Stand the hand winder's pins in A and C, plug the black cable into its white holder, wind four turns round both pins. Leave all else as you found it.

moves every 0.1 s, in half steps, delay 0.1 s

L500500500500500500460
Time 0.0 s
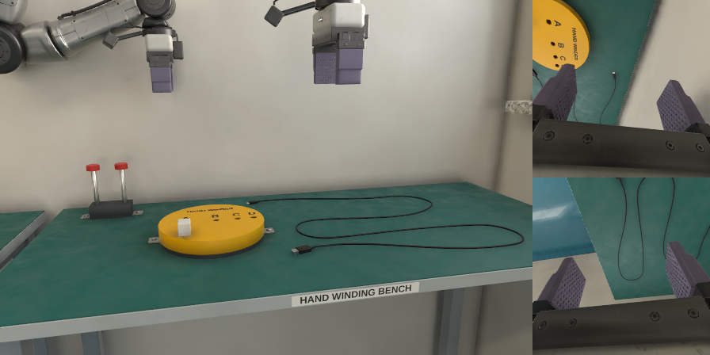C514 R526504418500600500480500598094e481467350 L441508475500600500480500598094e362483465

R500500500500498500500 L496504499
R501500502502494501500 L490512497500498500500
R503500505504486499500 L476526496500494500500
R503500505505476497500 L463540492500490500500
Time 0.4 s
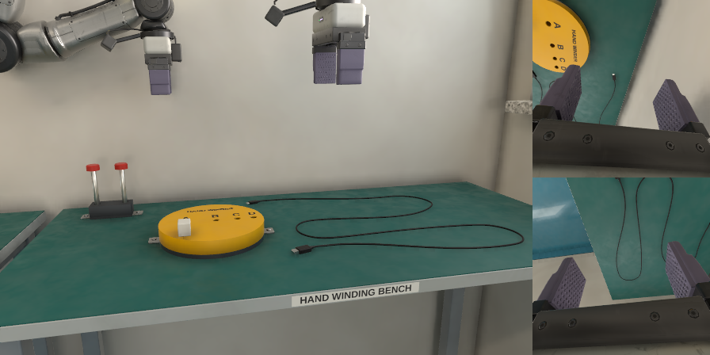C514 R526504419500600501477499597094e481467350 L439510474500600500479500598080e361482464

R505500505505470497500 L451554489500486500500
R506498508506466500500 L444564487500484500500
R506498510509464498500 L441566488500484500500
R504498509509464498500 L439566488500484500500
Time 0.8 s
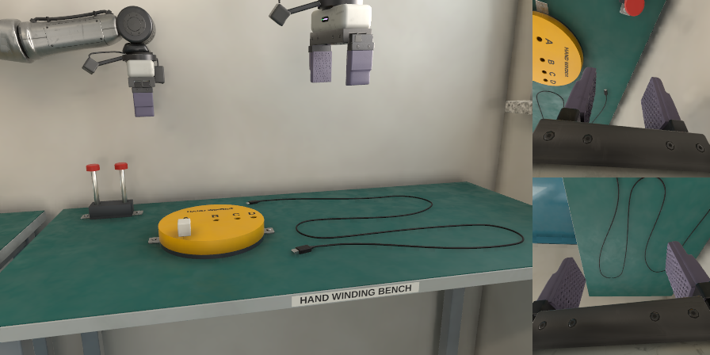C514 R527504420500600506455495589094e483466349 L428522472500600500469500595054e350477456

R504500509507464498500 L441564488500486500500
R506498510507464498500 L449556488501486498500
R508498510507464498500 L463542492501490498500
R506500508507466498500 L477526494500494500500
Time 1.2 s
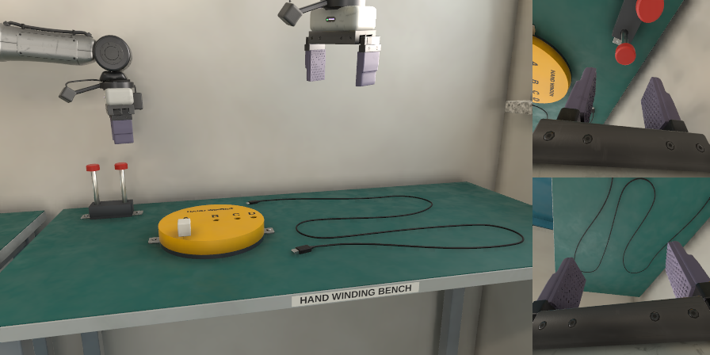C514 R528504422499599512429491570094e485464348 L415536469500600500458500591054e339470447

R506500510509466498500 L488514499
R506498510509464498500
R504498509507464498500 L500500500
R504498509507464498500
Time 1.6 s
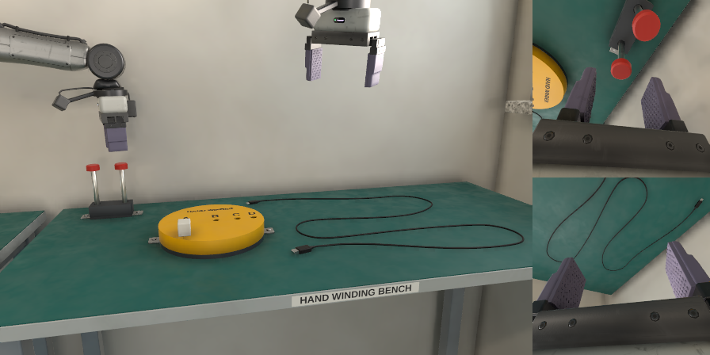C514 R529504424497599517415489551094e487463347 L414538469500600500457500590054e338470446

R504498509506464500500
R506498510506466500500
R506498510509466498500
R504498509509464498500
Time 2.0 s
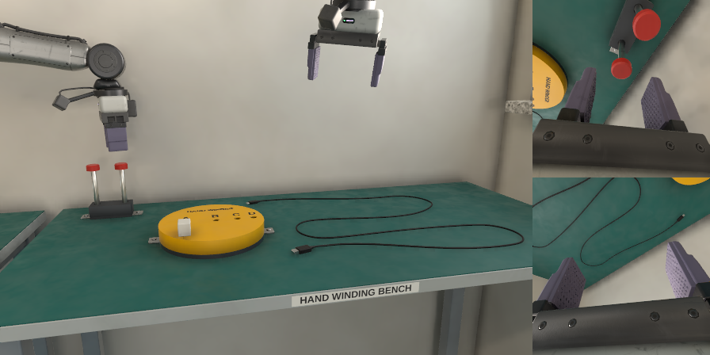C514 R530503427492597522403488522094e489460348 L414538469500600500457500590054e338470446

R504500507507464498500
R504498509507464498500
R504498509507464498500
R504498507509464498500
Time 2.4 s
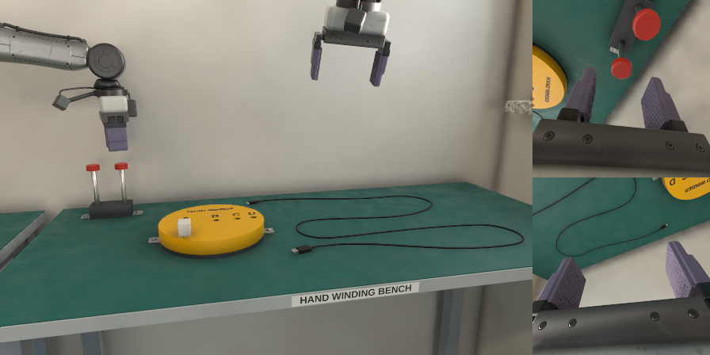C514 R531503429488596524401489494094e491457350 L414538469500600500457500590054e338470446

R504500507509466498500
R504498507507466498500
R504498507507464498500
R504498507507464498500
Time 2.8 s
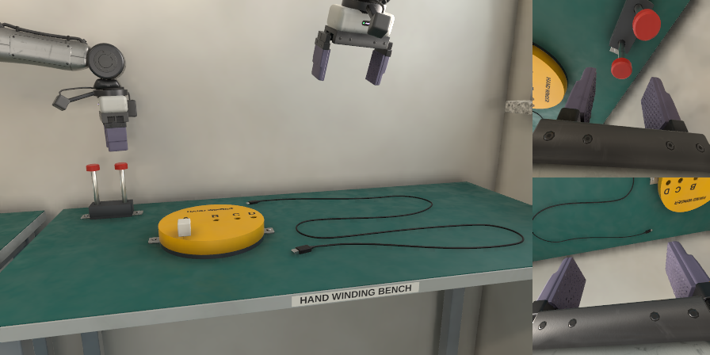C514 R532503430483595526405491470094e492456351 L414538469500600500457500590054e338470446

R504500509507464498500
R504498509507464498500
R504498507508466500500
R505498505508466500500
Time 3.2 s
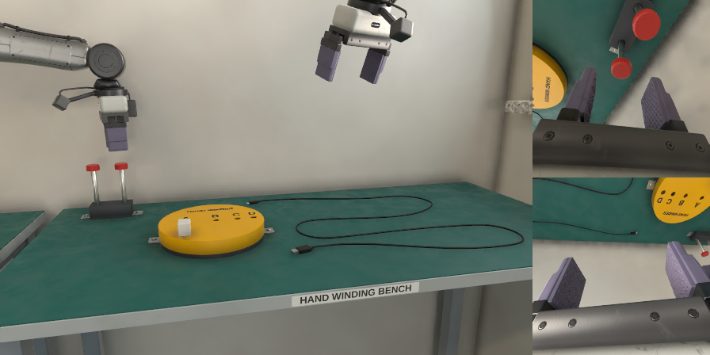C514 R533503432476594525419495442094e494452356 L414538469500600500457500590054e338470446

R504498507507466498500
R502500507505468497500
R503500505505476497500
R503498503504484499500
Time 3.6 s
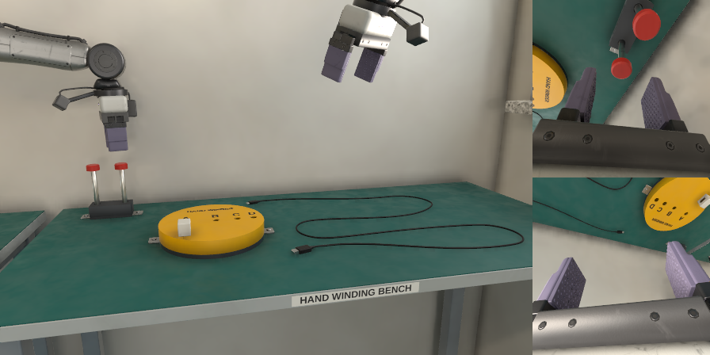C514 R534502433472593524434499425094e495449360 L414538469500600500457500590054e338470446

R502500501502492501500
hold
hold
L500502500500498500492
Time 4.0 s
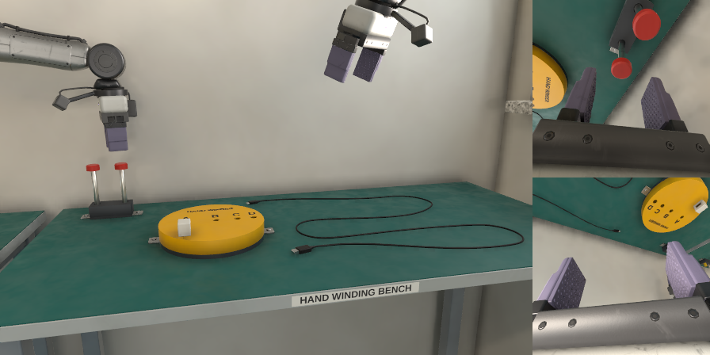C514 R534502433471593524437500422094e495448361 L414538469500600500457500590054e338470446

L501514502
L505528504500500500500
L505544504
L503554503
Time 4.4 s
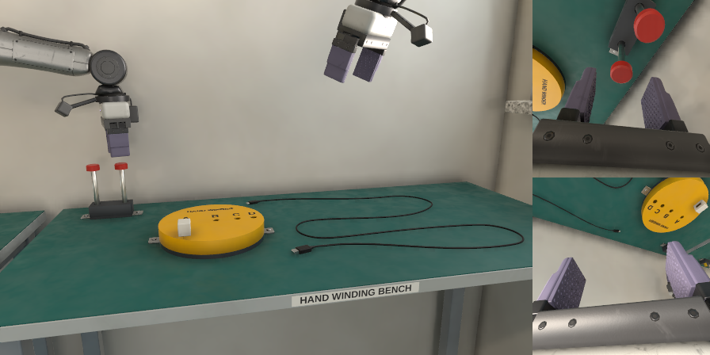C514 R534502434471593524437500422094e495448361 L415544469500600500457500590047e341472446

L501548502
L501534502
L500518500
L500506500
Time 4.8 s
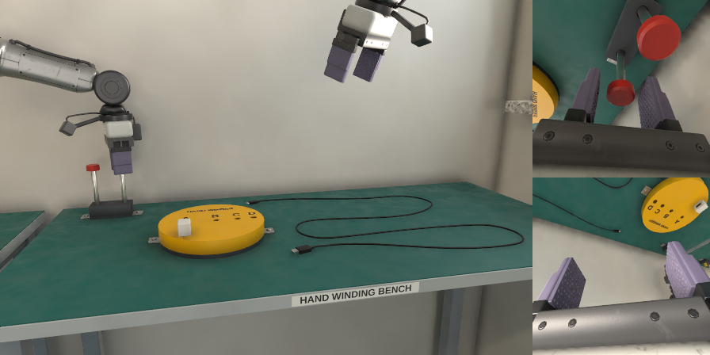C514 R534502433471593524437500422094e495448361 L415552470500600500457500590046e343474447

hold
L500500500500500500460
L500500500500500500460
L500500500500500500460
hold
L500500500500500500461
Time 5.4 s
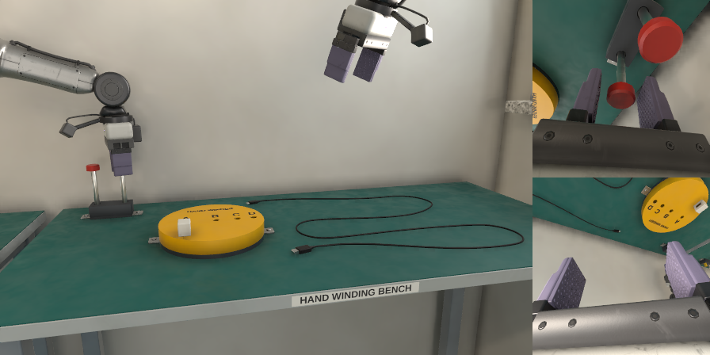C514 R534502433471593524437500422094e495448361 L415552470500600500457500590035e343474447

hold
hold
hold
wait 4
L500486500
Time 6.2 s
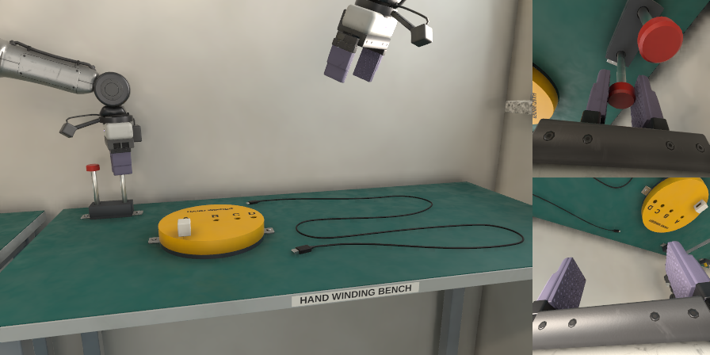C514 R534502433471593524437500422094e495448361 L415552470500600500457500590027e343474447

L500470500
L500454500
L502442499
L514442494
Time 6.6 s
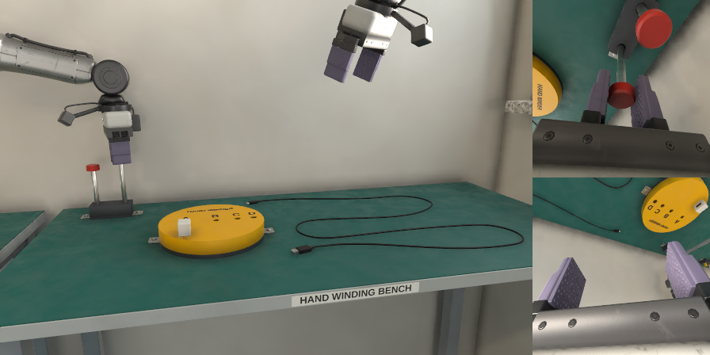C514 R534502433471593524437500422094e495448361 L415543470500600500457500590027e341472447

L531454486
R500500500 L557478472
L579498461
L591508454
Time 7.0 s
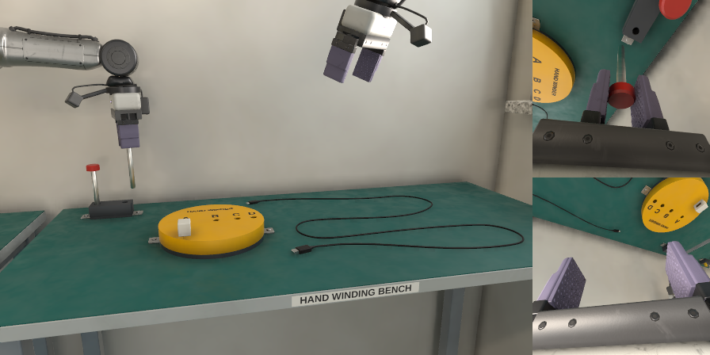C514 R534503434471593524437500422094e495448361 L427537464500600500457500590027e348477444

L594508453
L596508452
L596508452
L596508452
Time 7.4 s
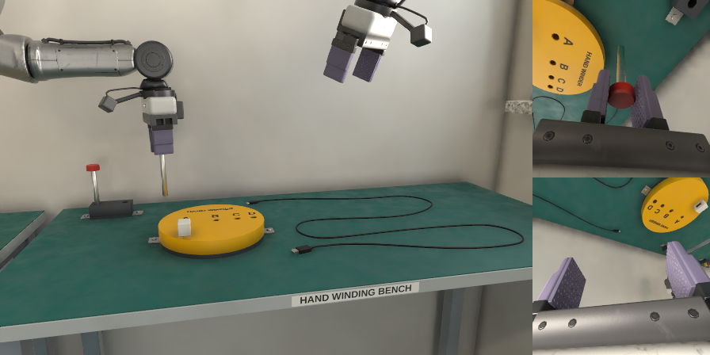C514 R534502434471593524437500422094e495448361 L448539454500600500457500590027e367485440

L596508453
L596508453
L596506453
L589506456
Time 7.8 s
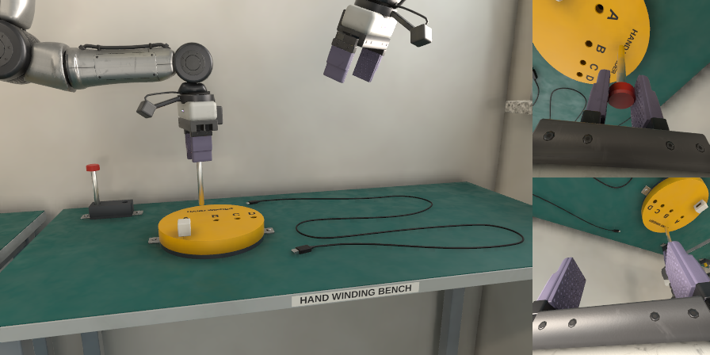C514 R534502434471593524437500422094e495448361 L466541445500600500457500590027e382489436

L579506461
L557504472
L534502482
L513500491
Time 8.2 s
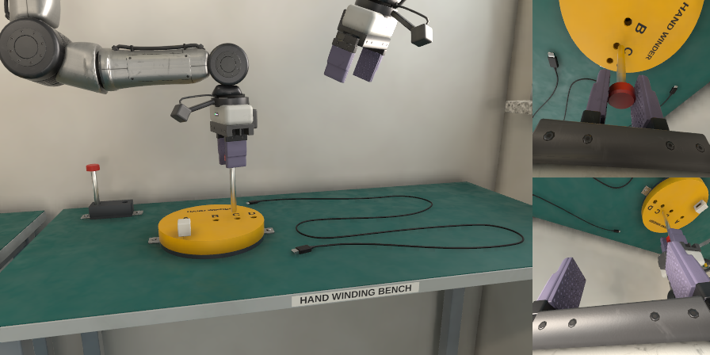C514 R534502434471593524437500422094e495448361 L482542437500600500457500590027e400490432

hold
L499500502
hold
hold
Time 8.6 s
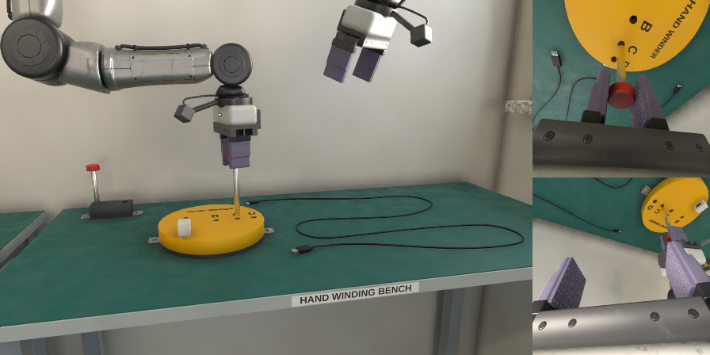C514 R534502434471593524437500422094e495448361 L482542437500600500457500590027e401490432

hold
L500502500
L498506499
L498510499
L500512500
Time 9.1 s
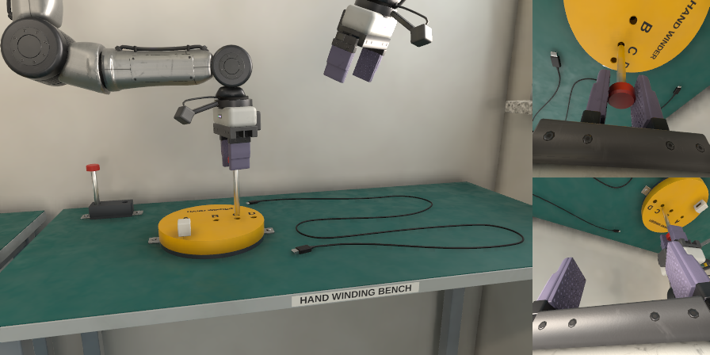C514 R534502434471593524437500422094e495448361 L482543437500600500457500590027e401490432

L500510500
L500510500
L500512500
L500510500
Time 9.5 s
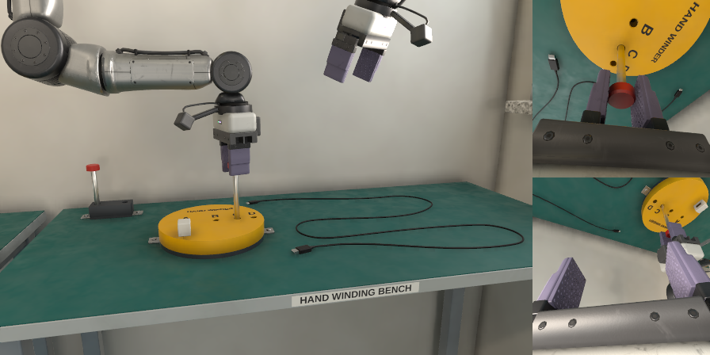C514 R534502434471593524437500422094e495448361 L482546437500600500457500590027e401490432

L500510500
L500510500
L500510500
L500510500
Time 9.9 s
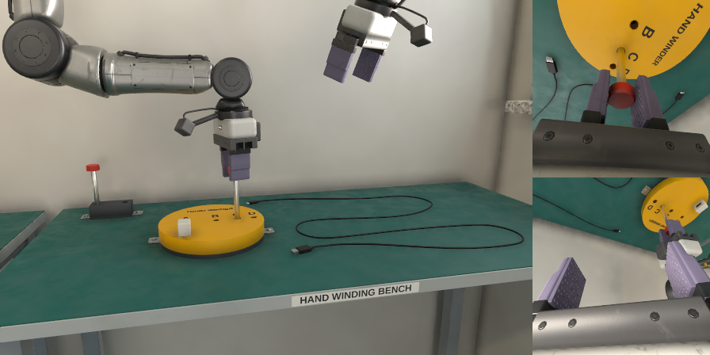C514 R534502434471593524437500422094e495448361 L482548437500600500457500590027e401490433

L500512500
L500512500
L500508500
L500506500
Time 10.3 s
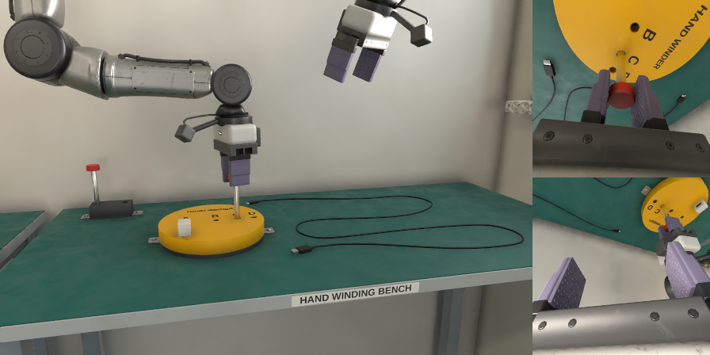C514 R534502434471593524437500422094e495448361 L482551437500600500457500590027e402490433

L502506501
hold
hold
hold
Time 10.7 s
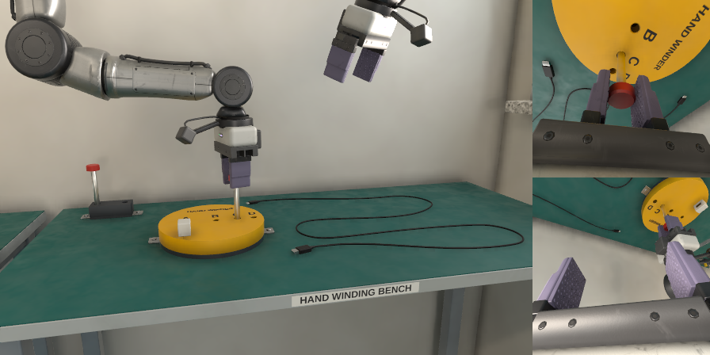C514 R534502434471593524437500422094e495448361 L482551437500600500457500590027e402490433

L500502500500500500527
hold
hold
hold
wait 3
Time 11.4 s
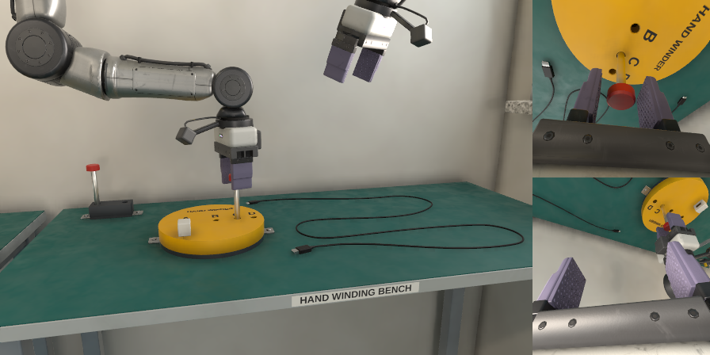C514 R534502434471593524437500422094e495448361 L482552437500600500457500590047e402490433

hold
L500492500
L500482500
L498466499
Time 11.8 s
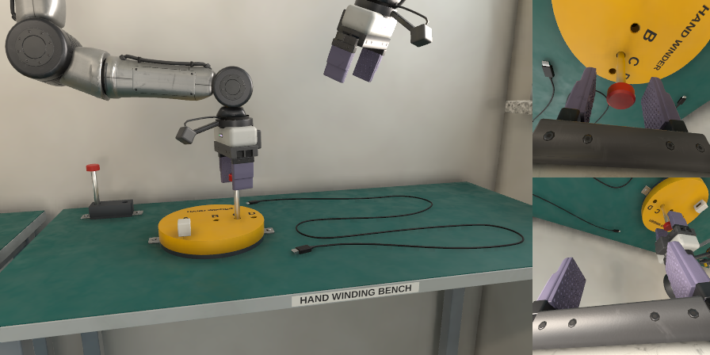C514 R534502434471593524437500422094e495448361 L482551437500600500457500590054e402490433

L496448501
L482448505
L457464515
L431484525
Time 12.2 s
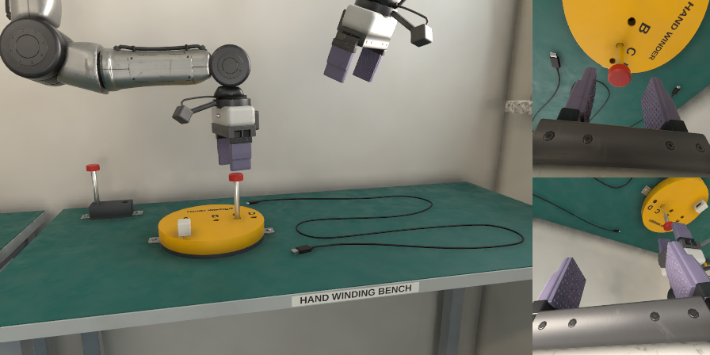C514 R534502433471593524437500422094e495448361 L480540437500600500457500590054e396490432

L412496532
L406498534
L404498534
L404500534
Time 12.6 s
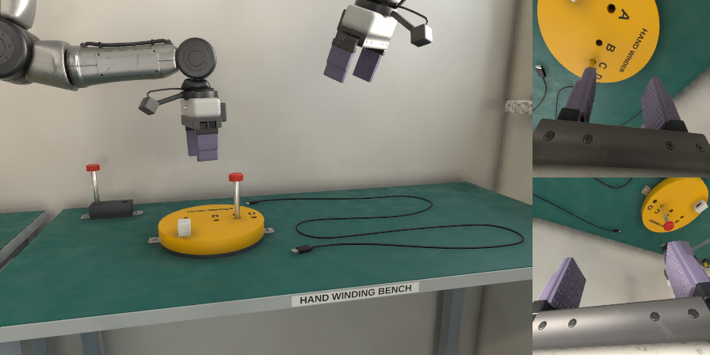C514 R534502434471593524437500422094e495448361 L460539444500600500457500590054e377488435

L404500534
L405500536
L405500536
L406500534
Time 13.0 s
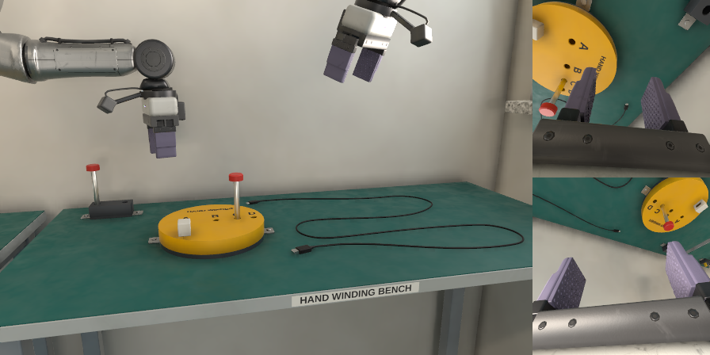C514 R534502434471593524437500422094e495448361 L439539452500600500457500590054e357481439

L404500534
L404498534
L406498534
L410500534
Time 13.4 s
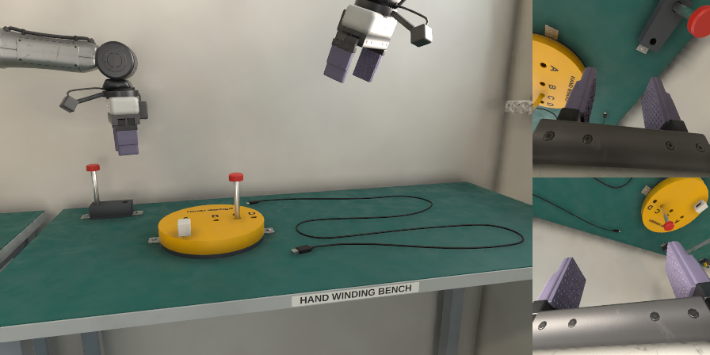C514 R534502434471593524437500422094e495448361 L421538459500600500457500590054e343473441

L415500531
L431498525
L456500517
L479500509
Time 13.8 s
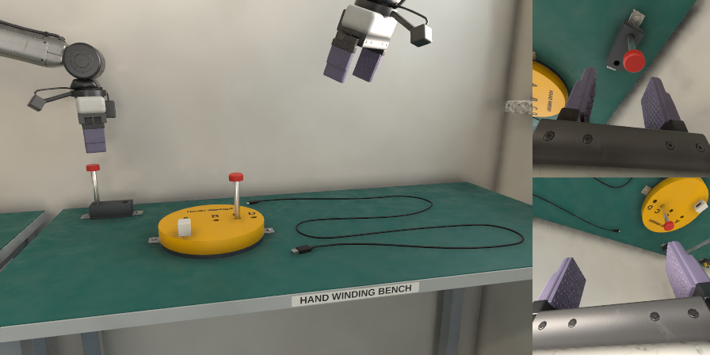C514 R534502434471593524437500422094e495448361 L402538465500600500457500590054e329461445

hold
L498500499
hold
hold
L501514502500500500492
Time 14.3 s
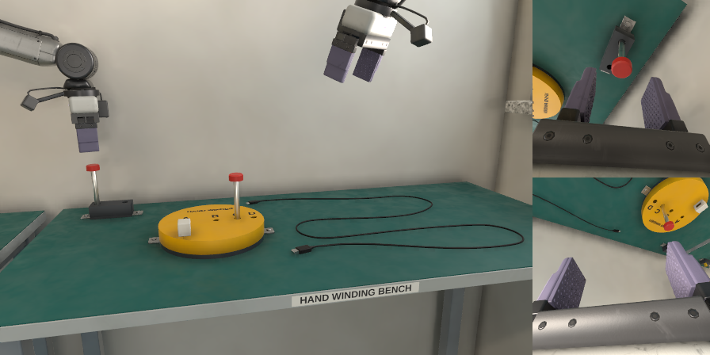C514 R534502434471593524437500422094e495448361 L399538466500600500457500590054e327459445

L505528504
L505544504
L503554503
L501548502
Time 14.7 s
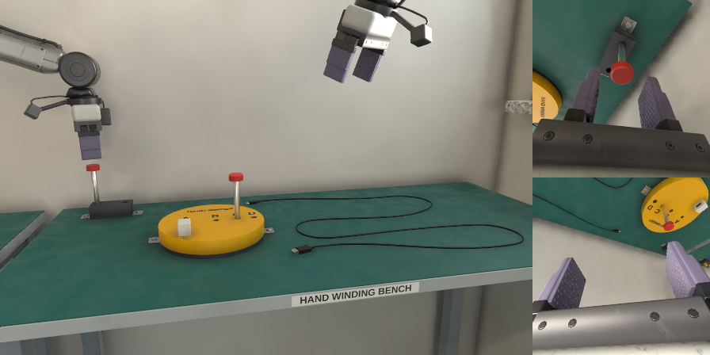C514 R534502434471593524437500422094e495448361 L400544467500600500457500590046e330462446

L500534500
L500518500
hold
hold
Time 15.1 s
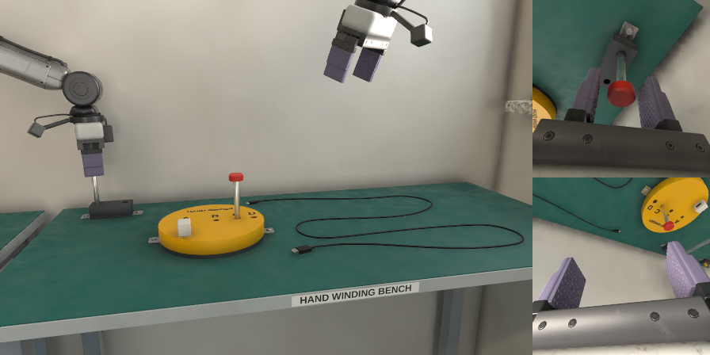C514 R534502433471593524437500422094e495448361 L400552467500600500457500590046e333465446

L500498500500500500460
L500500500500500500460
L500500500500500500460
hold
L500500500500500500461
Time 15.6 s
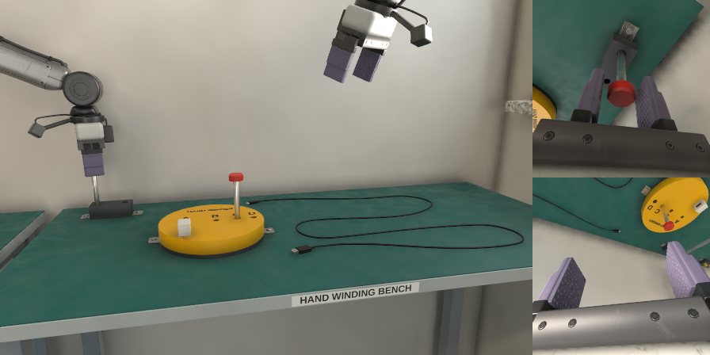C514 R534502434471593524437500422094e495448361 L400552467500600500457500590030e333465446

hold
hold
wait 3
L498488499
L498474499
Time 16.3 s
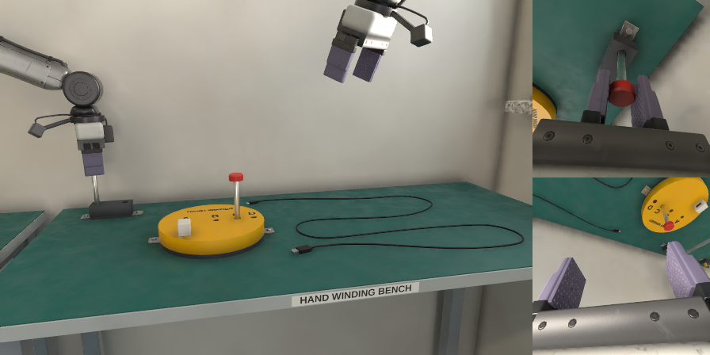C514 R534502434471593524437500422094e495448361 L400552467500600500457500590027e333465446

L500458500
L502446501
L507442496
L520450489
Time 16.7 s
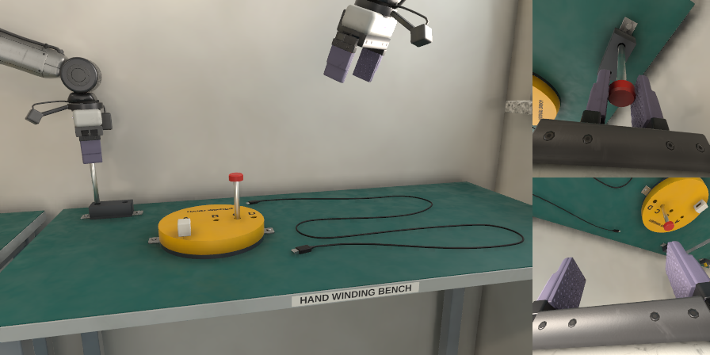C514 R534502434471593524437500422094e495448361 L400543467500600500457500590027e329461446

L542472474
L564494462e543542470
L580506451
L585510448
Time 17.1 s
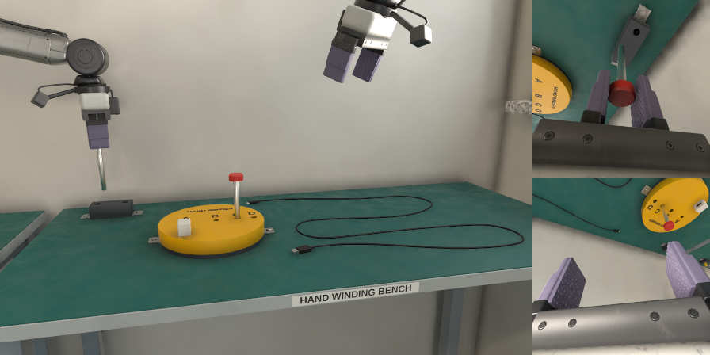C514 R534503434471593524437500422094e495448361 L409536462500600500457500590027e333465443

L585510448
L585508448
L585508448
L585508448
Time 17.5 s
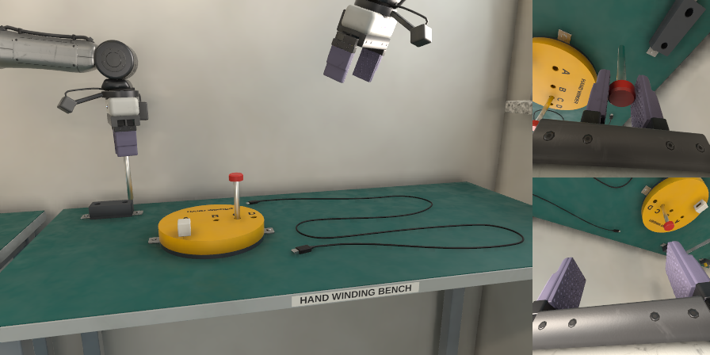C514 R534502433471593524437500422094e495448361 L430539449500600500457500590027e353478434

L585508448
L585508448
L577506453
L567506458
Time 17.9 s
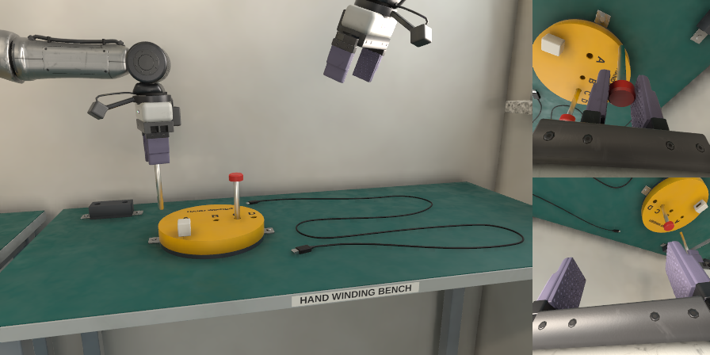C514 R534502433471593524437500422094e495448361 L449541438500600500457500590027e370484428

L548504469
L529502483e525508507
L512500493e511506513
L502500501
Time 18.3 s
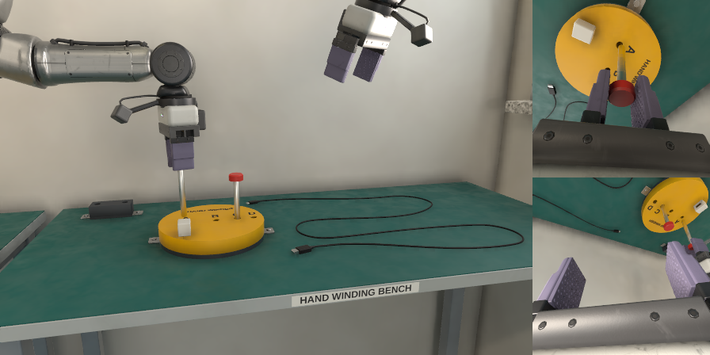C514 R534502433471593523437500422094e495448361 L458542432500600500457500590027e376486427

hold
hold
L500500500
L500504500
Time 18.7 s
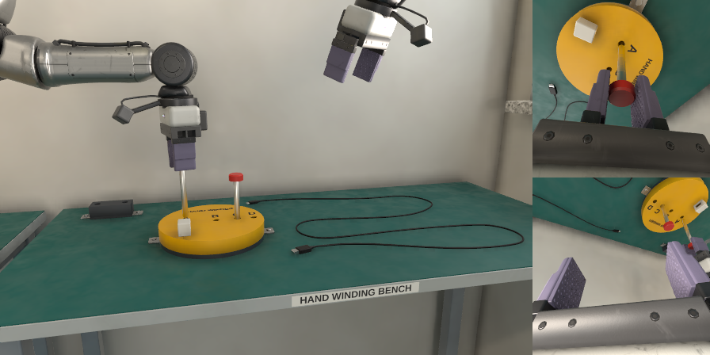C514 R534502434471593524437500422094e495448361 L458542432500600500457500590027e377486428

L500510500
L500512500
L500510500
L500510500
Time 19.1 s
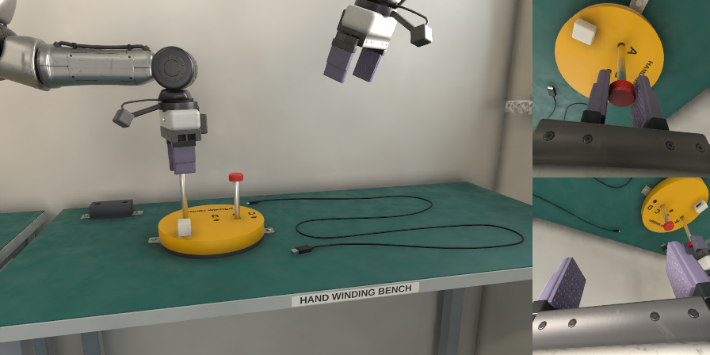C514 R534502434471593524437500422094e495448361 L458544432500600500457500590027e377486428

L500510500
L500510500
L500510500
L500510500
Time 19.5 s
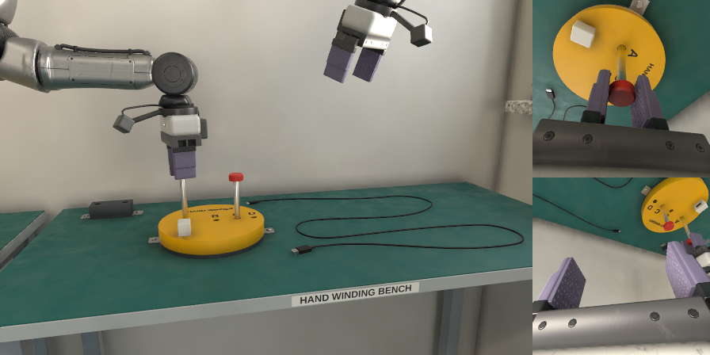C514 R534502434471593524437500422094e495448361 L458546432500600500457500590027e377487429

L500510500
L500512500
L500512500
L500510500
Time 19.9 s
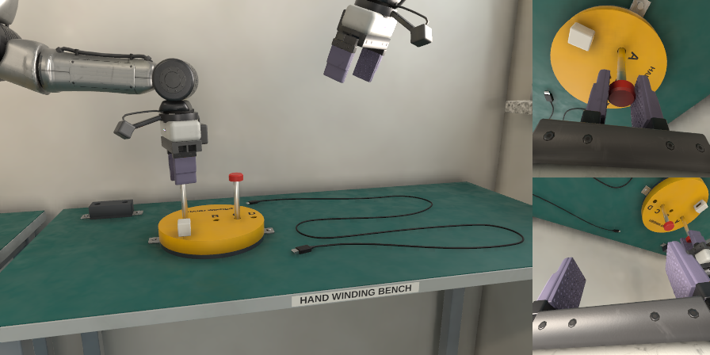C514 R534502434471593524437500422094e495448361 L458549432500600500457500590027e378487429

L500510500
L500510500
L500508500
hold
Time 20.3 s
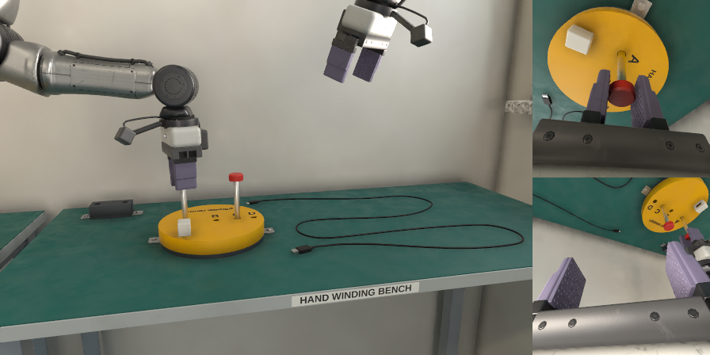C514 R534502434471593524437500422094e495448361 L458551432500600500457500590027e378487429

hold
L500500500
hold
hold
hold
L500500500500500500527
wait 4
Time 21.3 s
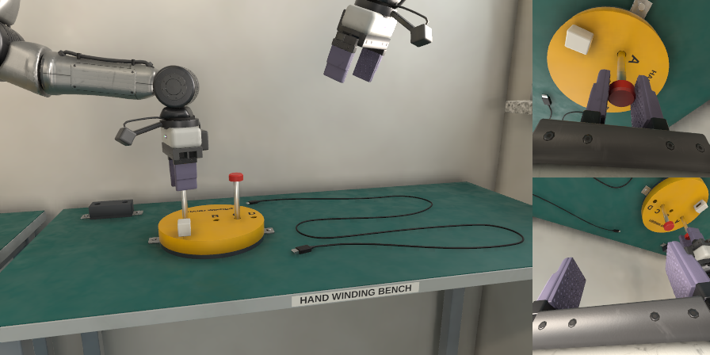C514 R534502434471593524437500422094e495448361 L458551432500600500457500590034e378487429

hold
hold
hold
hold
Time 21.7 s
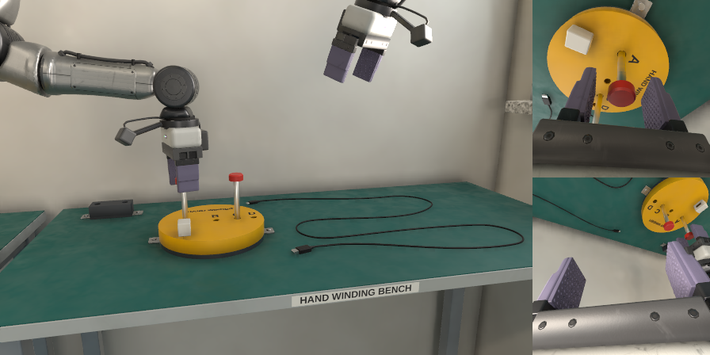C514 R534502434471593524437500422094e495448361 L458551432500600500457500590054e378487429

L500492500
L500482500
L498464499
L498450499
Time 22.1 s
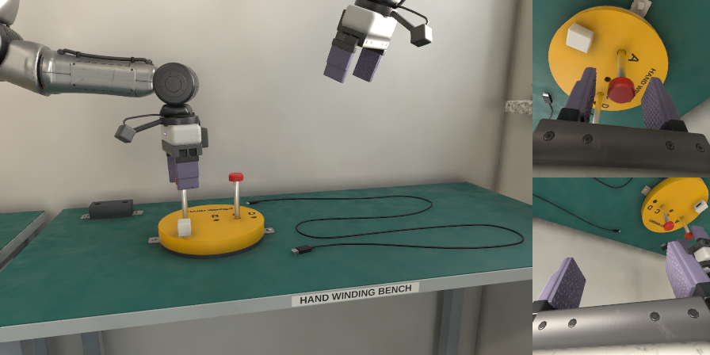C514 R534502434471593524437500422094e495448361 L458548432500600500457500590054e377487429

L500454500
L502470501
L500484500
hold
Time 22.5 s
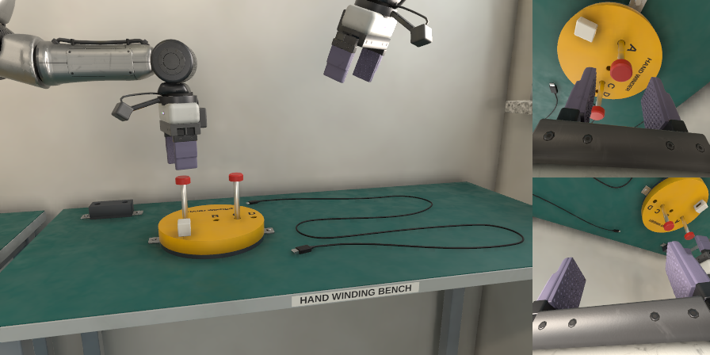C514 R534502434471593524437500422094e495448361 L458539432500600500457500590054e376486428

hold
hold
hold
Le499502512
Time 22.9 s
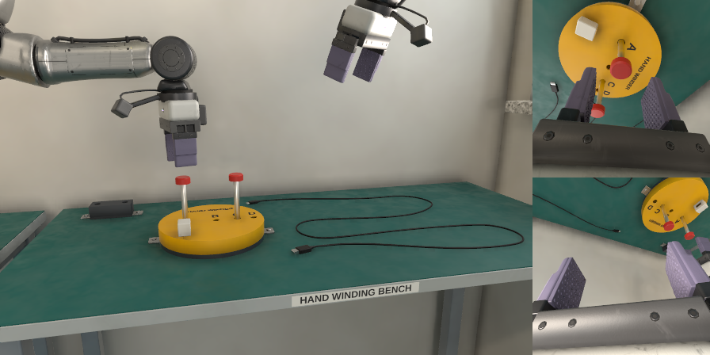C514 R534502434471593524437500422094e495448361 L458539432500600500457500590054e376486428

Le499506527
hold
hold
hold
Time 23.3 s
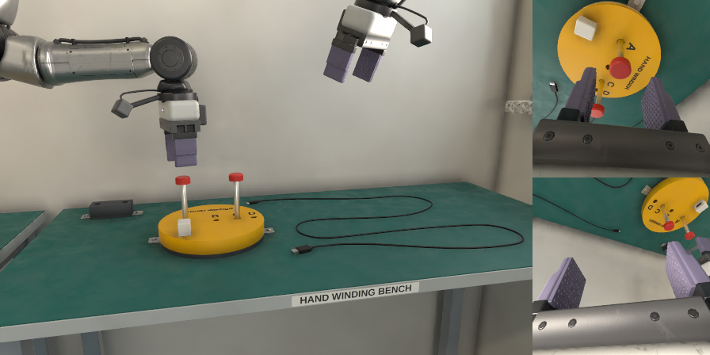C514 R534502434471593524437500422094e495448361 L458539432500600500457500590054e376487431

hold
hold
B500500498
B498500491
B495500481
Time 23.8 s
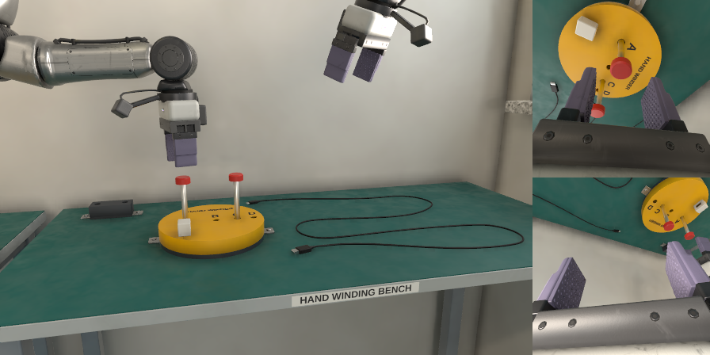C514 R534502433471593524437500423094e495448361 L458539432500600500457500590054e376487431

B493500469
B491500459
B489500450
B487499442
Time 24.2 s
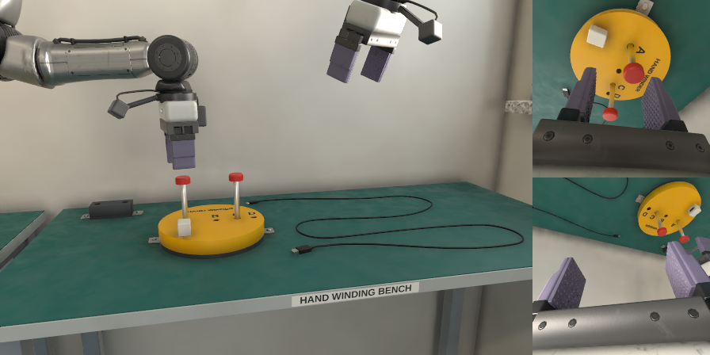C514 R535502418473593527429500430094e487448348 L459539425500600500467500594054e378487433

B485498435
B484497430
L500500500 B484496426
B484496423
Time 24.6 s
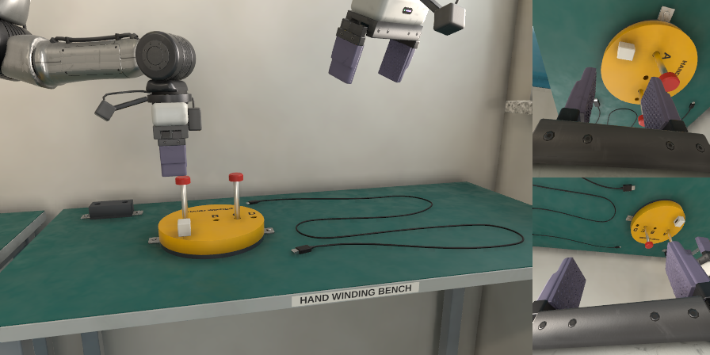C514 R531502388479593532416500446094e469448328 L458539410500600500487500599054e381487434

B485495422
R499500502 B486494423
B487494425
B488493428
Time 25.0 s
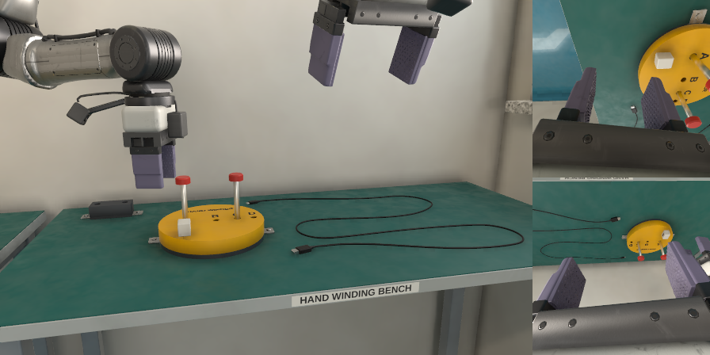C514 R520502353487593535406500467094e446448310 L455539392500600500510500599054e385487434

B489493433
B491494440
B493495447
B495495456
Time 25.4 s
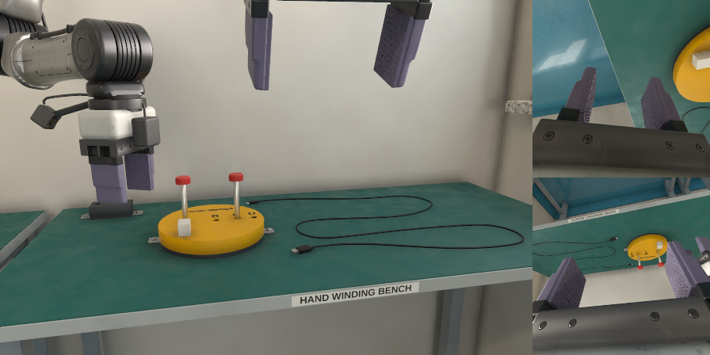C514 R506502326495593537401500486094e426448298 L449539377500600500530500595054e389487431

B497496465
B497498476
B498499487
hold
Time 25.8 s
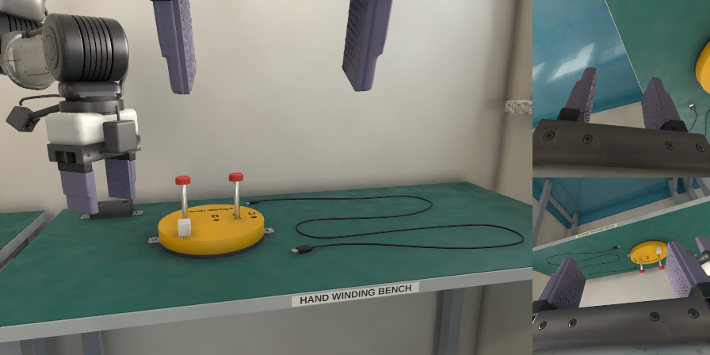C514 R498502314498593538400500496094e417448294 L446539370500600500539500592054e391487430

hold
hold
hold
hold
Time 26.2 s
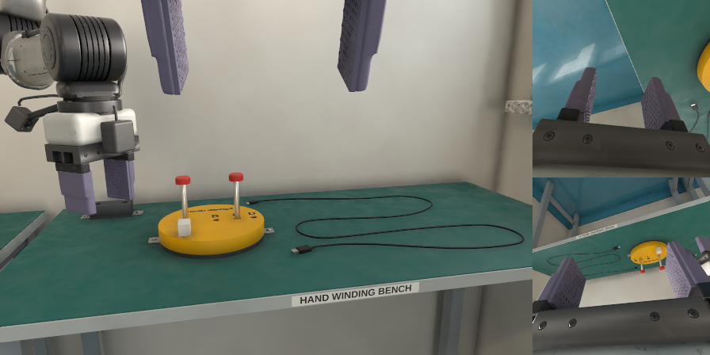C514 R498502313498593538400500496094e417448294 L446539369500600500539500592054e391487430

hold
R500508500e500508500 L500508500e500508500
R500524500e500524500 L500524500e500524500
R500540500e500538500 L500538500e500538500
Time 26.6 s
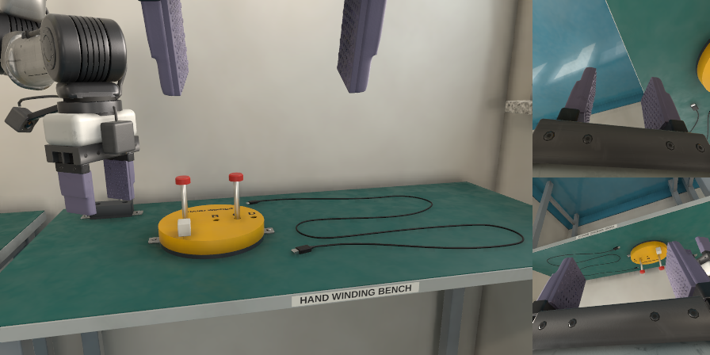C514 R498504313498593538400500496094e417450294 L446541369500600500539500592054e391489430

R499550502e501544502 L500548500e500544500
R500552500e501544504 L500552500e502544501
R500546500e499542502 L500546500e500542500
R500540500e500542500 L500542500e500540500
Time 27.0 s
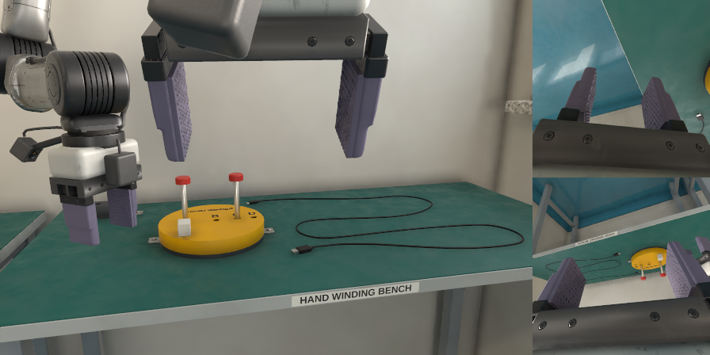C514 R497515313498593538400500496094e418460295 L446551369500600500539500592054e392499430

R500538500e500540500 L500538500e500540500
R500530500e499538496 L500530500e498540499
R500514500e500526494 L500514500e498528499
hold
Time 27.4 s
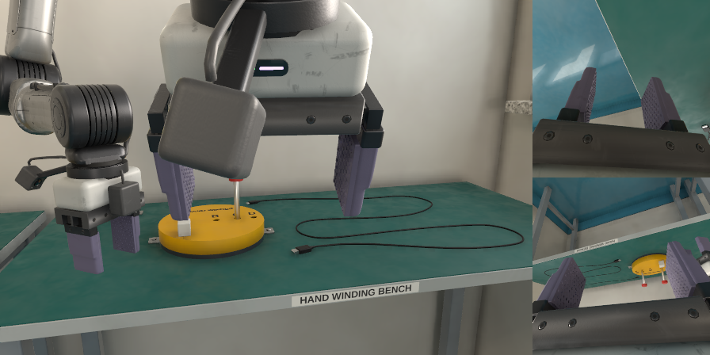C514 R497522314498593538400500496094e417468294 L446559369500600500539500592054e391507430

hold
hold
hold
R496502514 L511502507500496500490
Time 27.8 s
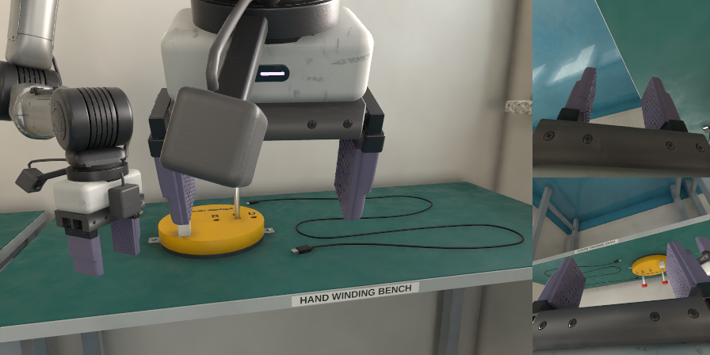C514 R497522313498593538400500496094e417468294 L446559369500600500539500592054e391507430

R492502531 L522504516500490500500
R485502554 L542506530499480502500
R480502567 L559508541499472502500
R482502557 L574510549501468502500
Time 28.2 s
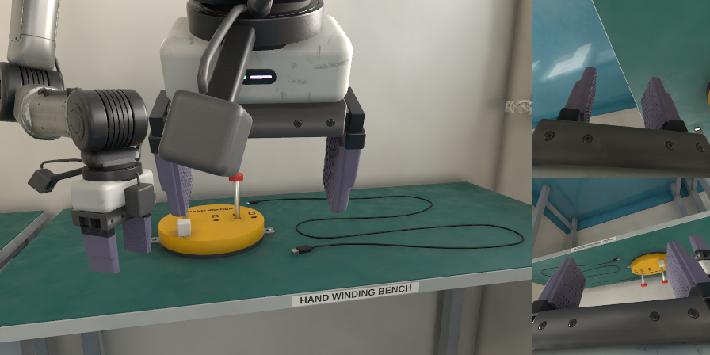C514 R495522322498593537400500496094e414472296 L453560374499600499529501596047e394507430

R489500539 L580510555501464502500
R495500517 L583508554499464502500
L582508556499464502500
L582508556499464502500
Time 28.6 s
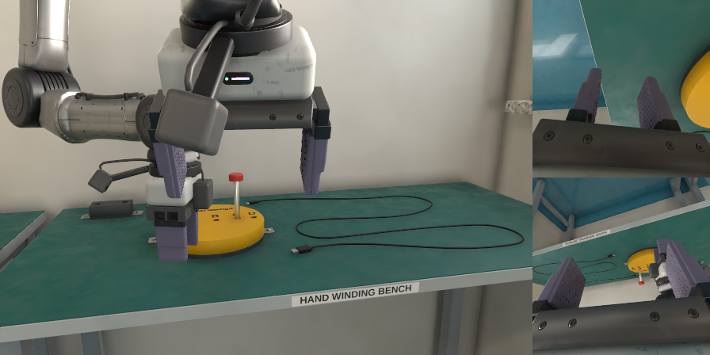C514 R493522329498593537400500496094e413474297 L470562386497600499502501600044e403509428

L582506556501466502500
L586504559501470502500
L588502559499472502500
L588500559499474502500
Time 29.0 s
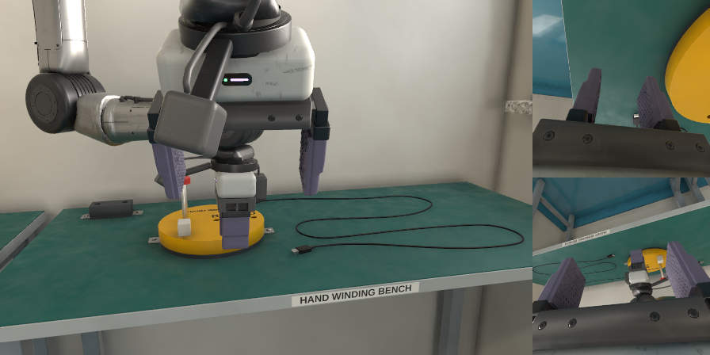C514 R493522329498593538400500496094e413474297 L489563399495600498477501597044e416511428

L586500559499476502500
L582500556500476500500
L574500549502478501500
R500500500 L553500535502484501500
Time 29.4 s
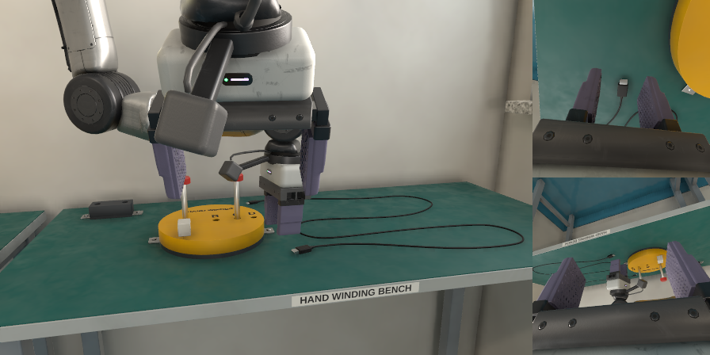C514 R493522329498593538400500496094e413474297 L507563411494600497459501591044e432510429

L532500521500490500500
L512500509
hold
L500500500
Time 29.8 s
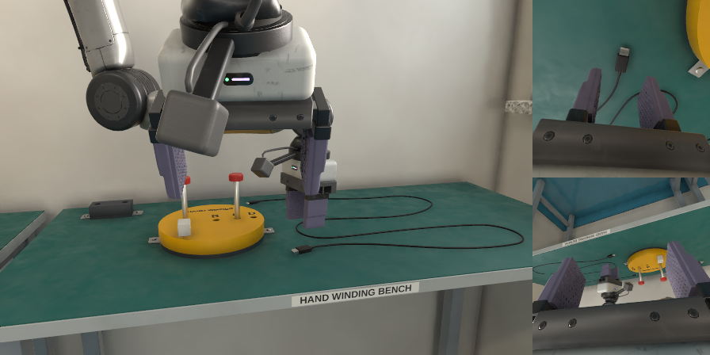C514 R493522329498593538400500496094e413474297 L513563415494600496453500589044e435509429

hold
L500500500500500500490
L502508501
L505518504
L511530507500502500500
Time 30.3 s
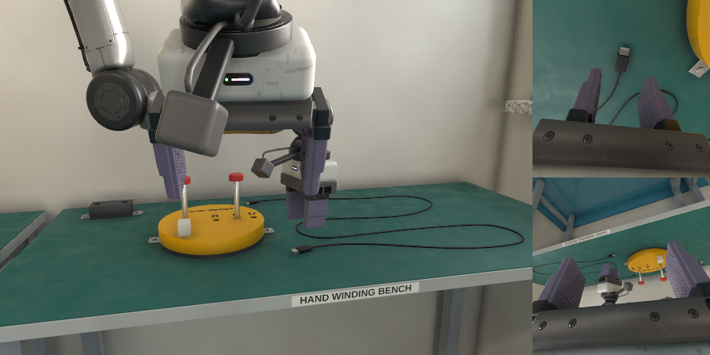C514 R493522329498593538400500496094e413474297 L513564415494600496453500589041e436509429

L514538510
L512540508
L507536504
L502530501
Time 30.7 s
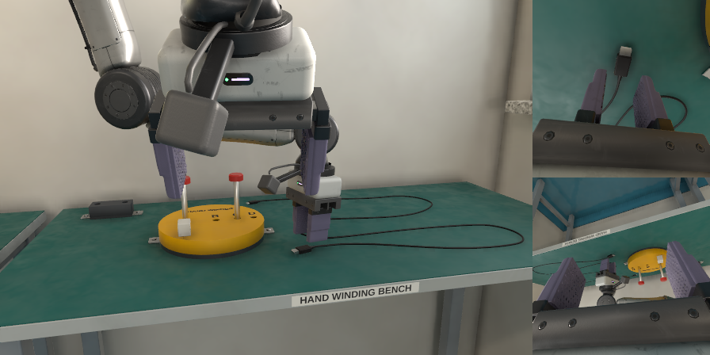C514 R493522329498593538400500496094e413474297 L516571417494600497454500589034e439508430

L500520500
L500510500
hold
hold
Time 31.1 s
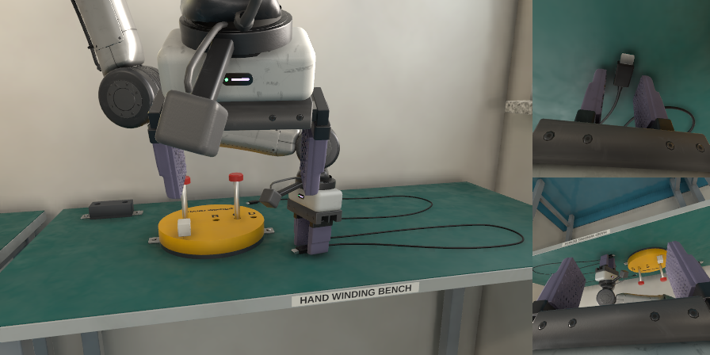C514 R493522329498593538400500496094e413474297 L516576417494600497454500589034e441508429

L500500500500500500466
hold
hold
hold
hold
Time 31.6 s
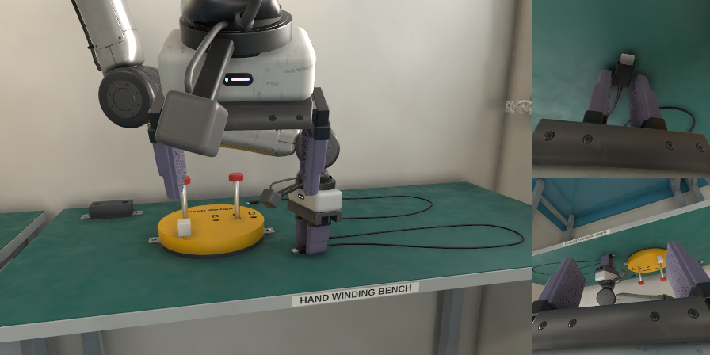C514 R493522329498593538400500496094e413474297 L516576417494600497454500589016e441508429

hold
hold
hold
L494490500500502500500
L485478500500504500500
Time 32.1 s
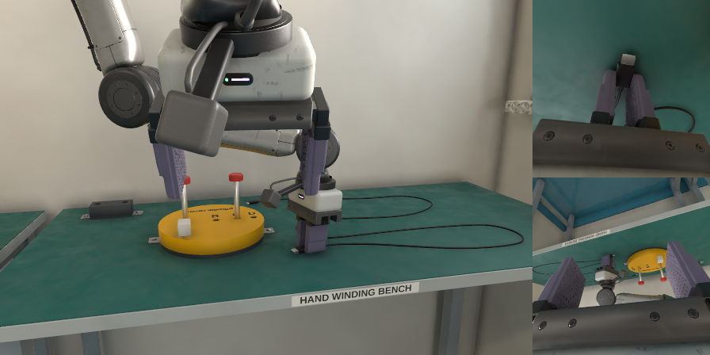C514 R493522329498593538400500496094e413474297 L516575417494600497455500589015e440508429

L475462499500506500500
L465450499500510500500
L453450498500512500500
L441460496499512502500
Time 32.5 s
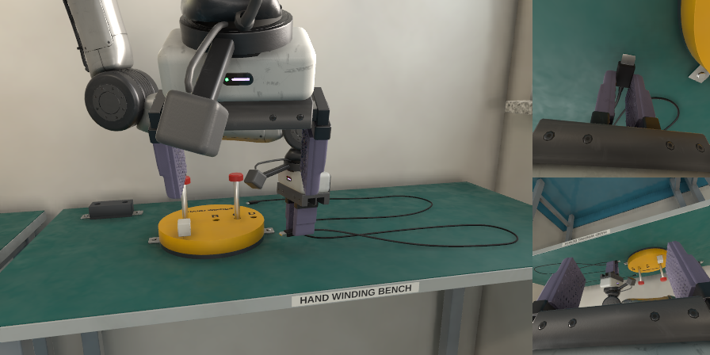C514 R493522329498593538400500496094e413474297 L508566417494600497461500592015e431510432

L427480493499514502500
L419496492502516501500
L417502492502516501500
L419504492500516500500
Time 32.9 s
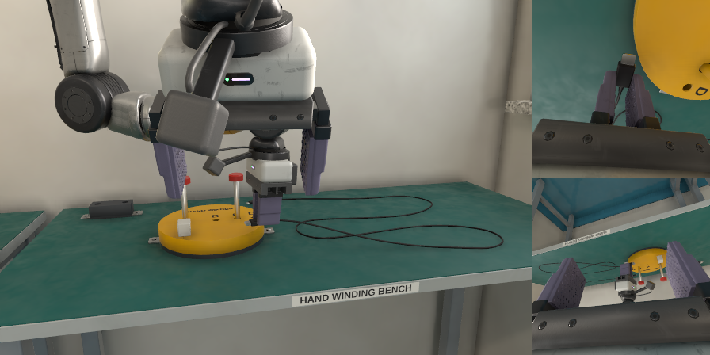C514 R493522329498593538400500496094e414474297 L494563416494600498470500595015e419510435

L429504493499516502500
L438504498499514502500
L450506509500508500500
L459510522
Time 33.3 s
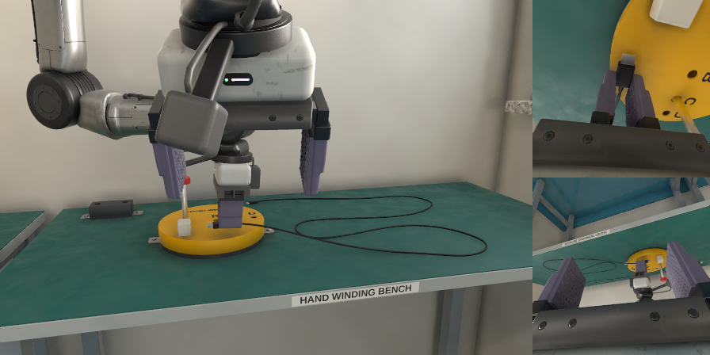C514 R493522329498593538400500496094e413474297 L478564415493600499481500598015e403508439

L472512526
L486510521
L494504513
hold
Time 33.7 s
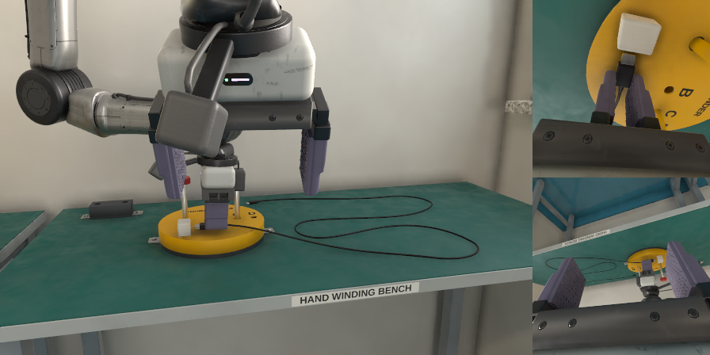C514 R493522329498593538400500496094e413474297 L474566420493600499481500598015e399507442

hold
hold
L497500497
L493500496
L489502495
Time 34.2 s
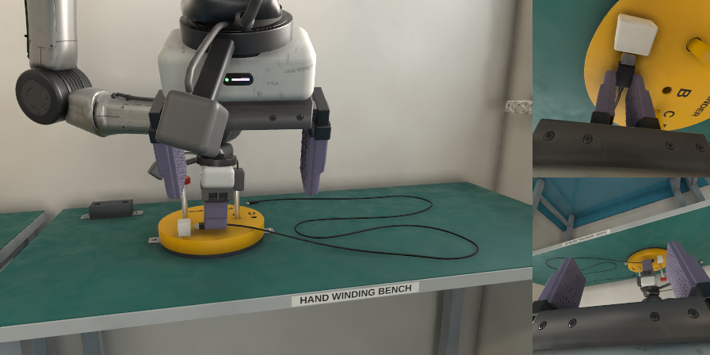C514 R493522329498593538400500496094e413474297 L473566420493600499481500598015e399507442

L488502497
L488500499
L484502498499502502500
L480504497498502506500
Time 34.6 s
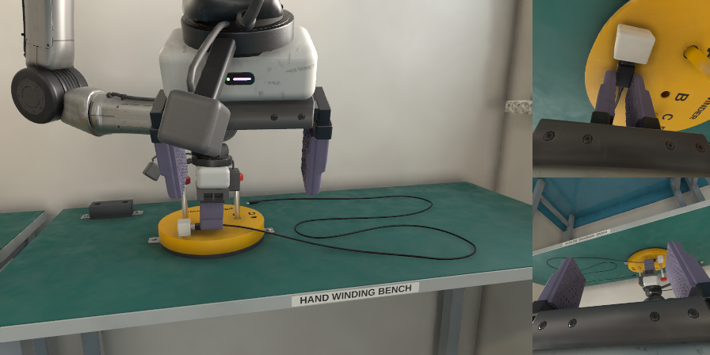C514 R493522329498593538400500496094e413474297 L471566419494600499481500598015e396507442

L476504496
L472506495498500508500
L471506494
L474506495
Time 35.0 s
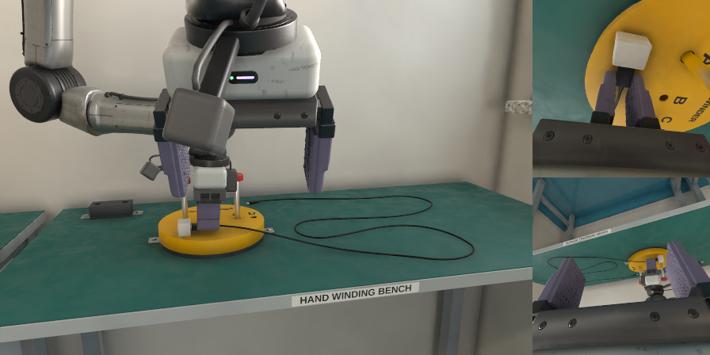C514 R494522329498593538400500496094e414474297 L470566419493600498482500598015e395506442

hold
hold
L488502497499500504500
L498500499500500500500
L502500501
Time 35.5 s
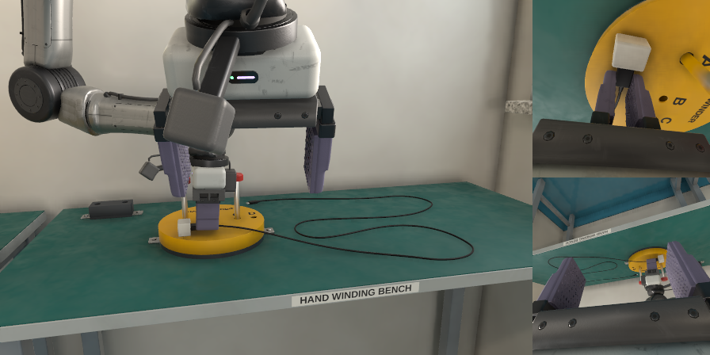C514 R493522329498593538400500496094e413474297 L470566419493600498482500598015e395506442

L506500500
hold
L506500500501500498500
hold
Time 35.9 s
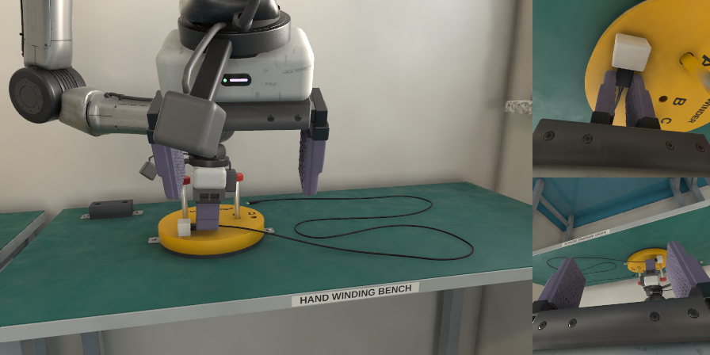C514 R493522329498593538400500496094e413474297 L470566419492600499482500598015e396507442

hold
L502500501500500500500
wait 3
L502500499500500500521
hold
hold
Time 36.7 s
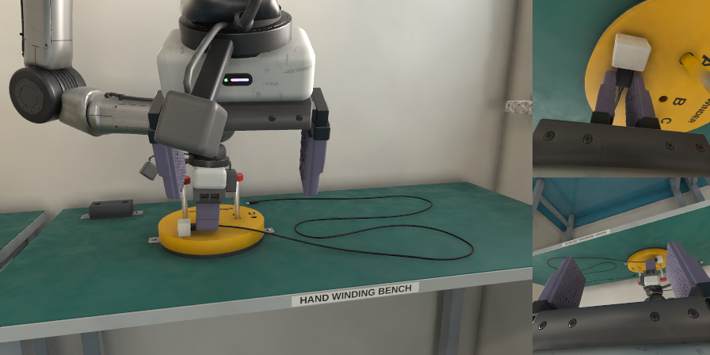C514 R493522329498593538400500496094e413474297 L470566419492600499481500598015e396507441

hold
hold
L499500502
L502496501
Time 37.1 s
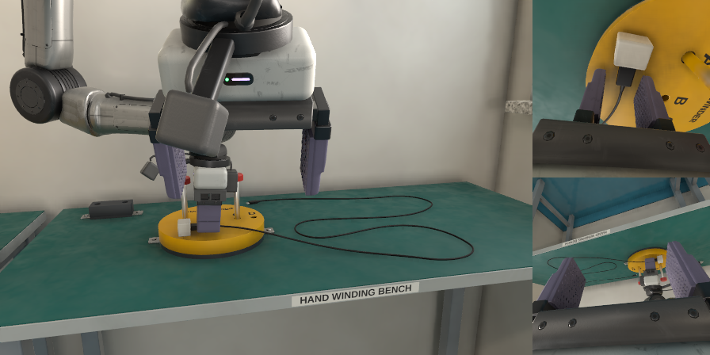C514 R493522329498593538400500496094e413474297 L470566419492600499481500598036e396507441

L505488497501500498500
L511478491
L519466484501502496500
L531458477500504494524
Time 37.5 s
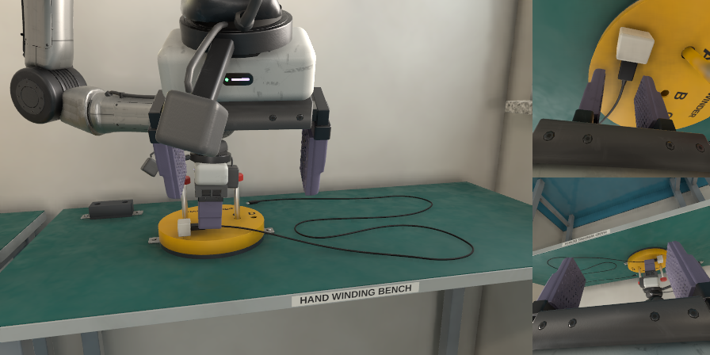C514 R493522329498593538400500496094e413474297 L472562417493600499482500598036e398507441

L540460476500508492500
L544466477502510492500
L531476484502506494500
L519486491501504496500
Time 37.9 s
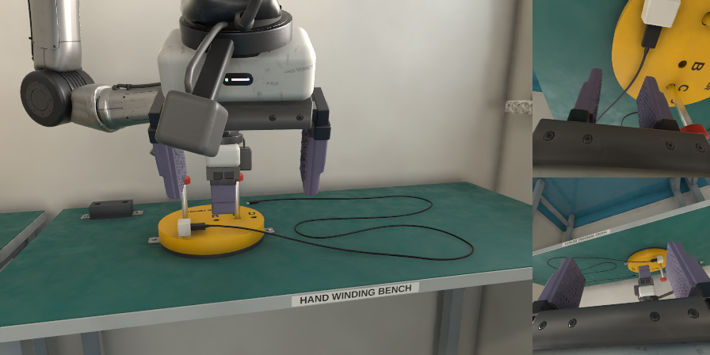C514 R493522329498593538400500496094e413474297 L480554412499600500487500599051e404509439

hold
L502498499
L501500498
hold
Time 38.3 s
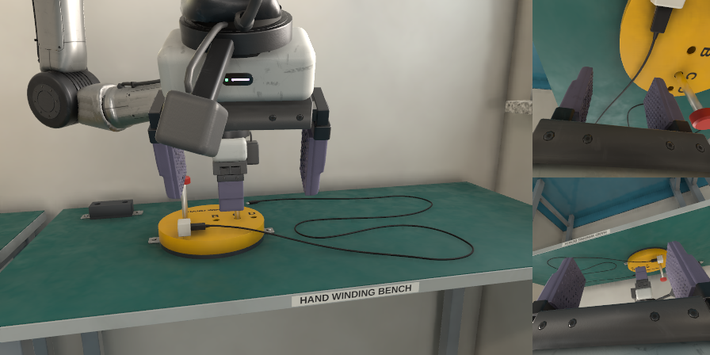C514 R493522329498593538400500496094e413474297 L482553412500600500488500599060e405509439

hold
L510504501500502500500
L528508504501506498500e522504489
L550512505502510499500e539508479
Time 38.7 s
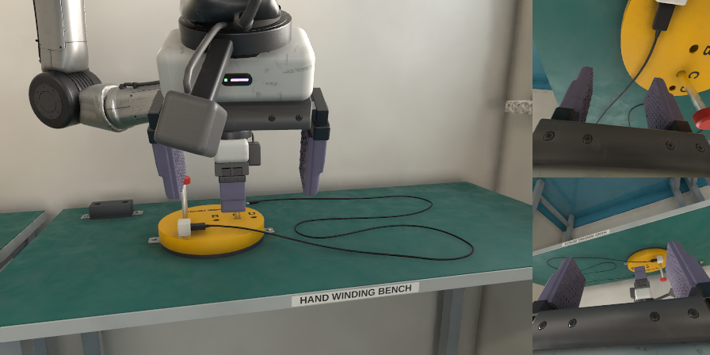C514 R493522329498593538400500496094e413474297 L485554412501600501491500600060e407509438

L569518504504514499500e559508475
L588518505505520497500e574506471
L602516507505522497500e584502465
L606514506504524499500e594498459
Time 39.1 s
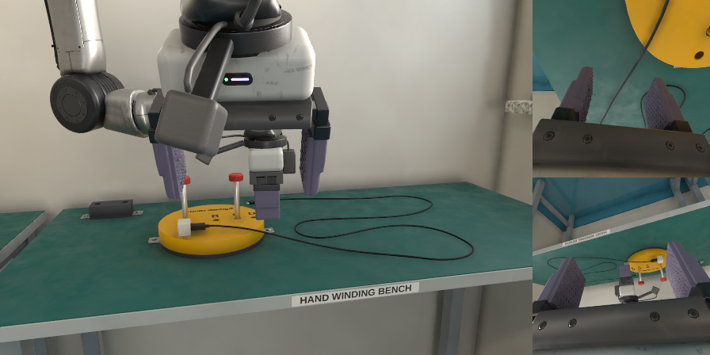C514 R493522329498593538400500496094e413474297 L500557413502600503502497600060e418510434

L611508503502526501500e599492456
L608502500500526500500e598484458
L600498498499526502500e594478459
L590494496498526501500e589474464
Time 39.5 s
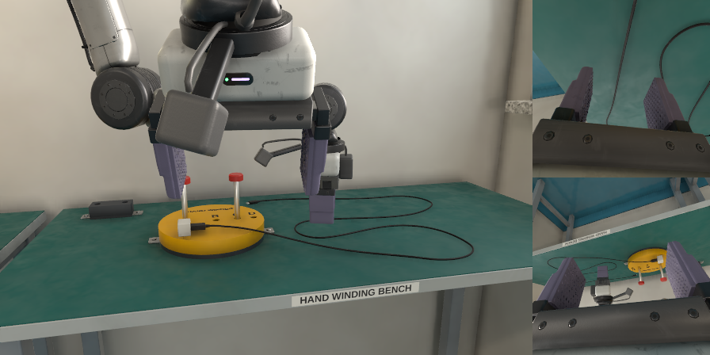C514 R493522329498593538400500496094e413474297 L526559414501600504524496597060e445507423

L575490489496524501500e575472469
L561488490498520501500e563472474
L544492491498516501500e547478480
L529494493498510501500e530484488
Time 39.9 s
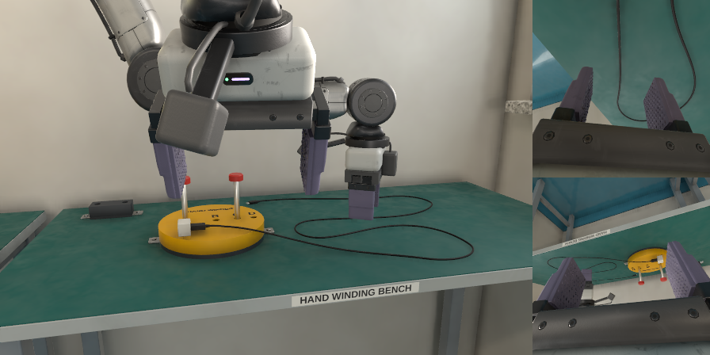C514 R493522329498593538400500496094e413474297 L540557411500600501539499592060e459501417

L513496497498504499500e514492494
hold
hold
hold
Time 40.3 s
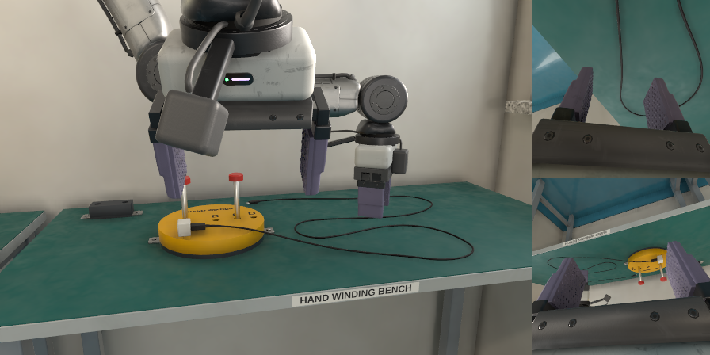C514 R493522329498593538400500496094e413474297 L542557411500600500541500591060e461500416

hold
L504514499500500500478
L509530498
L515546498
L518560496
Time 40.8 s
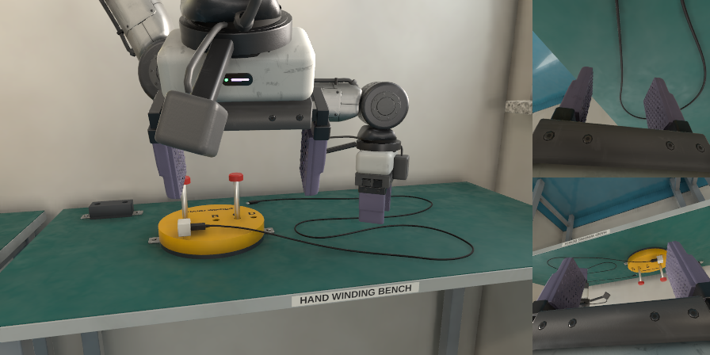C514 R493522329498593538400500496094e413474297 L543561411500600500541500591056e464499416

L515560498
L508550500
L502540501
L500530500500500500462
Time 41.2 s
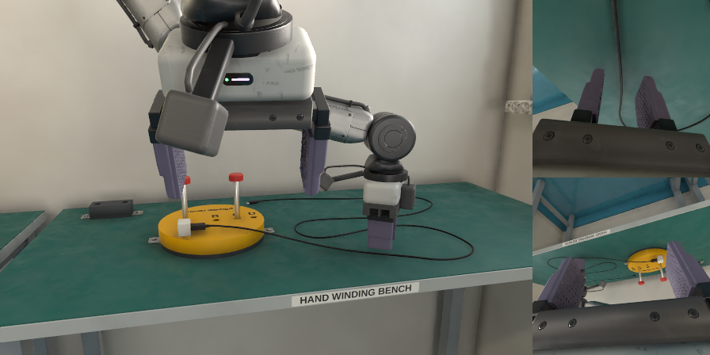C514 R493522329498593538400500496094e413474297 L546572411500600500541500591038e471495417

L500516500
hold
L500500500
hold
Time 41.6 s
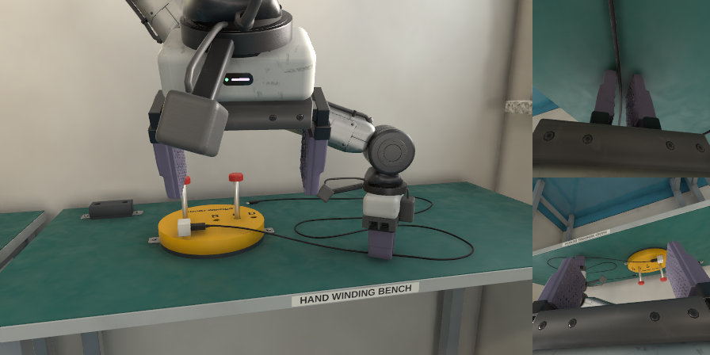C514 R493522329498593538400500496094e413474297 L546576411500600500541500591007e474493417

hold
hold
hold
L497492503497502495500
L494480509495502488500
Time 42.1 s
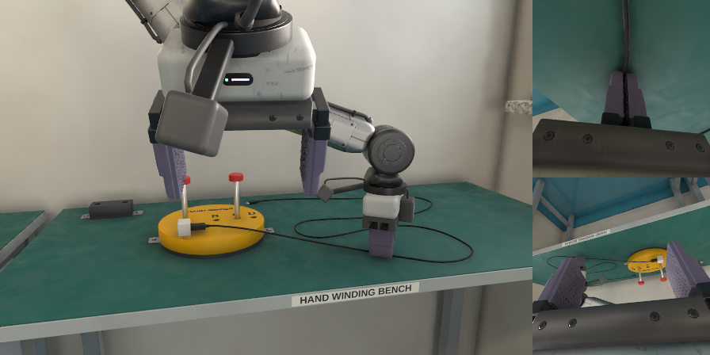C514 R493522329498593538400500496094e413474297 L546577411500600500541500591003e474493417

L483464518491502481500
L475450522488504474500
L464442534485506471500
L454436546484508469500
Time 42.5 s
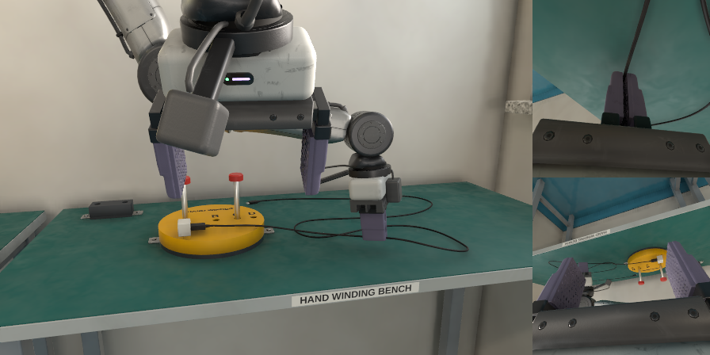C514 R493522329498593538400500496094e414474297 L543569414514599494543500590003e458502420

L447432556484510469500
L442436559486510475500e405522538
L440442560487510480500
L440448562489512480500
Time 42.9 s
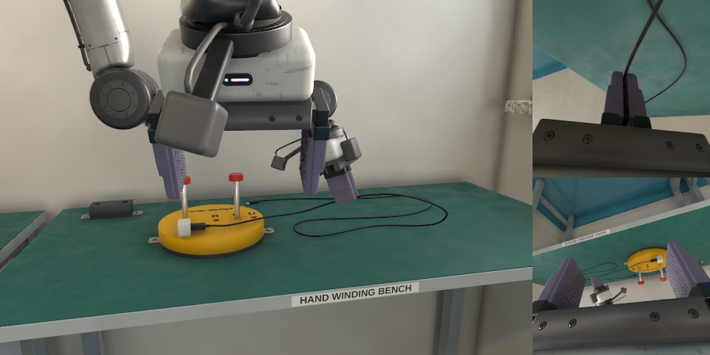C514 R493522329498593538400500496094e413474297 L530553427535591480550500587003e430510430

L435458569492516485500
L432468573494520490500
L431474572495524495500e437488566
L424480566495528496500e438484562
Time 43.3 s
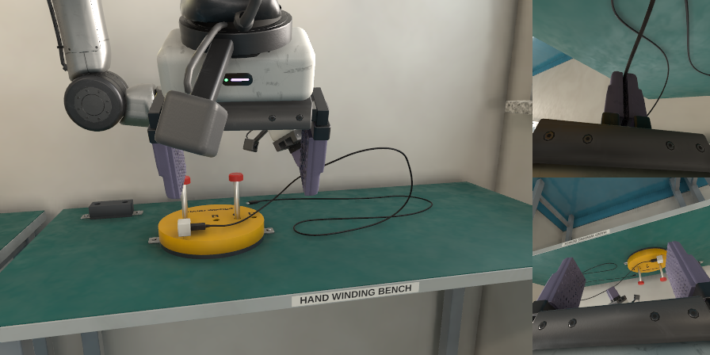C514 R493522329498593538400500496094e413474297 L518545440541587471559500581003e418510441

L414484543499532498500
L404486511503536503500
L401490477509540506500
L405496453512540508500e434480515
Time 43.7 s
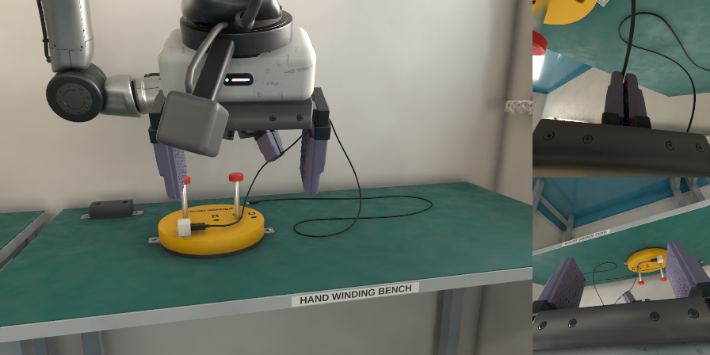C514 R493522329498593538400500496094e413474297 L496541448531587461578499562003e399504454

L409500440516540511500e443484503
L415504433518540511500e454484502
L414504441518534509500e448480500
L406504458519526507500e435474497
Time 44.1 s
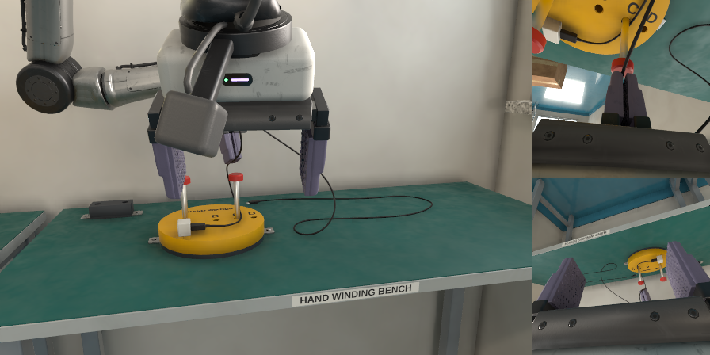C514 R493522329498593538400500496094e413474297 L479540437516592464592499539003e390501455

L397502476517518507500e422466495
L395502490515510506500e414458495
L402516494515506504500e417456486
L416542489515506504500e434462482
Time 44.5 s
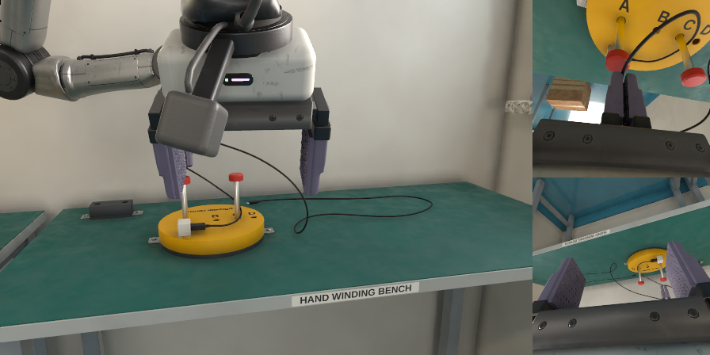C514 R493522329498593538400500496094e413474297 L454541430506597477597500524003e368491453

L440564477517504505500e469478494
L470580465519500505500e503506490
L507566450519494505500e538532483
L541538432517488505500e561552461
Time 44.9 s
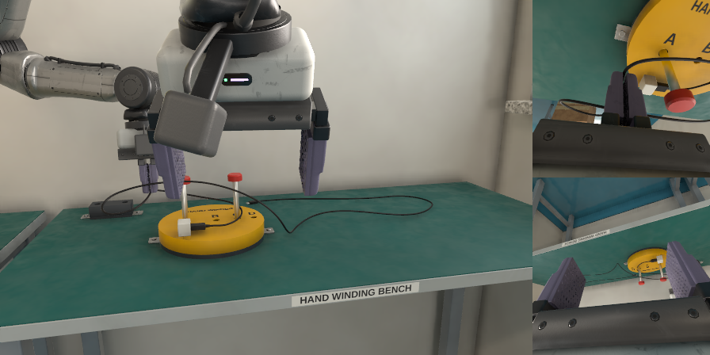C514 R493522329498593538400500496094e413474297 L443556424502600490597500523003e368492450

L572516443517478505500e574560435
L590506466517464507500e584560421
L588502491515452506500
L571502507509450505500
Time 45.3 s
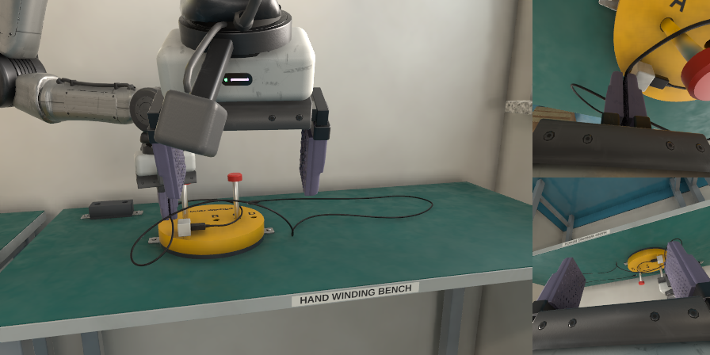C514 R493522329498593538400500496094e413474297 L460560414498600503590500543003e385504435

L558502516503452503500
L552504521501454502500
L543504518502464501500
L528500510502478501500
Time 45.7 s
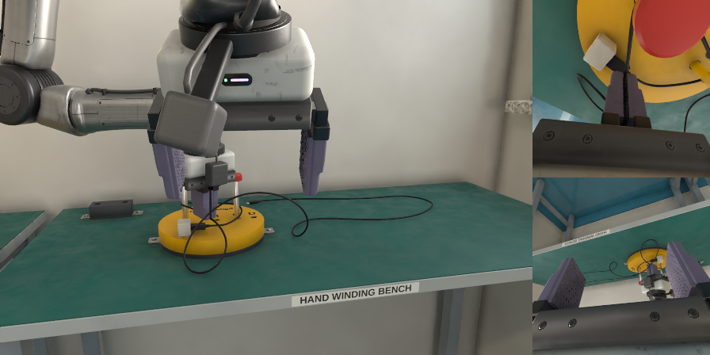C514 R493522329498593538400500496094e413474297 L472560418493600505569501572003e395508427

L515500504500488500500
L510500501501496498500
L507498498
hold
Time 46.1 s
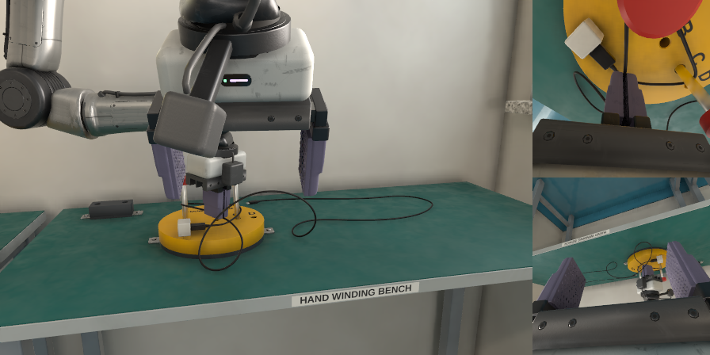C514 R493522329498593538400500496094e413474297 L474561420492600506563500578003e397508426

hold
hold
hold
hold
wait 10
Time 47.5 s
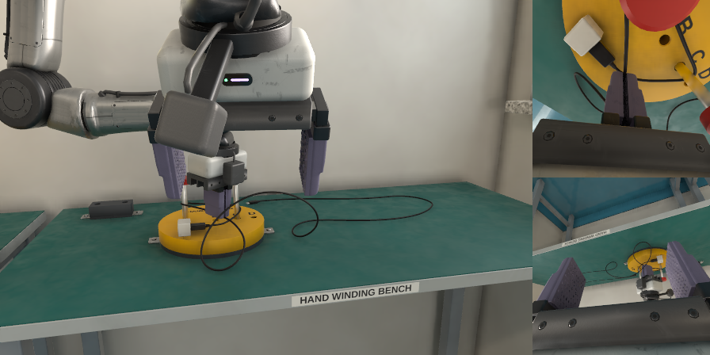C514 R493522329498593538400500496094e413474297 L475560419493600506563500578003e397508426

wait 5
L501500498500500500519
hold
hold
L502500501
hold
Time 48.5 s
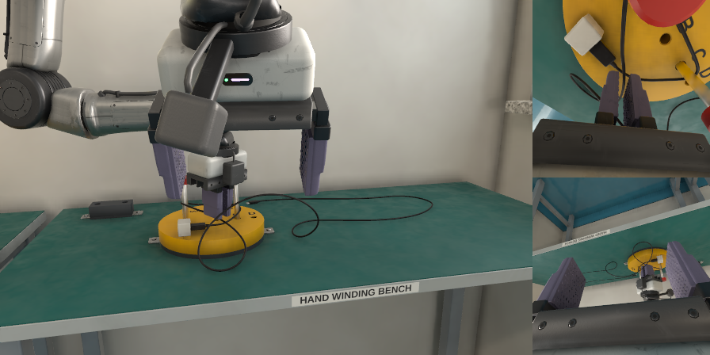C514 R493522329498593538400500496094e413474297 L475560419493600506563500577019e397508426

hold
hold
L501492498
L502480499
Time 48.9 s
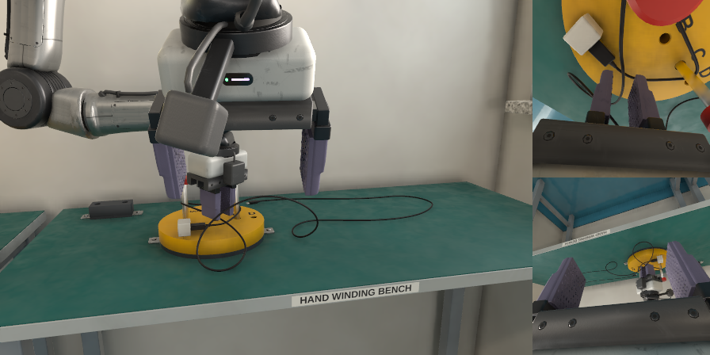C514 R493522329498593538400500496094e413474297 L475560419493600506563500577022e397508426

L505462495
L508446494498500499538
L505442491497490497500
L498448491498480493500e494498486
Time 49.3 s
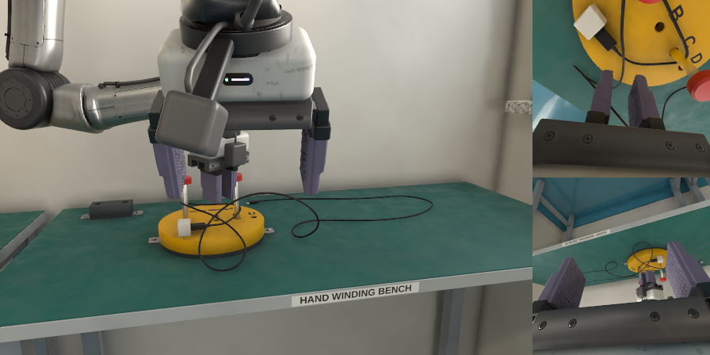C514 R493522329498593538400500496094e413474297 L476551418494600505563500578022e398508426

L492462490496472493500e486496498
L489478493494470492500e481494507
L492488498495478495500e483496510
L494496498497486497500e489498509
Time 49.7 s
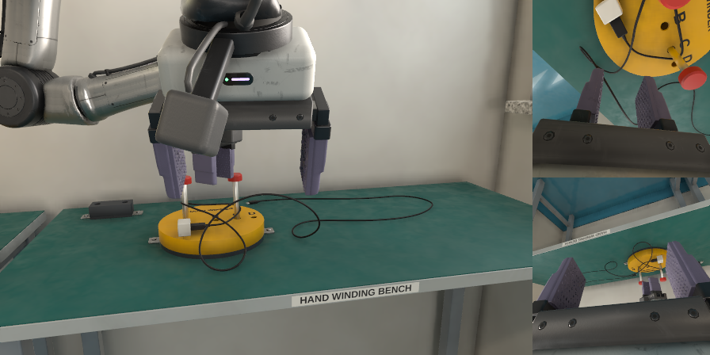C514 R493522329498593538400500496094e413474297 L474543416499600500544500590048e394507425

L499498498499492498500
hold
hold
hold
L509502498500498500497
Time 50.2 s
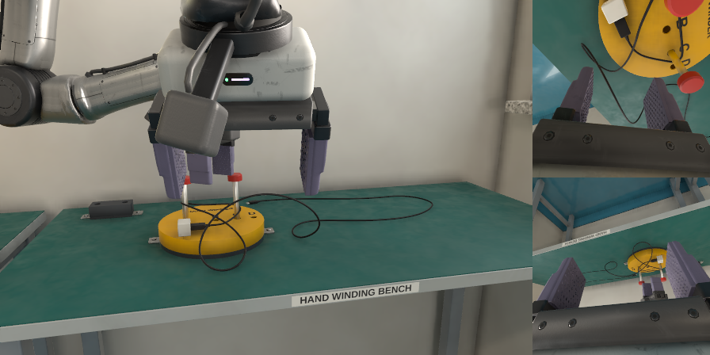C514 R493522329498593538400500496094e413474297 L474543416500600500541500591060e393507426

L521502493500494500500
L541504488500488500500
L556508484500482500500
L561510483500480500500
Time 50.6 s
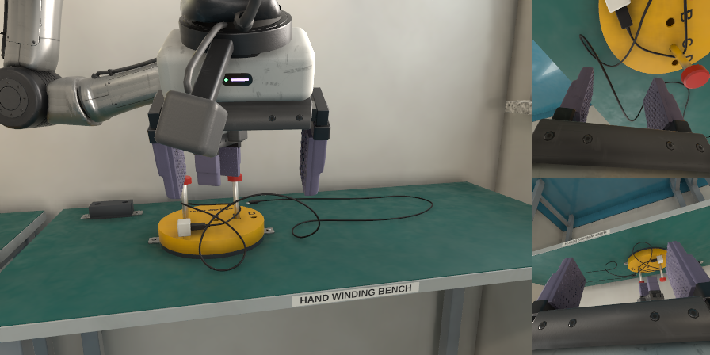C514 R493522329498593538400500496094e413474297 L480544414500600500535500594057e402509422

L552514485500482500500
L534526491500490500500
L518534495
L506532500
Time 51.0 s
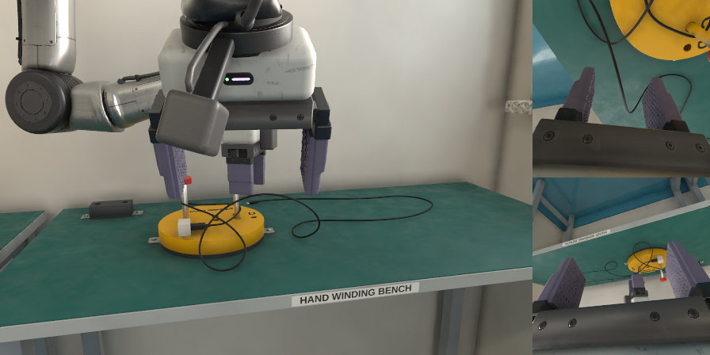C514 R493522329498593538400500496094e413474297 L490547411500600500525500597057e409510419

L502524501500500500460
L500512500500500500460
L500502500501500498460
hold
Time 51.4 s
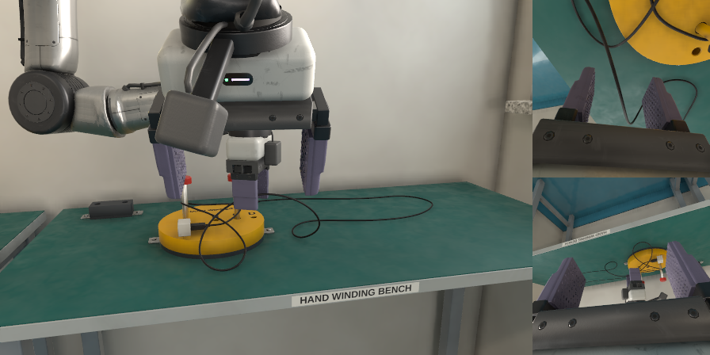C514 R493522329498593538400500496094e413474297 L491553411500600500525500597057e409510419

L500500500500500500460
L500500500500500500460
L500500500500500500467
hold
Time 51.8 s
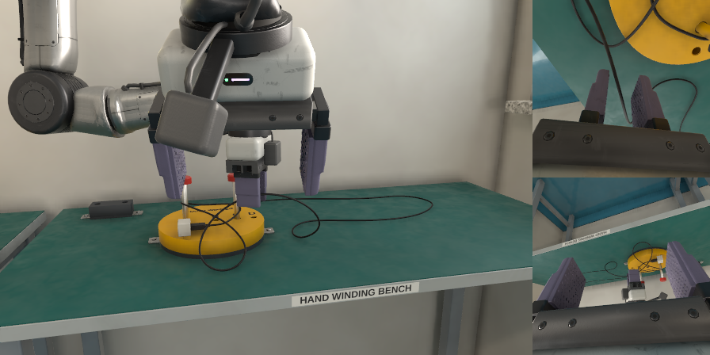C514 R493522329498593538400500496094e413474297 L491553411500600500525500597020e409510419

hold
hold
hold
hold
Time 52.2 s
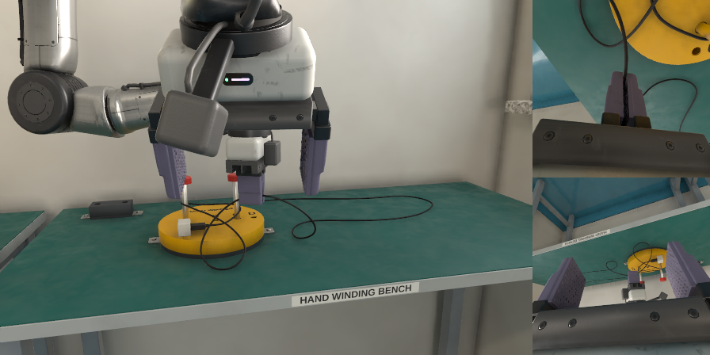C514 R493522329498593538400500496094e413474297 L491553411500600500525500597002e409510419

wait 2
L513500499
L529500500500502500500
L556498501500506500500
L579500501500508500500
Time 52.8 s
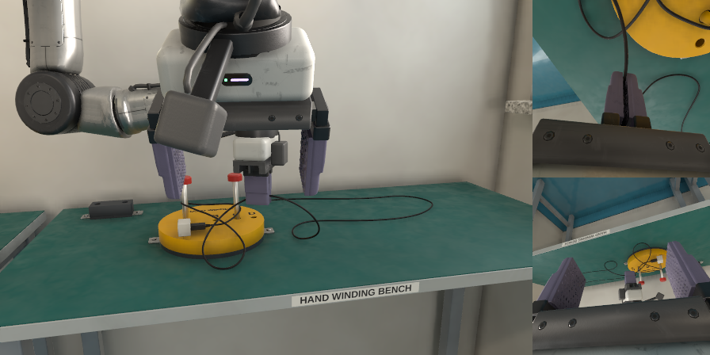C514 R493522329498593538400500496094e413474297 L495553411500600500526500597002e412510419

L595500501500508500500
L601498501500508500500
L602502505500508500500
L602508515501510498500
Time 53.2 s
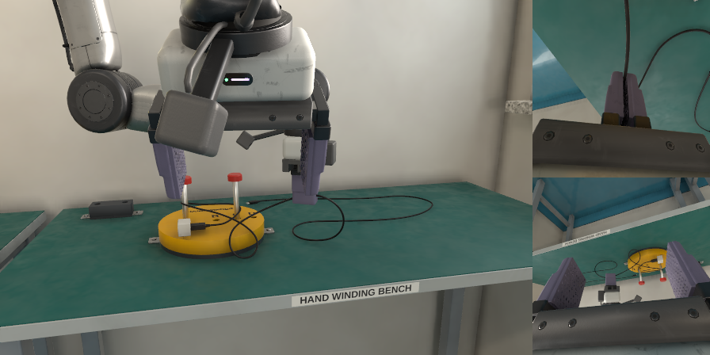C514 R493522329498593538400500496094e413474297 L519553412499600500533500594002e438509421

L596518528501510498500
L590526541500508500500
L586530548498508499500
L584532550499508498500
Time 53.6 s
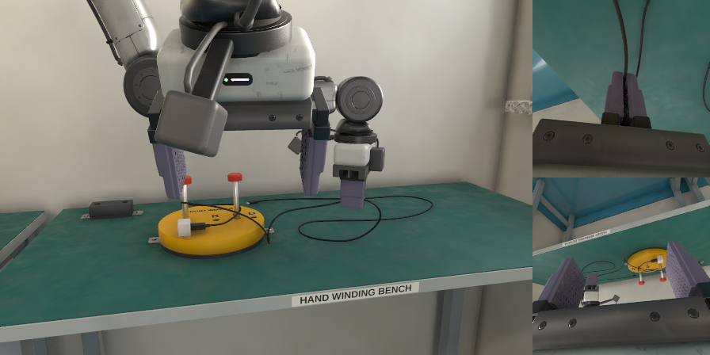C514 R493522329498593538400500496094e413474297 L537558419499600500538500592002e453504424

L579532546501508498500
L569528542501508498500
L550518530
L530512519
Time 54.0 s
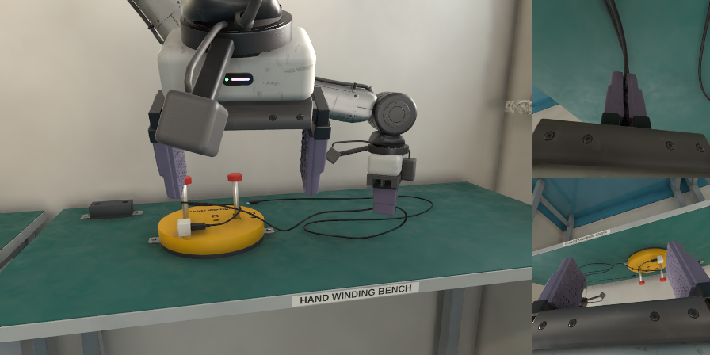C514 R493522329498593538400500496094e413474297 L554564429500600500544500590002e477491429

L512508508500502500500
hold
hold
hold
hold
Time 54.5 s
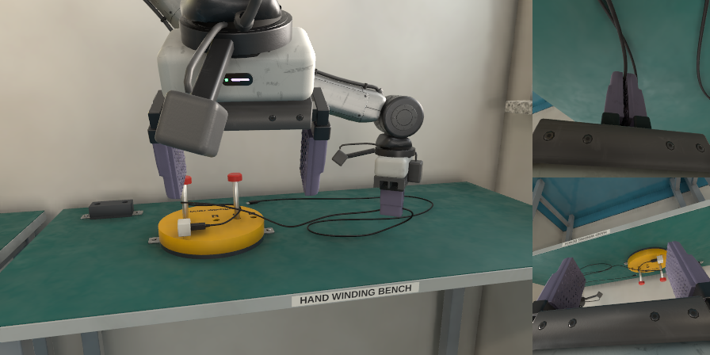C514 R493522329498593538400500496094e413474297 L555565430500600500545500589002e480489429

L499504487500498500500
L499508473
L496516453500496500500
L493522442500494500500
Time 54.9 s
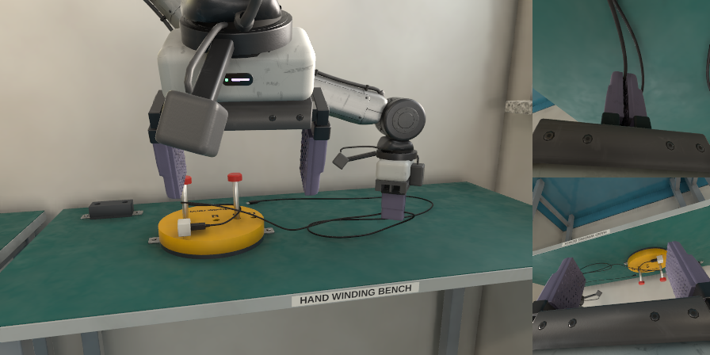C514 R493522329498593538400500496094e413474297 L555566426500600500543500590002e480488428

L489528441500494500500
L489528449500494500500
L490524462500496500500
L492518475500496500532
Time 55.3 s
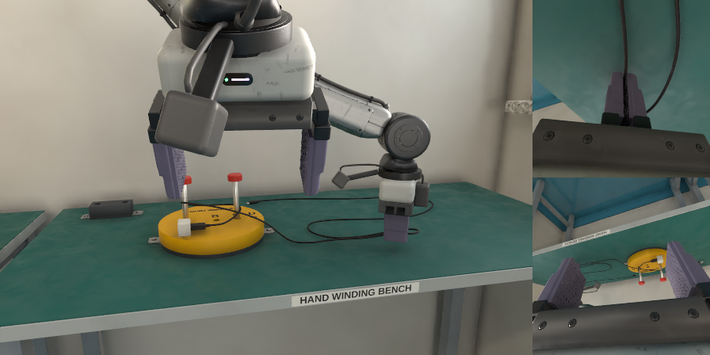C514 R493522329498593538400500496094e413474297 L553573413500600500539500592002e482486420

L495510488
hold
hold
hold
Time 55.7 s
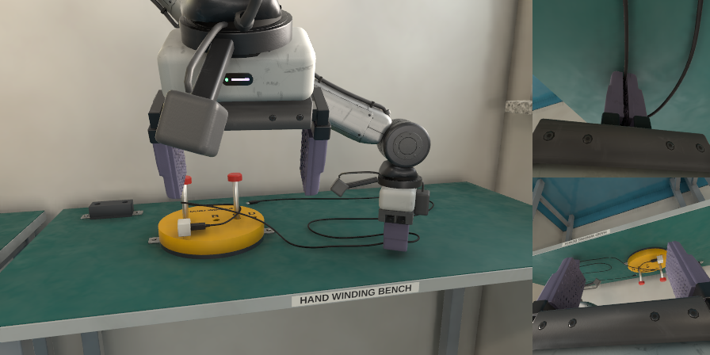C514 R493522329498593538400500496094e413474297 L552574412500600500538500593012e483486419

hold
hold
hold
hold
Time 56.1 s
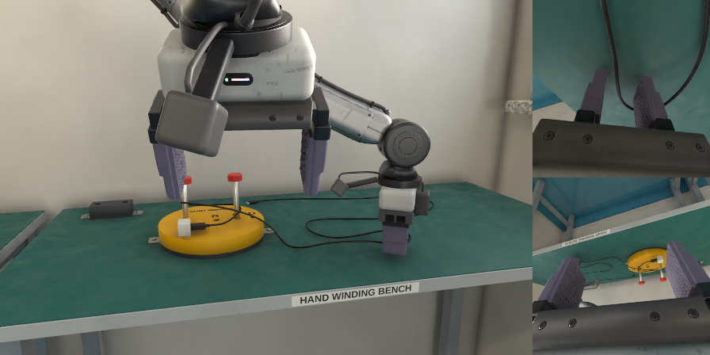C514 R493522329498593538400500496094e413474297 L552574412500600500538500593034e483486419

hold
L500500500500500500466
hold
hold
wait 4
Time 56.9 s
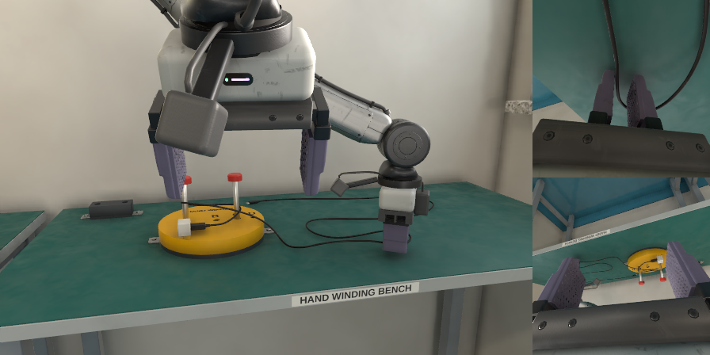C514 R493522329498593538400500496094e413474297 L552574412500600500538500593009e483486419

hold
hold
hold
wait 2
L502490509
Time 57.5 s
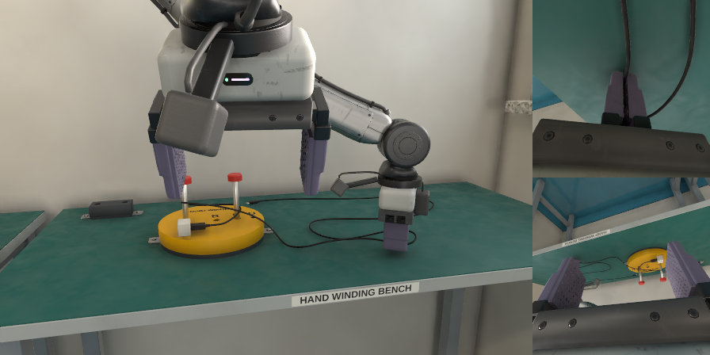C514 R493522329498593538400500496094e413474297 L552574412500600500538500593002e483486419

L504478522500502500500
L507464543500506500500
L511456565500508500500
L511468590500508500500
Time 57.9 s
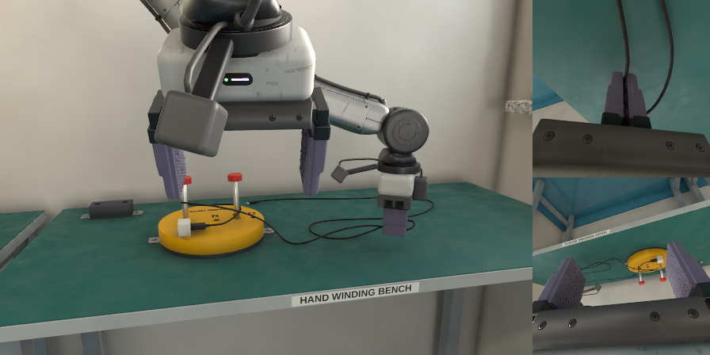C514 R493522329498593538400500496094e413474297 L553568418500600500541500591002e479489422

L505486603500508500500
L495496609500508500500
L485500608500506500500
L477500606502504501500
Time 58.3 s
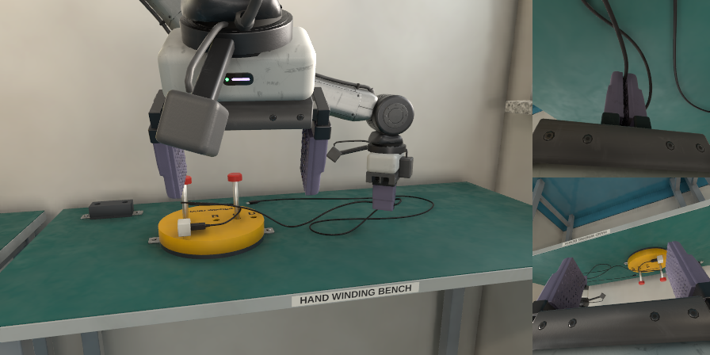C514 R493522329498593538400500496094e413474297 L553565441500600500546500589002e478490434

L474500605502504501500
L466498603501506498500e467512551
L455496598501506498500
L441490586497508495500
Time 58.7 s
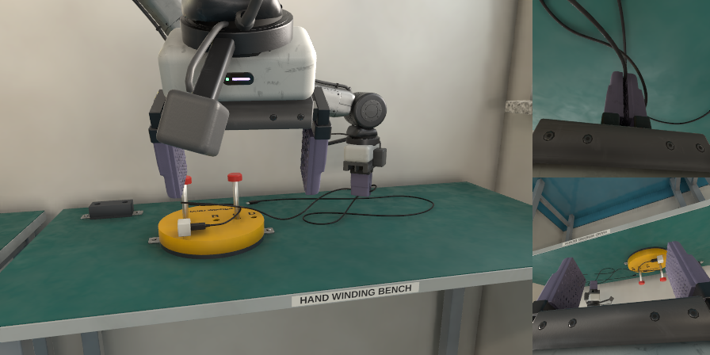C514 R493522329498593538400500496094e413474297 L545564466501600500550500587002e469493449

L435482569492508490500
L432468535487508480500
L429456501481508470500
L421452478477508469500
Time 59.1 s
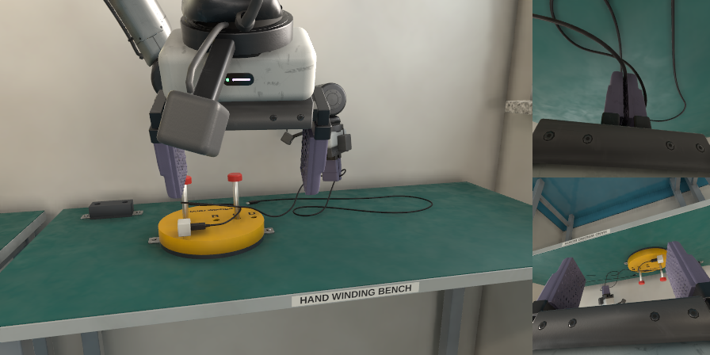C514 R493522329498593538400500496094e414474297 L531557475515598491555499584002e445501457

L416450467477508471500
L414452458481508472500e379526473
L414456450482510474500e385520465
L415464438482514481500e397510466
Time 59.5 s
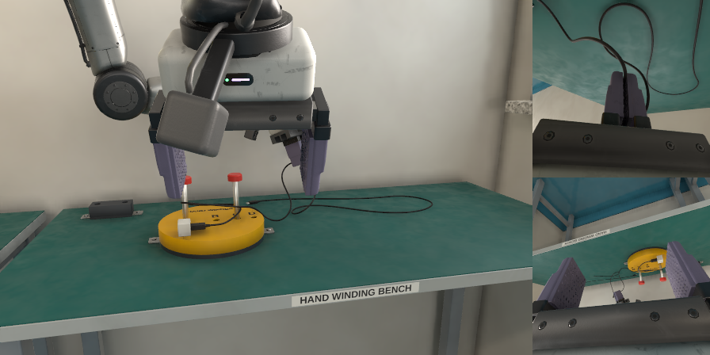C514 R493522329498593538400500496094e414474297 L512547467534591475560499580002e418507453

L419468430485520486500e406502470
L423476425492532492500e420494482
L425484419498542499500e433490494
L423490419505542505500e441488496
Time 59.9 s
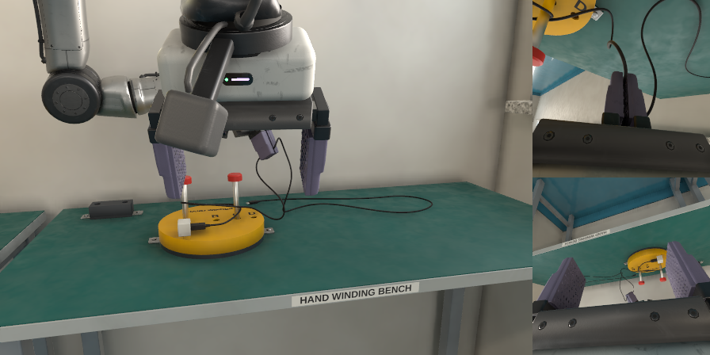C514 R493522329498593538400500496094e414474297 L494541452533587463577499564002e400506449

L420496420511538511500e444488493
L415504423517532513500e444488487
L413506431520524512500e439484481
L412504451518516511500e432478482
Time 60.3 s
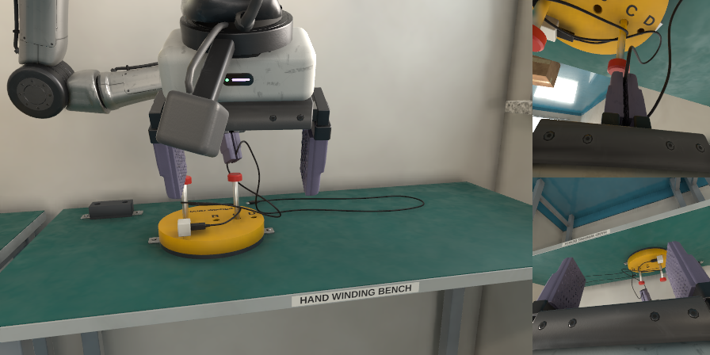C514 R493522329498593538400500496094e414474297 L476541436517593468590499544002e387503446

L410502473514510508500e427472486
L418502490511508507500e429468495
L428502499509504505500e438460521
L435504501509502505500e446458531
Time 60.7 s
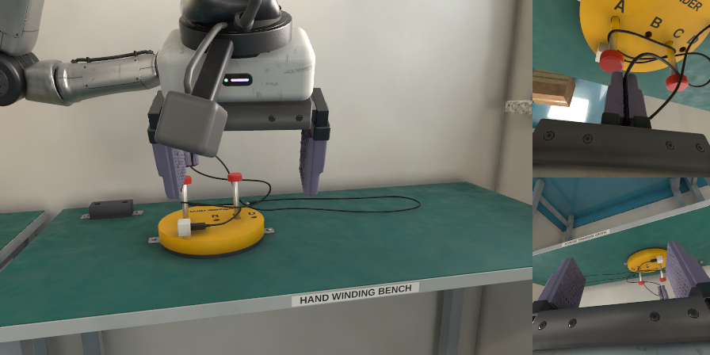C514 R493522329498593538400500496094e413474297 L458541432510597476592500539002e372495446

L439508502509504505500e452458539
L446522500509504505500e464464527
L455536498511504505500e475476516
L470552490513504506500e496492515
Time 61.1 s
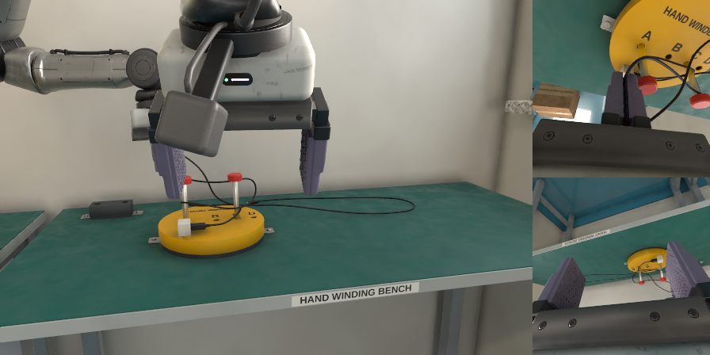C514 R493522329498593538400500496094e413474297 L446546432506598484593500536002e363488452

L484564483515504506500e514510504
L503556468515506506500
L514540448514506504500
L531522446512504503500
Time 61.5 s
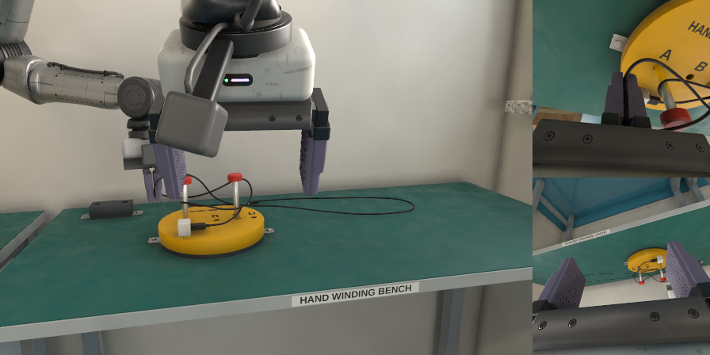C514 R493522329498593538400500496094e413474297 L445556427502600493595500532002e366490451

L547512457511504505500
L565506481510502503500
L573502499506498502500
L576502510504494501500e570532486
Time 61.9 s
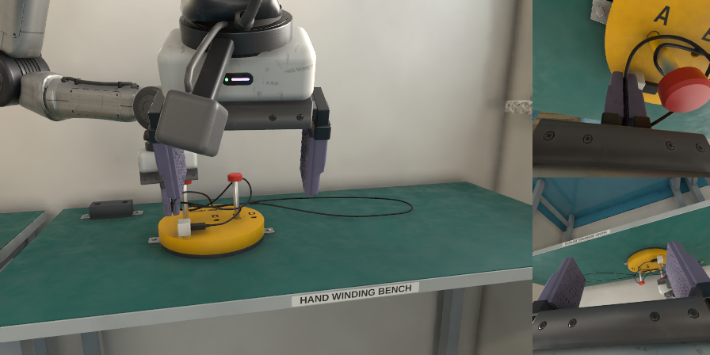C514 R493522329498593538400500496094e413474297 L456559419500600501595500531002e378499445

L576502510504488501500
L567500504502476501500
L554498500502462501500
L543498495502454501500
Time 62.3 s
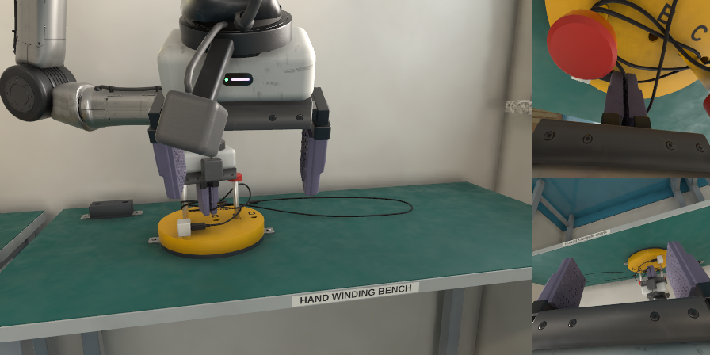C514 R493522329498593538400500496094e413474297 L473559421498600503588500548002e394507438

L540500490500450500500
L551500489499450498500
L566500487501456498500
L563500488501468498500
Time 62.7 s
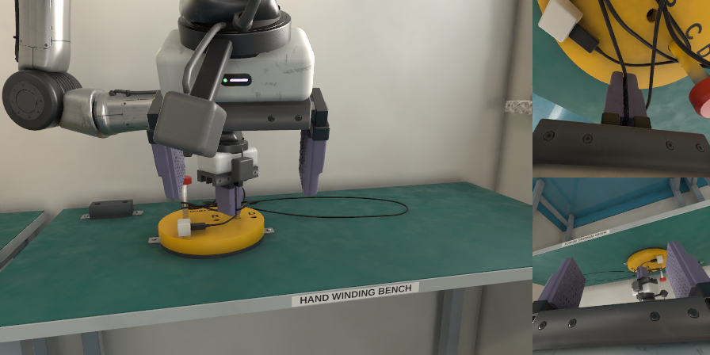C514 R493522329498593538400500496094e413474297 L484560419497600502565500576002e404510427

L548500490499480498500
L524500496
L509500498500498500500
hold
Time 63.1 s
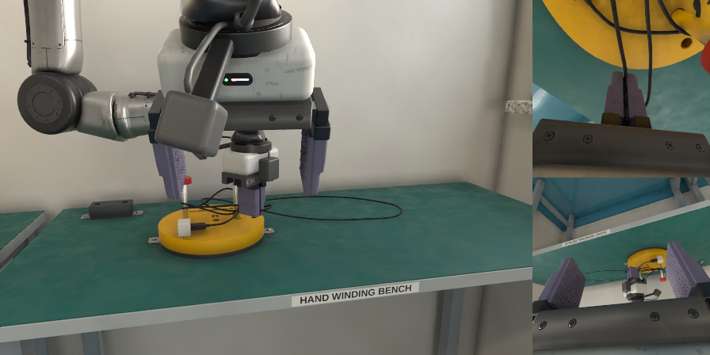C514 R493522329498593538400500496094e413474297 L490560418498600501557500582002e410510424

hold
hold
L504500501
L509500498
L511498497
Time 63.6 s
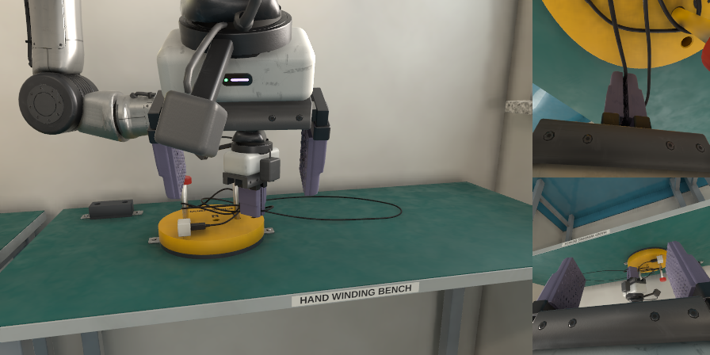C514 R493522329498593538400500496094e413474297 L491560418498600501557500582002e411510424

L513498497
L513500497
L513500497
L513500497
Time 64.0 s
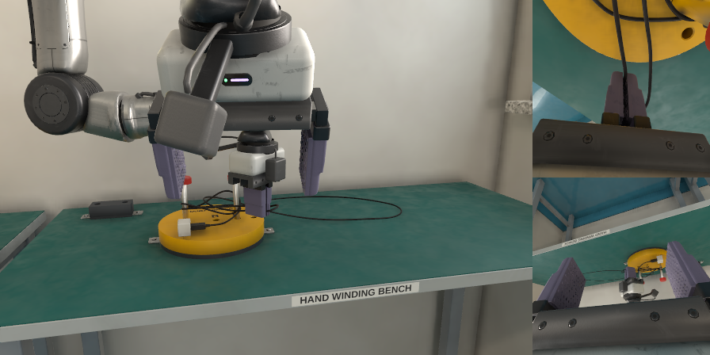C514 R493522329498593538400500496094e413474297 L493560417498600501557500582002e413511424

L513498497
L515498498
L516498496
L516500496
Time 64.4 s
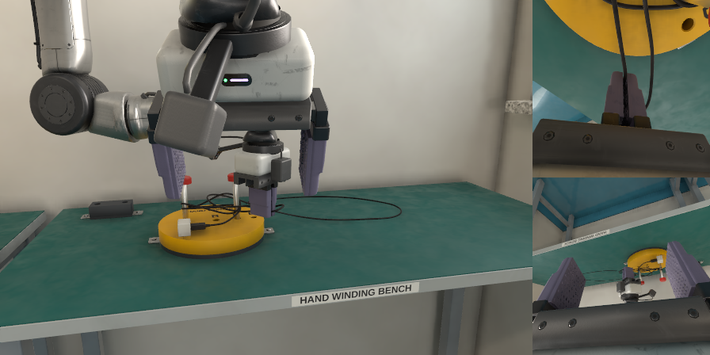C514 R493522329498593538400500496094e413474297 L496560417498600501557500582002e416511424

L513500497
L515498498
L516498496
L518498496
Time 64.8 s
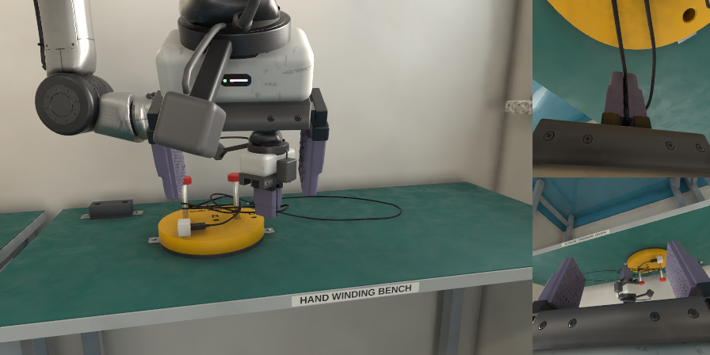C514 R493522329498593538400500496094e413474297 L497560417497600502557500582002e417511424

L518498496
L518498496e511500491
L502498499500500500500
hold
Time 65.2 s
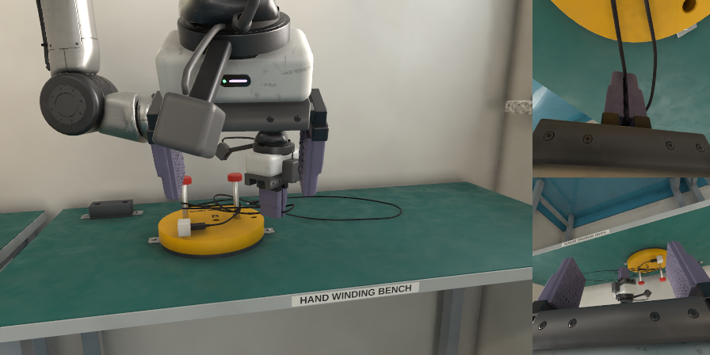C514 R492522329498593538400500496094e413474297 L499560416497600502557500582002e420511423

hold
hold
hold
hold
L501500498501500498516e498500508
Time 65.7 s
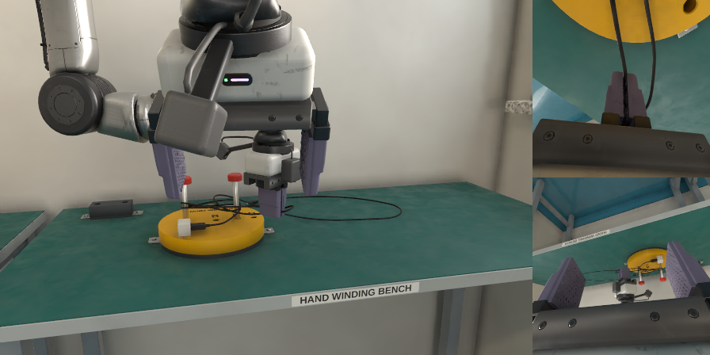C514 R493522329498593538400500496094e413474297 L499560416497600502557500582002e419511422

hold
hold
hold
hold
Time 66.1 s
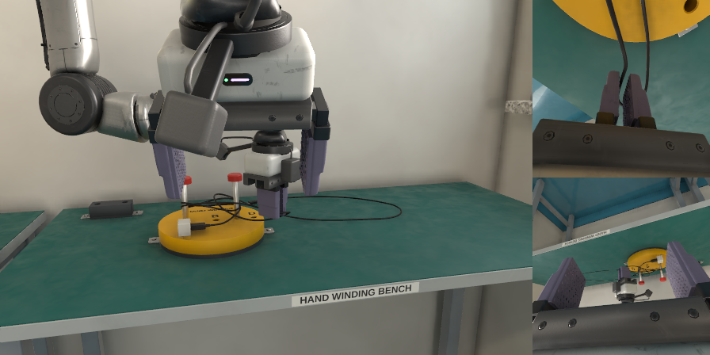C514 R493522329498593538400500496094e413474297 L499560416498600502557500582018e419511423

hold
L500498500
L500490500
L500476500
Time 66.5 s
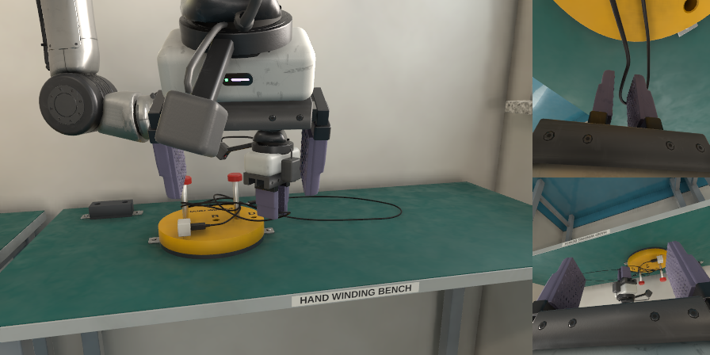C514 R493522329498593538400500496094e413474297 L499559416498600502557500582018e419511423

L499454502
L497434503
L489430511499496502500
L478436521499492502500
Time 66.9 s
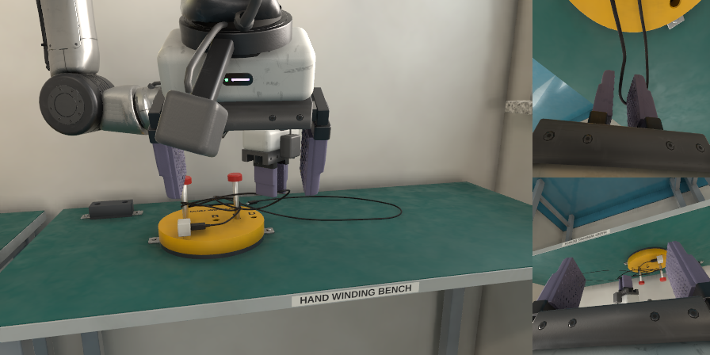C514 R493522329498593538400500496094e413474297 L498546417498600502556500583018e418511424

L483458518499494502500e494500529
Le506498562
Le513494580
L499500502e517490583
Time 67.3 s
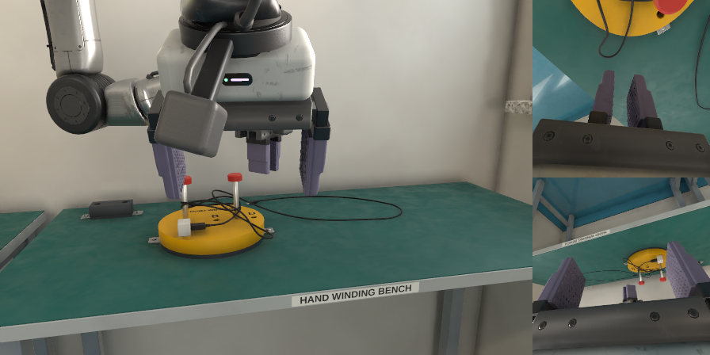C514 R493522329498593538400500496094e413474297 L496541420497600502554500584018e419510435

Le521486582
Le525482582
Le528478578
L500500500e533474575
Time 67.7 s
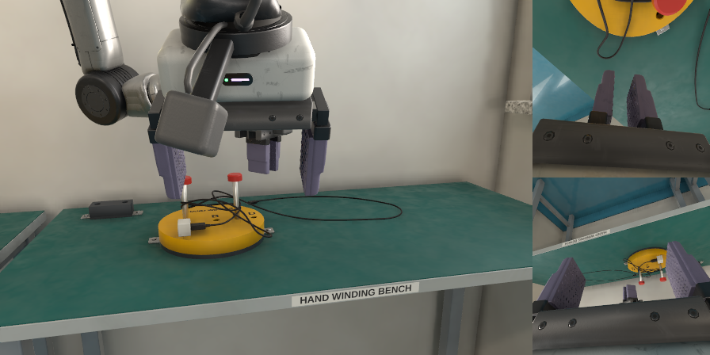C514 R493522329498593538400500496094e413474297 L496541420497600502554500584018e422508449

Le538470575
Le541466571
L500500500e546460568
Le549456563
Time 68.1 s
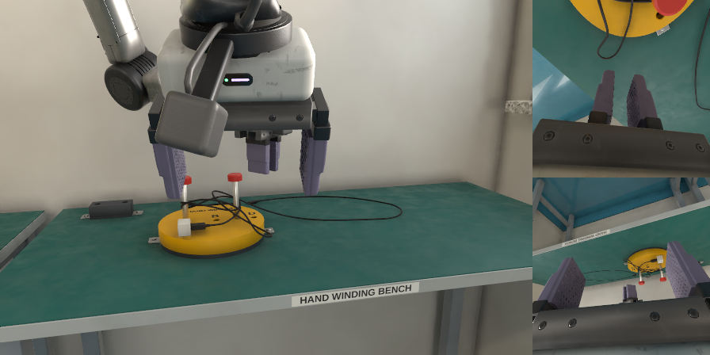C514 R493522329498593538400500496094e413474297 L496541420497600502554500584018e430501465

Le553454558
L500500500e556450553
Le557446549
Le559444541
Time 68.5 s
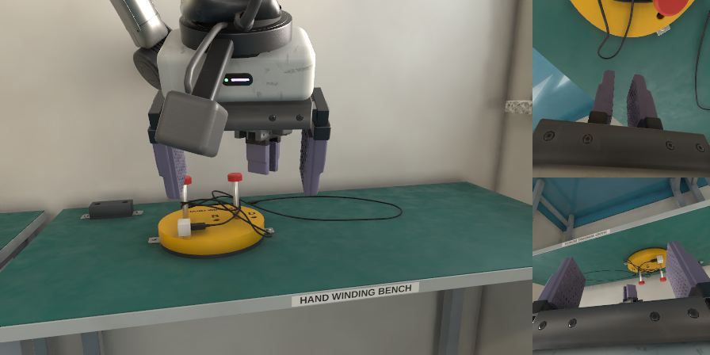C514 R493522329498593538400500496094e413474297 L496541420497600502554500584018e441491479

L498498501499496502540e558444537
L483490516502478509540e534454534
L469484531505460514540e496474530
R499502504 L499500502500500500540
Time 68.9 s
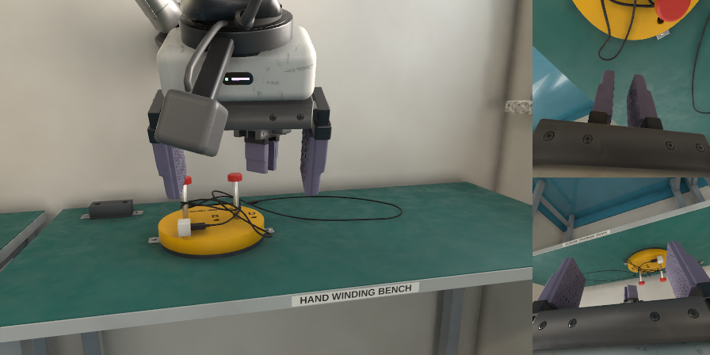C514 R493522329498593538400500496094e413474297 L495541420496600502551501586024e452481486

L499500502500500500540
L499500502500500500540
R499500502 L499500502500500500533
hold
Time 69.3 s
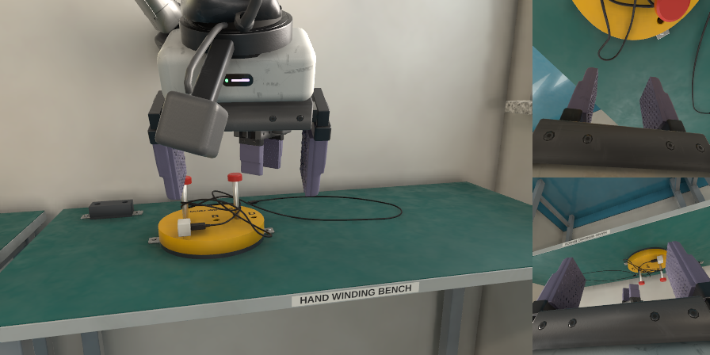C514 R493522329498593538400500496094e413474297 L495541420496600502551501586055e452481486

hold
hold
hold
L500500500
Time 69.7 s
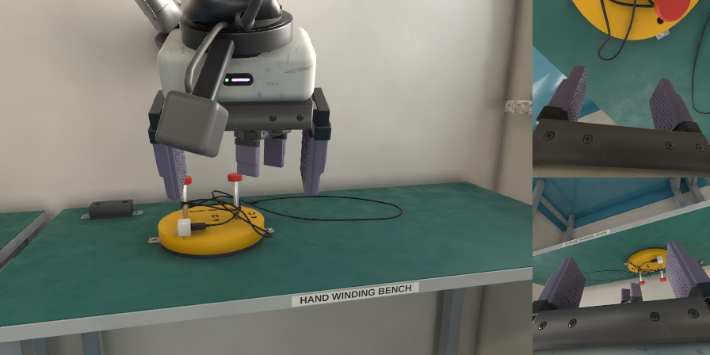C514 R493522329498593538400500496094e413474297 L495541420496600502551501586075e452481486

L500498494496500499500e491510495
L500494485493500496500e480520490
L499494481491500494500e469528483
L501492480489498493500e461534477
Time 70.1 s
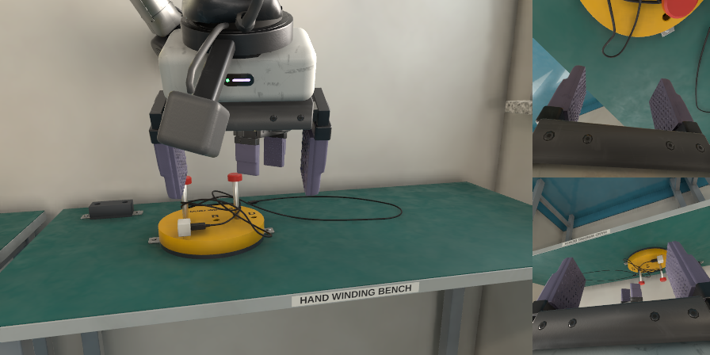C514 R493522329498593538400500496094e413475297 L495540417498600497551503586075e448485484

L503488480489496493500e450542472
L502488484488496491500e441546465
L501488490489492489500e432546461
L498488501491490489500e425544455
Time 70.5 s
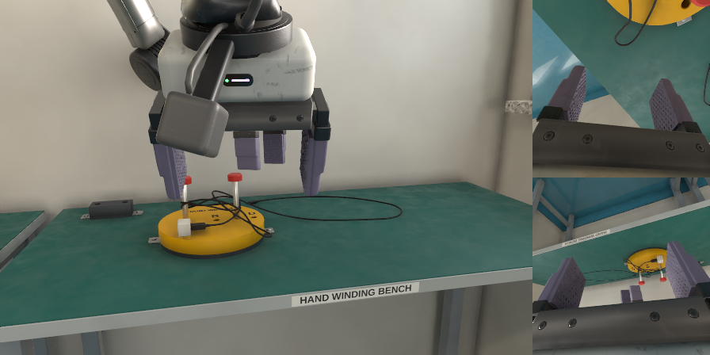C514 R493522329498593538400500496094e413475297 L495537414504599489548507587075e439492479

L495488511494488490500e419542449
L489492524496484491500e416538444
L482496535498482493500e412532443
L475500545501480496500e414524441
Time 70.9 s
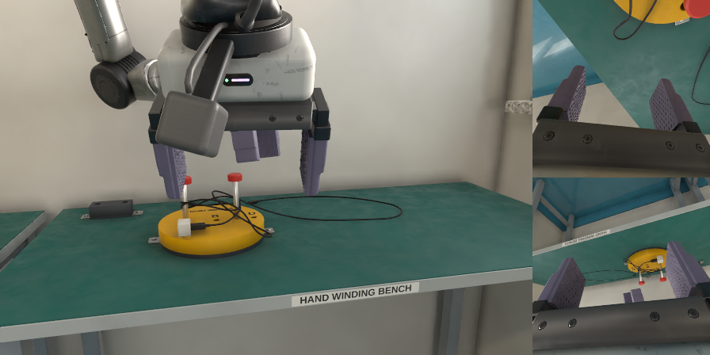C514 R493522329498593538400500496094e413474297 L494535418512598486539508592075e422501468

L468504549505480497500e419518441
L461506552506480500500e423512442
L455508552507482504500e428506445
L454508548509484505500e437500450
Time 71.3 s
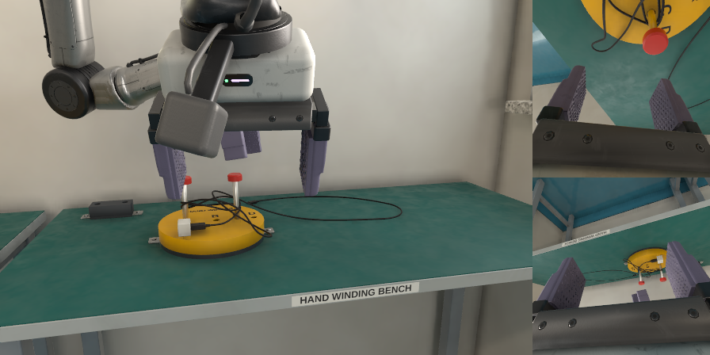C514 R493522329498593538400500496094e413474297 L485536430514599491524505597075e400505452

L455508542509484505500e446498454
L459508535507488506500e456498463
L466506526505492505500e470498473
L479502517503494503500e479498484
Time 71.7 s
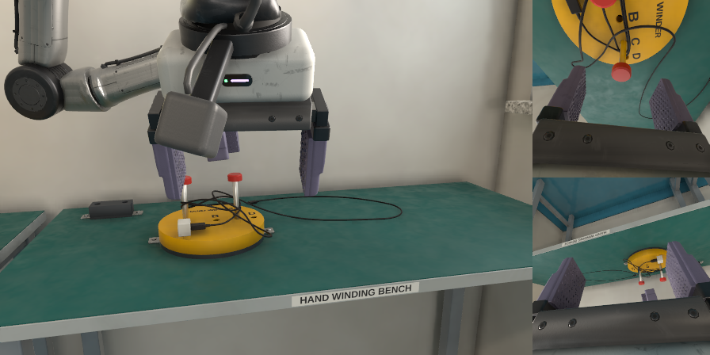C514 R493522329498593538400500496094e413474297 L476537437511599497515501599075e391505445

L490500508e492500492
Le499500498
hold
L502500501
hold
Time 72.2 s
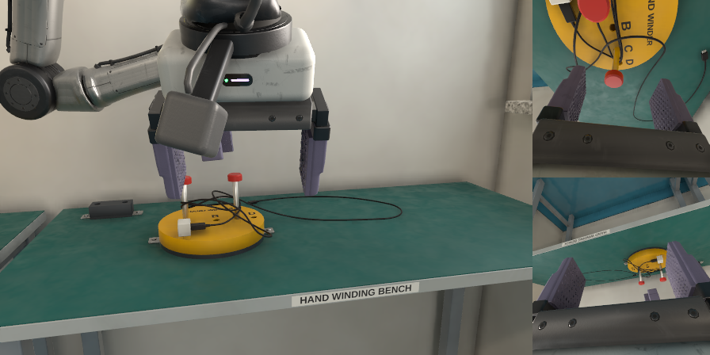C514 R493522329498593538400500496094e413475297 L474538439511599498513500599075e389504443

hold
L499502504499490502475
L498504508499480502500
L496508515499464502500
L493510525501448504500
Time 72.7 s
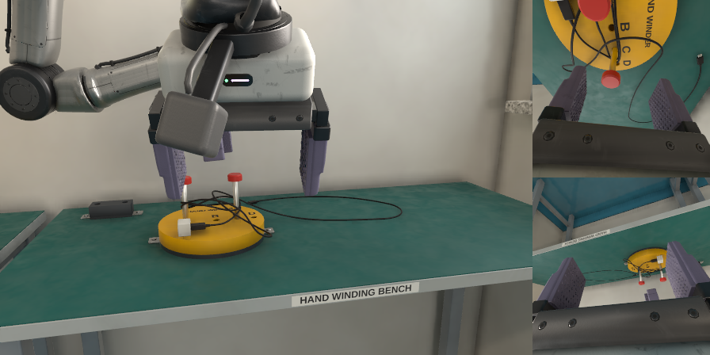C514 R493522329498593538400500496094e413475297 L474538440510600499502501600064e389505440

L493514527499438504500
L492518529499434504500e504504464
L491520526499432504500e506502479
L493526525498436506500e506502491
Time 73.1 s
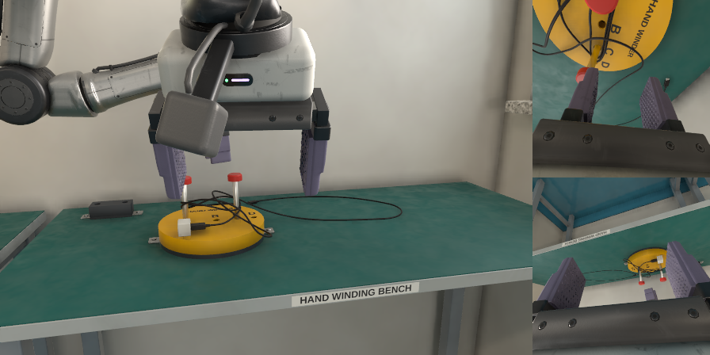C514 R493522329498593538400500496094e413474297 L472541445507600502462501593050e389506433

L495546517496446507500e509504498
L498564514494456509500e513506491
L497564510496474505500
L499552504
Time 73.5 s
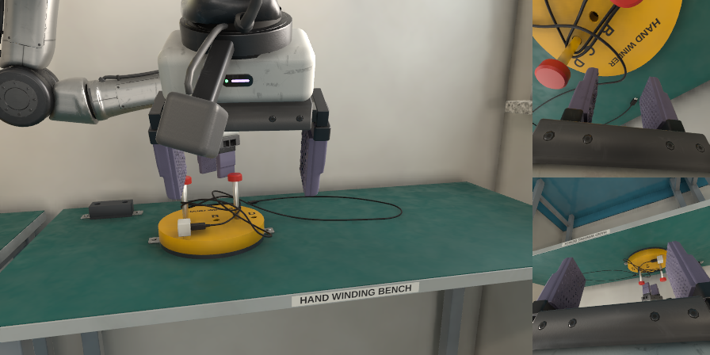C514 R493522329498593538400500496094e413475297 L471551450501600500427500569050e391507431

L499540502500500500500
L500530500500500500460
L500516500500500500460
L500506500500502500460
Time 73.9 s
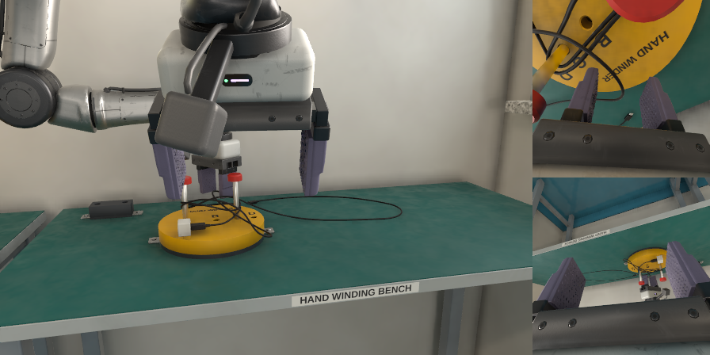C514 R493522329498593538400500496094e413475297 L471561450500600500425500566048e392507429

L500500500500502500460
L500500500500500500465
hold
hold
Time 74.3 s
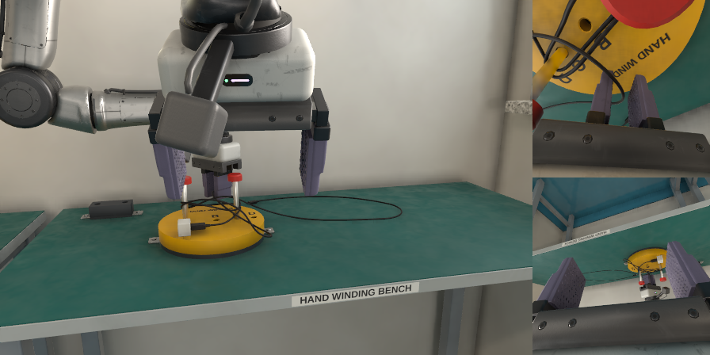C514 R493522329498593538400500496094e413475297 L471561450500600500425500566012e393507430

hold
hold
hold
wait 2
L501488498502502499500
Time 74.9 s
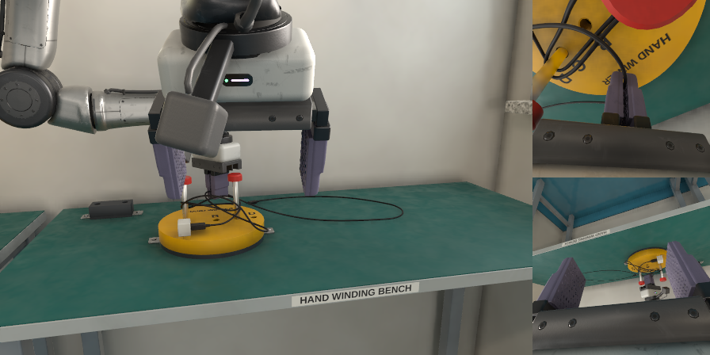C514 R493522329498593538400500496094e413475297 L471561450500600500425500566002e393507430

L500474494505502495500
L499452487508506492500e477492502
L499434479511510489500e469488523
L503430468511518489500e468486535
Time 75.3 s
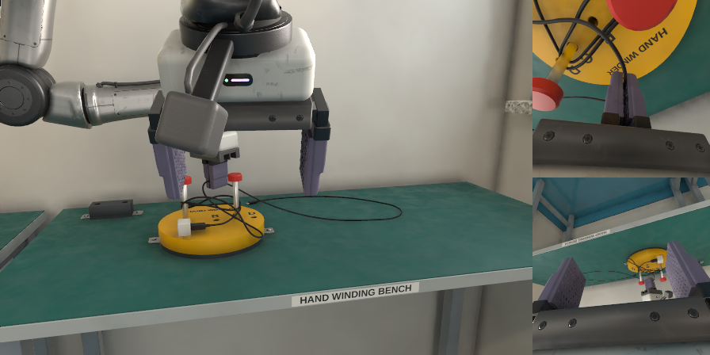C514 R493522329498593538400500496094e413474297 L471553448504600505427500569002e390506429

L506436456509528488500e477486546
L513452445507538489500e488492542
L516468442505546491500
L526478443504548493500
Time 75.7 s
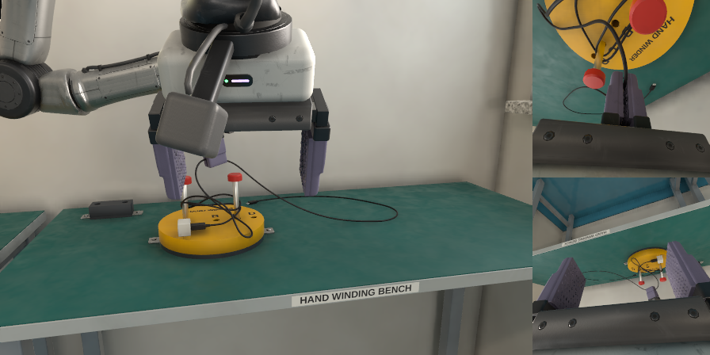C514 R493523329498593538400500496094e413474297 L473541438515598510446500584002e385504438

L535486449502548494500
L545494456501550496500
L550500462501548496500
L549502466499544496500
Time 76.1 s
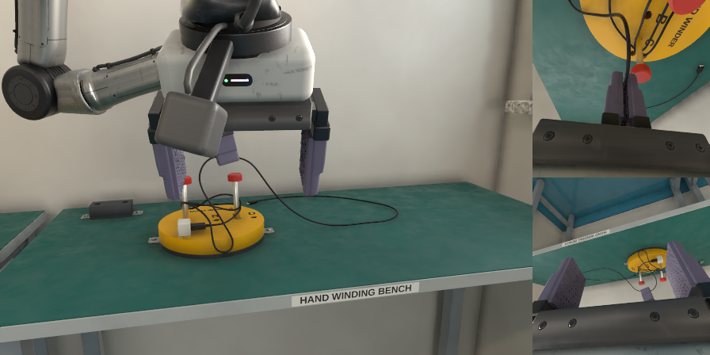C514 R493522329498593538400500496094e413475297 L483539426522597504484500599002e394505446

L543504470499538498500
L532502482501528498500
L520500489501518498500
hold
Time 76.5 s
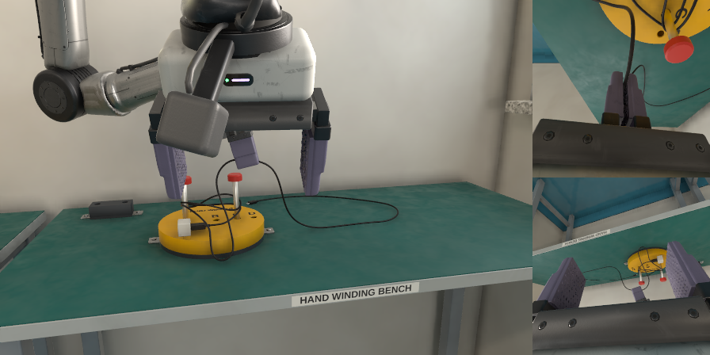C514 R493522329498593538400500496094e413475297 L490539422524597499507500600002e403506450

hold
L500500500
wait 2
L502502499
L508508500499502502500
L519514499499504502500
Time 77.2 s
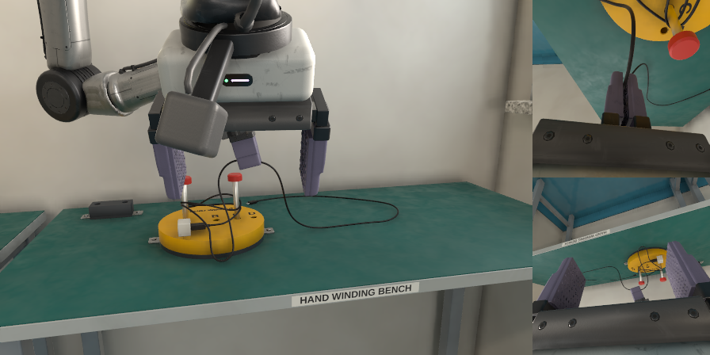C514 R493522329498593538400500496094e413475297 L490540421524597498508500600002e404506450

L531520500499504502500e527506493
L539526500499506502500e535508487
L546532500501506504500e543508485
L554536500501508504500e554508484
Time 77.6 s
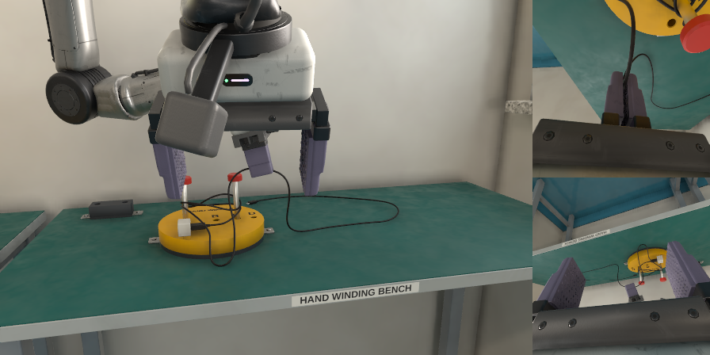C514 R493522329498593538400500496094e413475297 L498545421522598497512500599002e412508448

L564538501501510504500e561506481
L568538502501510504500e568504479
L572538503503510505500e574500479
L576536504502510507500e579498476
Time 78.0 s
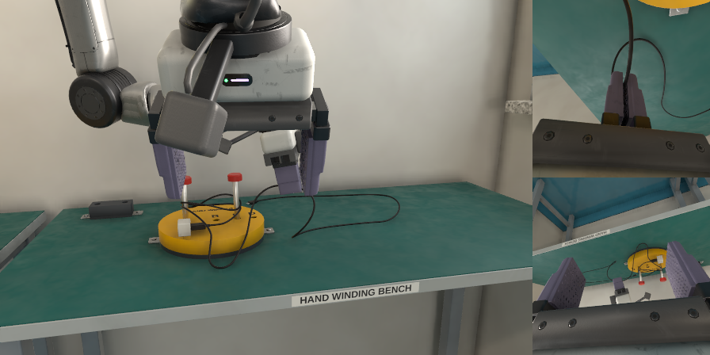C514 R493522329498593538400500496094e413474297 L512553422518598496519500598002e427509444

L577534506502510507500e582494475
L577530506500510506500e583488475
L575526508502512507500e583482475
L573522507503512505500e583478475
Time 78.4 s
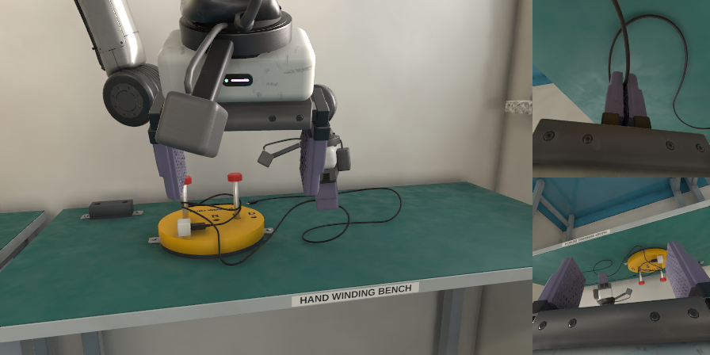C514 R493522329498593538400500496094e413475297 L527560423512599496526500597002e441507440

L568518508503510505500e579474478
L562514509502510507500e576472479
L556510507502510507500e572468480
L550506507503508505500e565466481
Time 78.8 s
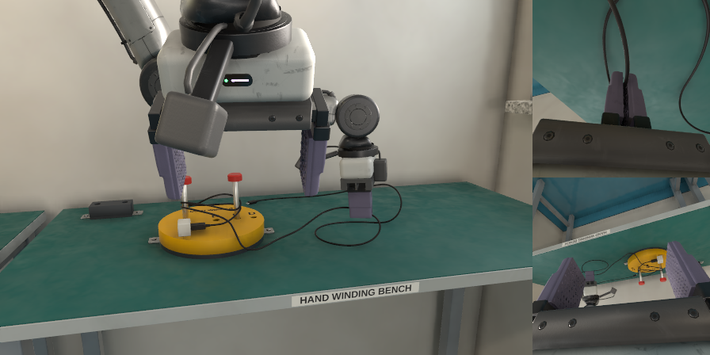C514 R493523329498593538400500496094e413475297 L543565425506600497535500594002e463500434

L542502505503508505500e559466483
L536500506503508505500e551468487
L530498504503508503500e545470487
L524498502501506502500e538472490
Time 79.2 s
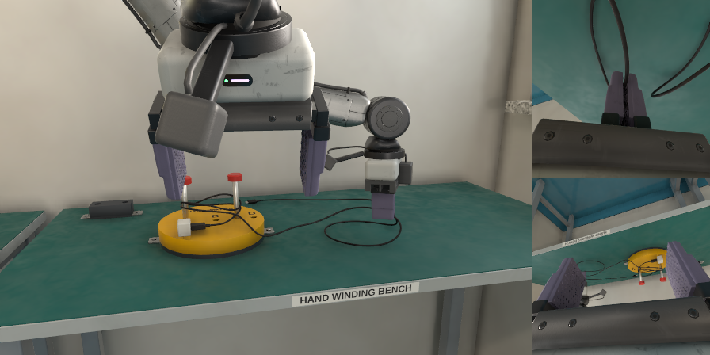C514 R493522329498593538400500496094e413474297 L552565426502600499541500591002e475493430

L518498501501504502500
L515498500501504502500
L510496501
hold
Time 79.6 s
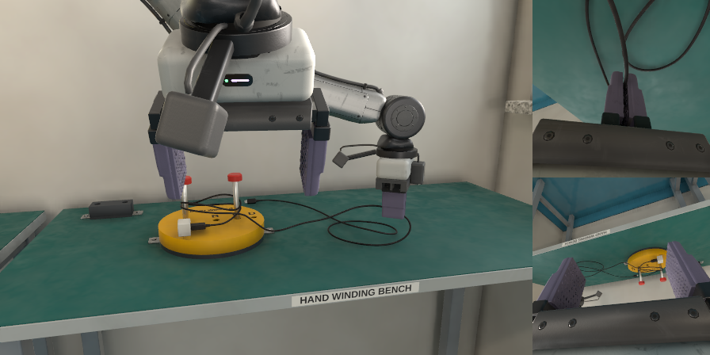C514 R493522329498593538400500496094e413474297 L556565426501600500544500590002e479489429

hold
L501502498
hold
hold
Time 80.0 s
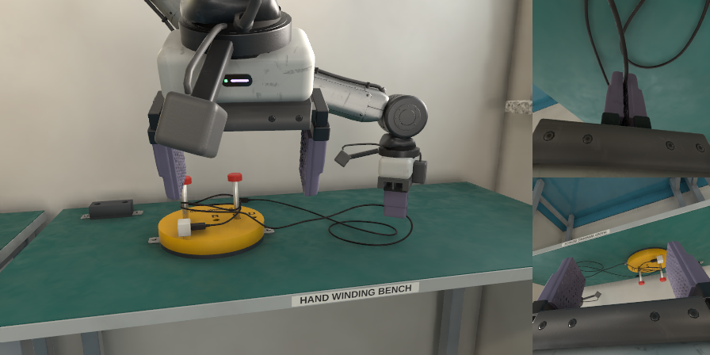C514 R493522329498593538400500496094e413474297 L556565426500600500544500590002e480488429

hold
hold
hold
hold
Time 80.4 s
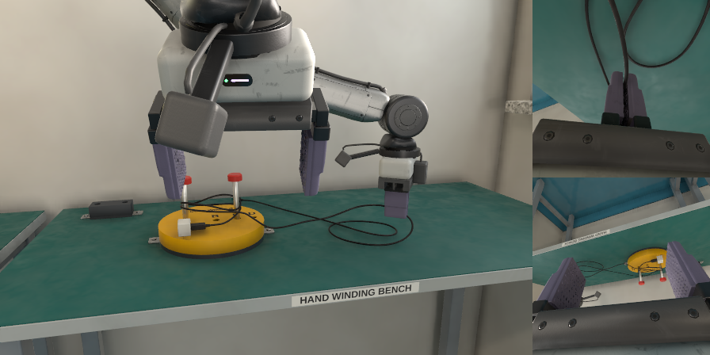C514 R493522329498593538400500496094e413474297 L556565426501600500544500590002e480488429

hold
hold
hold
hold
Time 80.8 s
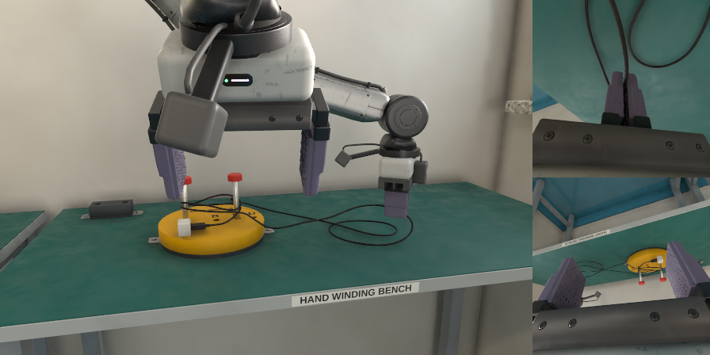C514 R493522329498593538400500496094e413474297 L556565426500600500544500590002e480488429

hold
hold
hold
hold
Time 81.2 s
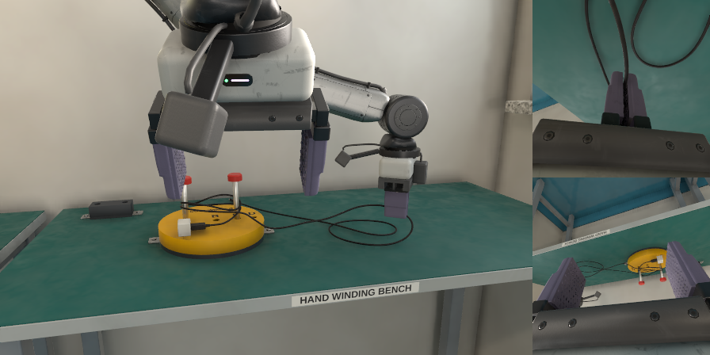C514 R493522329498593538400500496094e413474297 L556565426500600500544500590002e480488429

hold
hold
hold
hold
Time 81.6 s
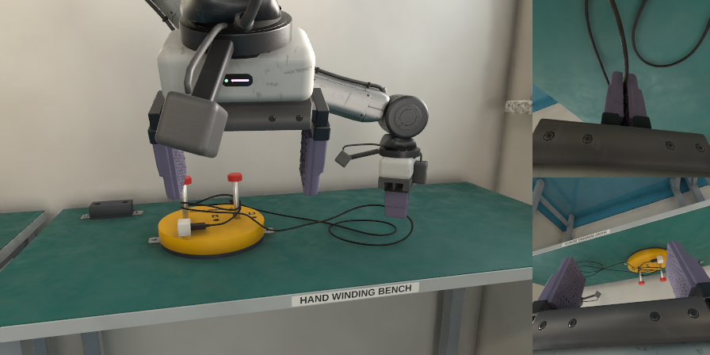C514 R493522329498593538400500496094e413474297 L556565426500600500544500590002e480488429

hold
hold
L498500514
L495500532500502500500
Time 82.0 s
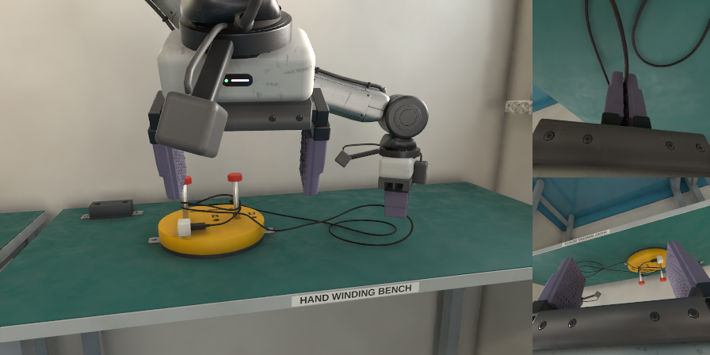C514 R493522329498593538400500496094e413474297 L556565426500600500544500590002e480488429

L492500558
L489500580500504500500
L486500596
L482502603502504501500
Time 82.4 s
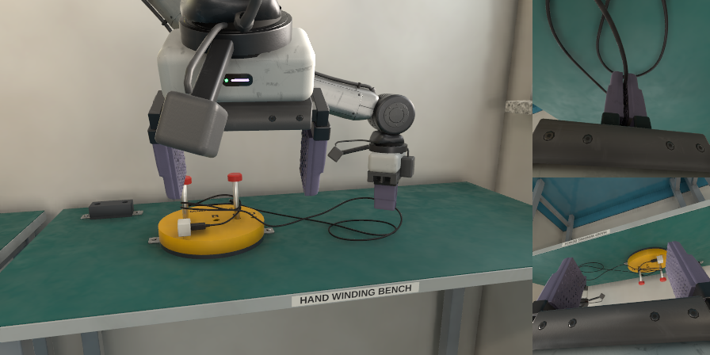C514 R493522329498593538400500496094e413474297 L554565443500600500546500589002e478489439

L477500606502504501500
L468498603500504500500
L459498599500506500500
L449496590499508498500
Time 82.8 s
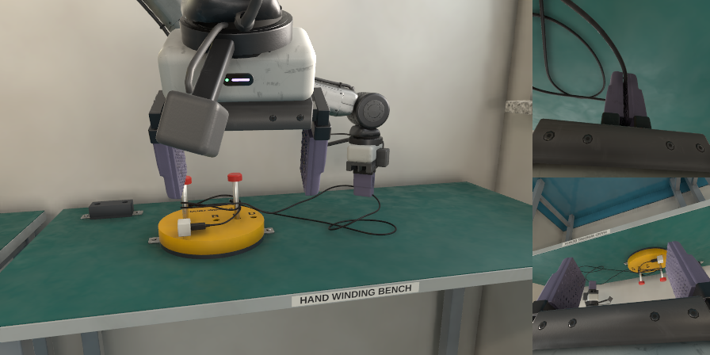C514 R493522329498593538400500496094e413474297 L548565463500600500549500587002e474490449

L441482565492508490500e412536551
L431470539487508480500
L423460510483508472500
L419450486478508467500
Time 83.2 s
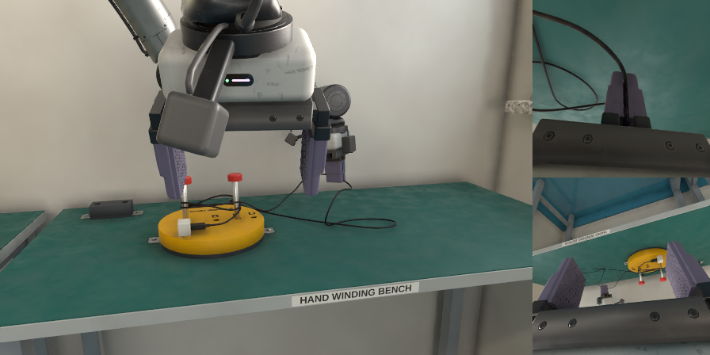C514 R493522329498593538400500496094e413475297 L532558476514599491555500584002e448499462

L415448469477508469500
L412454459480508474500
L414458452483508479500
L414462443484512481500e392510471
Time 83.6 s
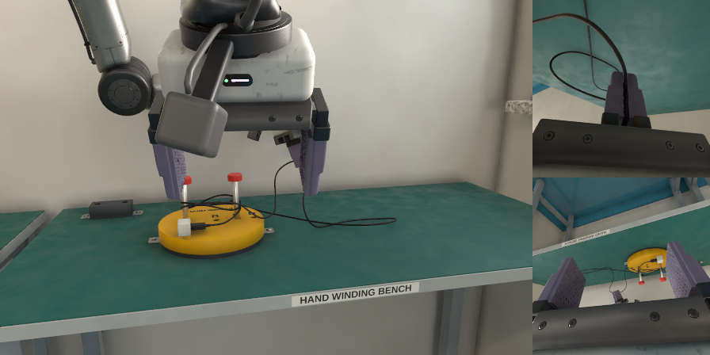C514 R493522329498593538400500496094e413474297 L513547468533591476560499580002e419504460

L418468434484518483500e403504467
L422474427485524486500e412498474
L423480423493534494500e428492489
L424488421503544503500e445488504
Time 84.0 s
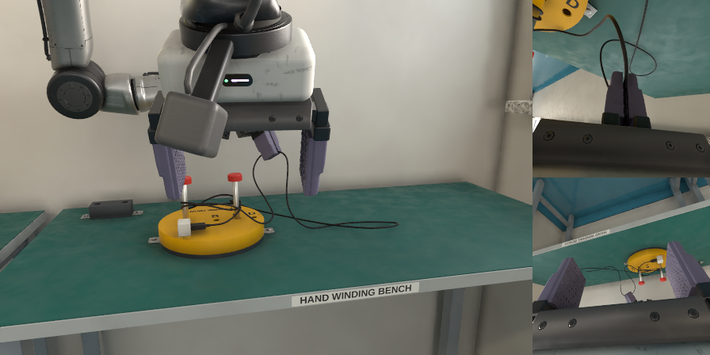C514 R493522329498593538400500496094e413474297 L498541455537586464571499571002e403505456

L424496421510542509500e453486504
L422500423517534513500e454488496
L414504429519528514500e449486488
L409506438519522514500e442484486
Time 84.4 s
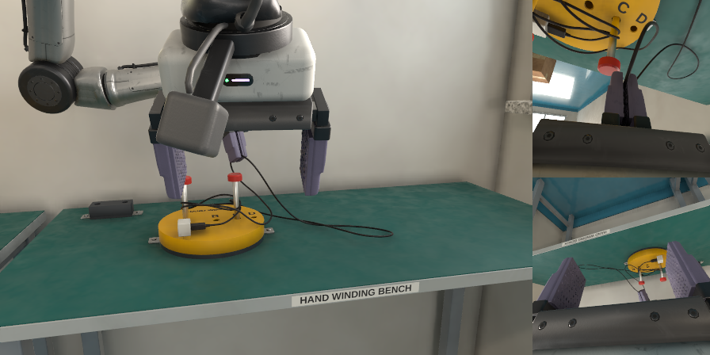C514 R493522329498593538400500496094e413474297 L478540437518592466589499545002e388501455

L403504461518514511500e429474487
L397502484514508508500e414462487
L395504498513506506500e410454488
L402510502515504506500e419448501
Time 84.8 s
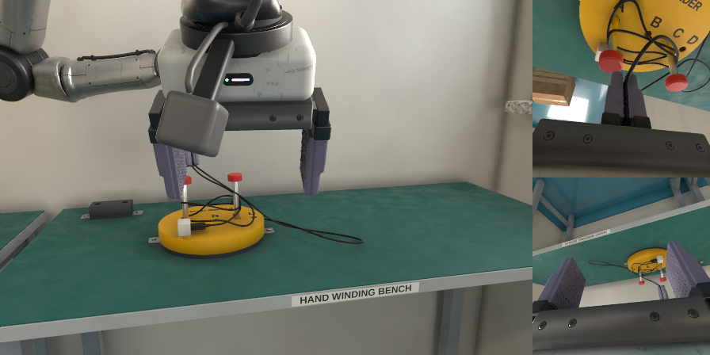C514 R493522329498593538400500496094e413474297 L456541432510597477592500538002e370493452

L426528498515504506500e448458517
L454550496515506506500e477480508
L477564485515506506500
L493566473515504506500
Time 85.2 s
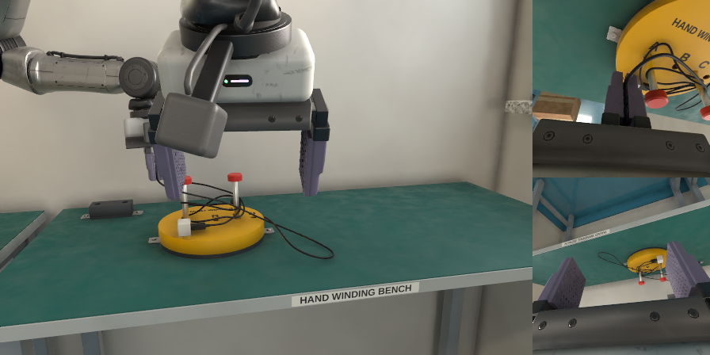C514 R493522329498593538400500496094e413474297 L444551431505599488594500535002e364488452

L507550458515504506500e533530484
L521528446514506504500e546534492
L540514453512506503500
L558508468507502504500
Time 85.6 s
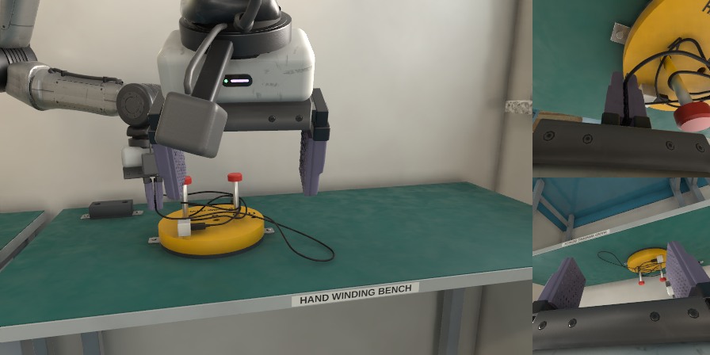C514 R493522329498593538400500496094e413475297 L449559421501600498595499531002e373496448

L569504490505498504500
L573500507506496502500
L574500512506492502500
L572500509504486501500
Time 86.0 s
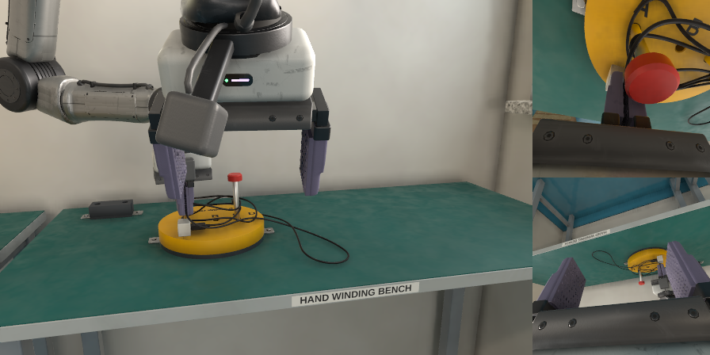C514 R493522329498593538400500496094e413475297 L464559421499600503594500534002e388503446

L562500502502472501500
L551500497500458500500
L541502493500452500500
L542500491501450498500e529514438
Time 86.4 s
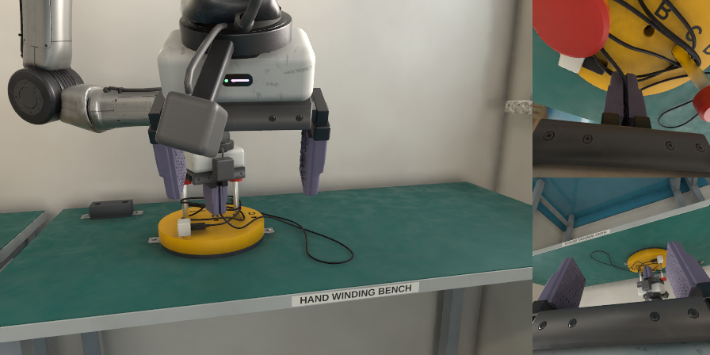C514 R493522329498593538400500496094e413475297 L475559421498600503583501555002e396507440

L555500488501452498500
L570500486501458498500
L565500489499470498500
L550498491499482498500
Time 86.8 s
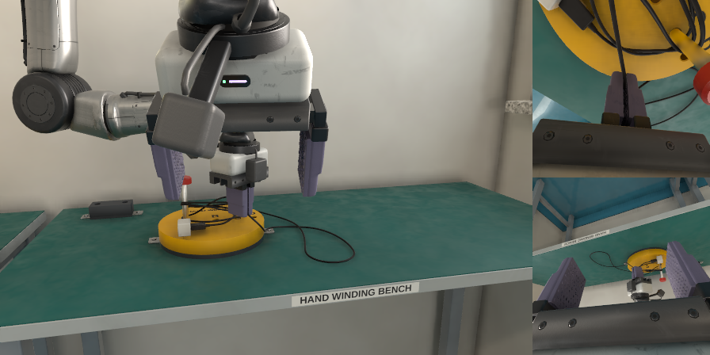C514 R492523329498593538400500496094e413475297 L487560418497600502560500580002e405510428

L528498495501490498500
L513498497
hold
hold
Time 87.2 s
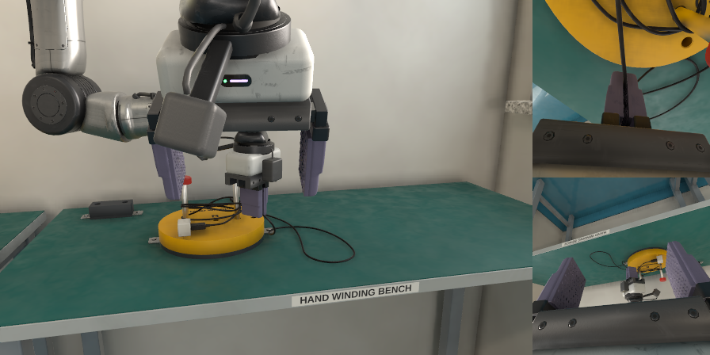C514 R493522329498593538400500496094e413475297 L491560418498600502554500584002e411511425

hold
hold
L502498499500502500520
hold
hold
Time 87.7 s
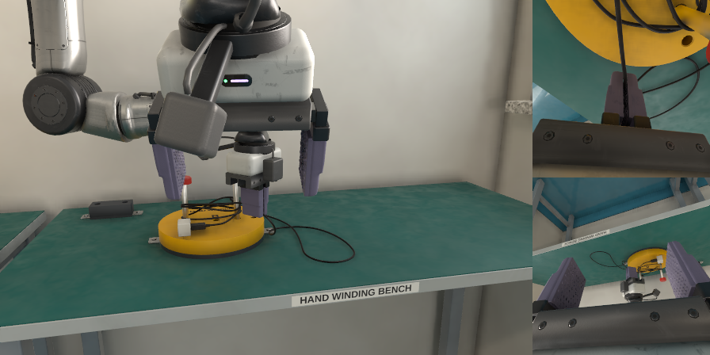C514 R493522329498593538400500496094e413475297 L492560418498600502555500584008e411511425

hold
hold
hold
L500494500499500498500
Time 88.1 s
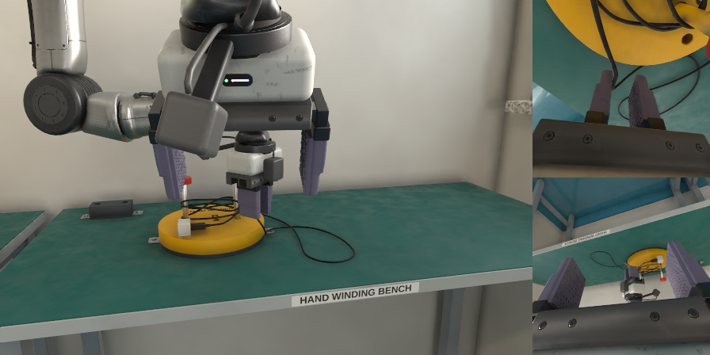C514 R493522329498593538400500496094e413474297 L492560417498600502555500584022e411511425

L502484501497500495500
L502464501494498492500
L502442499491496487500
L496434507490494483500
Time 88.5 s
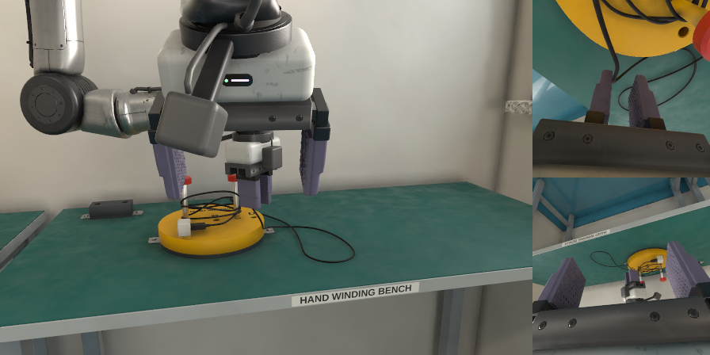C514 R493522329498593538400500496094e413474297 L492552417505600497554500584022e409511425

L484436522490488485500
L466450541492478490540
L453468558499466498540
L447480566501460502540e449488519
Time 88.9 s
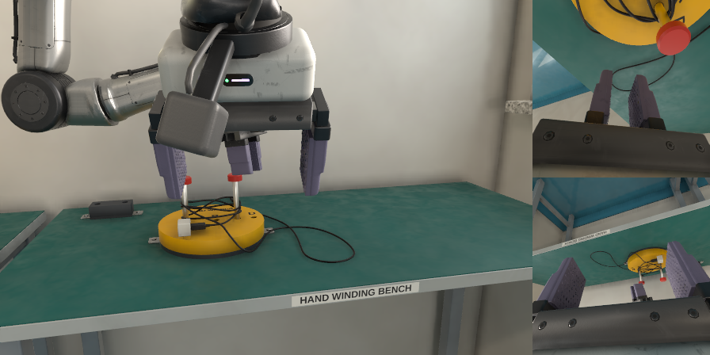C514 R493522329498593538400500496094e413474297 L486541426513599494539500592026e399509426

L447486564501464502540e451486534
L456490554501472502540e459488536
L472496536501482502500e473490530
L487498517499490502500e486494519
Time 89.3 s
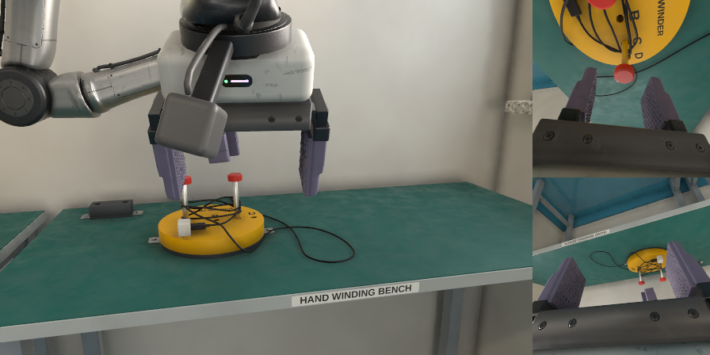C514 R493522329498593538400500496094e413475297 L476538437512599498518500598062e390506433

L496498507
hold
hold
hold
L508500508502504501467
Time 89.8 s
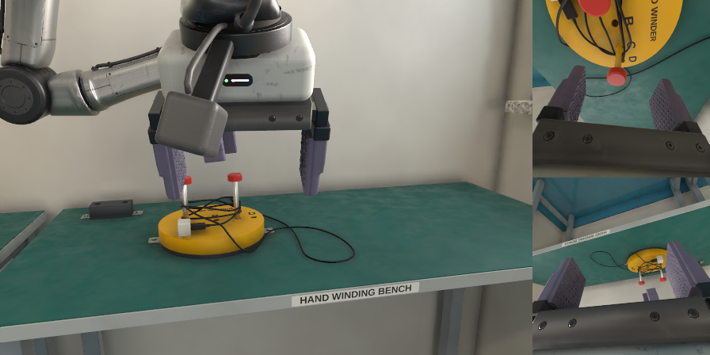C514 R493522329498593538400500496094e413475297 L476538438512599498516500599075e390506434

L517500521501510502500
L531502539501518504500
L543510555503526505500
L548530561505532505500
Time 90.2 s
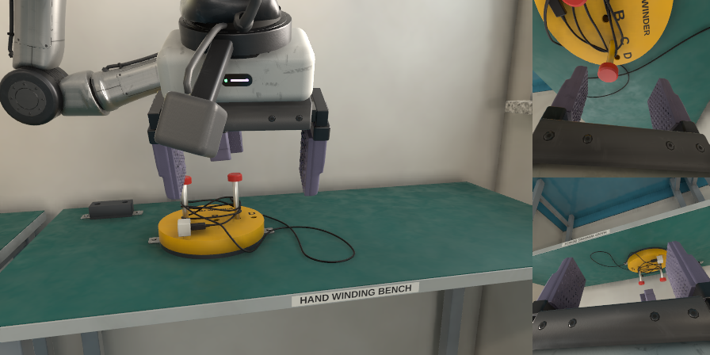C514 R493522329498593538400500496094e413475297 L480539444510600498526500597062e397507444

L546550560504536507500
L536566549502534507500
L529576539503532505500
L523582531503528505500
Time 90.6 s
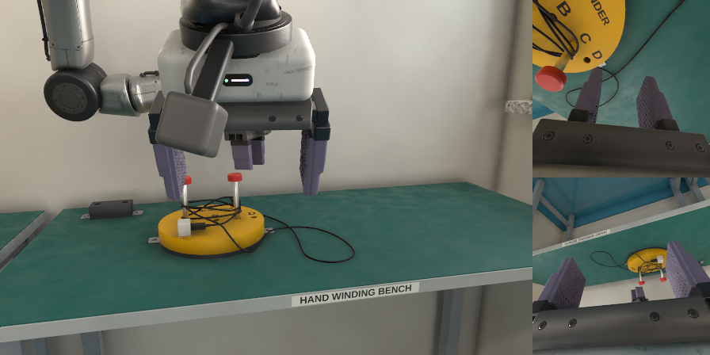C514 R493522329498593538400500496094e413475297 L490551456504600498550499587042e407505456

L520578526503524505500e535498516
L517564521501520502500e529500506
L513552514501514502500e524500504
L506546508502508501500
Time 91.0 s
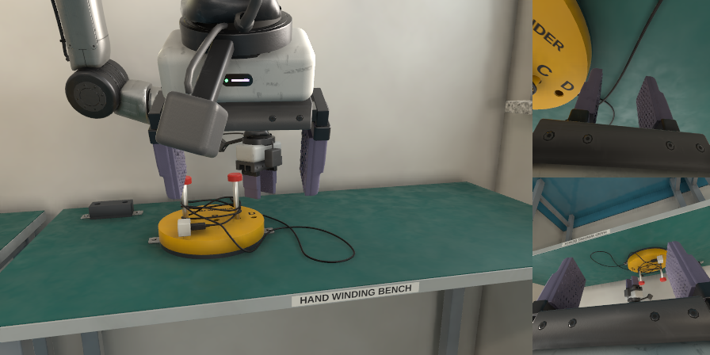C514 R493522329498593538400500496094e413475297 L494567462500600499565500576042e414505459

L505542505
L501536502
L500528500500500500460
L500514500500500500460
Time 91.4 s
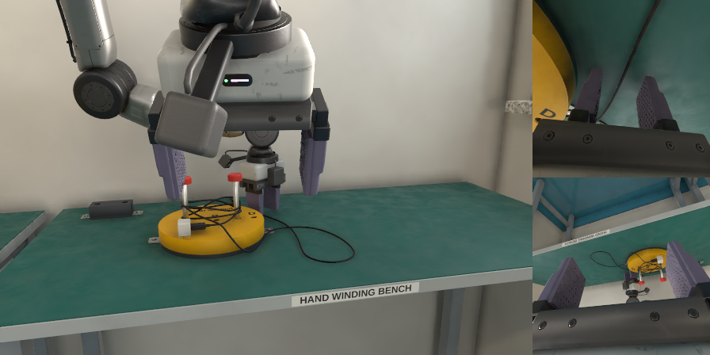C514 R493522329498593538400500496094e413475297 L495575463500600500566500575042e417505458

L500504500500500500460
hold
L500500500500500500466
hold
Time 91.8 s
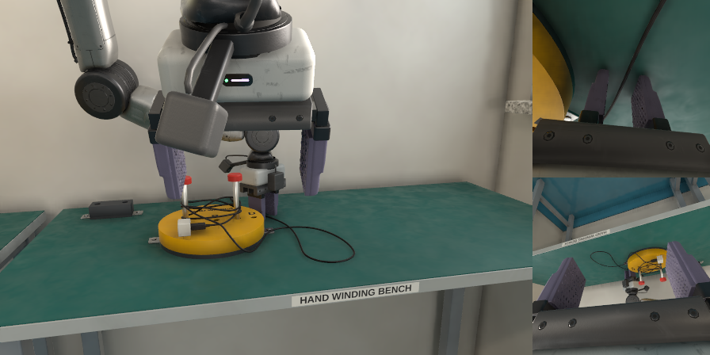C514 R493522329498593538400500496094e413475297 L495577463500600500566500575020e417505458

hold
hold
hold
hold
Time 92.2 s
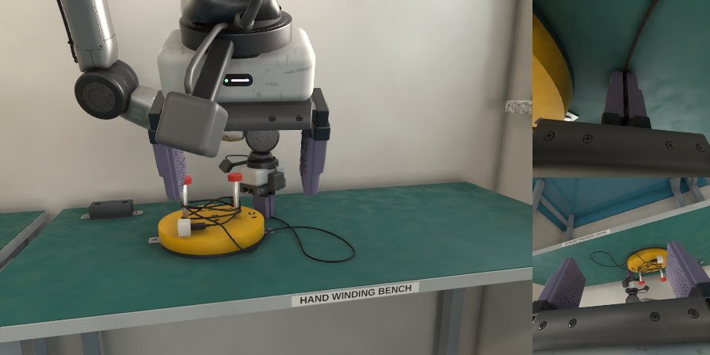C514 R493522329498593538400500496094e413475297 L495577463500600500566500575002e417505458

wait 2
L503488497
L508474494499498498500
L518454488497498495500
L526434482495496495500
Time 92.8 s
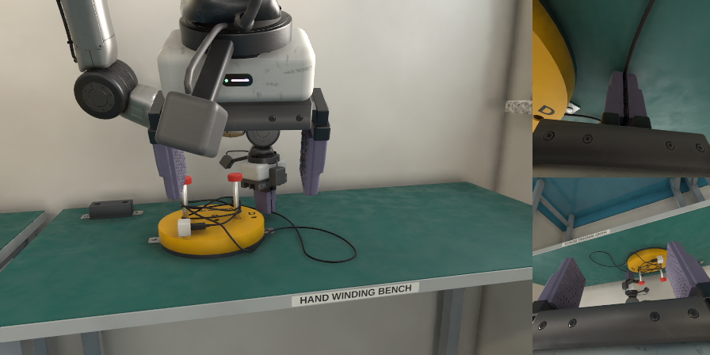C514 R493522329498593538400500496094e413475297 L496571461502600499566499575002e416505458

L533418476493496494500
L538414469493496494500
L544424454494494492500e527508478
L548440436494490492500e534512459
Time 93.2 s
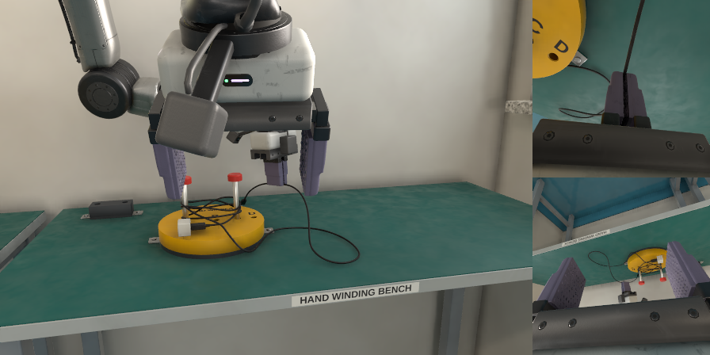C514 R493522329498593538400500496094e413475297 L505553454507600495563499578002e420506457

L550456422494486492500
L548468416494486492500
L539480409495484495500
L524490403497478497500
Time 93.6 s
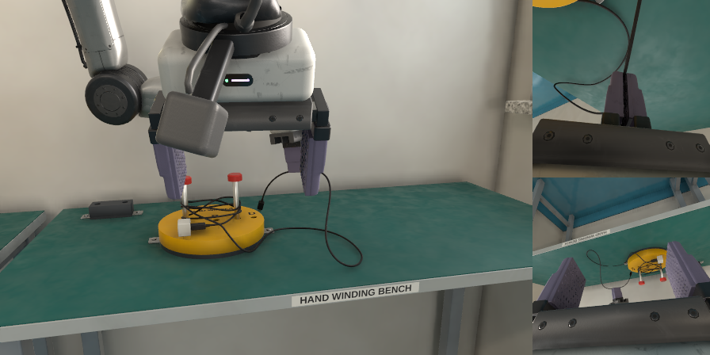C514 R493522329498593538400500496094e413474297 L515545436513599492553500585002e428508445

L509500399498474499500
L498508400499474502500
L494512401501474502500
L489512402501474502500
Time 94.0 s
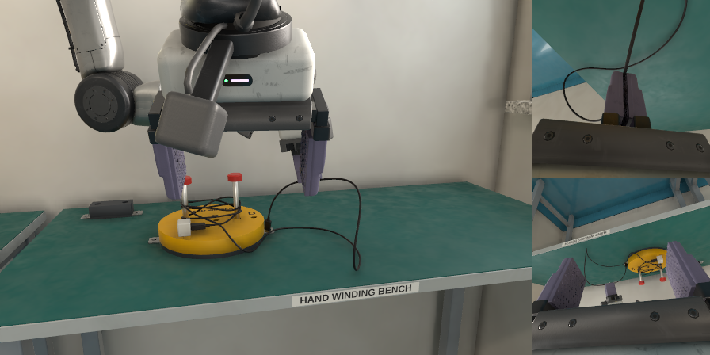C514 R493522329498593538400500496094e413474297 L516546417514599494538500593002e429510433

L473518408501474504500
L456526419502474507500e466500427
L434536438501478511500
L419542455501480513500
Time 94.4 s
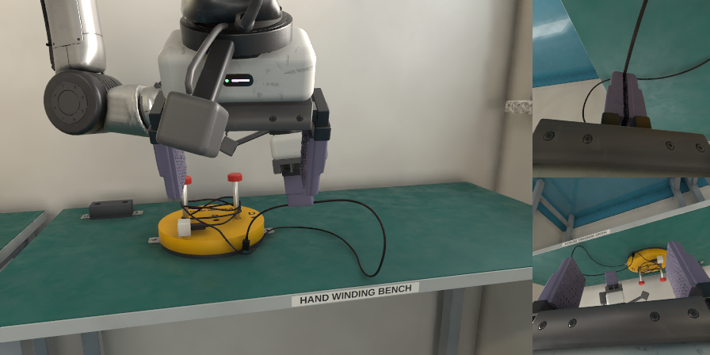C514 R493522329498593538400500496094e413474297 L509551397511599498519500598002e425510416

L412544466503480513500e438496483
L411544468503480513500e443498503
L414548472501484511500e448498525
L416552479500490506500e450498538
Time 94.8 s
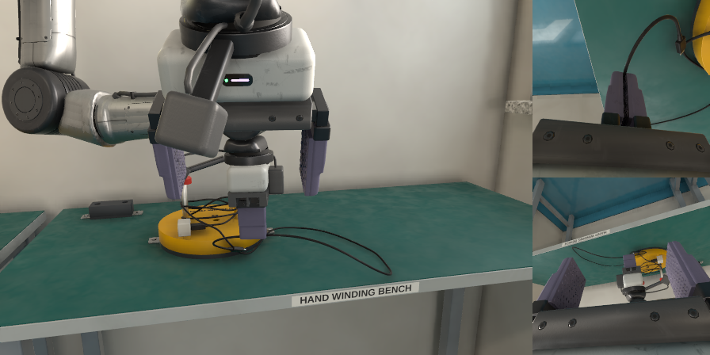C514 R493522329498593538400500496094e413475297 L489560389502600500504500600002e412510411

L425552488499494502500e454498539
L434550490498496501500e461498535
L454536496e476498529
L471520498500498500500e488498522
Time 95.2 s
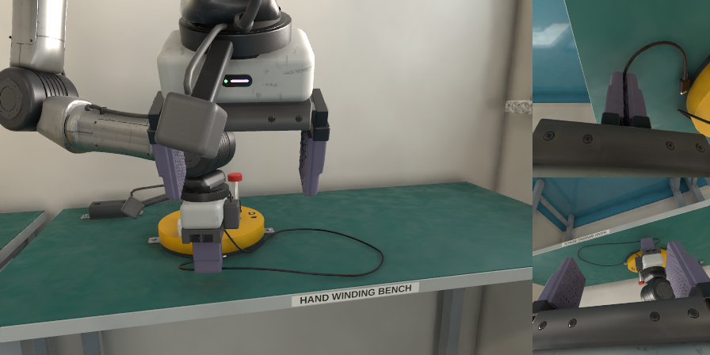C514 R493522329498593538400500496094e413475297 L474572386500600500500500600002e402509419

L488510499
hold
hold
hold
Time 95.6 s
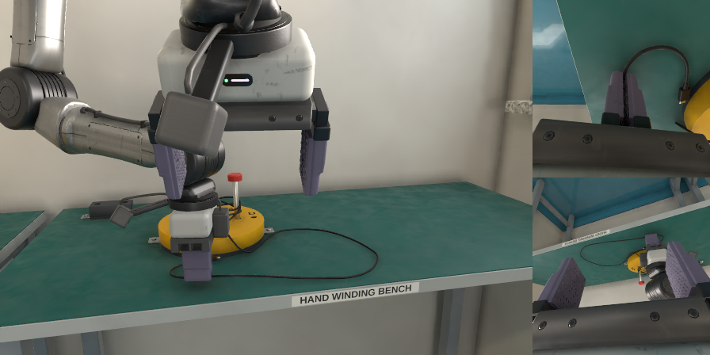C514 R493522329498593538400500496094e413474297 L471574386500600500499500600002e400509422

hold
hold
hold
hold
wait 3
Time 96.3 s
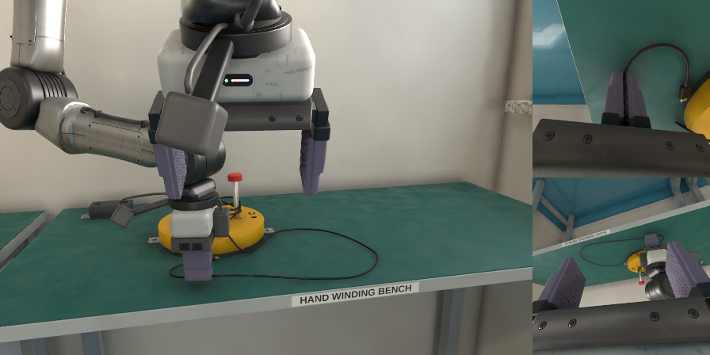C514 R493522329498593538400500496094e413474297 L471573386500600500499500600002e400509422

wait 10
L500500500500500500520
hold
hold
hold
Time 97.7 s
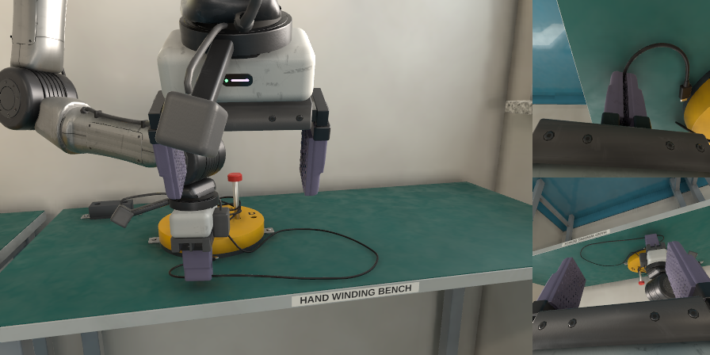C514 R493522329498593538400500496094e413474297 L471573386500600500499500600002e400509422

hold
hold
hold
hold
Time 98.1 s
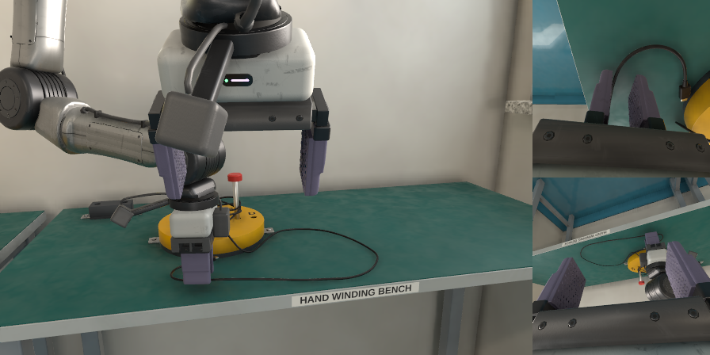C514 R493522329498593538400500496094e413474297 L471573386500600500499500600022e400509422

L500498500
L502486501
L508470502
L519448507500502500500
L532432513500506500528
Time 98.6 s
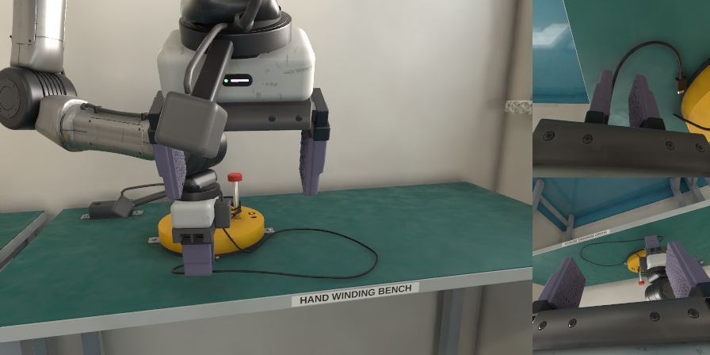C514 R493522329498593538400500496094e413474297 L473567387500600500499500600022e400509422

L545430525500510500500
L555442534500514500500
L546460529500512500500
L530476519500506500500
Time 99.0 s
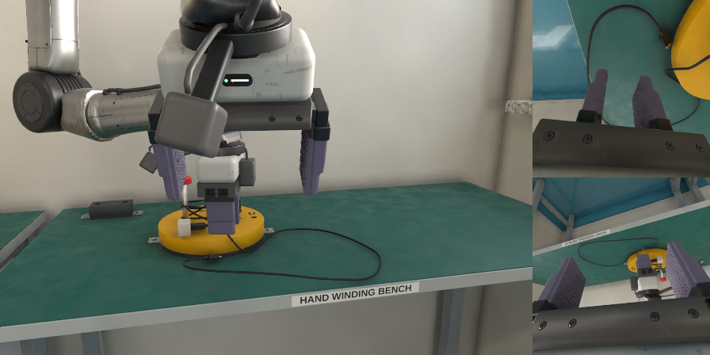C514 R493522329498593538400500496094e413474297 L484554393500600500508500600041e409510426

L512490508
hold
hold
hold
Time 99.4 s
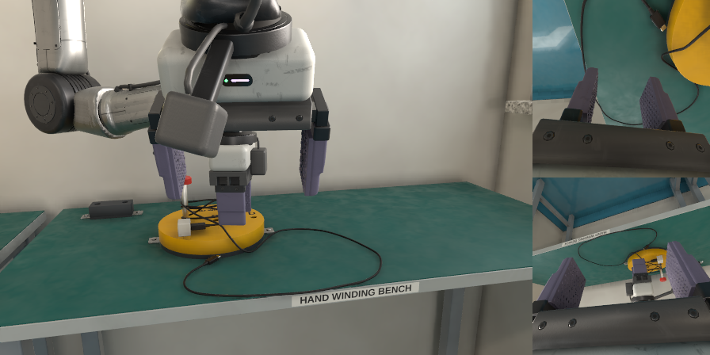C514 R493522329498593538400500496094e413474297 L485553394500600500509500600050e410511427

hold
L503502503500502500500
L513506520502506501500
L532512550504512501500e522502518
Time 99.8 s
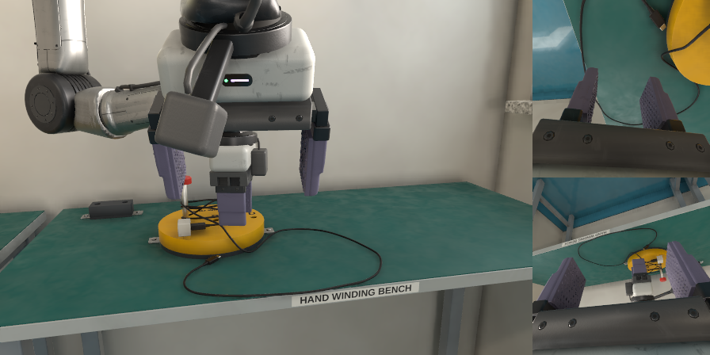C514 R493522329498593538400500496094e413474297 L486553395500600500510500599050e411511427

L554518585503518503500e535502524
L568516610501522502500e547500533
L577512629502524501500e553496541
L576504633500524500500e555492540
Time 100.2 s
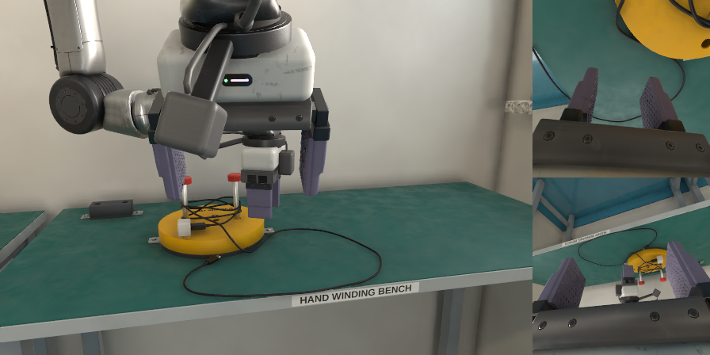C514 R493522329498593538400500496094e413475297 L500557418498600502526498596050e421511435

L569496627498522499500e554490539
L556492606497518497500e544492535
L539492579497514497500e531494525
L521494545499508498500e517496513
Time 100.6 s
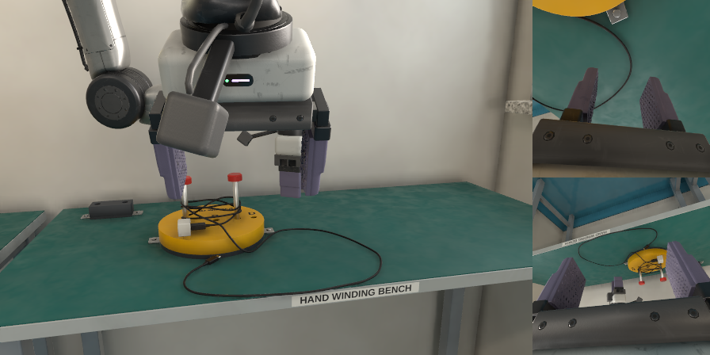C514 R493522329498593538400500496094e413475297 L512556442499600500540500592050e431509443

L508498517
hold
hold
hold
L505508497500500500483
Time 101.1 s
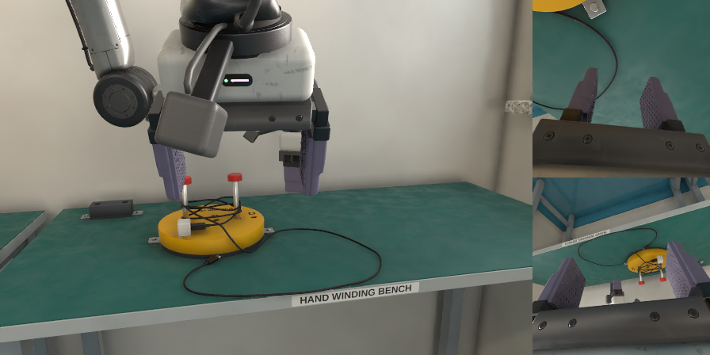C514 R493522329498593538400500496094e413475297 L513555444500600500541500591050e432508443

L510520494
L519536491
L525550486
L525552486
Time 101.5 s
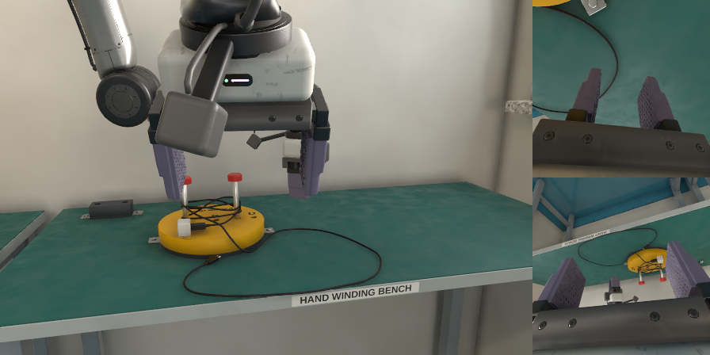C514 R493522329498593538400500496094e413475297 L516562443500600500541500591035e436508442

L520548489
L512544495
L507542498
L502534499
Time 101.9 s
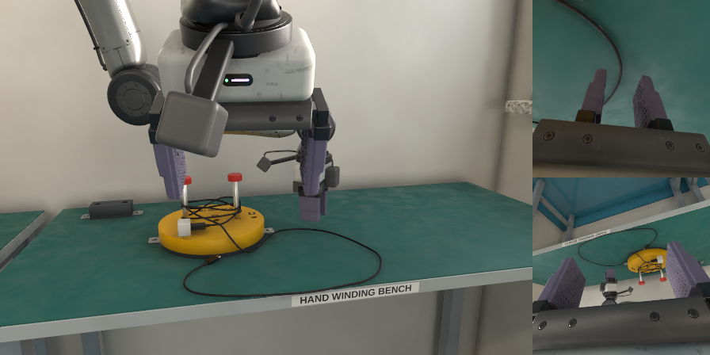C514 R493522329498593538400500496094e413475297 L520572441500600500541500591033e441507440

L500524500500500500467
L500512500
hold
L500500500
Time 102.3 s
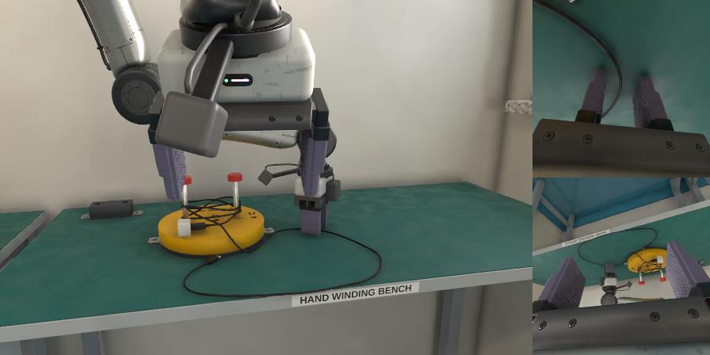C514 R493522329498593538400500496094e413475297 L520577440500600500541500591033e442507439

hold
hold
hold
hold
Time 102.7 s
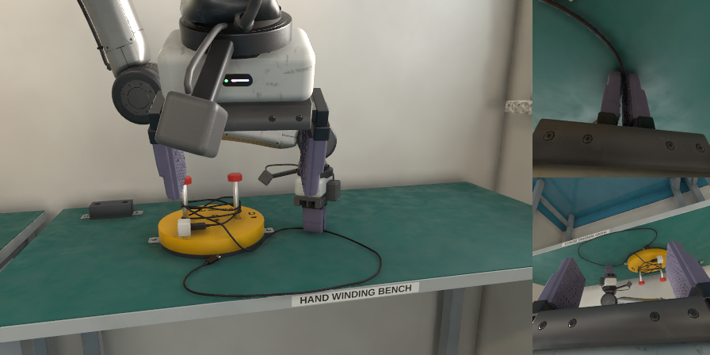C514 R493522329498593538400500496094e413475297 L520577440500600500541500591003e442507439

hold
hold
L505488504
L514476510500502500500
L531458523
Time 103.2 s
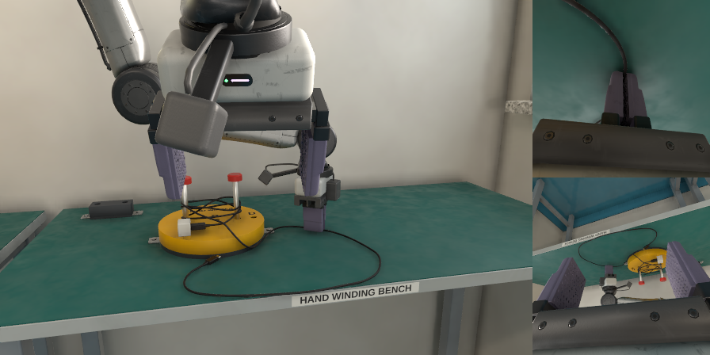C514 R493522329498593538400500496094e413475297 L521575441500600500541500591003e443507440

L549446534500504500500
L568456546500506500500
L575476558500508500500
L549488578500510500500
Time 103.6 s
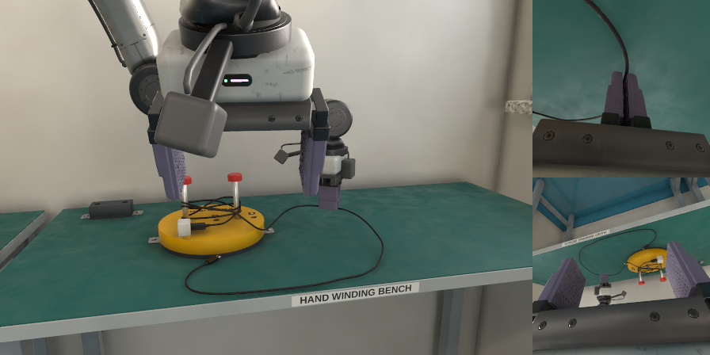C514 R493522329498593538400500496094e413475297 L531567448500600500544500590003e451504444

L512494592501510498500
L472496594501508498500e479494546
L449490581499508496500
L440472552490508483500
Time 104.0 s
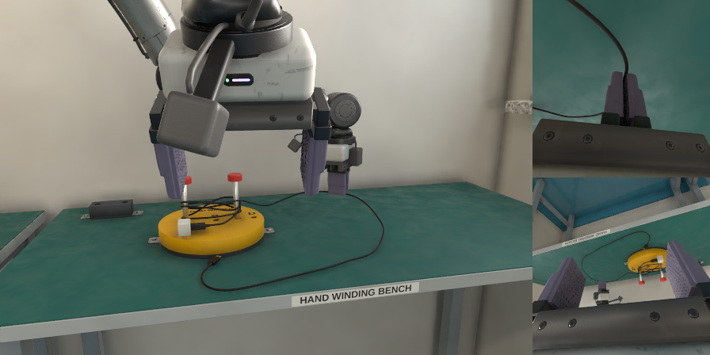C514 R493522329498593538400500496094e413474297 L533564469501600499551500586003e453499456

L435454524479508469500
L431444496475510464500
L431442473475510464500
L429444456478510467500
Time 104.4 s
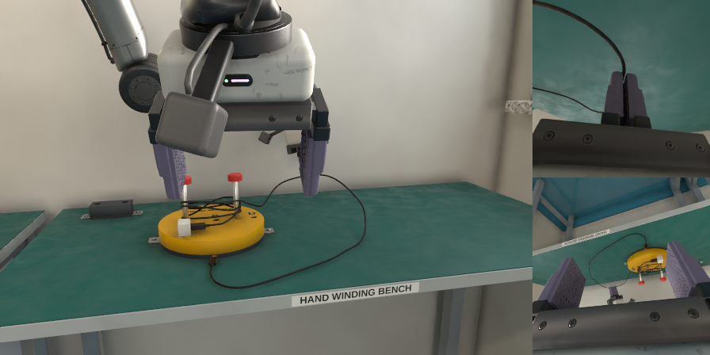C514 R493522329498593538400500496094e413474297 L521555473519597487556500583003e433503460

L426448445479512471500e390512470
L425458434481518478500e403506469
L425468426485526486500e413500476
L425476424493536494500e430492489
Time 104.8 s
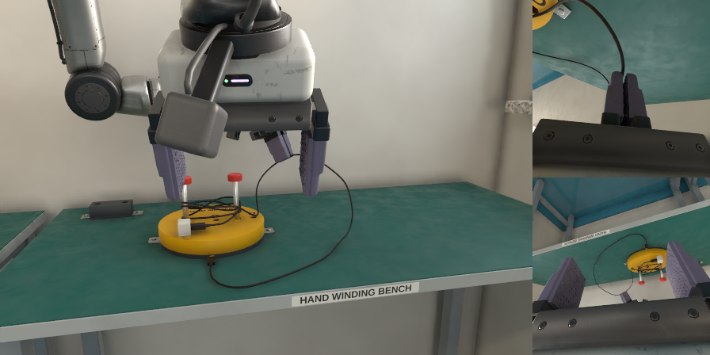C514 R493522329498593538400500496094e413475297 L503543460537587468566499575003e404505454

L426484422501542502500
L424494421510540509500
L420500422515536512500e450488495
L414504427517530513500e446488485
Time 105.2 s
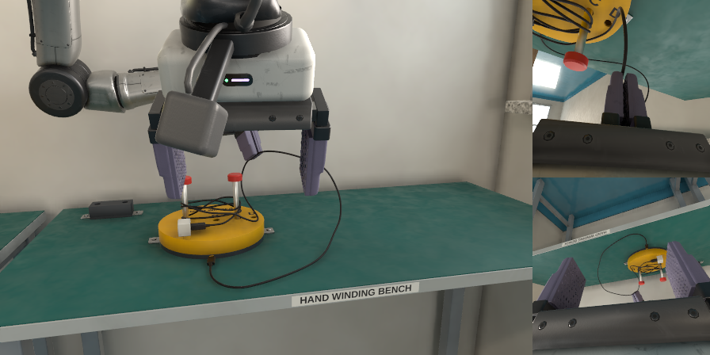C514 R493522329498593538400500496094e413474297 L486540444525590463585499553003e392502454

L411504438518522511500e440484484
L403504459518514509500e427474486
L398502480516510509500e416464488
L400502495512506508500e414456487
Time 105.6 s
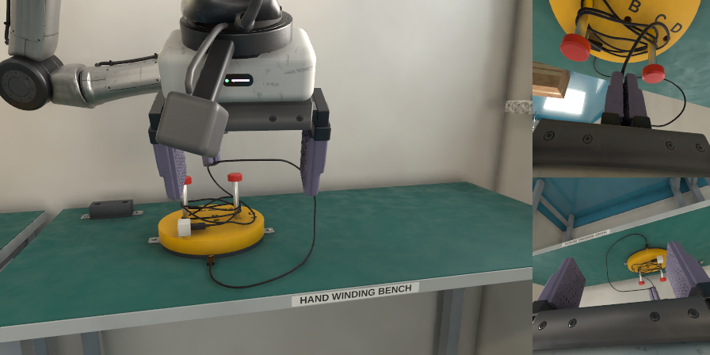C514 R493522329498593538400500496094e413474297 L466541432513595473592499540003e376497450

L408506502513504506500e424450506
L425524500513504506500e444454522
L443544497515506506500e468472512
L468560489515506506500e496492514
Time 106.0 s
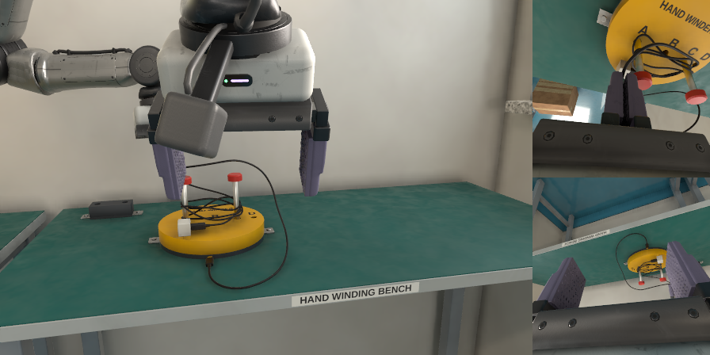C514 R493522329498593538400500496094e413474297 L447545432507598483593500537003e363488452

L487564480515504506500e519510507
L503552466515504506500
L516536448513506506500
L533520447512506503500
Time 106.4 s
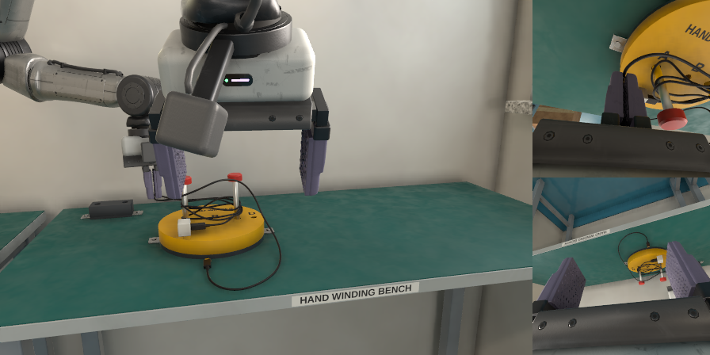C514 R493522329498593538400500496094e413474297 L445557426502600494594500533003e368493449

L550510460510504503500
L562506484508502502500
L572502501508498502500
L574502512505492504500e568534485
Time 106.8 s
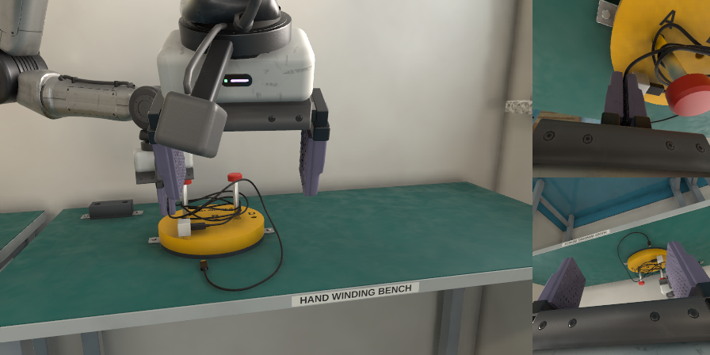C514 R493522329498593538400500496094e413474297 L455559419500600500595500530003e378499446

L574502512504486501500
L565500505502474501500
L554498498500464500500
L545500494500460500500
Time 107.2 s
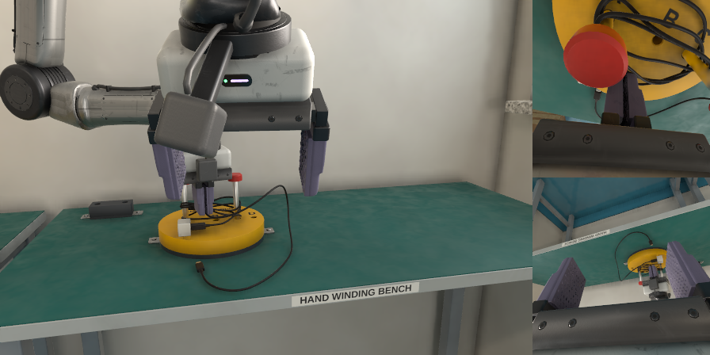C514 R493522329498593538400500496094e413475297 L470560421498600503591500542003e392506441

L539500492501460498500
L531498494501468498500
L520500495500480500500
L511500497
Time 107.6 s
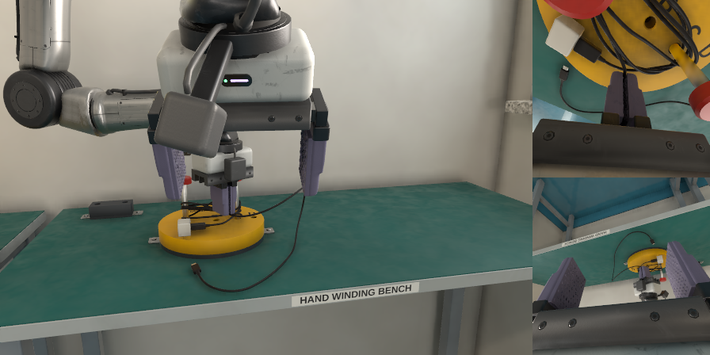C514 R493522329498593538400500496094e413474297 L478560420497600502574501567003e400509432

L505498497501498498500
hold
hold
L502500501
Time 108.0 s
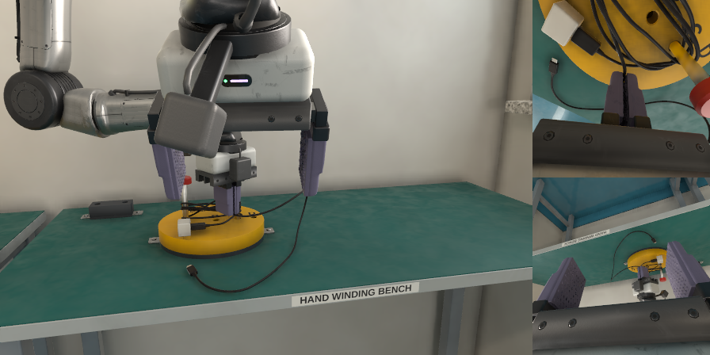C514 R493522329498593538400500496094e413474297 L479559420497600502572500569003e400509431

hold
hold
hold
hold
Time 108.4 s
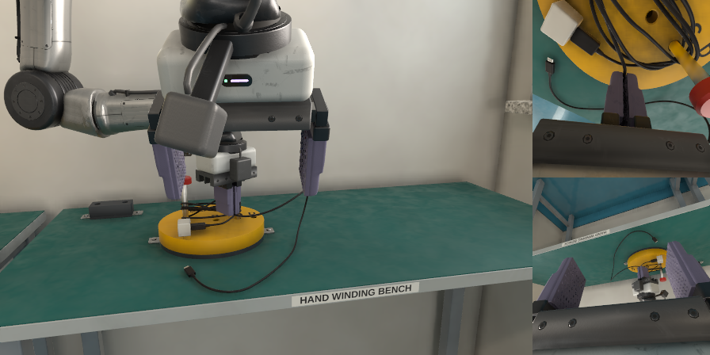C514 R493522329498593538400500496094e413474297 L479560420498600502572500569003e400509431

hold
hold
hold
hold
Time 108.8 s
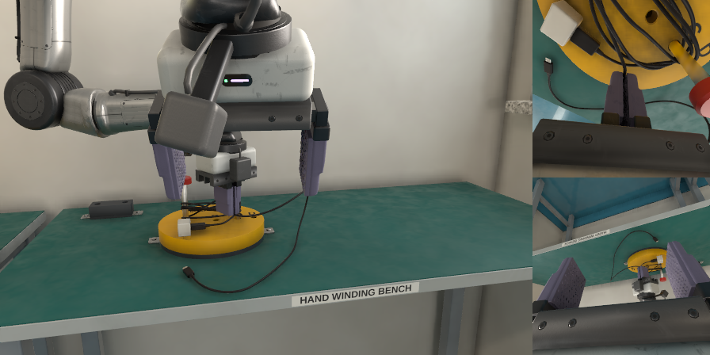C514 R493522329498593538400500496094e413474297 L479559420498600502573500569003e400509431

hold
L504500499
L509500498
L511500497
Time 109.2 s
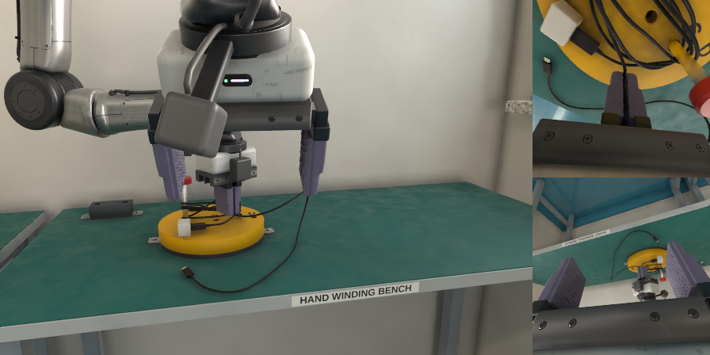C514 R493522329498593538400500496094e413474297 L480560420497600503573500569003e400509431

L514498495
L516498494
L516498494
L518498495
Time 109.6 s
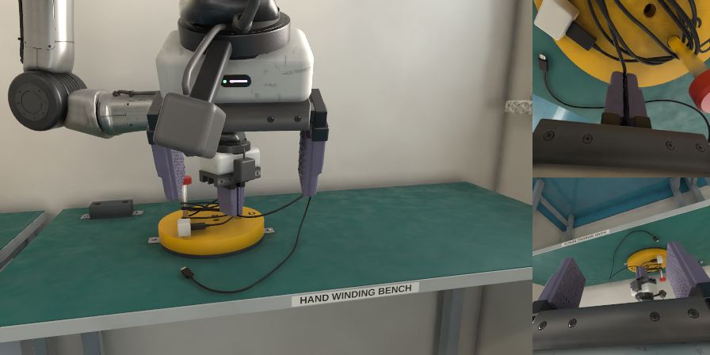C514 R492523329498593538400500496094e413474297 L481560419497600503572500569003e403509431

L500498500
hold
hold
hold
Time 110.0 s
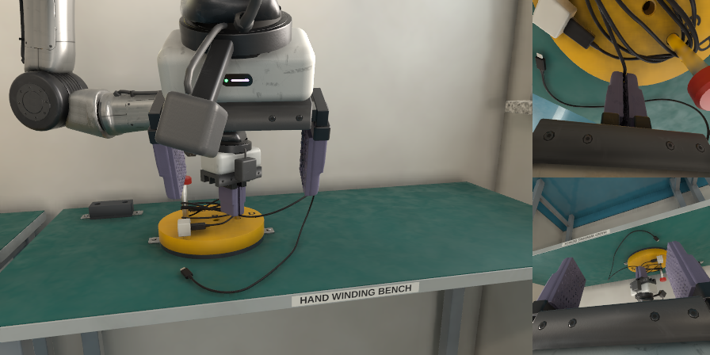C514 R493522329498593538400500496094e413474297 L481560419498600503573500569003e402509431

hold
hold
hold
L501498498500500500519
hold
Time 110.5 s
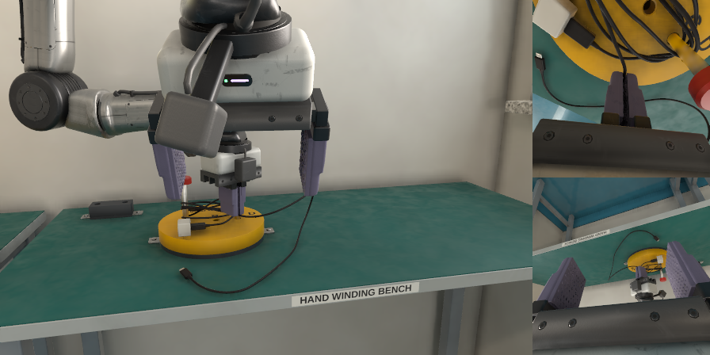C514 R493522329498593538400500496094e413474297 L481559419498600503573500569003e402509431

hold
hold
hold
hold
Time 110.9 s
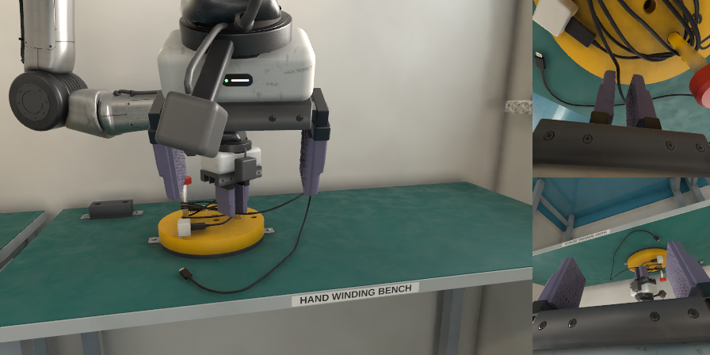C514 R493522329498593538400500496094e413474297 L481559419498600503573500569021e402509431

hold
hold
L500494500499500498500
L502482499497498497500
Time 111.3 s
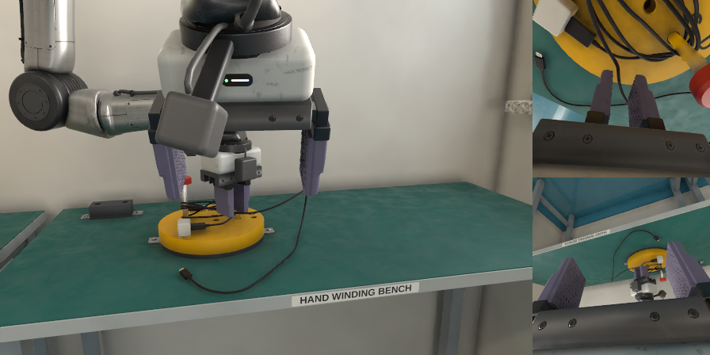C514 R493522329498593538400500496094e413474297 L481559419498600502573500569022e402509431

L503464497491496494500
L504442493487494488500
L499434489487488486500
L492438485489482487500
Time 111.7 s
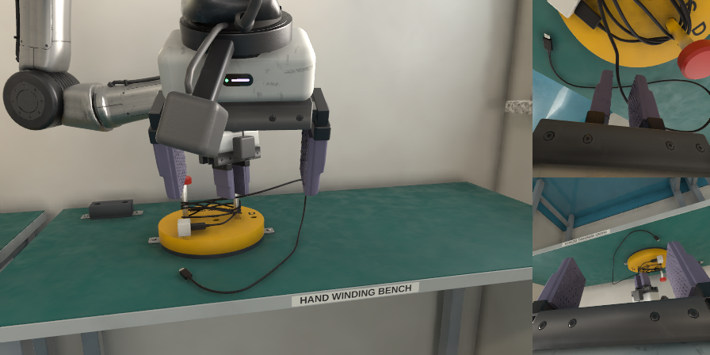C514 R493522329498593538400500496094e413474297 L482549418505600495570500572022e400509431

L488452484491476489540
L487466486493472494540e477494485
L487478486497468497540e484496504
L488484491500464500540e488496515
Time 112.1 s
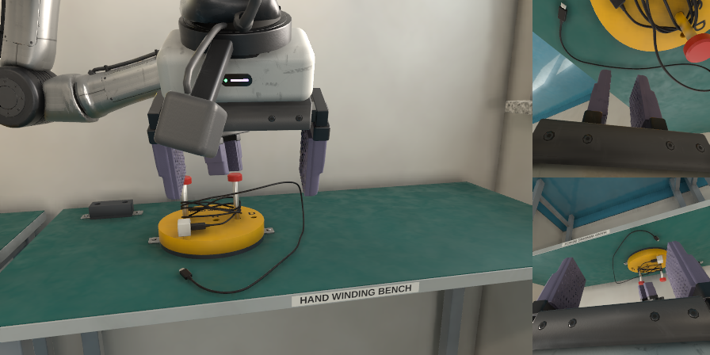C514 R493522329498593538400500496094e413475297 L479539414514599492552500585034e393507427

L486488490500464500540e489496516
L484488489500468500540e487496509
L483490487500468500540e486496505
L485490488500468500533e489496503
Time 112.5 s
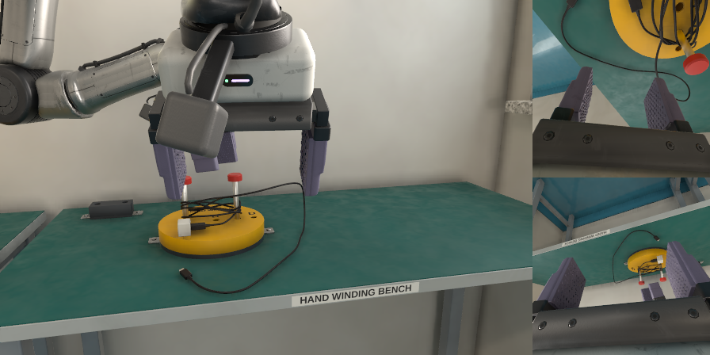C514 R493522329498593538400500496094e413475297 L476537413515599495531500595066e391507429

L485490488499470502500e491496504
L484490489499470502500e491496504
L484490489500470500500e489496503
L482492489500472500500e489498503
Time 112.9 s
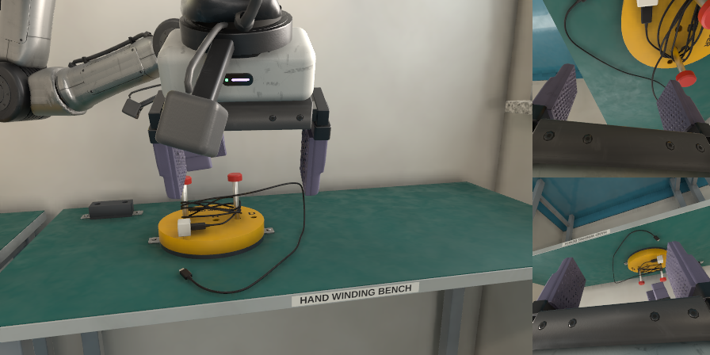C514 R493522329498593538400500496094e413474297 L473535410515599499508500600094e389506430

L484490489500472500500e491498504
L484490489500470500500e495498505
L485490488500470500500e495496505
L484492489500472500500e496498507
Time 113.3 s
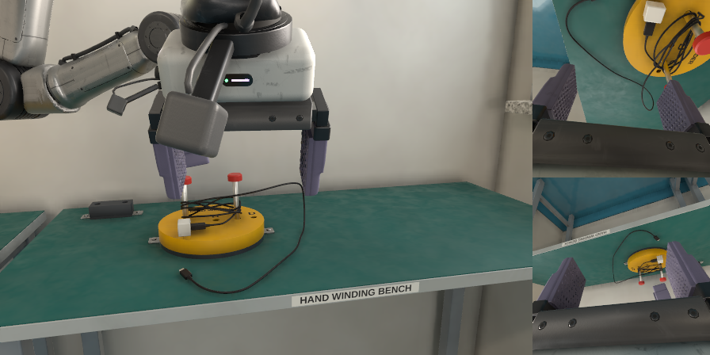C514 R493522329498593538400500496094e413475297 L469532407516599503485500599094e386505431

L488492492500478500500e498498506
L489494493500482500500e499500504
L495496495500488500500e499500502
hold
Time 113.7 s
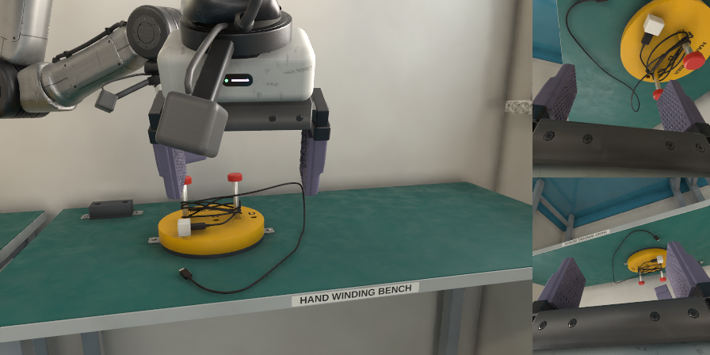C514 R493522329498593538400500496094e413475297 L467531406515599505469500595094e386505432

L500500500
hold
hold
hold
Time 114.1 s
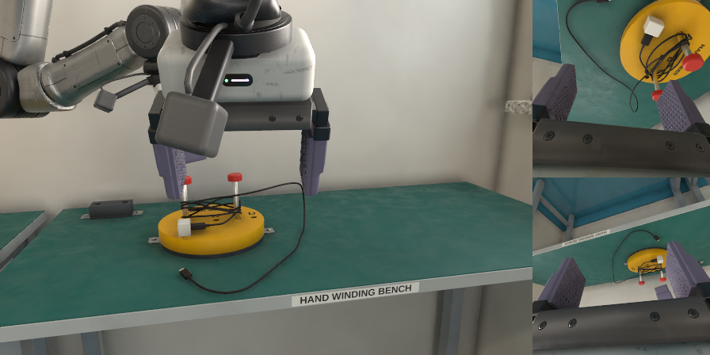C514 R493522329498593538400500496094e413474297 L467531405515599505468500595094e386505432

hold
hold
hold
hold
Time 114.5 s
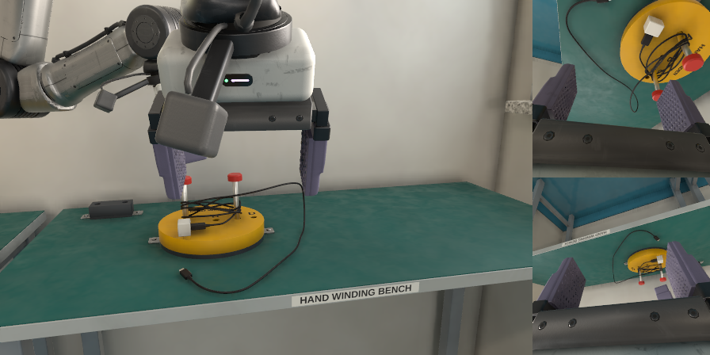C514 R493522329498593538400500496094e413474297 L467531405515599505468500595094e386505432

done
